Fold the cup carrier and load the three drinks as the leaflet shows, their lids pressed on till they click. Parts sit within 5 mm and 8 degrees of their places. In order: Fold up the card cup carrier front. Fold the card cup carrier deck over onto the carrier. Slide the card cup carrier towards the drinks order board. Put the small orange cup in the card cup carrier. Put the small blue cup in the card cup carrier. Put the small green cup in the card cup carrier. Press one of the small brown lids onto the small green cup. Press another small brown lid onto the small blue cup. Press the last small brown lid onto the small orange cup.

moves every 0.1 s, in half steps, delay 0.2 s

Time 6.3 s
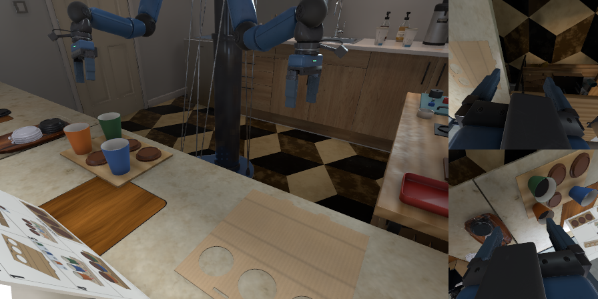C529 R376561490501593464573475436094e413520581 L557561428499599486575510566094e524524505

hold
B500502500
B501506501
B503512501
B504518501
B505523502
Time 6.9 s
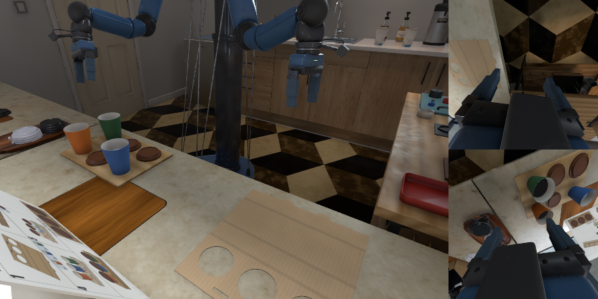C529 R377560489501593463573474436094e414520578 L558561426500599486575510566094e526524503

B507529503
B508534503
B509539503
B510543504
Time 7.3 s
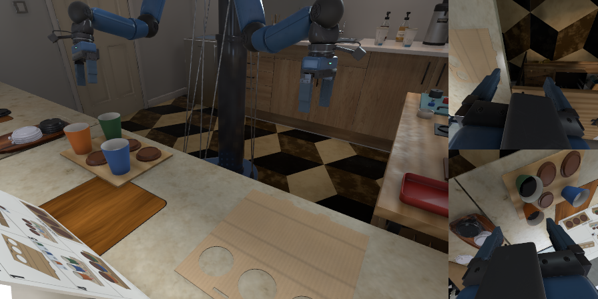C529 R384561476501593464573474437094e420520567 L566561415500599486574510566094e533524492

B511547504
B511550504
B512554505
B512557505
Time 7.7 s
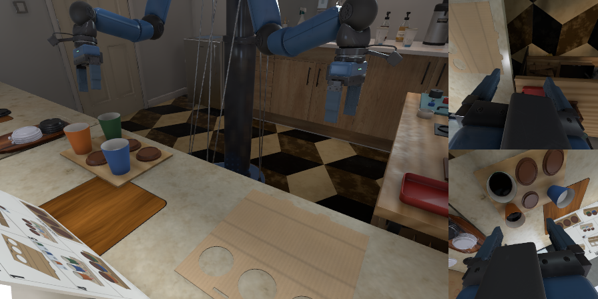C529 R396561456502593464574474438094e431520547 L578561397500599486573510567094e544524474

B513558505
B513560505
B514561505
B514562505
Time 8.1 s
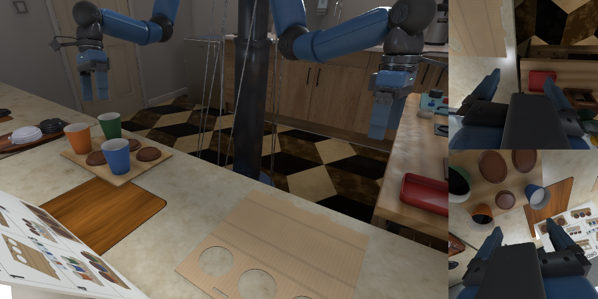C529 R411561431502593464575475439094e445520523 L595561375500599486572510568094e559524452

L500500500 B514561506
B513560506
B513559505
B513558505
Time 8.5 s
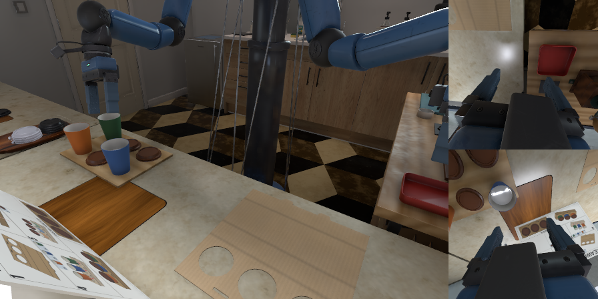C529 R427561405503593464576475440094e459520497 L612561352500599486571509570094e575524428

R500498503 B513555505
B512552504
B511549504
B510545504
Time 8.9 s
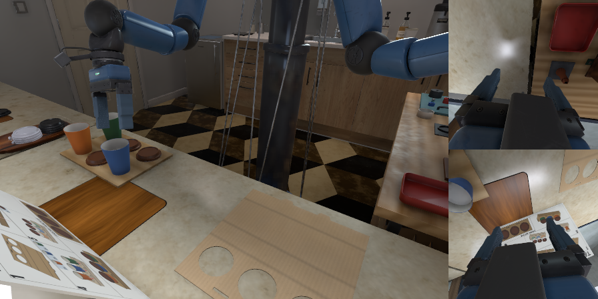C529 R443561382503593464577475441094e473520475 L628562332500599486570510571094e590524407

B509541504
B508536503
B507531502
B506525502
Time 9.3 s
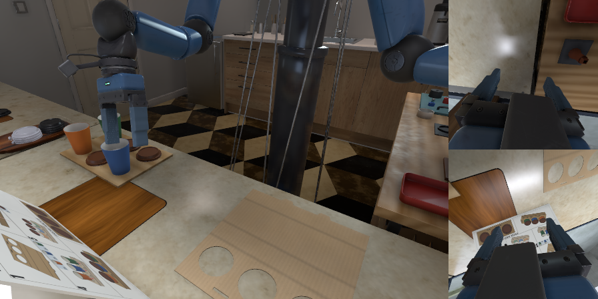C529 R454561364504593464578475442094e484520458 L640562316500599487569509571094e601524391

B504520502
B503515502
B502509501
hold
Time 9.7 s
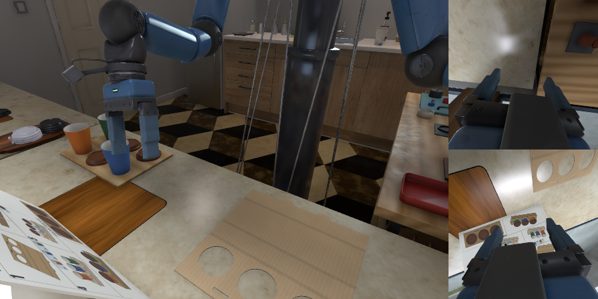C529 R460561356504593464578475443094e489520449 L646562309500599487569509572094e607524384

hold
R499500506499502498486 L493498505500500500460
R516508513500506493500 L476506507501500502460
R536518523500512486500 L453514509505498504460
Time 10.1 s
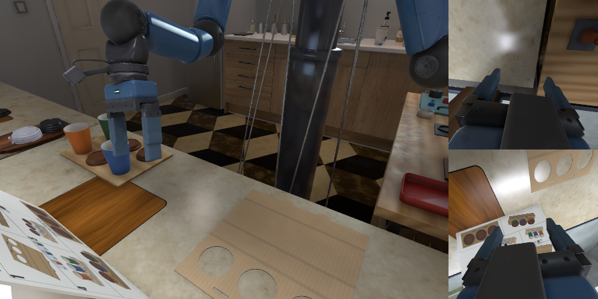C529 R461561356504593464577474442094e490520449 L646561309500599486569510572094e607524383

R549526531499520481500 L429524514506498505500
R555528537499524478500 L409530520507498507500
R559528539498522477500 L400530524509498509460
R559530542497522475500 L400528524509498509500
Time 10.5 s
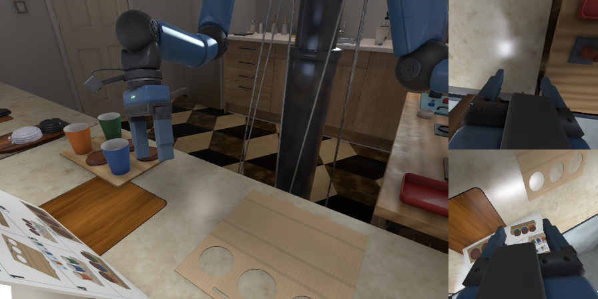C529 R471566362511592462565464432080e494525457 L631566312497600491567509573065e601528388

R559530542499524474500 L399530523509498509500
R559530539500524476500 L400532522509498509500
R558530537498522477500 L402532520509498509500
R558530537498522477500 L400532522507498510500
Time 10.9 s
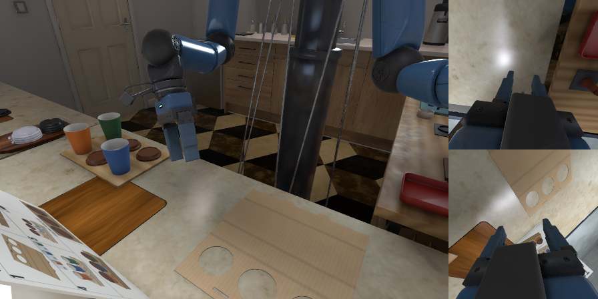C529 R484573371521588458543453423080e500531470 L609573317491600497566508575040e593530394

R559528539500524476500 L400530522506498508500
R558528540498524477500 L400528522507498507500
R557530538498522477500 L399530523509498509500
R557530538497522475500 L400530522509498509500
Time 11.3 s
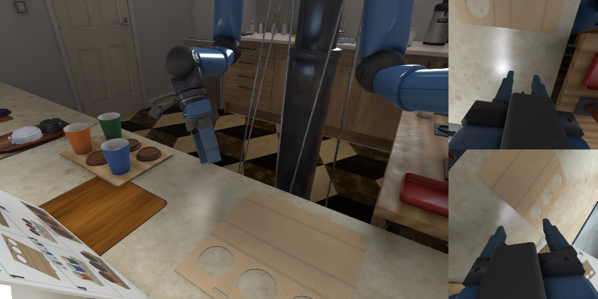C529 R497579379528583452520446418080e506533483 L586580322486599503564507576040e588532399

R557528538497524475500 L400532522509496509500
R558528537498524477500 L400530522507496510500
R557528538500522476500 L400530522507498510500
R557528538500522476500 L400530522509498509500
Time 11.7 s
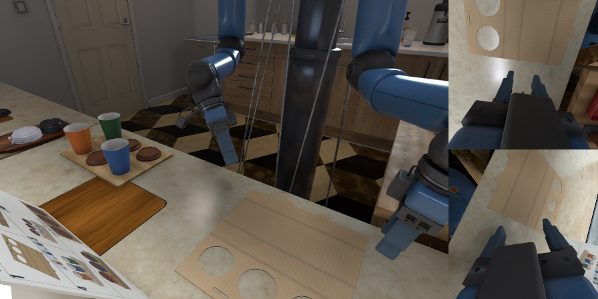C529 R510586388534577445494444417080e510534497 L563587327480598509562506578040e585532401

R557528538498522477500 L399530520509498509500
R557528538497524475500 L399530520507498510500
R557528538497524475500 L401528519507498510500
R554528538498522477500 L403526519509498509500
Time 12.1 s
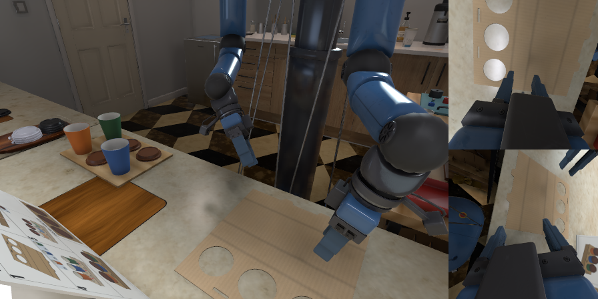C529 R523592396537569438469447421080e511532510 L541594332474595515560504580040e581532399

R547524533498518480500 L421522517506498508500
R537518525498516484500 L443516509505498507500
R520510515500510490500 L468508503
R509504506 L490502500
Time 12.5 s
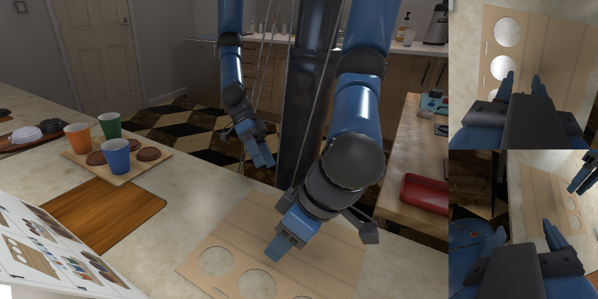C529 R533598403537563432449452428080e507531518 L523600336469593520559503581040e576530395

R503500500
hold
hold
hold
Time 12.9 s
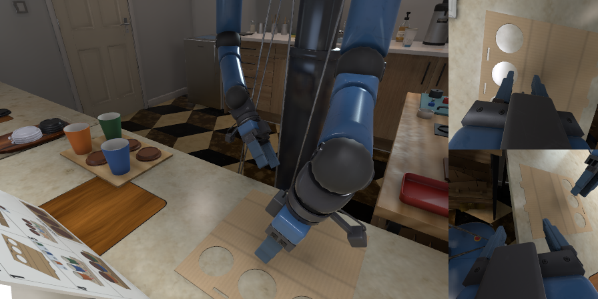C529 R534598404537562431448453429080e507530518 L522600336468593520559503581040e575530395

L497514502505498497500
L492530503510498493500
L490540502511500492500
L491542501510500493500
L495534503507500495500
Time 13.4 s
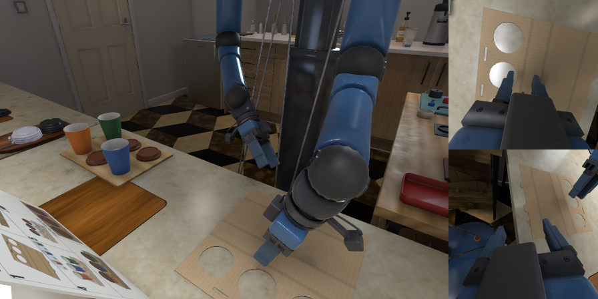C529 R534598404537562431448453429080e507531518 L521605336471593524558497581040e572528390

L502524506
L512512521
L524504537
L530504550500502500500
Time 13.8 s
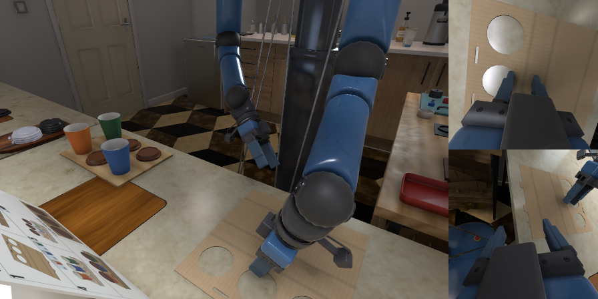C529 R534598404537562431448453429080e507530518 L520611337474592528558493581040e571527388

L530504552
L527504549502502499500
L526502543502504499500
L515490536497502502500
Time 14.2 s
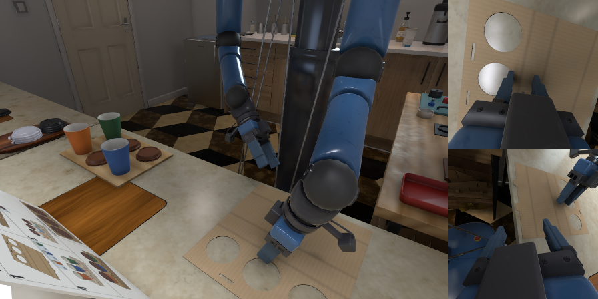C529 R534598404537562431448453429080e507531518 L526611347473593527559494580040e577532400

L504480534490500507500
L499482554485500510500
L500490583485500513500
L501494595485500513500
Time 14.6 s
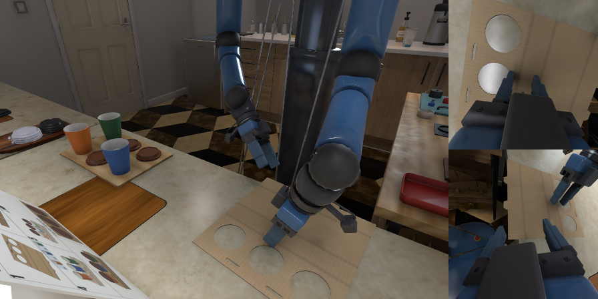C529 R534598404537562431448453429080e507531518 L529609355470593522560500580040e584534414

L502498589485500513500
L502508565490500510500
L500518539493500505500
L500524517497500502500
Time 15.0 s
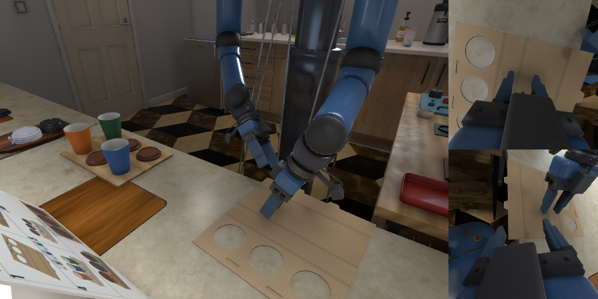C529 R534598404537562431448453429080e507531518 L529608375462592511559515579040e597532432

L501526504
L500524500
hold
L500522500
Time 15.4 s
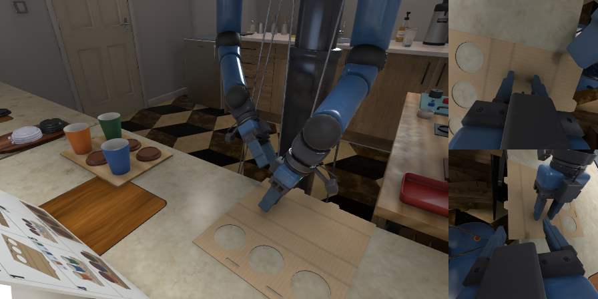C529 R535598404537562431448453429080e507530518 L529610378460591509559518579039e598532433

hold
hold
hold
R498500497
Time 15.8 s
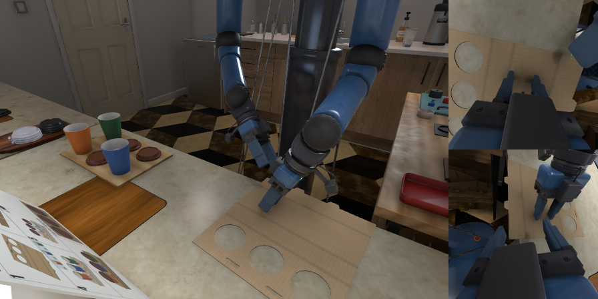C529 R534598404537562431448453429080e507530518 L529610378461592510559517579040e598532433

R498500494
hold
hold
hold
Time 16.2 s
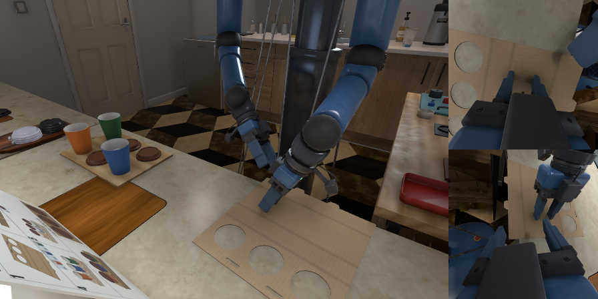C529 R534598404537562431448453429080e507531517 L529610378461592510559517579039e598532433

R500522500500504500500
R500542503500508500500
R496546498502508499500
R490540490502508499500
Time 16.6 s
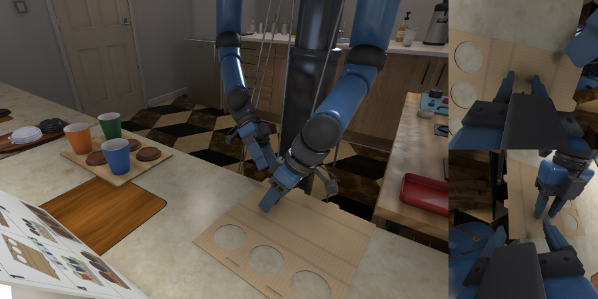C529 R535603405535562430446453431080e506531517 L529610378461591510559517579039e598532433

R486518483
R483494480501502502500
R485474482
R485464482
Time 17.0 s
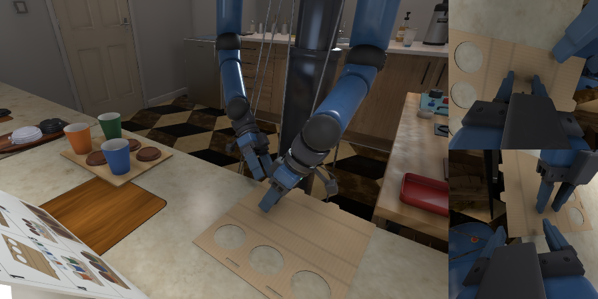C529 R532607402533563429443453432081e507532513 L529610378461591510559517579039e598532433

R478462476
R472468471498500501500
R468486469505498497500
R470504472513494491500
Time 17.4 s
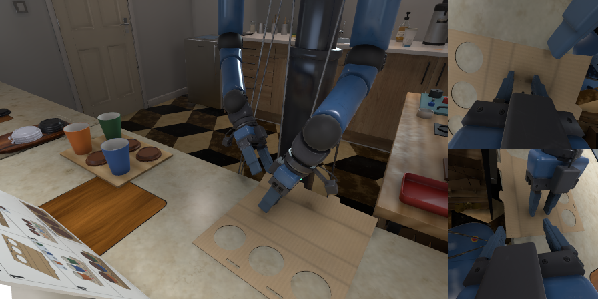C529 R529600399534563430443455431081e509532514 L529610378460591509559518579039e598532433

R477516477520492486500
R482520481523490484500
R483522483525488483500
R485526486525490480500
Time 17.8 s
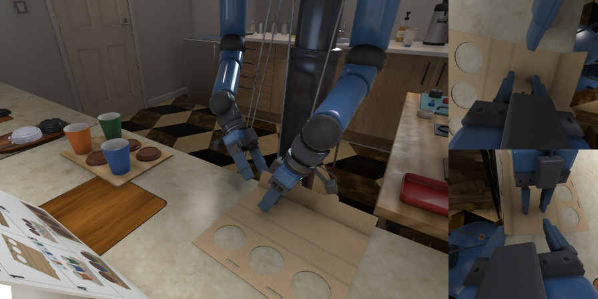C529 R524602396545568442444471423081e510533503 L529610378460591510559517579039e598532433

R489524488525492480500
R493520490523492481500
R494518492520492483500
R495520493517494486500
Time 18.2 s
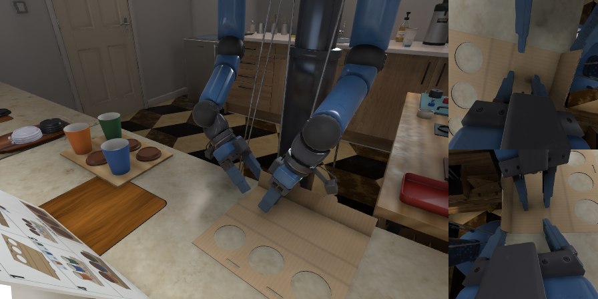C529 R523607394560569459447495415081e507534488 L529610378461591510559517579039e598532433

R497522495510496493500
R497522495
R498520497
R500518500504502499500
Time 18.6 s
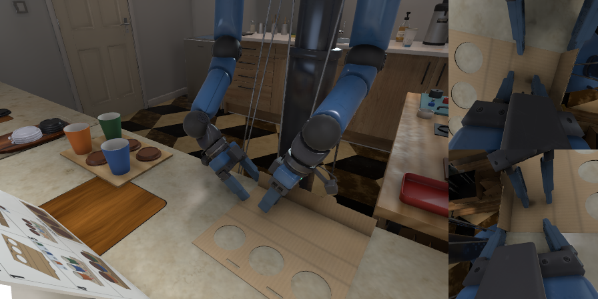C529 R522610393566567465450504413081e505533480 L529610378460591509559517579039e598532433

R500518500
hold
R500518500507500500496 L502518503
L501498502
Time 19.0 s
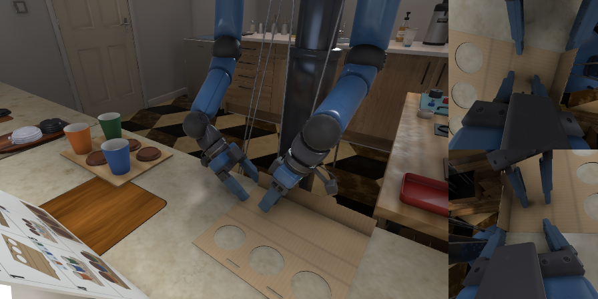C529 R522610393566566464450503413081e505533480 L529610378460591509559518579039e598532433

L495478496502502499500
L469472470505502497500
L444478444507502493500
L432492431510502490500
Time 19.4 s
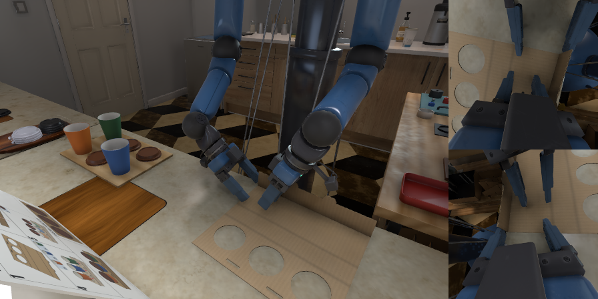C529 R522610393566566464451502413077e505533481 L527607376462592511560516579040e596533430

L426502427512502489500
L426504427511504488500
L428502429509504489500
L429502428510502490500
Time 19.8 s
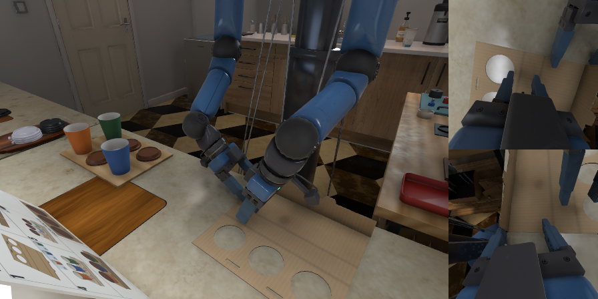C529 R522610393566566464451502413078e505533481 L511606361470593519562504578040e579533409

L433506432510502490500
L449516448507502493500
L470528468504502495500
L487528485
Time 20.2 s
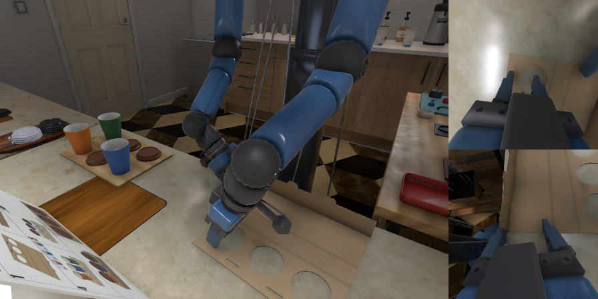C529 R522610393566566464450502413078e505533481 L496607347477594526564495577040e560524388

L497522495
hold
hold
hold
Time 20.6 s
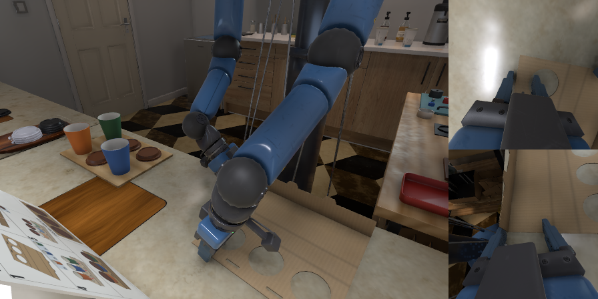C529 R522610393566566464450502413077e505533480 L495611346477594527564494576040e555521383

L510506510
L515504518
L513498515
L510492510
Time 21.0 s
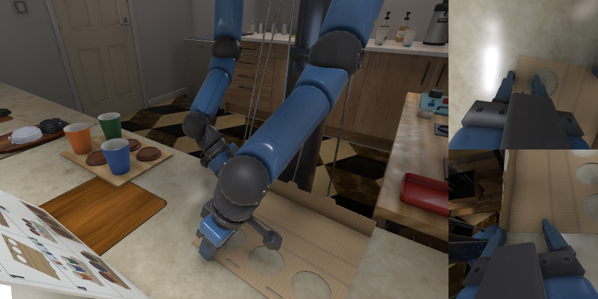C529 R522610393566566464451502413078e505533481 L496611347477594525564495577041e558523386

L508480511
L509470513503500498500
L512460516498500501500
L518452522495500506500
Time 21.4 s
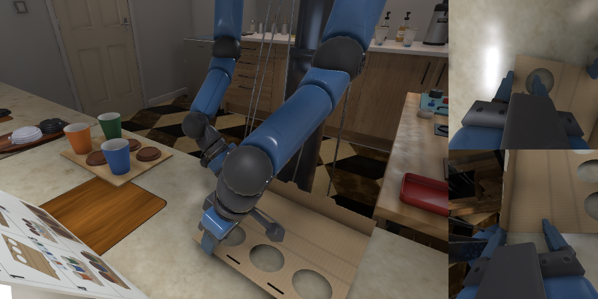C529 R522610393566566464451502413078e505533481 L496606347476594524564496577041e561525389

L526444533498500504500
L536442543
L545448557
L551456562
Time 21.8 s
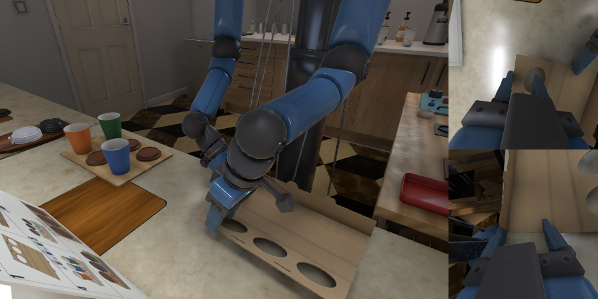C529 R522610393566566464451502413078e505533480 L501592352472594519564503577041e570531400

L552468564503500498500
L551480562500502500500
L545498554496502505500
L534516542495500506500
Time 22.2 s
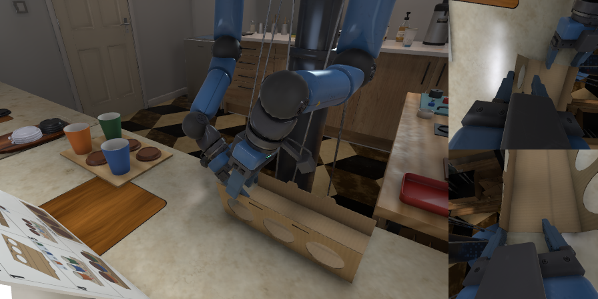C529 R522610393566566464451502413077e505533480 L512584366472594519564503577040e582534413

L521534527498500504500
L511544512
L505546504
L503544500
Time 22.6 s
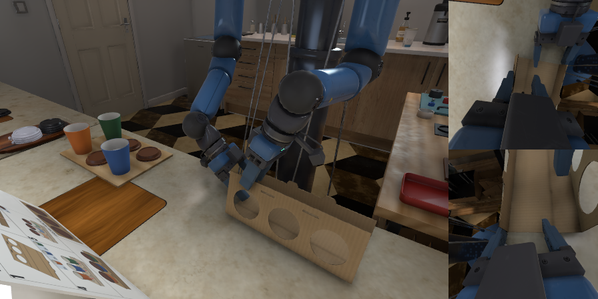C529 R522610393566566464451502413077e505533480 L517590373469594516564508576040e589534421

L500530500
L500514500
hold
L500504497
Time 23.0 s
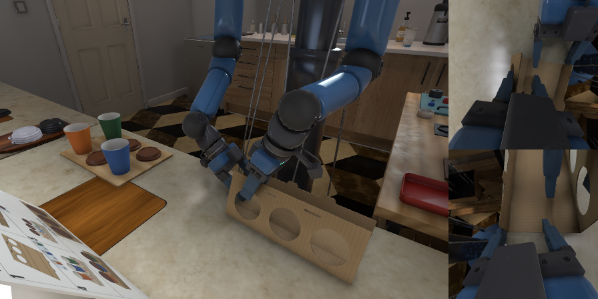C529 R522610393566566464451502413077e505533480 L518596373469594517564507577040e590534422

hold
hold
L509508509
L518514522
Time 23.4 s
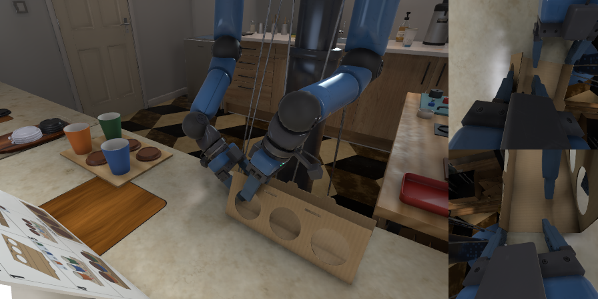C529 R522610393566566464451502413078e505533480 L518596373469594517564507576040e590534422

L522518528
L524514527
L525508529
L525500529
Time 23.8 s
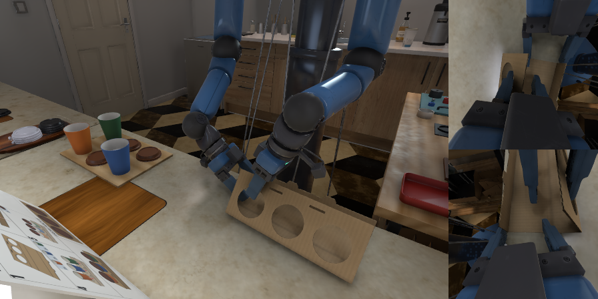C529 R522610393566566464451502413077e505533480 L523599379469594517564507577040e594533427

L525490532
L526486533
L529490534
L526496530
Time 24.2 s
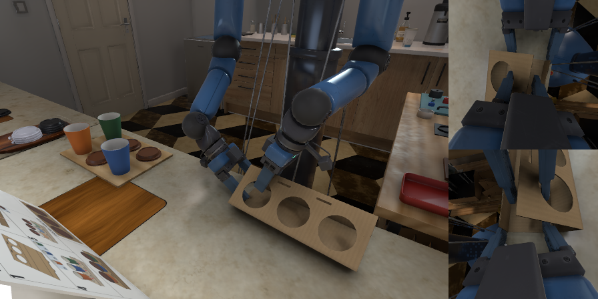C529 R522610393566566464451502413077e505533480 L529598386469594516564508577040e601532433

L515498518
L505500507
hold
hold
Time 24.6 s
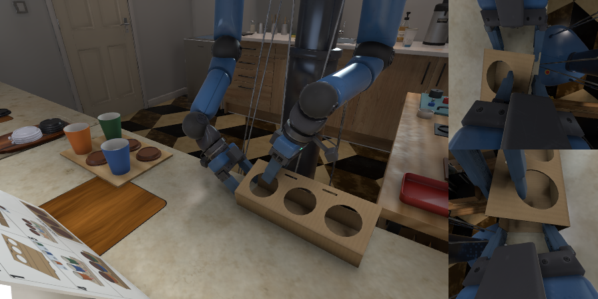C529 R522610393566566464451502413077e505533480 L533597390469594517564507577040e605530438

hold
L505506507
L509514513
L510524515
L509530513
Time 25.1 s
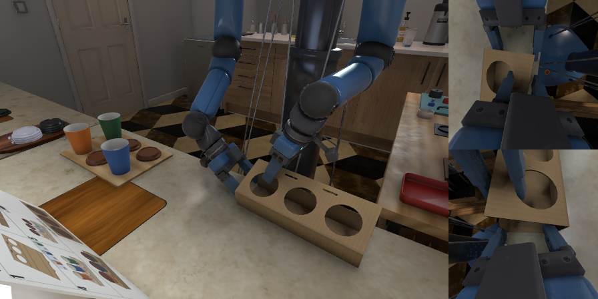C529 R522610393566566464451502413078e505533480 L533598391469594517564507577040e606530439

L505526507
L501516502
L499510498
L497506495
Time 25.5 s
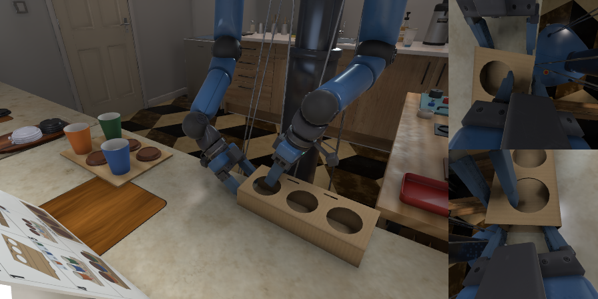C529 R522610393566566464451502413077e505533480 L535603394469594517564507577040e607529440

hold
hold
L499502498500500500486
hold
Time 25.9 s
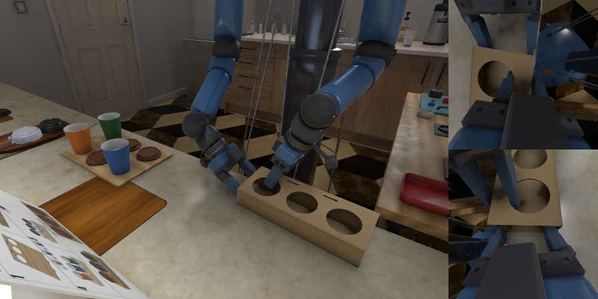C529 R522610393566566464450502413077e505533480 L535604393469594517564507577040e607529439

hold
hold
hold
hold
hold
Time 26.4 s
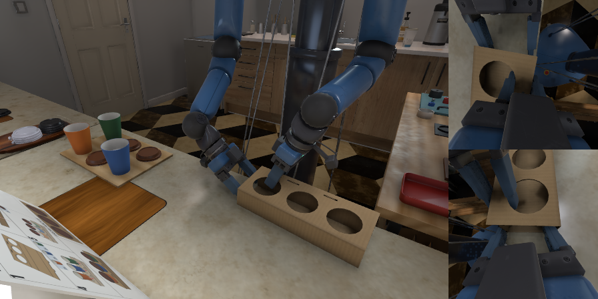C529 R522610393566566464450502413077e505533480 L535604393469594516563508577033e607529439

L499502498502502499490
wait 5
L500500500
hold
hold
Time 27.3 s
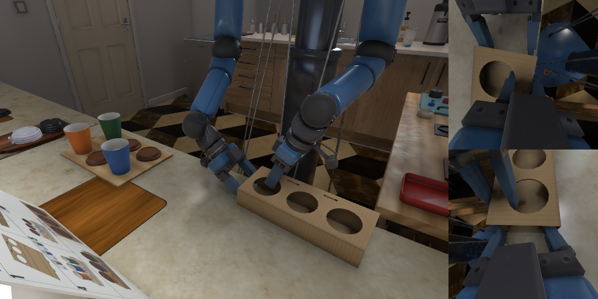C529 R522610393566566464450502413077e505533480 L535604393469594516563508577033e607529439

L499506498500502500500
L499522498
L500534500
L501522502
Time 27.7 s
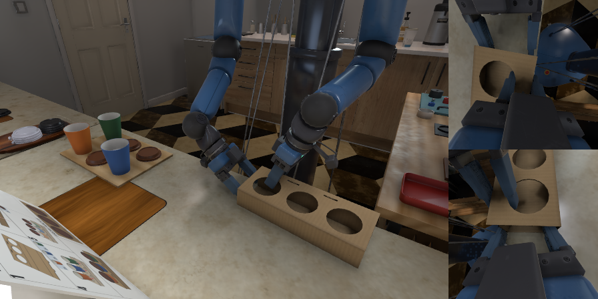C529 R522610393566566464450502413077e505533480 L535605393468594515563509577033e607529439

L501510502505502497515
L501508502
hold
hold
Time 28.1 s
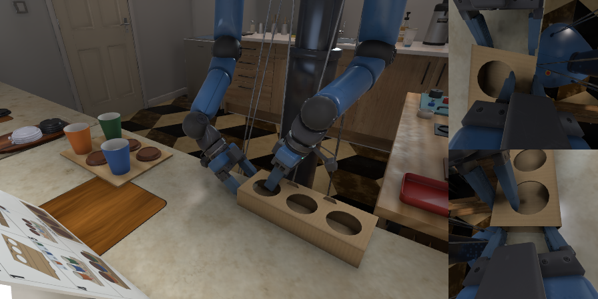C529 R522610393566566464450502413077e505533480 L535606393468594515563509577033e607529439

hold
L498502497502502499500
L498500497
hold
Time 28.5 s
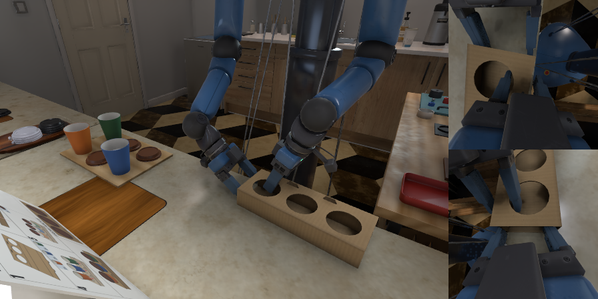C529 R522610393566566464450502413077e505533480 L535607394469594516564508577048e607529439

hold
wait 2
L498502494
hold
hold
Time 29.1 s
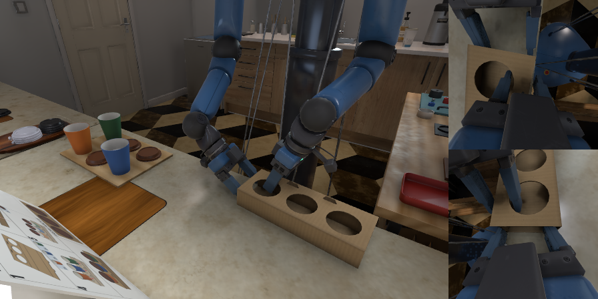C529 R522610393566566464450502413077e505533480 L535607393469594516564508577048e606530439

hold
R501506504507500500503
R497496507
R483484517507500500500
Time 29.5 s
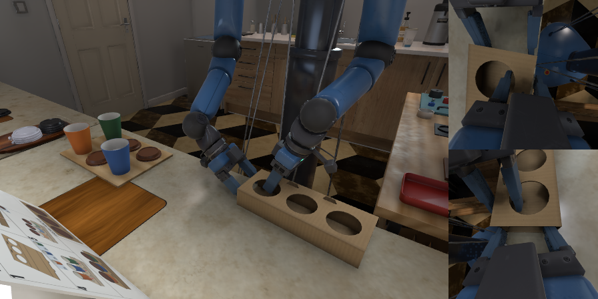C529 R522610393566567464450502413077e505533481 L535607393469594517564507577048e606530439

R465472530
R452456543
R443442550502500499514 L495500503500500500491
R436438545502506499500 L476500512
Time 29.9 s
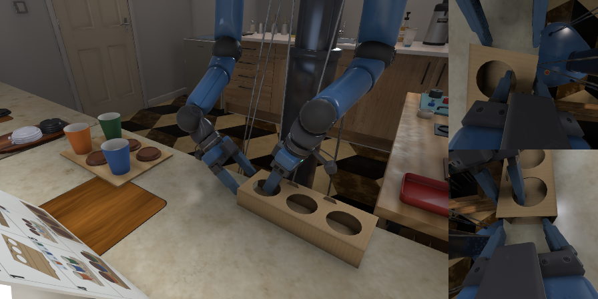C529 R514603399565568466450505413080e506534487 L535607393469594517564507577048e606530439

R433442537504514499500 L455500520
R429462531507526500500 L440502525
R426478523507536500500 L429500531
R425484521507540500500 L425500533
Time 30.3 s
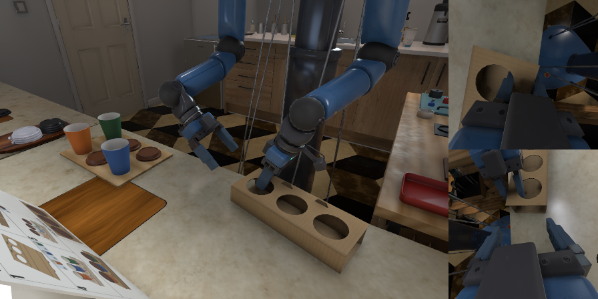C529 R499592408561569461440507420094e510534494 L526607397470594517564507577039e606531433

R424486524510540500500 L424500534
R421486524510542500500 L424500534
R423486523508542501500 L424498534
R423486523508542501500 L424498534
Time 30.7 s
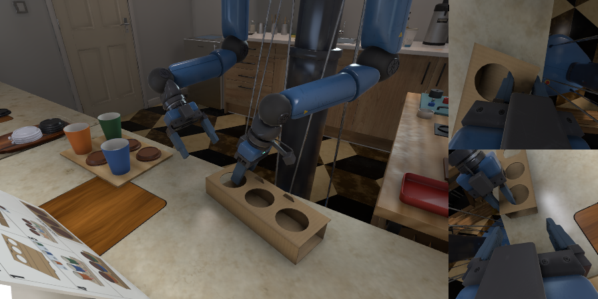C529 R482588413547571448419512443094e513534497 L509607405470594516564507577039e599533423

R421484524508542501500 L427500532500500500511
R421484524508542501500 L436500528
R422486525510542500500 L448498524
R422486525510540500500 L470498514
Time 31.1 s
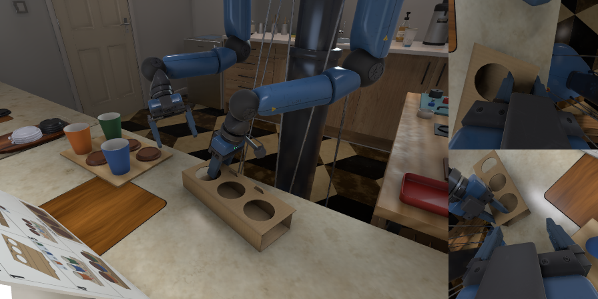C529 R465584419529575441405514473094e515534497 L493607412470594516564507577039e587534419

R422484525508540501500 L492496503
R424484527508542501500 L509476496
R422486528508542501500 L519452489500500500530
R422486528508542501500 L528436480500496500500
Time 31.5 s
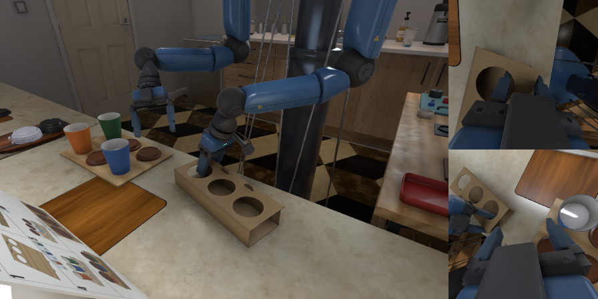C529 R447581425509579440401515505094e514534495 L490604413470594517564507577050e585534418

R422488528510540500500 L539434472503490500500
R422490528510540500500 L553454453503480500500
R423494530508542501500 L564480435503468500500
R421496531508542501500 L570492429503462500500
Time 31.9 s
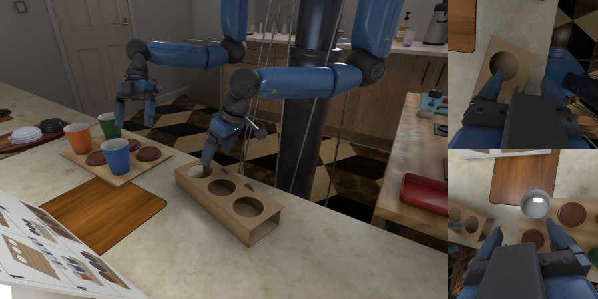C529 R430578432491583446408514536094e509534493 L499592406468594515557506582080e594534421

R424496531508540501500 L571494428501462502500
R424498531510540500500 L572494429500462500500
R423502533511542502500 L572494429502462499500
R423504533508542501500 L571496428503462500500
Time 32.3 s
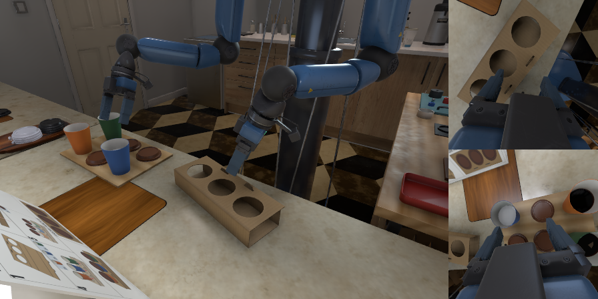C529 R412578439475587457424510564094e502534491 L514590390464593507531505595080e603532429

R423504533508540501500 L570496426503462500500
R423504533510540500500 L571496428502460499500
R427504532510540500500 L571496428500460500500
R438504529508536501500 L574494428500462500500
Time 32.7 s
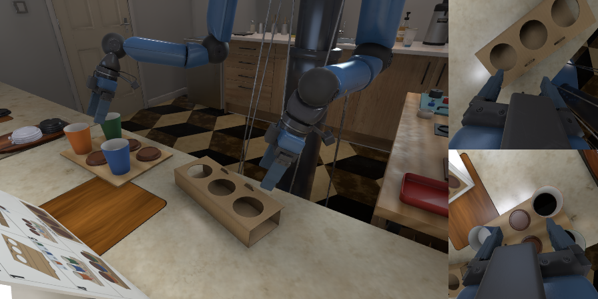C529 R395579446463589473448505585094e492532487 L530588374463593499503502600080e602531437

R448504524507528503500 L574494428502462499500
R470502514504516502500 L573494426502462499500
R492500503502506499500 L565496437502466499500
L538498463502480499500
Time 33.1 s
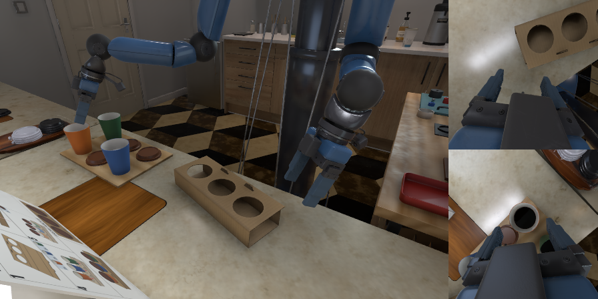C529 R384580451458590485467500595094e484530485 L546587358464593489474501597080e594531440

hold
R501500502
hold
hold
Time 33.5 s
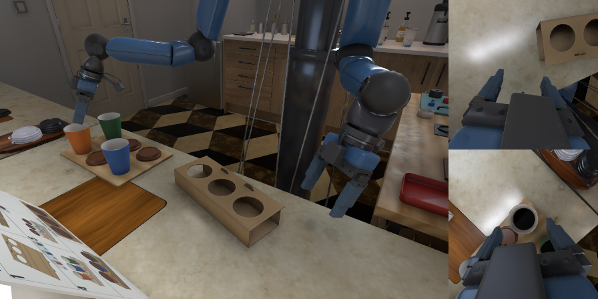C529 R384580451459590486468500595094e484530485 L550587354465593487466500594080e592532438

L502500499
hold
R501500502
hold
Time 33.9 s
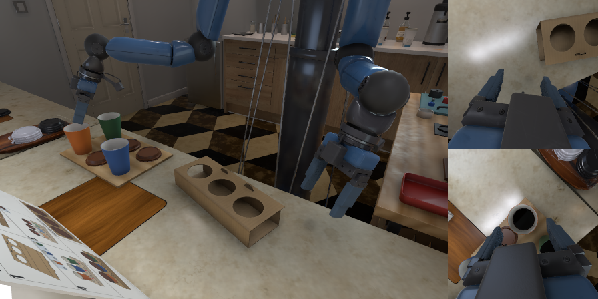C529 R384580451459590486468500595094e484530485 L551587354465593487466500594080e592532438

R501500502
hold
hold
R492512496
R483528490502498499500
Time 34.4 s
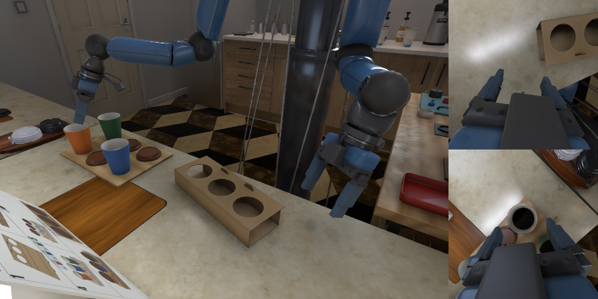C529 R384580452459590486468500595094e484530485 L551587354465593487466500594080e592532438

R480534489
R481536491502498499500
R484536494
R487528495
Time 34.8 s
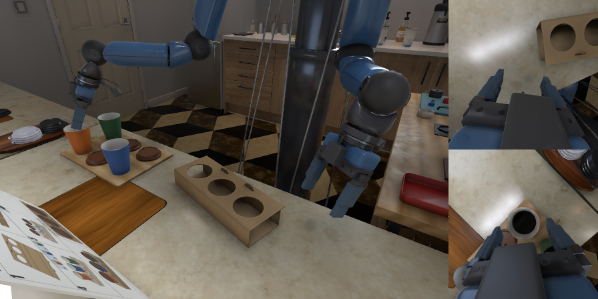C529 R381586450460590486467500594094e479529483 L551587354465593487466500594080e592532438

R493516497
hold
hold
R501500502500500500474
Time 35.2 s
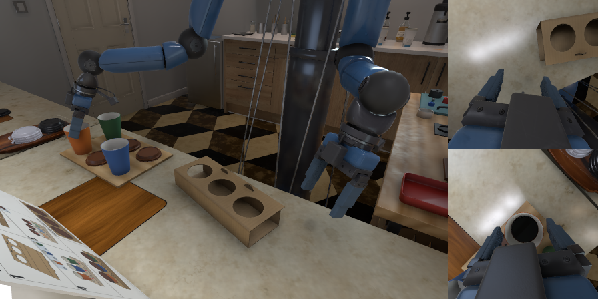C529 R378591449460590486467500594094e477527482 L551587354465593487466500594080e592532438

hold
hold
hold
hold
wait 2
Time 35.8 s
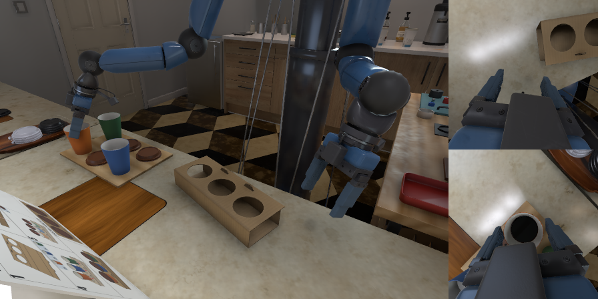C529 R378591449460590486467500594077e477528482 L551587354465593487466500594080e592532438

hold
R500498500
R500486500
R500472500
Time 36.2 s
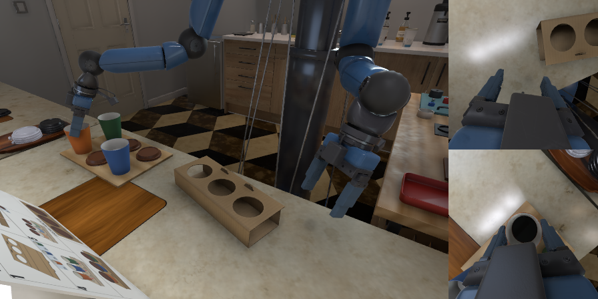C529 R378591449460590486467499594071e477528482 L551587354465593487466500594080e592532438

R500464500
R502464499
R500478500
hold
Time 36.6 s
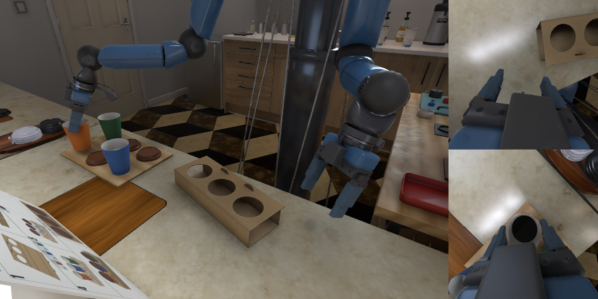C529 R378586449460591486467500594070e478528483 L551587354465593487466500594080e592532438

R500498500
hold
R502494499
R505474497500494500500
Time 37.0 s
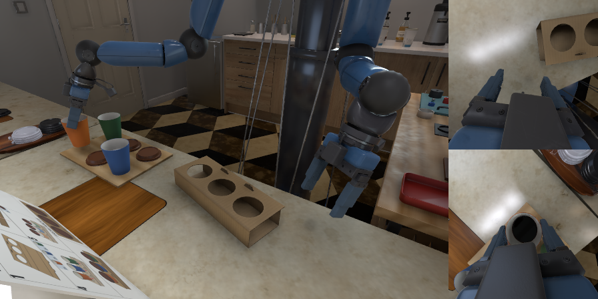C529 R378584449460591486467500594070e478528483 L551587354465593487466500594080e592532438

R511450492500488500500
R532434480500484500500
R556430465500480500500
R574444453500476500500
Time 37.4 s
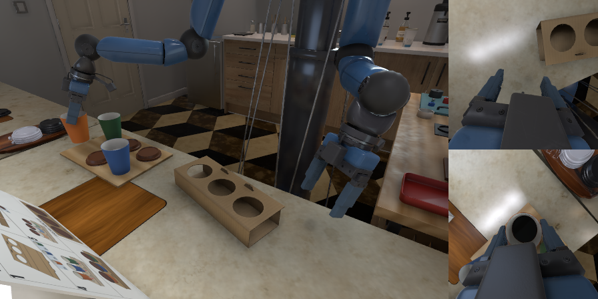C529 R380576448461591484461499592070e480529483 L550587354465593487466500594080e592532438

R584462446500476500500
R592478443500476500500
R593488441500476500500
R593496441500476500500
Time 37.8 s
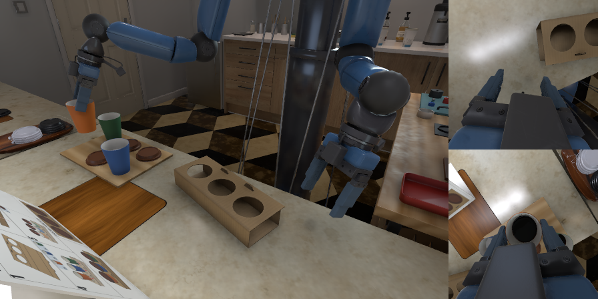C529 R397565437464590477445499584070e490532484 L551587354465593487466500594080e592532438

R595500440499476498500
R596502442499476498500
R596502442500476500500
R595502440500476500500
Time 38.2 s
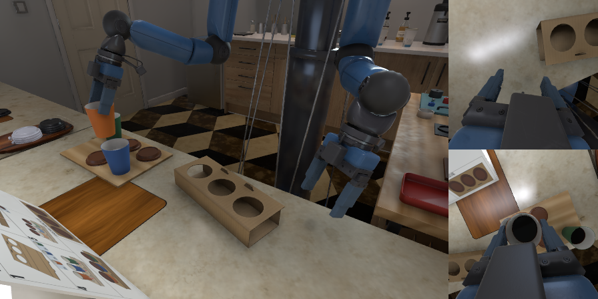C529 R418564424469590471431499572070e500533486 L551587354465593487466500594080e592532438

R595502440500476500500
R596504442500476497500
R596502442500474497500
R596502442500474500500
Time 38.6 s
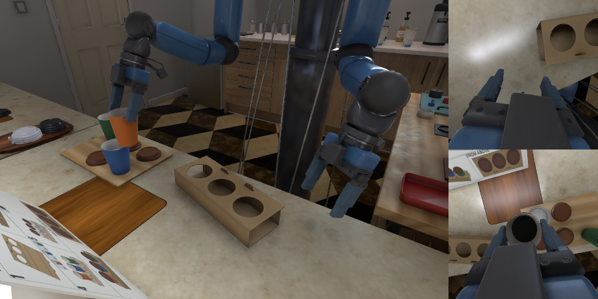C529 R439565410474591466419499559070e505534488 L551587354465593487466500594080e592532438

R596502442500476500500
R595502440499476498500
R595502440499476498500
R596502442499476498500
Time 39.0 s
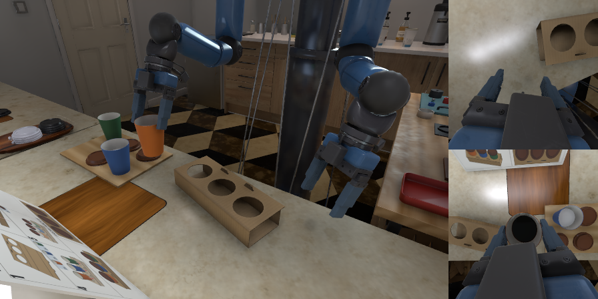C529 R460565397481591463409498542070e506534487 L551587354465593487466500594080e592532438

R596502442499476498500
R594504443500476500500
R596508442500476500500
R596512442499476498500
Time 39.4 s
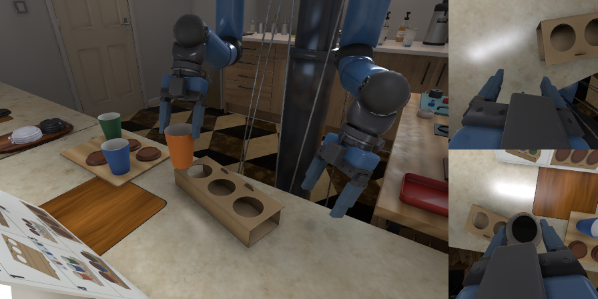C529 R481566385488591460403499525070e506533482 L551587354465593487466500594080e592532438

R594516443499474498500
R593524444500476500500
R586530449500478500500
R569532459499480498500
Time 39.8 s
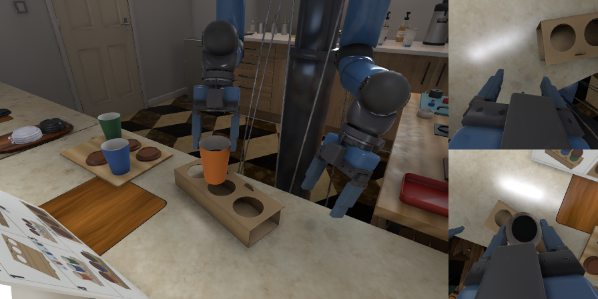C529 R502569372496591458400499507070e508532473 L551587354465593487466500594080e592532438

R548530471499484498500
R524518485
R507506495
hold
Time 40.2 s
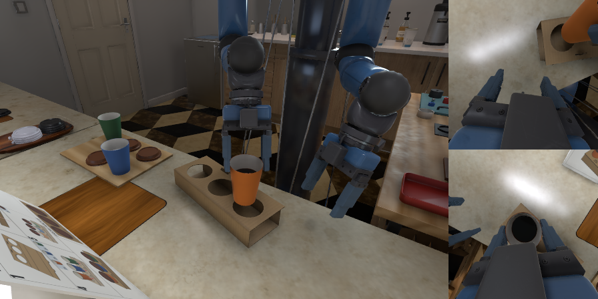C529 R515576364501591458400499494070e510530468 L551587354465593487466500594080e592532438

R501498502
hold
hold
hold
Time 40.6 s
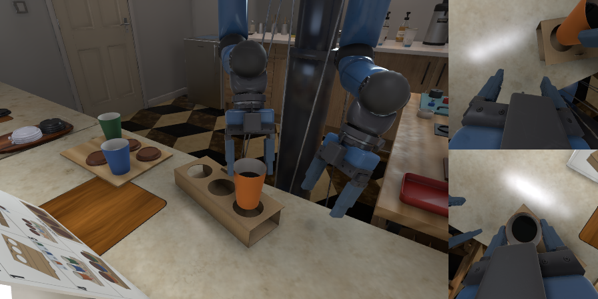C529 R515576364502591458400499494070e510530468 L551587354465593487466500594080e592532438

R503518500502498499500
R504536502504498499500
R503546500
R503548500
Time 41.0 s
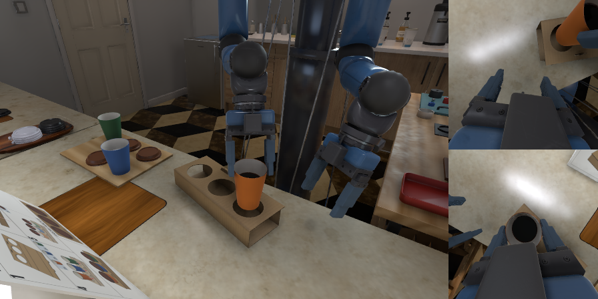C529 R516580364502591459400499493070e510530467 L551587354465593487466500594080e592532438

R501546502
R500538503
R498526501
R500516500500500500520
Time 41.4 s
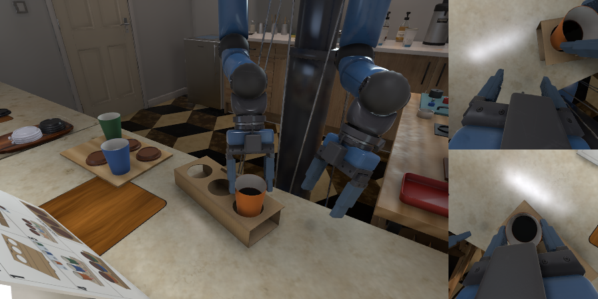C529 R516590364502592460400499493070e510530467 L551587354465593487466500594080e592532438

hold
R501502502
hold
hold
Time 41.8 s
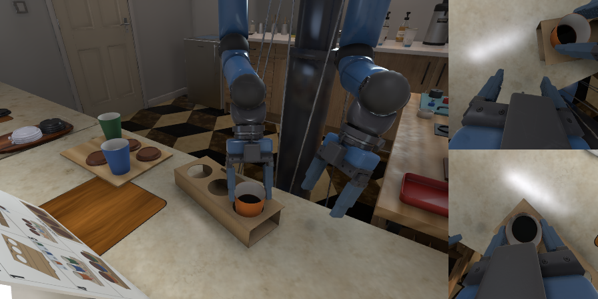C529 R516593364502591460400499493070e510530467 L551587354465593487466500594080e592532438

hold
hold
hold
R498476501500506500504
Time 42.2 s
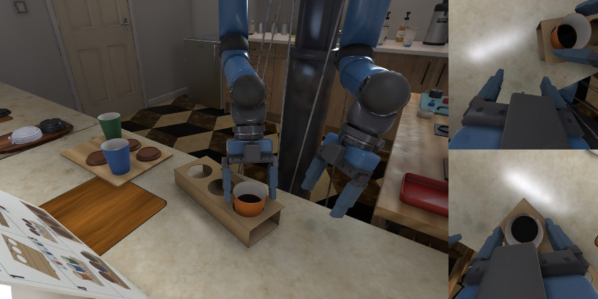C529 R516593364502591460400499493090e510530467 L551587354465593487466500594080e592532438

R493450505502512499500
R474436516502518499500
R452436529500522500500
R431458541500522500500
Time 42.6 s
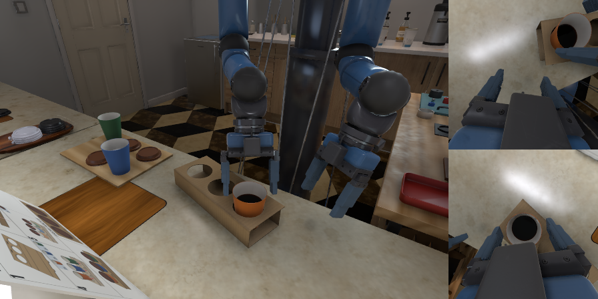C529 R515586365500592460400500499094e510531469 L551587354465593487466500594080e592532438

R415484550500524500500
R409496555500524500500
R410500556500524500500
R412502555501524502500
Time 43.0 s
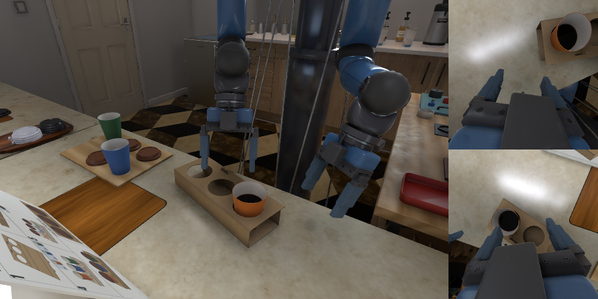C529 R499578374494592460401500517094e507533478 L551587354465593487466500594080e592532438

R412502555501524502500
R410502556500524500500
R410502556502524499500
R410500553503524500500
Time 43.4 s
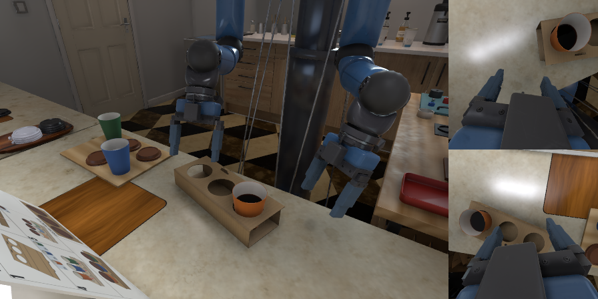C529 R479579387487592462406501535094e507534487 L551587354465593487466500594080e592532438

R410502556501526502500
R410502556501526502500
R410502556501524502500
R412500555501524502500
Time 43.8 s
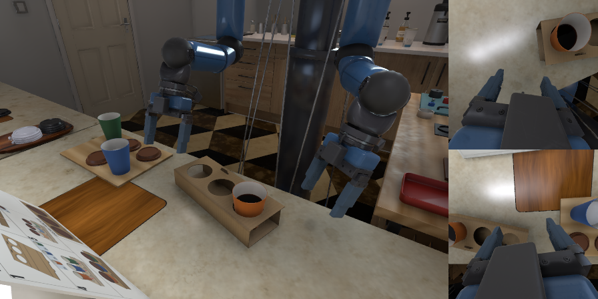C529 R459579400481592466415501552094e507534490 L551587354465593487466500594080e592532438

R412502555501524502500
R412502555501524502500
R415500553500522500500
R431500544500518500500
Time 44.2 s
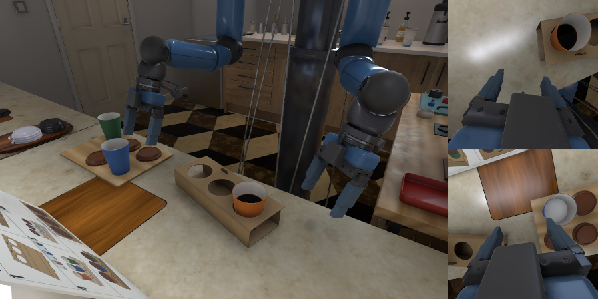C529 R439579412475592471425501566094e506534489 L551587354465593487466500594080e592532438

R450500533503514500500
R473500517501508502500
R491500504501504502500
hold
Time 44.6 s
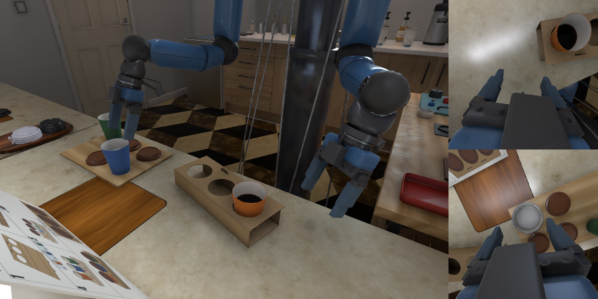C529 R425580421472592474434501575094e503534488 L551587354465593487466500594080e592532438

hold
hold
hold
R495514496
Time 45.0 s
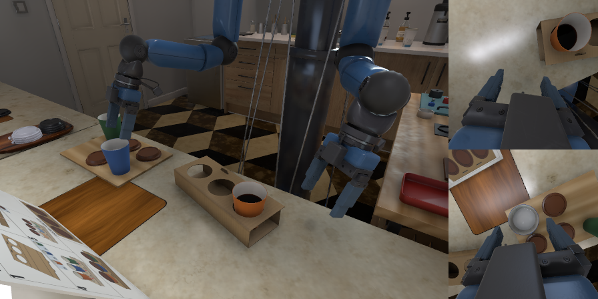C529 R425580421471592475435500576094e503534488 L551587354465593487466500594080e592532438

R489528491
R488536489498500501500
R488536489
R489534491
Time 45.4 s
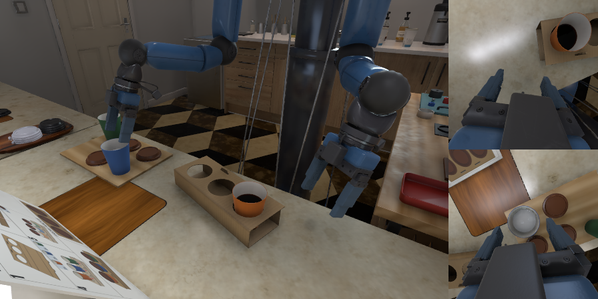C529 R423584420471592475435500576094e501533486 L551587354465593487466500594080e592532438

R491530491
R497518495
hold
hold
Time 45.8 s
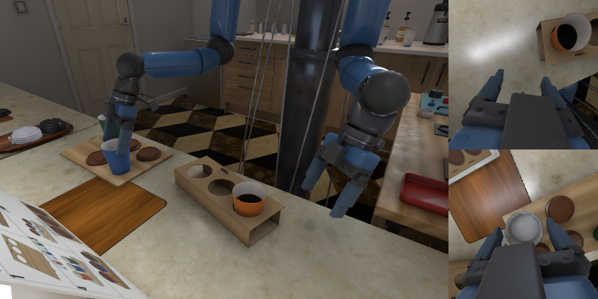C529 R421591418470592475435500576094e499533485 L551587354465593487466500594080e592532438

R500498500500500500474
hold
hold
hold
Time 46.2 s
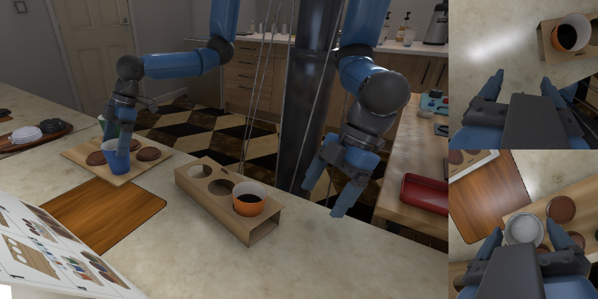C529 R421591418470592475435500576094e499533485 L551587354465593487466500594080e592532438

hold
hold
R501498502
R500486500
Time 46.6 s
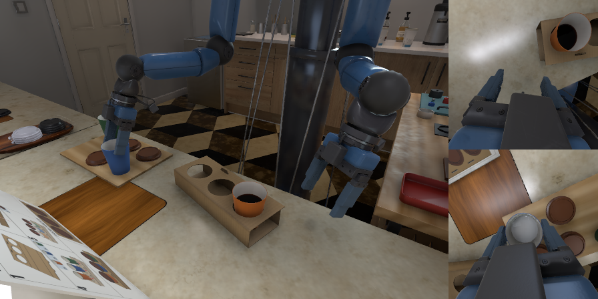C529 R421591418470592474435500576071e499533485 L551587354465593487466500594080e592532438

R500472500
R500464500
R500466500
R500478500
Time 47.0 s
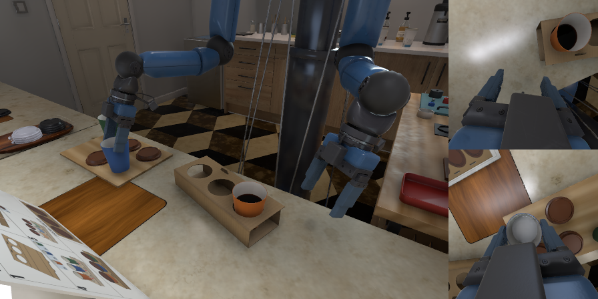C529 R421587418470592475435500576070e499533485 L551587354465593487466500594080e592532438

hold
hold
R524496488500492500500
R550490477500486500500
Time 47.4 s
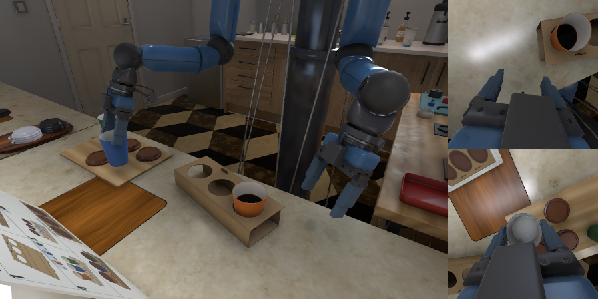C529 R421584418470592475435500576070e499533485 L551587354465593487466500594080e592532438

R575484467500480500500
R592480460500474500500
R599480457500472500500
R600480454500472500500
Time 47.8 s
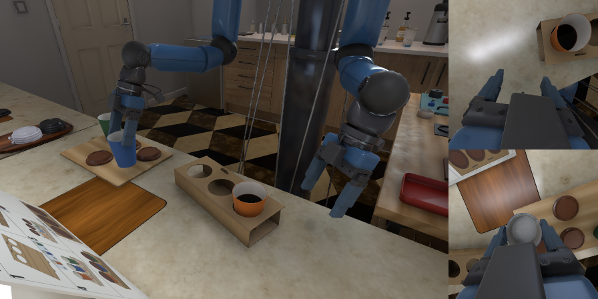C529 R434581412474592471426500567070e504534488 L550587354465593487466500594080e592532438

R600480454499472498500
R600480454500472497500
R601484456500470497500
R601486456499470498500
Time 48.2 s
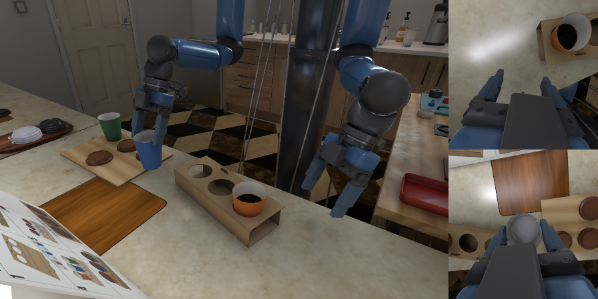C529 R456577402481592467413500550070e507534490 L551587354465593487466500594080e592532438

R601492456500472500500
R601498453500472500500
R601504453499472498500
R596508456499472498500
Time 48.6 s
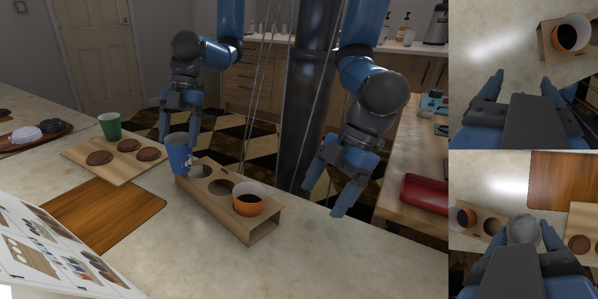C529 R479575392488592464404500530070e508534488 L551587354465593487466500594080e592532438

R581508465499476498500
R560506475500482497500
R531502485
R509500496500498500500
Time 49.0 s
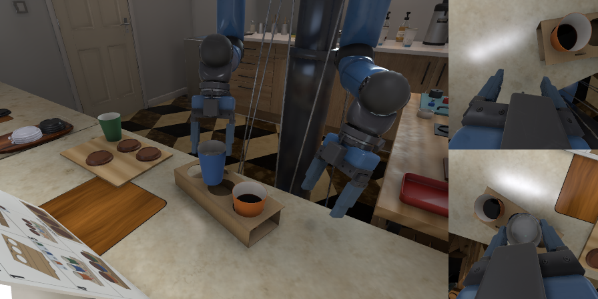C529 R498577383496592462401500511070e508534484 L551587354465593487466500594080e592532438

hold
hold
R500498500
hold
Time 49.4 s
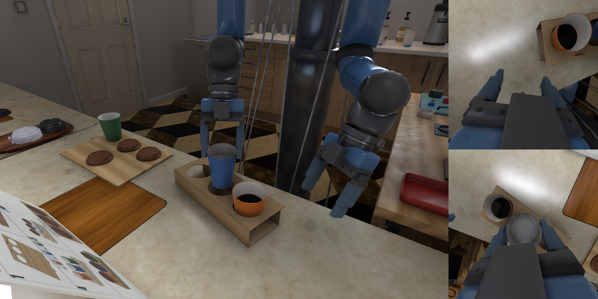C529 R500577382497592462400500509070e508533483 L551587354465593487466500594080e592532438

hold
R500516500
R498534501
R498544501
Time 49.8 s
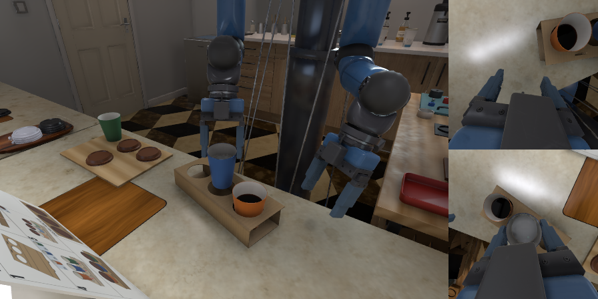C529 R500577382497592462400500509070e508533483 L551587354465593487466500594080e592532438

R500546500
R500544500
R500538500
R500526500
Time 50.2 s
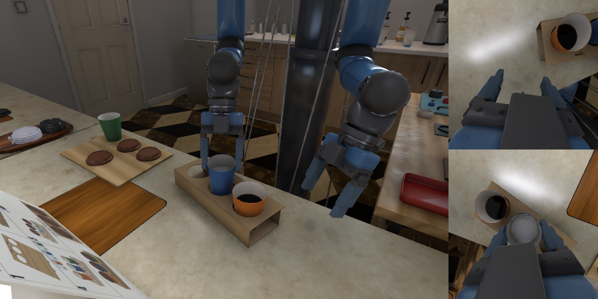C529 R500588382497592462400500509070e508534484 L551587354465593487466500594080e592532438

R501514502500500500520
R501506502
hold
hold
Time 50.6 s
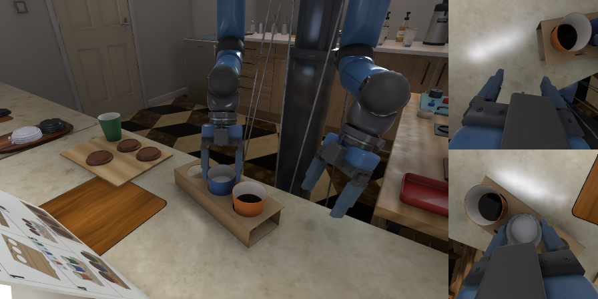C529 R500593382497592462400500509070e508533483 L551587354465593487466500594080e592532438

hold
hold
hold
hold
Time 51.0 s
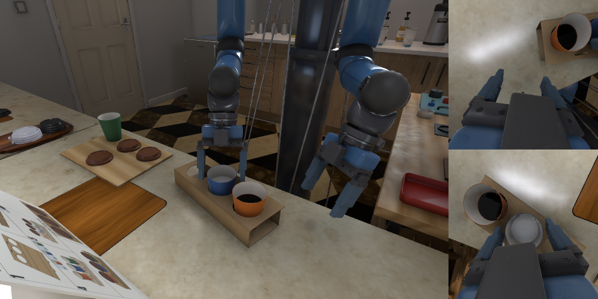C529 R500593382497592462400500509090e508533483 L551587354465593487466500594080e592532438

R501482519500506500504
R497466541500516500500
R473466563500522500500
R445470578500528500500
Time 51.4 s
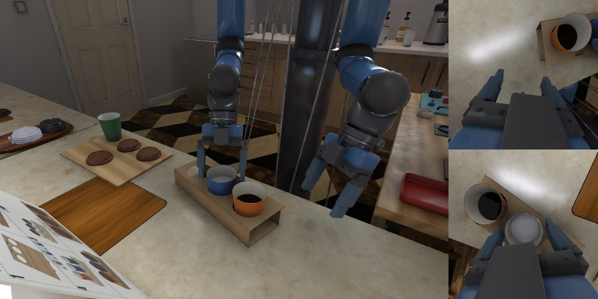C529 R500590385496593462401501512090e509534488 L551587354465593487466500594080e592532438

R427478581500530500500
R417488576500530500500
R411494572500532500500
R410494571501532502500
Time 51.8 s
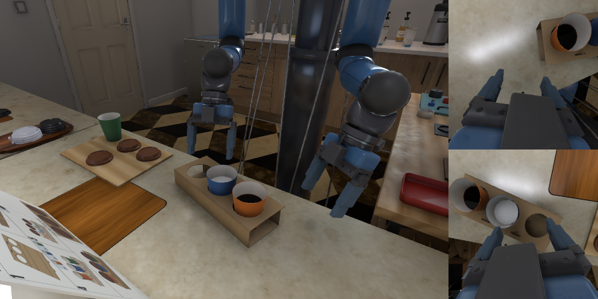C529 R488585401488592463405501533094e511534502 L551587354465593487466500594080e592532438

R410494573501530502500
R410496573501530502500
R410496573501532502500
R410496573501532502500
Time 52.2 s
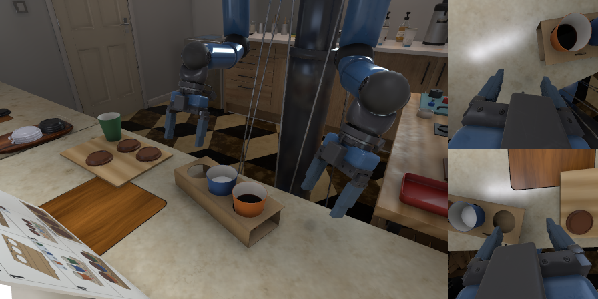C529 R468583417481592467416501554094e517532508 L551587354465593487466500594080e592532438

R410496573501532502500
R410496573503532500500
R410494573503532500500
R410494573501532502500
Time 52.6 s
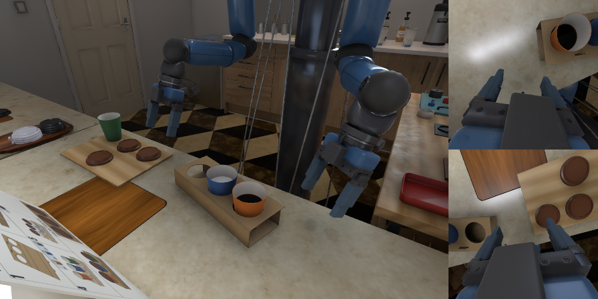C529 R449582434474593473431501572094e521532504 L551587354465593487466500594080e592532438

R410496573501530502500
R410494573501530502500
R411494575503532500500
R411496575503532500500
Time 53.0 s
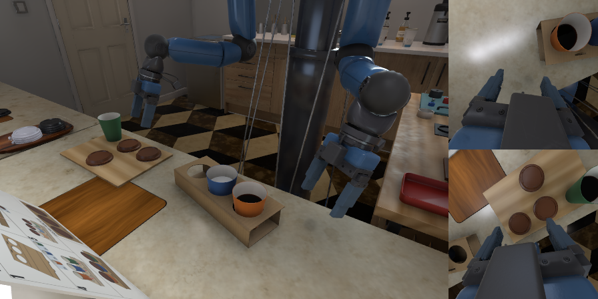C529 R429581450468593480449501586094e518533497 L551587354465593487466500594080e592532438

R411496572501532502500
R415494570501530502500
R428494561503524500500
R447496547503518500500
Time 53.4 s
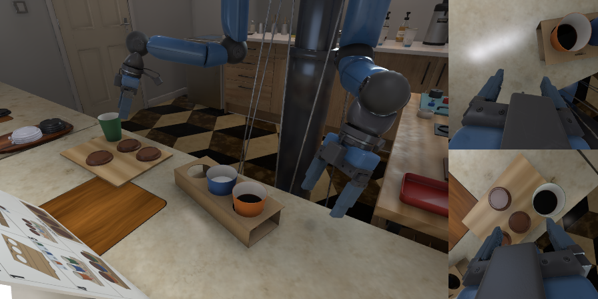C529 R410580466464593488471501596094e507534492 L551587354465593487466500594080e592532438

R471498525501510502500
R491498509500504500500
hold
hold
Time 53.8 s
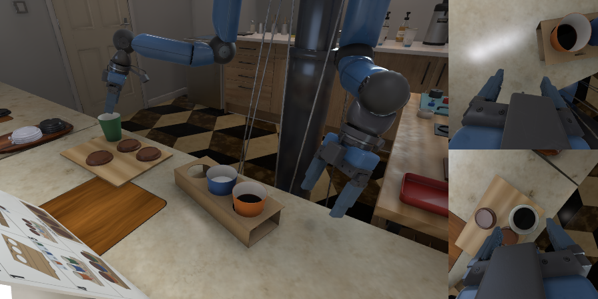C529 R401580474463593493482500598094e501534492 L550587354465593487466500594080e592532438

hold
hold
R493516497
R488530496501498502500
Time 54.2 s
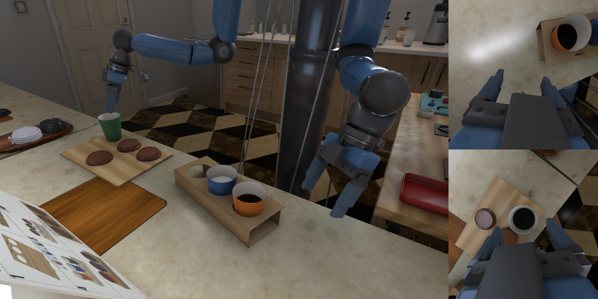C529 R401579474463593493482500598094e501534492 L551587354465593487466500594080e592532438

R485536496
R487538495
R488534496
R489528498
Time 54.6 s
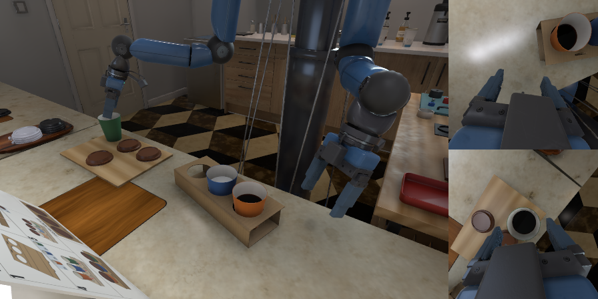C529 R398586473463593493481499598094e498533491 L551587354465593487466500594080e592532438

R493516500
hold
R500500500
R502500499500500500474
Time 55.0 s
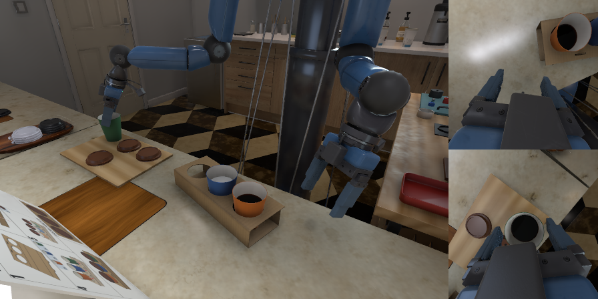C529 R396591473463593493481500598094e497533491 L551587354465593487466500594080e592532438

hold
hold
hold
hold
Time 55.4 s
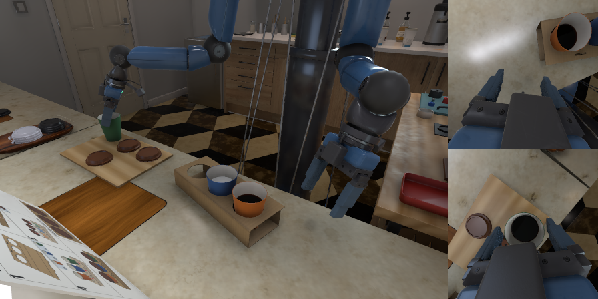C529 R396591473463593493481499598084e497533491 L551587354465593487466500594080e592532438

hold
R500498500
R500486500
R500470500
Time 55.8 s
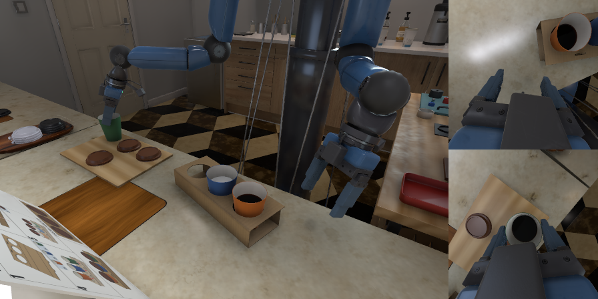C529 R396591473463593493481500598071e497533491 L551587354465593487466500594080e592532438

R500464500
R500466500
R500478500
hold
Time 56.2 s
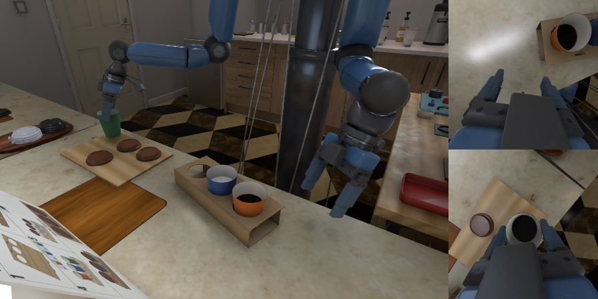C529 R396586473463593493481500598070e497533491 L551587354465593487466500594080e592532438

hold
R520496483500492500500
R543490464500482500500
R565488447500474500500
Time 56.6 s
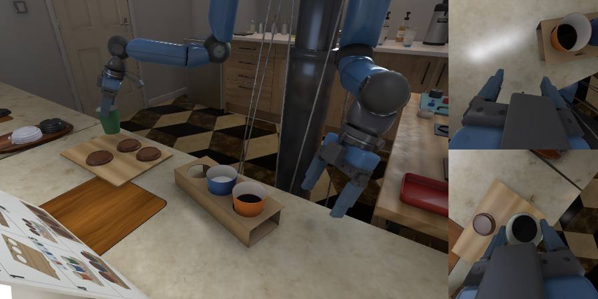C529 R397584472463593493481499598070e498533491 L551587354465593487466500594080e592532438

R579484435498468501500
R585484430498464501500
R587484429500464500500
R587484429500464500500
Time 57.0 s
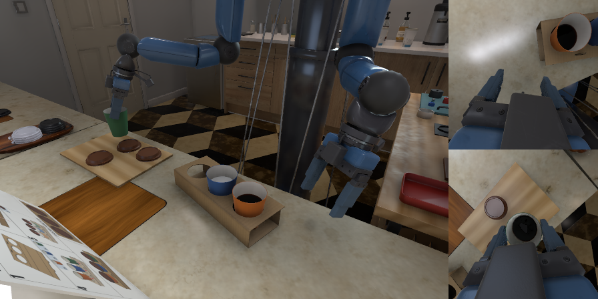C529 R412581459465592485460500592070e510534493 L551587354465593487466500594080e592532438

R587486429499464498500
R587486429499464498500
R590484429500462500500
R590484429500462500500
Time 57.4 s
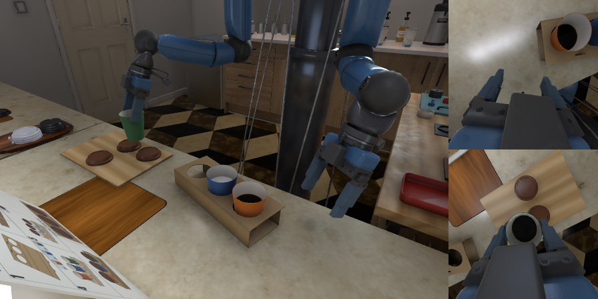C529 R431578443470593476437500577070e517533498 L551587354465593487466500594080e592532438

R587488429499464498500
R589492428499464498500
R590496429499464498500
R590500429499464498500
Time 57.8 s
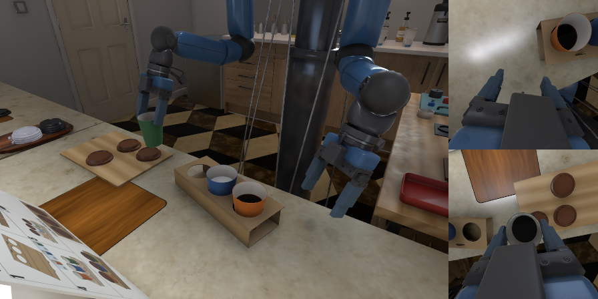C529 R451575428478593469418499557070e518533503 L551587354465593487466500594080e592532438

R589504428499464498500
R589506428499464498500
R586506432499464498500
R571506445500470500500
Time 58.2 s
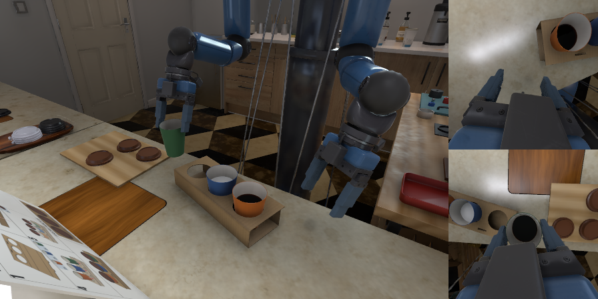C529 R471575412488593464405500532070e513533502 L551587354465593487466500594080e592532438

R552504459500478500500
R528502478499488498500
R509500491
hold
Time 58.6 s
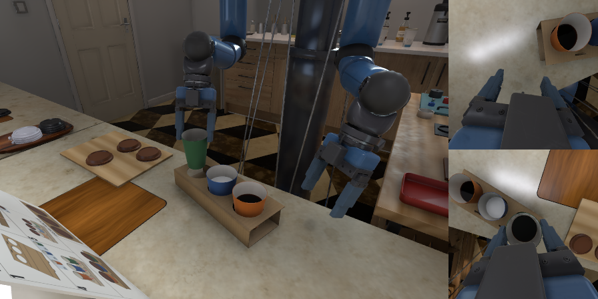C529 R485577401495593463401499513070e510534498 L551587354465593487466500594080e592532438

R500498500
hold
hold
R500516500
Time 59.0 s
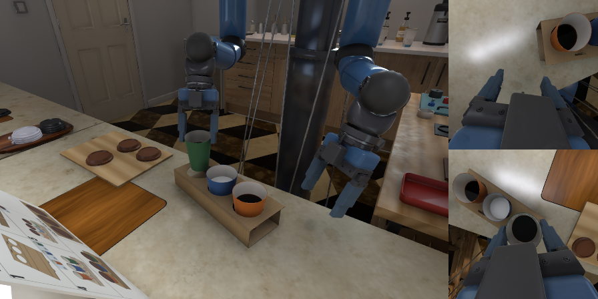C529 R485577400495593462401500512070e510534498 L551587354465593487466500594080e592532438

R499534498
R500544500
R500548500
R501546502
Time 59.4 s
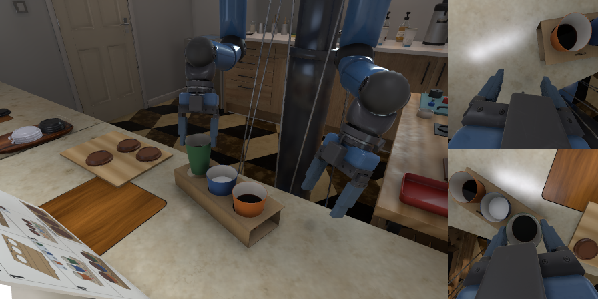C529 R485582400496593462401500512070e510534499 L551587354465593487466500594080e592532438

R501538502
R501526502
R500516500500500500520
hold
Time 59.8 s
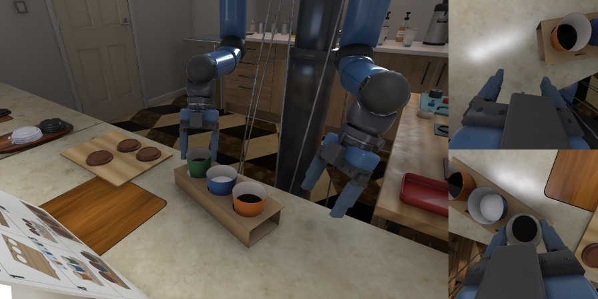C529 R485592400496593463401500512070e511534499 L551587354465593487466500594080e592532438

R500500500
hold
hold
hold
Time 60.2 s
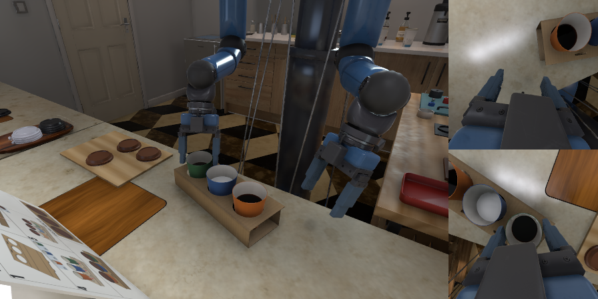C529 R485593400496593462401500512090e511534499 L551587354465593487466500594080e592532438

hold
hold
R497476502500510500504
R490454507500520500500
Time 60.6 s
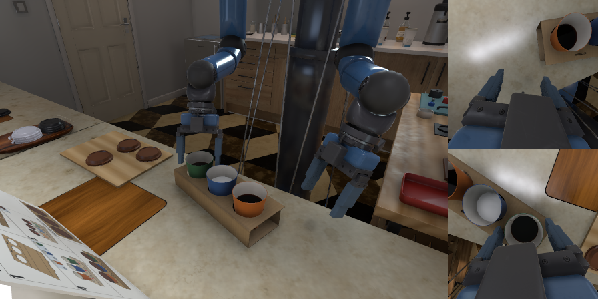C529 R485593400496593462401500512090e511534499 L551587354465593487466500594080e592532438

R477446519500528500500
R460450530502532499500
R446472541502534499500
R439498548503536500500
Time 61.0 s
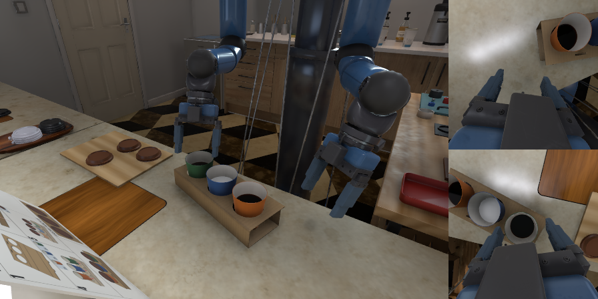C529 R481584403490593464404500529094e511534501 L551587354465593487466500594080e592532438

R435510551501536502500
R435516551500534500500
R435518551502534499500
R435518551503536500500
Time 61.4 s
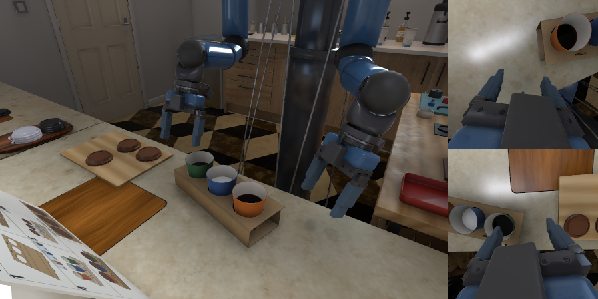C529 R467583414481593469415500553094e515533504 L551587354465593487466500594080e592532438

R438518551501536502500
R438518551500534500500
R438522551500534500500
R437526549501536502500
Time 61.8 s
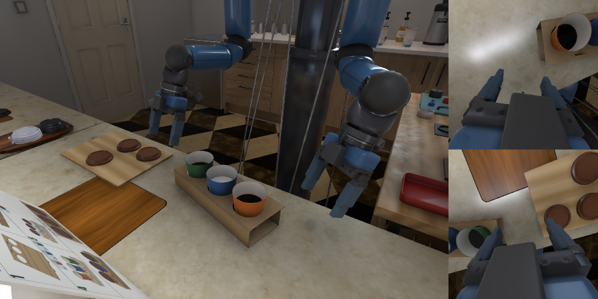C529 R453587425474593475433501574094e517533503 L551587354465593487466500594080e592532438

R442534546503536500500
R448542541503534500500
R461546532501528502500
R476542522500522500500
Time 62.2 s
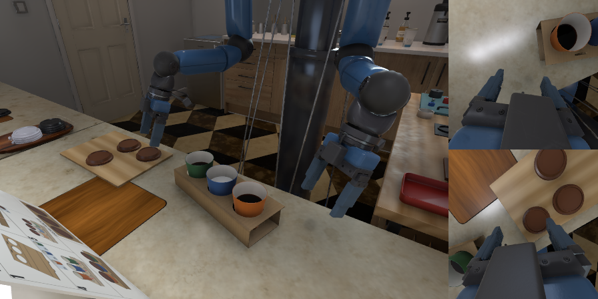C529 R440594436469594484455500589094e516533500 L551587354465593487466500594080e592532438

R488526511500514500500
hold
hold
hold
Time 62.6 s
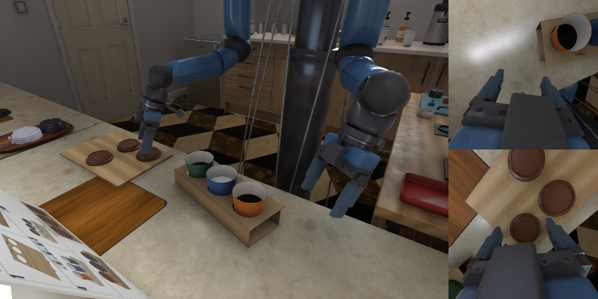C529 R435601440467594489469500595094e515534498 L551587354465593487466500594080e592532438

hold
R500514500
R500526500502498499500
R500528500
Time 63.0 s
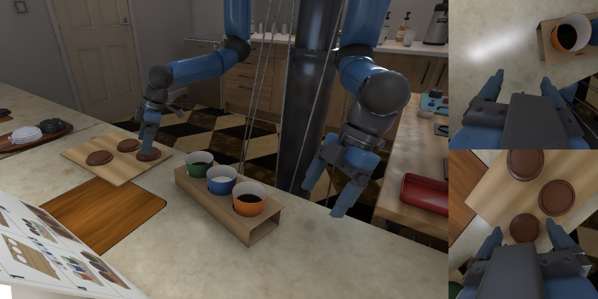C529 R435602440467594489468500595094e515534498 L551587354465593487466500594080e592532438

R500526500
R500520500
R500512500
R500506500
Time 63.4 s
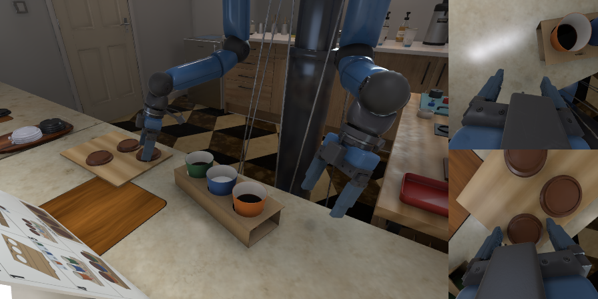C529 R435608440467594489468500595094e514534497 L551587354465593487466500594080e592532438

R500502500
hold
R501500502500500500476
hold
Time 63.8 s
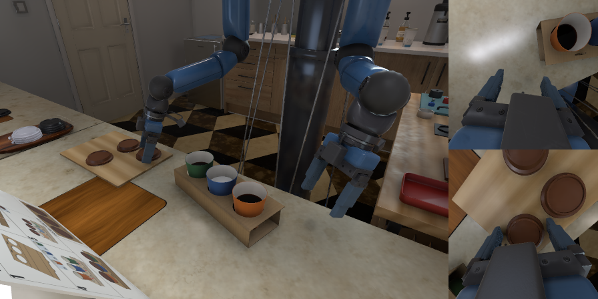C529 R435609440467594489468500595094e513534497 L551587354465593487466500594080e592532438

hold
hold
hold
hold
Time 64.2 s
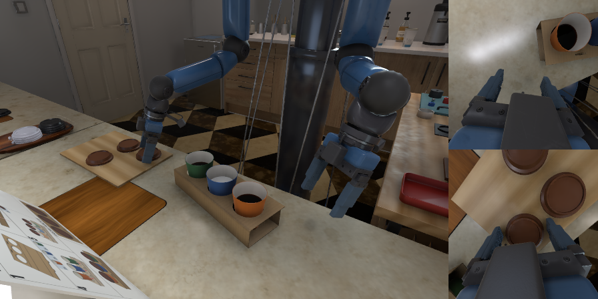C529 R436609440467594489468500595090e514534497 L551587354465593487466500594080e592532438

R499496498
R500484500
R500472500
R500468500
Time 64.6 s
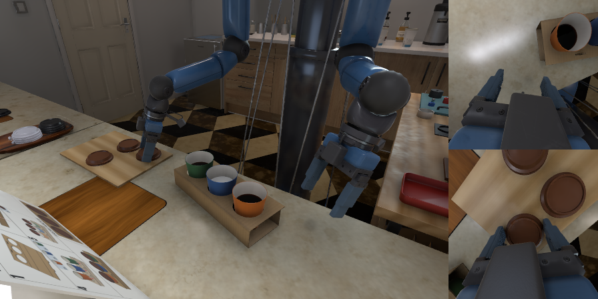C529 R435609440467594489468500595082e514534497 L551587354465593487466500594080e592532438

R500468500
R500480500
hold
hold
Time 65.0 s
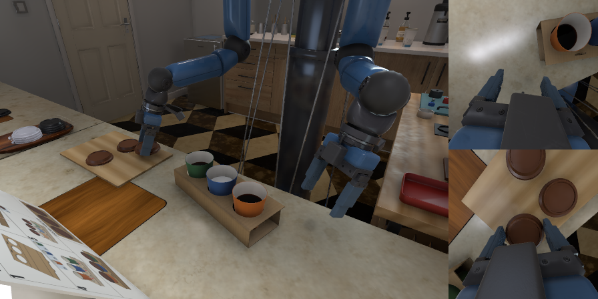C529 R435602440467594489468500595082e515534498 L551587354465593487466500594080e592532438

hold
R515490487500488500500
R532480473500478500500
R543474464500472500500
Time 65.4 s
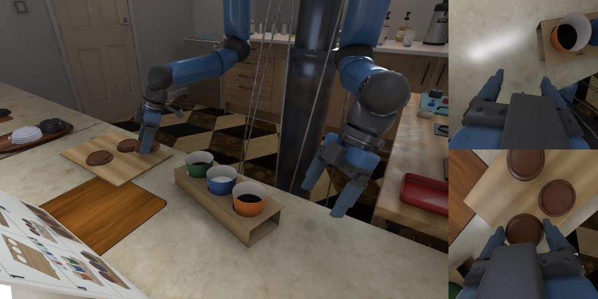C529 R436602440467594489466500594082e515534498 L551587354465593487466500594080e592532438

R548470461498468501500
R549470458498466501500
R550470457500466500500
R550468457499466498500
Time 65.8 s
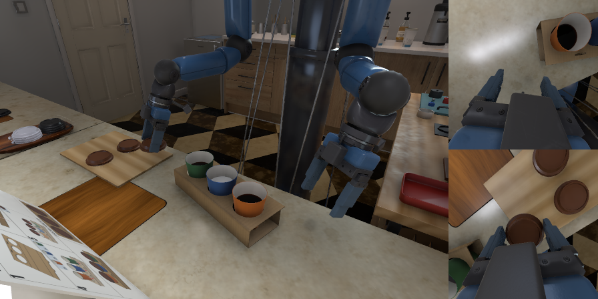C529 R446595432470593481446499584082e517533502 L551587354465593487466500594080e592532438

R549470458499466498500
R549470458500466500500
R550470457500466500500
R550474457499466498500
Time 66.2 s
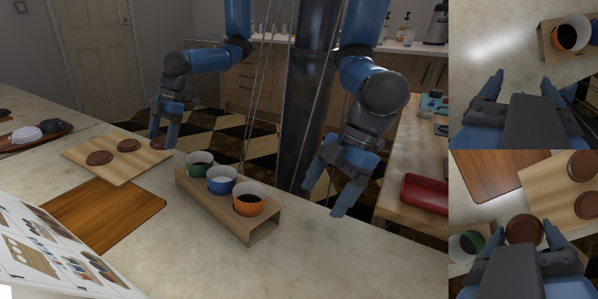C529 R457589422476594474426499567082e516533503 L551587354465593487466500594080e592532438

R552478456499466498500
R555486454499466498500
R557494455500466500500
R557500455500466500500
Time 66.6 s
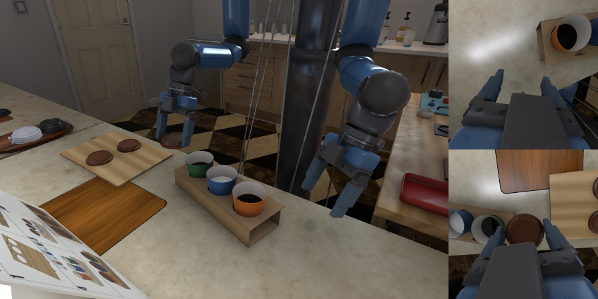C529 R468583412483593468411499545082e513533502 L551587354465593487466500594080e592532438

R555502456499466498500
R548506461499470498500
R539506468500476500500
R522504482500486500500
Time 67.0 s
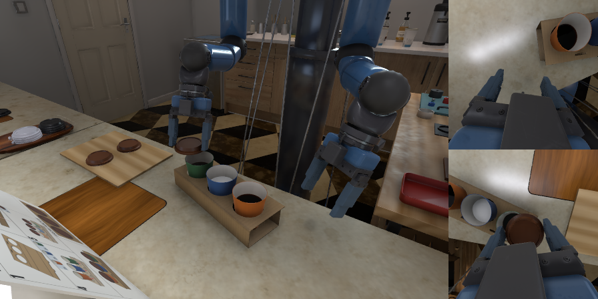C529 R481583402492593465402499521082e510534498 L551587354465593487466500594080e592532438

R508500494
hold
hold
hold
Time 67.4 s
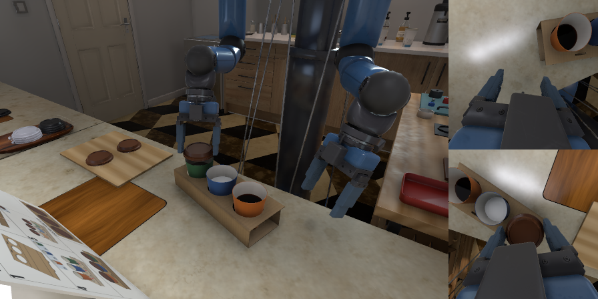C529 R485584399495593465401499512082e510534496 L551587354465593487466500594080e592532438

hold
R498514501502500499500
R498528501
R500526500
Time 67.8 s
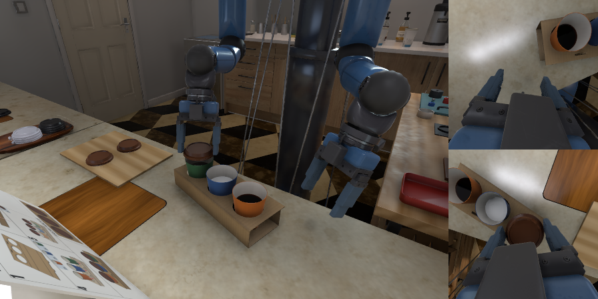C529 R485584399495593465401499512082e510534496 L551587354465593487466500594080e592532438

R500518500
R500518500
R501520502
R501528502
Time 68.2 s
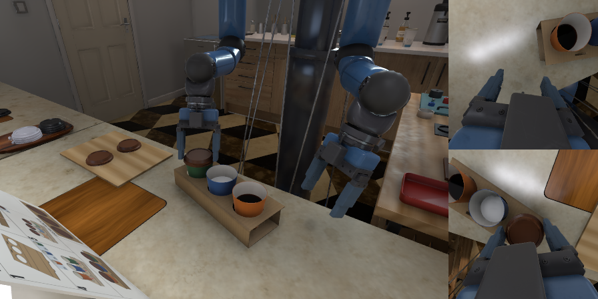C529 R485589399496594465401500512082e510534496 L551587354465593487466500594080e592532438

R498532501
R498518501503500498500 L498502497500500500500
R498500501
R498482501
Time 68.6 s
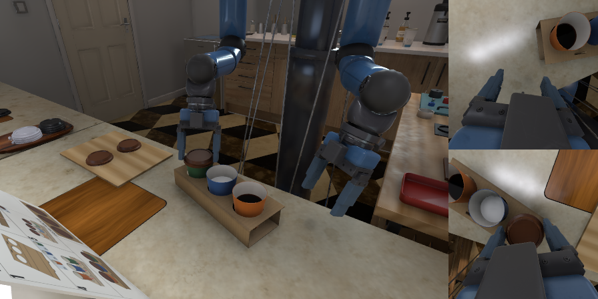C529 R485590399495593464401500512082e510534496 L551587354465593487466500594080e592532439

R500468500
R501474502
hold
R501496502
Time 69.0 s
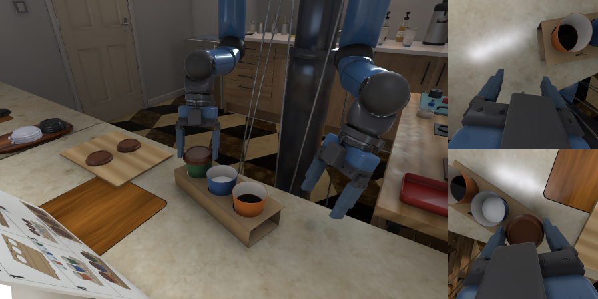C529 R484586399496594466401500512082e510534496 L550587353465593487466500594080e592532438

hold
hold
hold
hold
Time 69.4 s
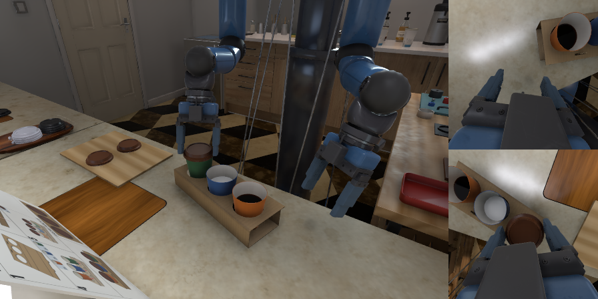C529 R485585399496594466401500512082e510534496 L551587354465593487466500594080e592532439

hold
R501510502
R500520500
R500518500
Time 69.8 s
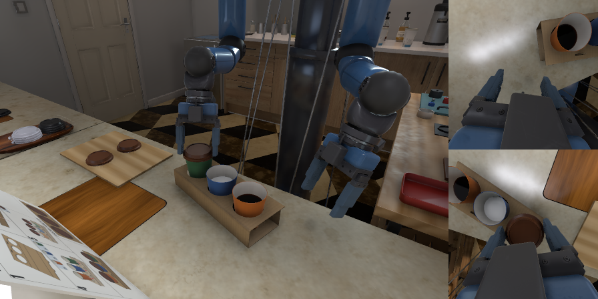C529 R485585399496594466401500512082e510534496 L551587354465593487466500594080e592532439

R500514500500500500512
hold
hold
hold
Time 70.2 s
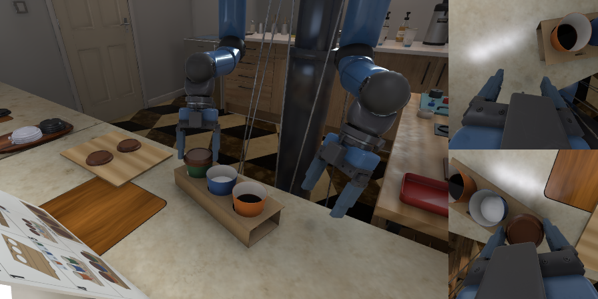C529 R485590399496594466401500512082e510534496 L551587354465593487466500594080e592532439

hold
R500500500
hold
hold
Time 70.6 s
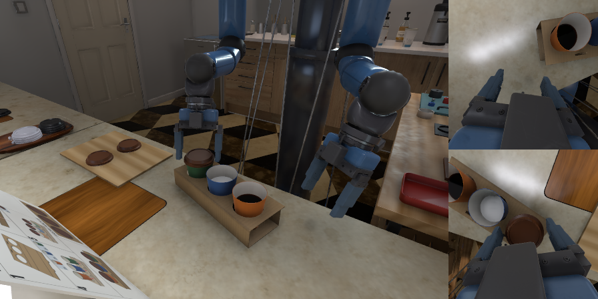C529 R485589399496594466401500512094e510534496 L551587354465593487466500594080e592532439

R504478512500508500500
R502456528500518500500
R479452549500524500500
R452462568500530500500
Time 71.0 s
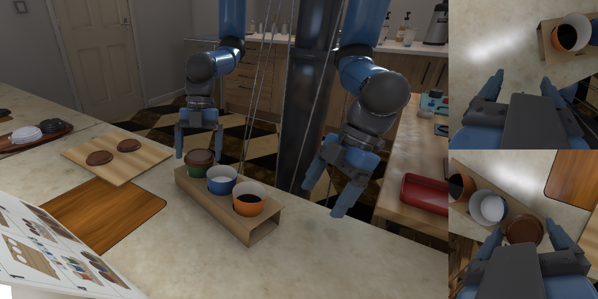C529 R485586401494594466401500517094e510534499 L551587354465593487466500594080e592532439

R430486571500534500500
R415512567500534500500
R409528562500534500500
R408532560501536502500
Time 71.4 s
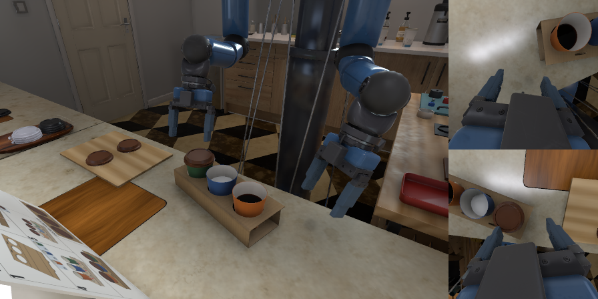C529 R473580415487594468408501539094e516533506 L551587354465593487466500594080e592532439

R409532562501536502500
R409532562501534502500
R408532560501534502500
R408534560501536502500
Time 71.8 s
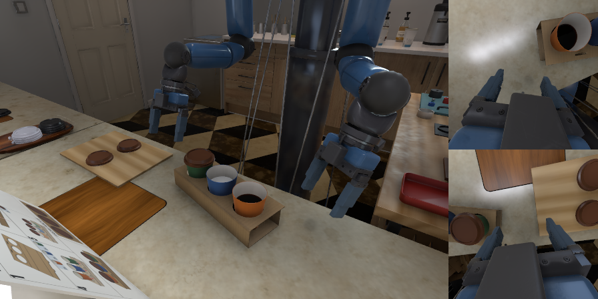C529 R453587429479594472422501562094e519533504 L551587354465593487466500594080e592532439

R409534562501536502500
R409532562501534502500
R411532561501534502500
R413530557501534502500
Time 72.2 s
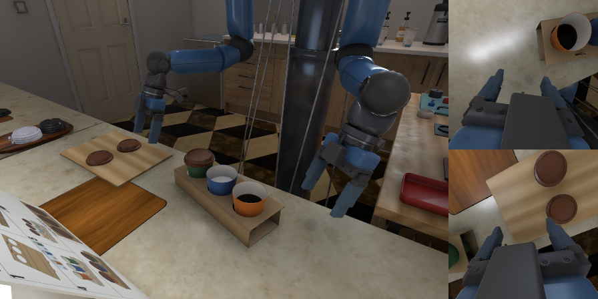C529 R433594442473594479441501580094e516534497 L551587354465593487466500594080e592532439

R427524549501528502500
R446518538501520502500
R471510521501512502500
hold
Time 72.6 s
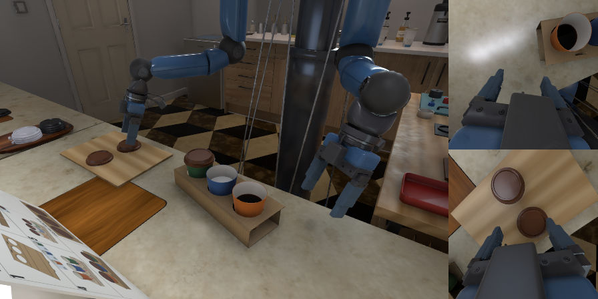C529 R416600454468594486460501592094e507534492 L551587354465593487466500594080e592532439

R498500501
hold
hold
hold
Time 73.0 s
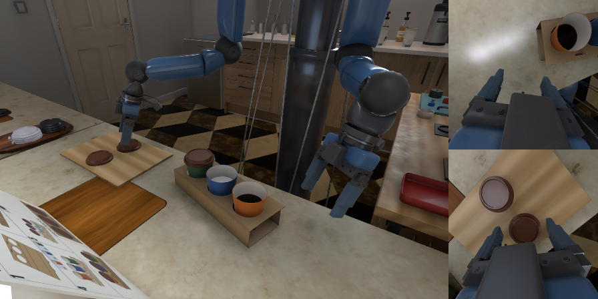C529 R414601456468594487463500593094e507534492 L551587354465593487466500594080e592532439

R499512498
R500526497
R500528497
R500526500
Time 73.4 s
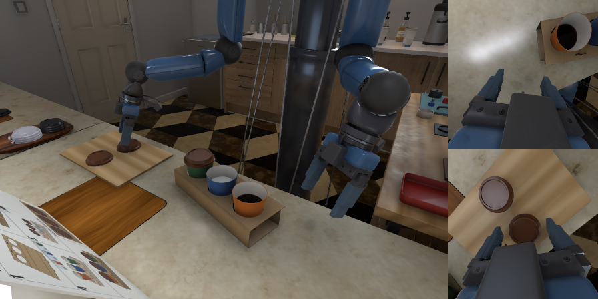C529 R414603455467594487463500593094e506534492 L551587354465593487466500594080e592532439

R501520502
R500514500
R500506500
hold
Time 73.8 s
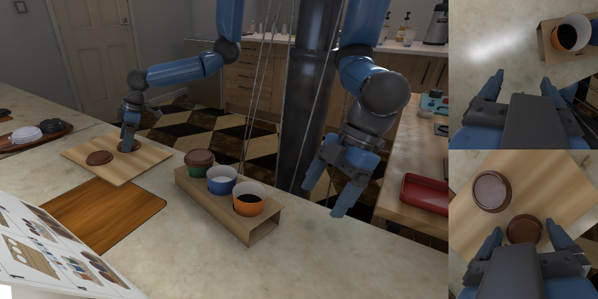C529 R414609455467594487463500593094e505534491 L551587354465593487466500594080e592532439

R500500500500498500476
R500500500
hold
hold
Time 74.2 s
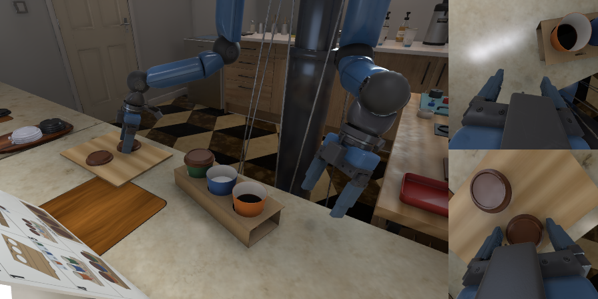C529 R414609455468594487463500593094e505534491 L551587354465593487466500594080e592532439

hold
hold
R500496500
R500484500
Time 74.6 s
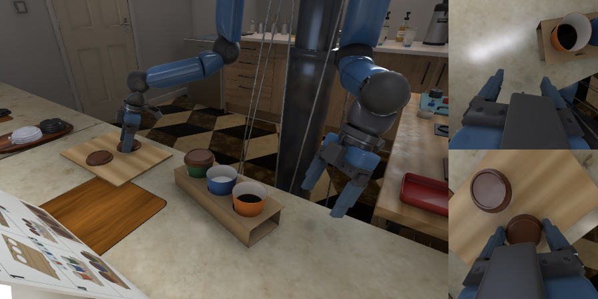C529 R414609455468594487463500593082e505534491 L551587354465593487466500594080e592532439

R500472500
R501468502
R501470502
R500482500
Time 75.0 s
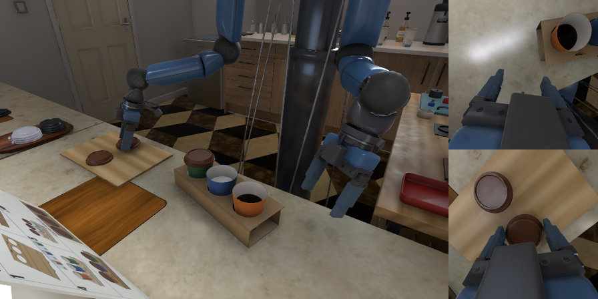C529 R414605455467594487463500593082e506534492 L551587354465593487466500594080e592532439

hold
hold
hold
R510480490500494500500
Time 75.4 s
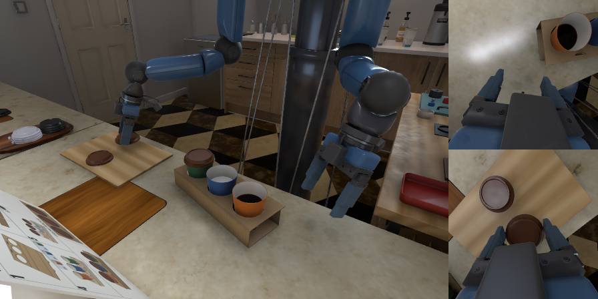C529 R414602455468594487463500593082e506534492 L551587354465593487466500594080e592532439

R524460478500486500500
R547454459500480500500
R567458443500474500500
R576466434500472500500
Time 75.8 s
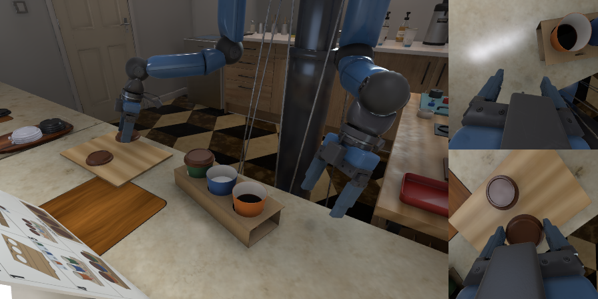C529 R417596452468594485456500590082e510534494 L551587354465593487466500594080e592532439

R579474432500472500500
R580478429499470498500
R580480429499470498500
R581482431499472498500
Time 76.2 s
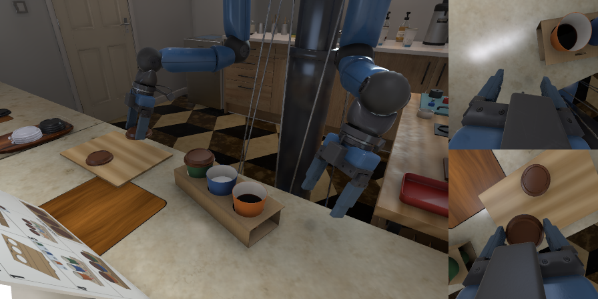C529 R434589437472594479438499579082e515534498 L551587354465593487466500594080e592532439

R581482431499472498500
R581480428497470500500
R581480428499470498500
R581480428499470498500
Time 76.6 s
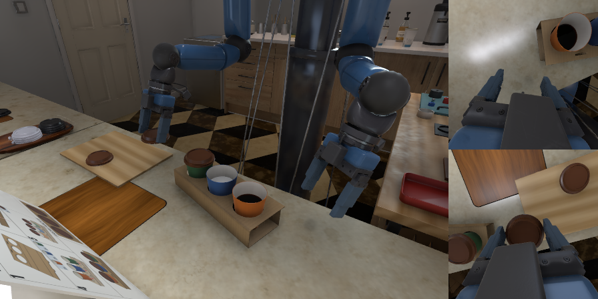C529 R452585422477594473423499563082e514534501 L551587354465593487466500594080e592532439

R581480428499470498500
R582480430499472498500
R582480430499472498500
R582486430499470498500
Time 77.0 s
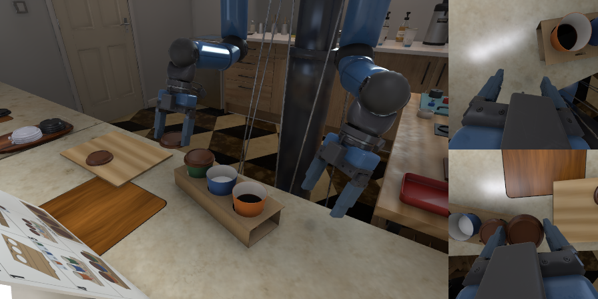C529 R470580406484593468410499544082e510534497 L551587354465593487466500594080e592532439

R582494430500470500500
R582506430500470500500
R578518433499472498500
R559526448499478498500
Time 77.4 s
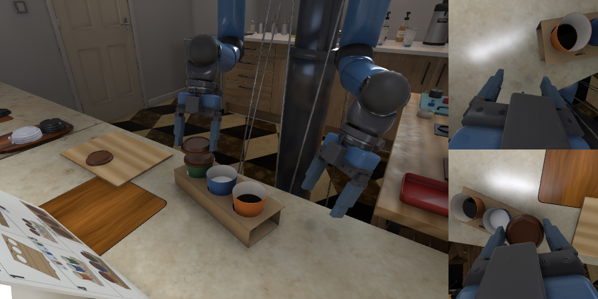C529 R488578390490593466403499524082e508534487 L551587354465593487466500594080e592532439

R540530467499484498500
R520520483499490498500
R505506494
hold
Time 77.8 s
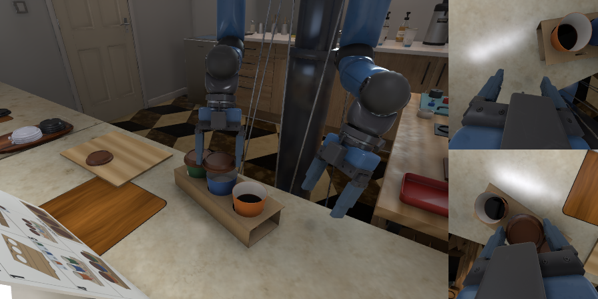C529 R500584381497593464400500509082e508533481 L551587354465593487466500594080e592532439

hold
hold
R500514500503500500500
R500528500
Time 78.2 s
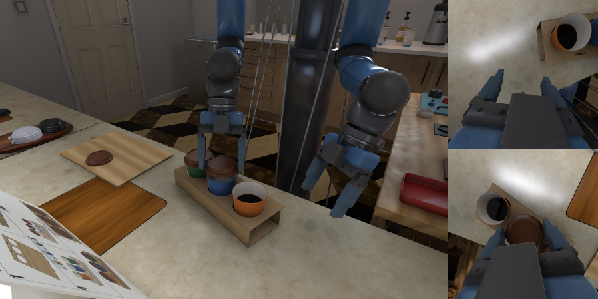C529 R500584380497593464400500508082e508533481 L551587354465593487466500594080e592532439

R500526500
R500518500
R501518502
R501520502
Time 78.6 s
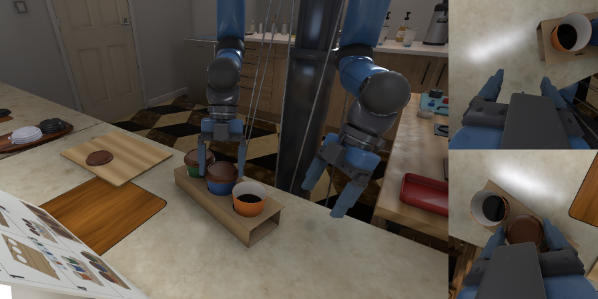C529 R500589380497594465400500508082e508533480 L551587354465593487466500594080e592532439

R501528502
R501532502
R498518501
R500500503
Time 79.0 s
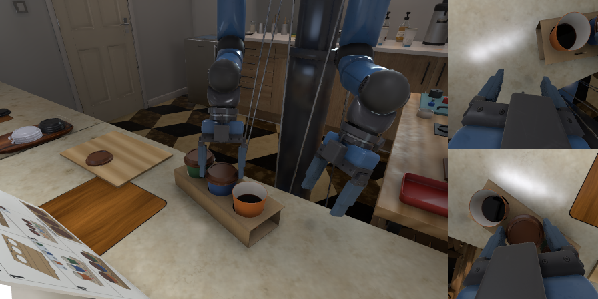C529 R500590380497593464400499508082e508533480 L551586354465593487466501594080e592531439

R500482500
R500468500
R501474502
hold
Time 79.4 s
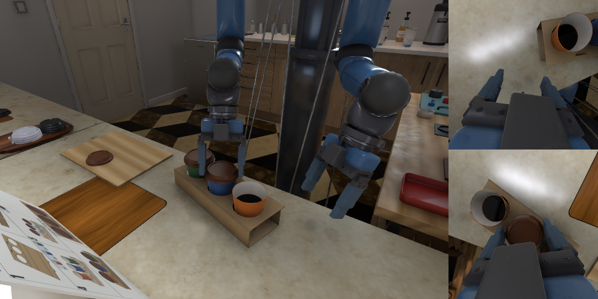C529 R500586380497594466400500508082e508533480 L551587353465593487466500594080e592532438

R501496502
hold
hold
hold
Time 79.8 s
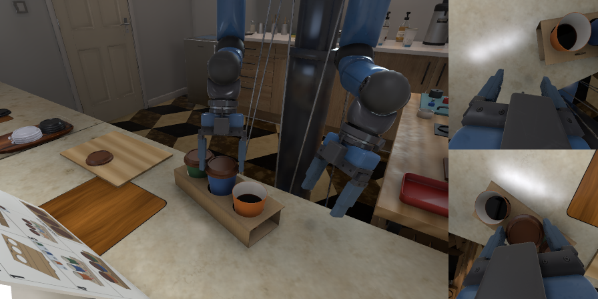C529 R500585380497594465400500508082e508533480 L551587354465593487466500594080e592532439

R500498500
hold
hold
hold
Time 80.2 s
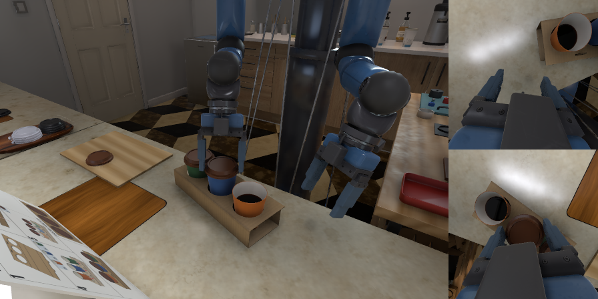C529 R500585380497594465400500508082e508533480 L551587354465593487466500594080e592532439

R500510500
R500520500
R500520500
R500514500500500500513
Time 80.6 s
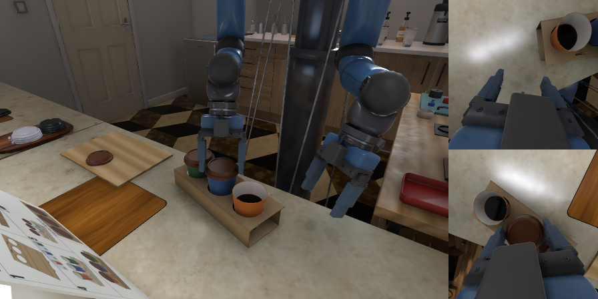C529 R500587380497594465400500508082e508533480 L551587354465593487466500594080e592532439

hold
hold
hold
hold
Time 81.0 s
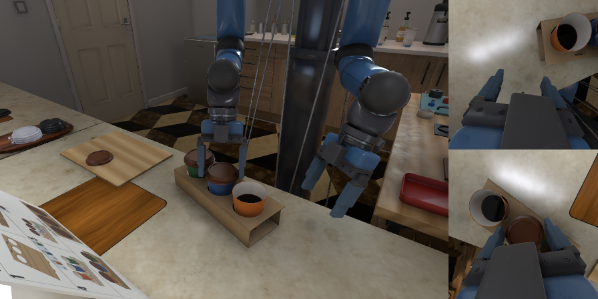C529 R500589380497594465400500508094e508533480 L551587354465593487466500594080e592532439

hold
R501480512500504500500
R497460527500510500500
R476452542500518500500
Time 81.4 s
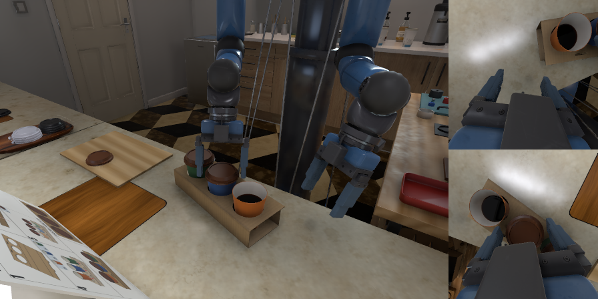C529 R500587381497594465400500509094e508533481 L551587354465593487466500594080e592532439

R449452553500522500500
R426470555500522500500
R413490550500524500500
R407504546500524500500
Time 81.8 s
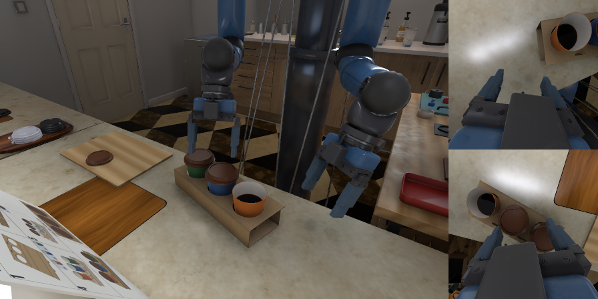C529 R490578392492594466403500524094e508534490 L551587354465593487466500594080e592532439

R404512544501524502500
R402516542501524502500
R403518539500524500500
R404518541500524500500
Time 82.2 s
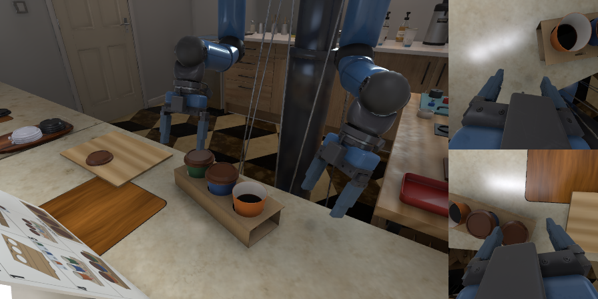C529 R469580401486594468409500541094e509534493 L551587354465593487466500594080e592532439

R402516542501524502500
R401516540500524503500
R403516539500524503500
R404516541501526502500
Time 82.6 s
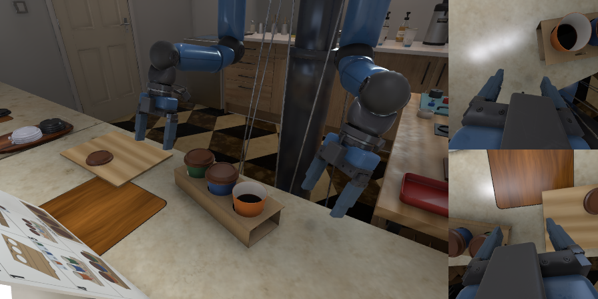C529 R448584411480593470418501557094e508534491 L551587354465593487466500594080e592532439

R402516542501526502500
R402518542501524502500
R404520541500524500500
R404522541500524500500
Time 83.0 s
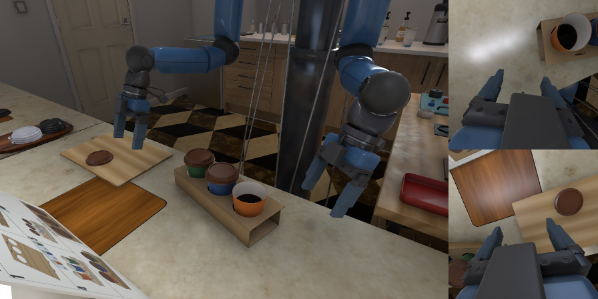C529 R427587420475593475430500571094e502534487 L551587354465593487466500594080e592532439

R407526541500524503500
R411536541501524502500
R416542537501522502500
R436542531501518502500
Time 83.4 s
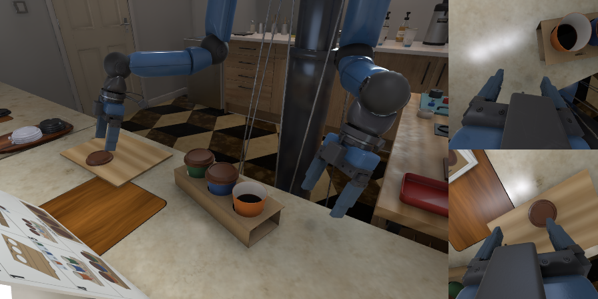C529 R406594429471593480444501583094e491532482 L551587354465593487466500594080e592532439

R459536522500514500500
R478520511498508501500
R494506502
R500500500
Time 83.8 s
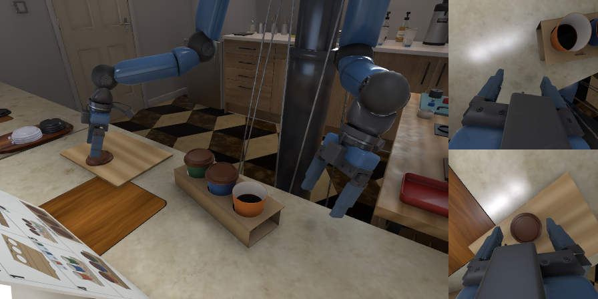C529 R396601434469593482453501588094e484530480 L551587354465593487466500594080e592532439

hold
hold
R500514500501498502500
R503526500
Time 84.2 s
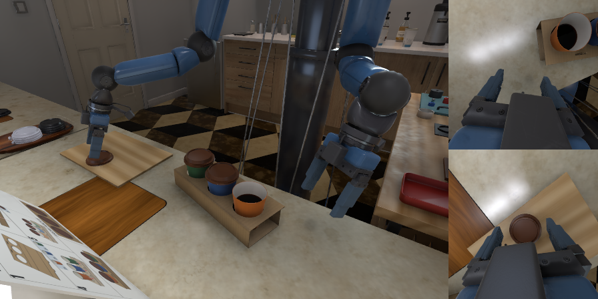C529 R396601434468593482453501588094e484530480 L551587354465593487466500594080e592532439

R503528500502498499500
R500526500
R500520500
R501512502
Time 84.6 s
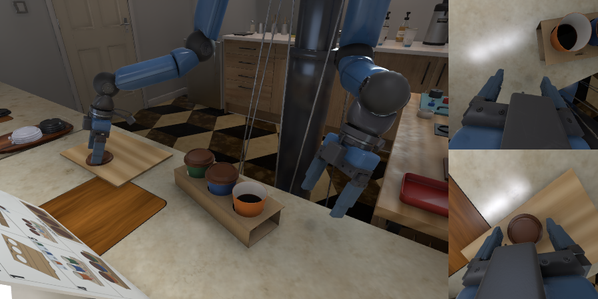C529 R396607434469593483452500588094e483529479 L551587354465593487466500594080e592532439

R500506500
hold
hold
R502500499500500500476
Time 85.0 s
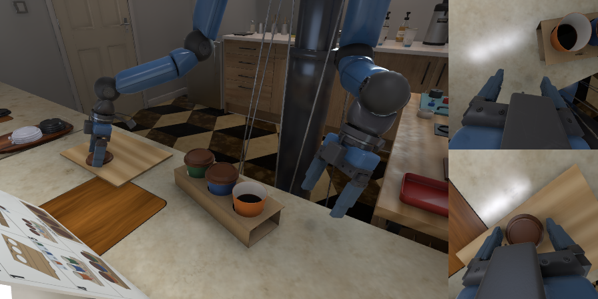C529 R396609434469593483452500588094e482529479 L551587354465593487466500594080e592532439

hold
hold
hold
hold
hold
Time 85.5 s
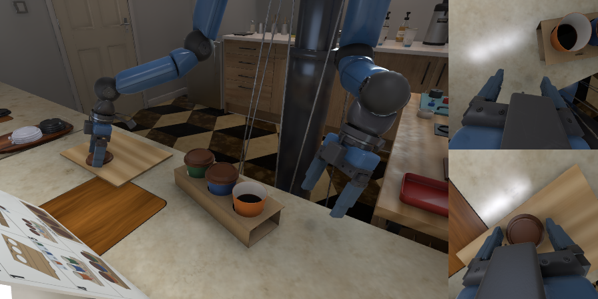C529 R397609434468593483452500588082e482529479 L551587354465593487466500594080e592532439

R500496500
R500484500
R501472502
R501466502
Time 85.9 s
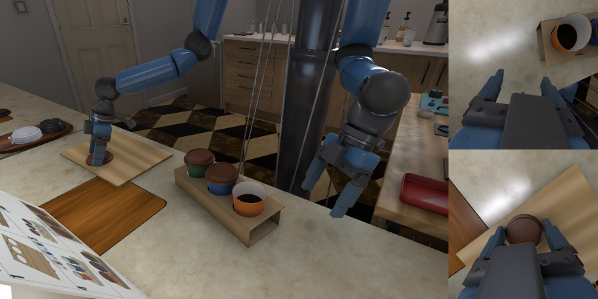C529 R397609434469593483452500588082e483529479 L551587354465593487466500594080e592532439

R500468500
R500482500
hold
hold
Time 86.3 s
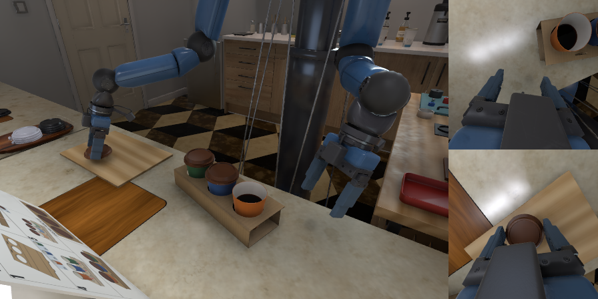C529 R397602434468593483452500588082e484530480 L551587354465593487466500594080e592532439

hold
hold
R511480492500494500500
R529462482500488500500
R554458469500482500500
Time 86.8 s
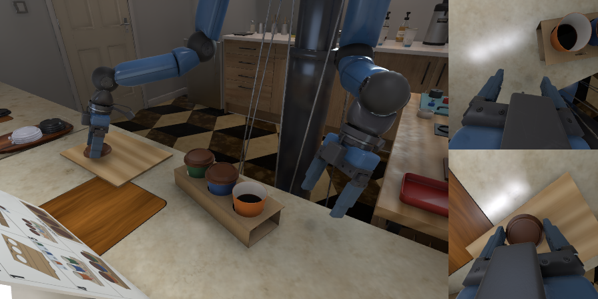C529 R398600433469593482450500587082e485530480 L551587354465593487466500594080e592532439

R575462454500478500500
R587470446500476500500
R590476447500476500500
R591480445500476500500
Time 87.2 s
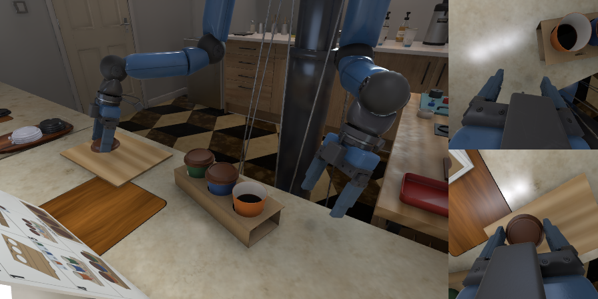C529 R413592424471593478437499578082e495532483 L551587354465593487466500594080e592532439

R593482444499476498500
R591484445499474498500
R591486445499474498500
R592484443499476498500
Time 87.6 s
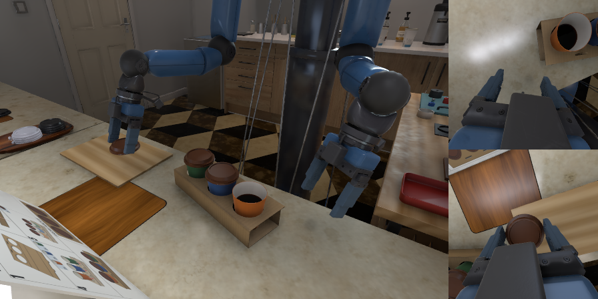C529 R433587412476593473424499565082e502533486 L551587354465593487466500594080e592532439

R593484444499476498500
R593484444499476498500
R593484444500476500500
R593484444500476500500
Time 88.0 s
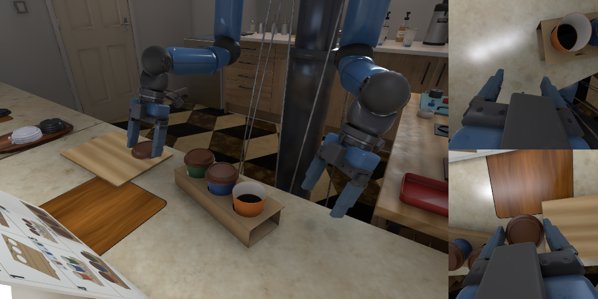C529 R453584399481593469413499550082e505534486 L551587354465593487466500594080e592532439

R593484444499474498500
R593484444499474498500
R593484444499476498500
R593484444499476498500
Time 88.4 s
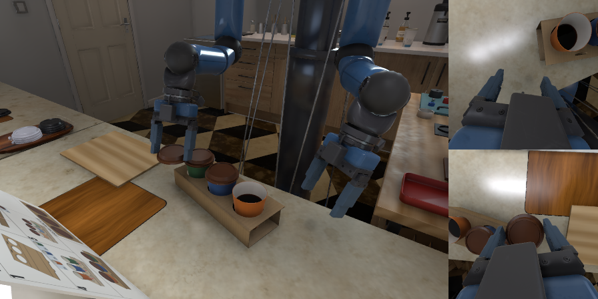C529 R474580387487593466405499532082e506533483 L551587354465593487466500594080e592532439

R591488445499476498500
R591492445500476500500
R593498444500476500500
R591510445499476498500
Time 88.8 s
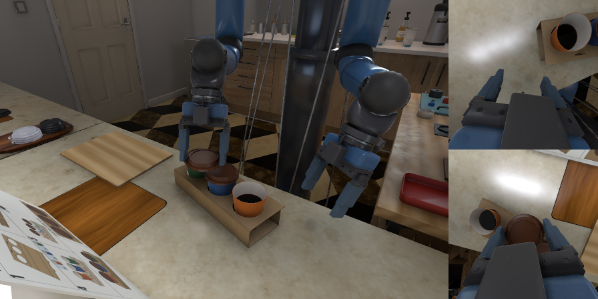C529 R495578374494593464401499515082e507532475 L551587354465593487466500594080e592532439

R586520449499476498500
R567526463500480500500
R544528476500486500500
R522518487
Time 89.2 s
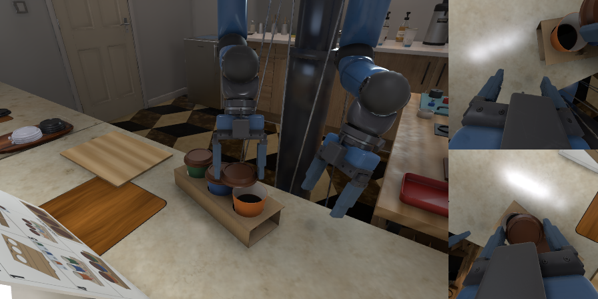C529 R513582364500593464400499497082e510530465 L551587354465593487466500594080e592532439

R507504495499498498500
R500500500
hold
hold
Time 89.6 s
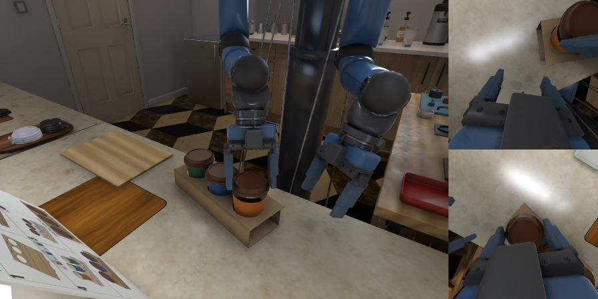C529 R516584362502593463400499494082e510529463 L551587354465593487466500594080e592532439

hold
R501514502502500499500
R501526504
R500524503
R501520502
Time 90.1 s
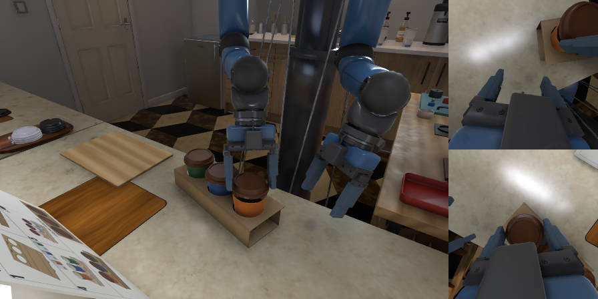C529 R516586362502593464400500494082e510529463 L551587354465593487466500594080e592532439

R500518500
R500520500
R501528502
R500532503
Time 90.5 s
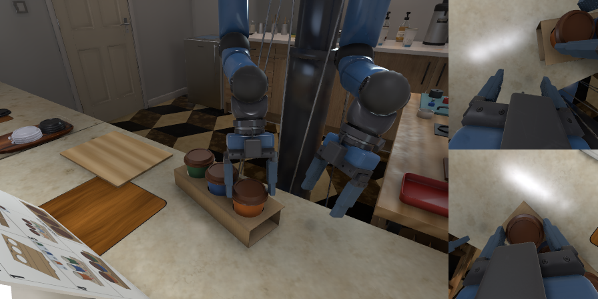C529 R516589362502593463400500494082e510529463 L551587354465593487466500594080e592531439

R500518503
R500500503504500499500
R500482500
R502468499
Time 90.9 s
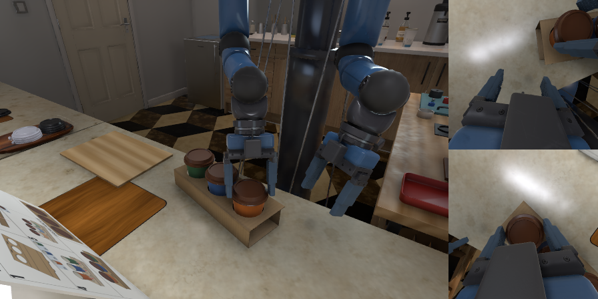C529 R516589362502593463400500494082e510529463 L551587354465593487466501594080e592532439

R501472502
hold
hold
hold
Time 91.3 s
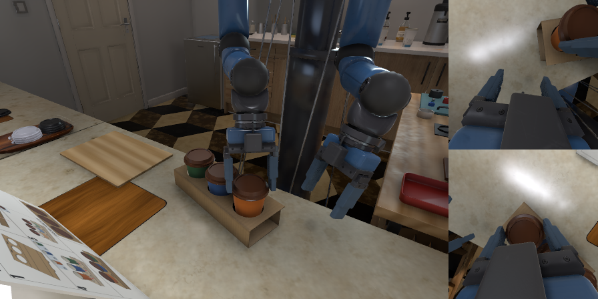C529 R516585362502593464400500494082e510529463 L551587354465593487466500594080e592532439

hold
hold
hold
hold
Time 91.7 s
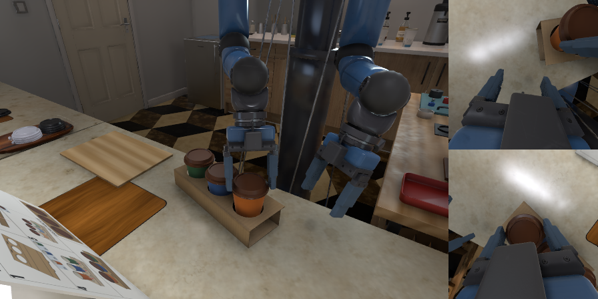C529 R516585362502593464400500494082e510529463 L551587354465593487466500594080e592532439

R501508502
R500520500
R500520500
R500512500500500500512
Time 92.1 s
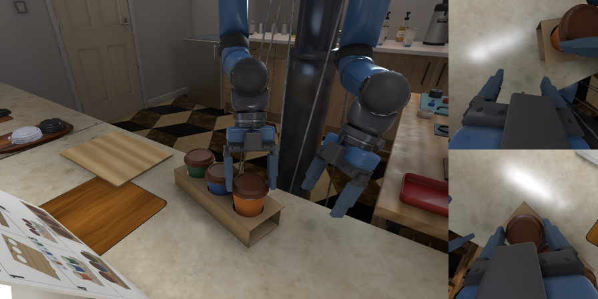C529 R516587363502593464400500494082e510529463 L551587354465593487466500594080e592532439

R500506500
hold
hold
hold
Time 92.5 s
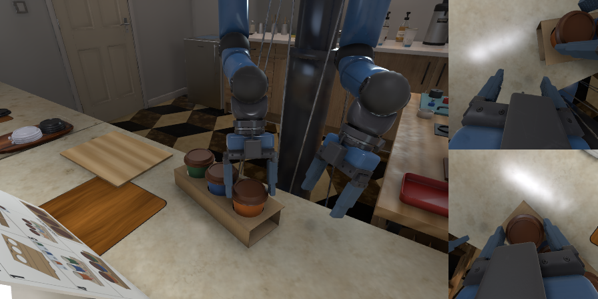C529 R516589362502593464400500494094e510529463 L551587354465593487466500594080e592532439

hold
R500482514
R502462530
R502458558497498500500
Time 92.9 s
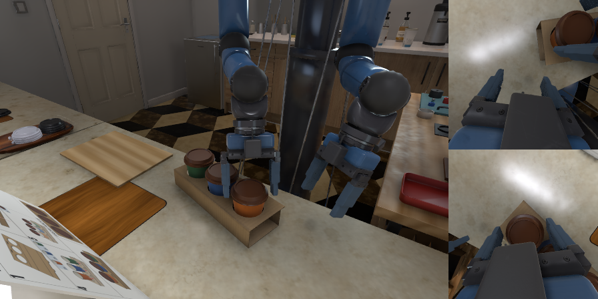C529 R516589363502593464400500494094e510529464 L551587354465593487466500594080e592532439

R502458582
R504460595497498500500
R504462593497498500500
R501470575
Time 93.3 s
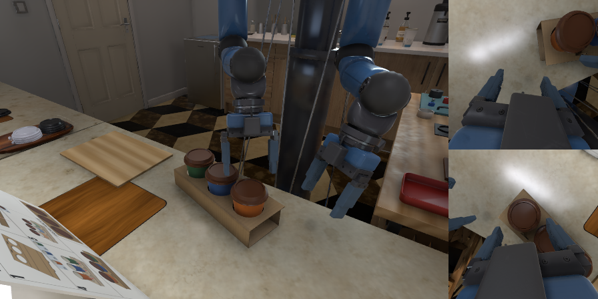C529 R516579377503593462400500493094e510533481 L551587354465593487466500594080e592532439

R501480553500500500500
R502490528
hold
R500500500
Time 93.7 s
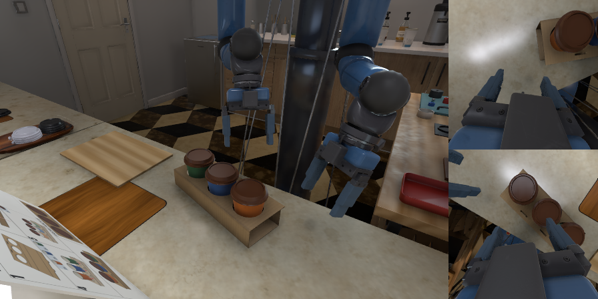C529 R517573392503592461400500493094e509534493 L551587354465593487466500594080e592532439

hold
hold
hold
hold
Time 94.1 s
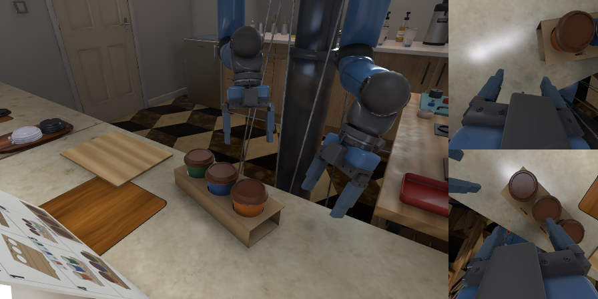C529 R517573392503592461400500493094e509534493 L551587354465593487466500594080e592532439

hold
hold
hold
hold
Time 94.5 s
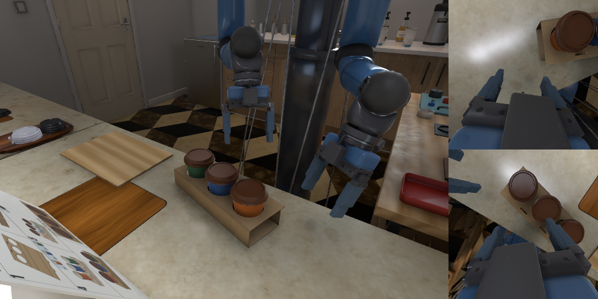C529 R517573392503592462400500493094e509534493 L551587354465593487466500594080e592532439

hold
hold
hold
hold
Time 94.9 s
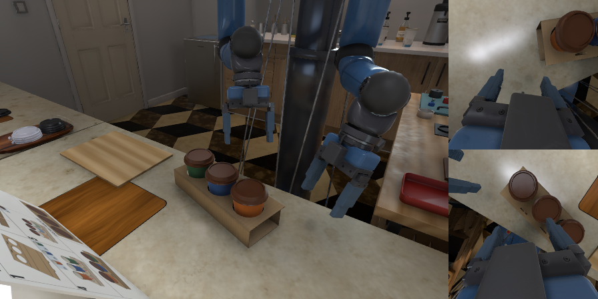C529 R517573392503592462400500493094e509534493 L551587354465593487466500594080e592532439

done
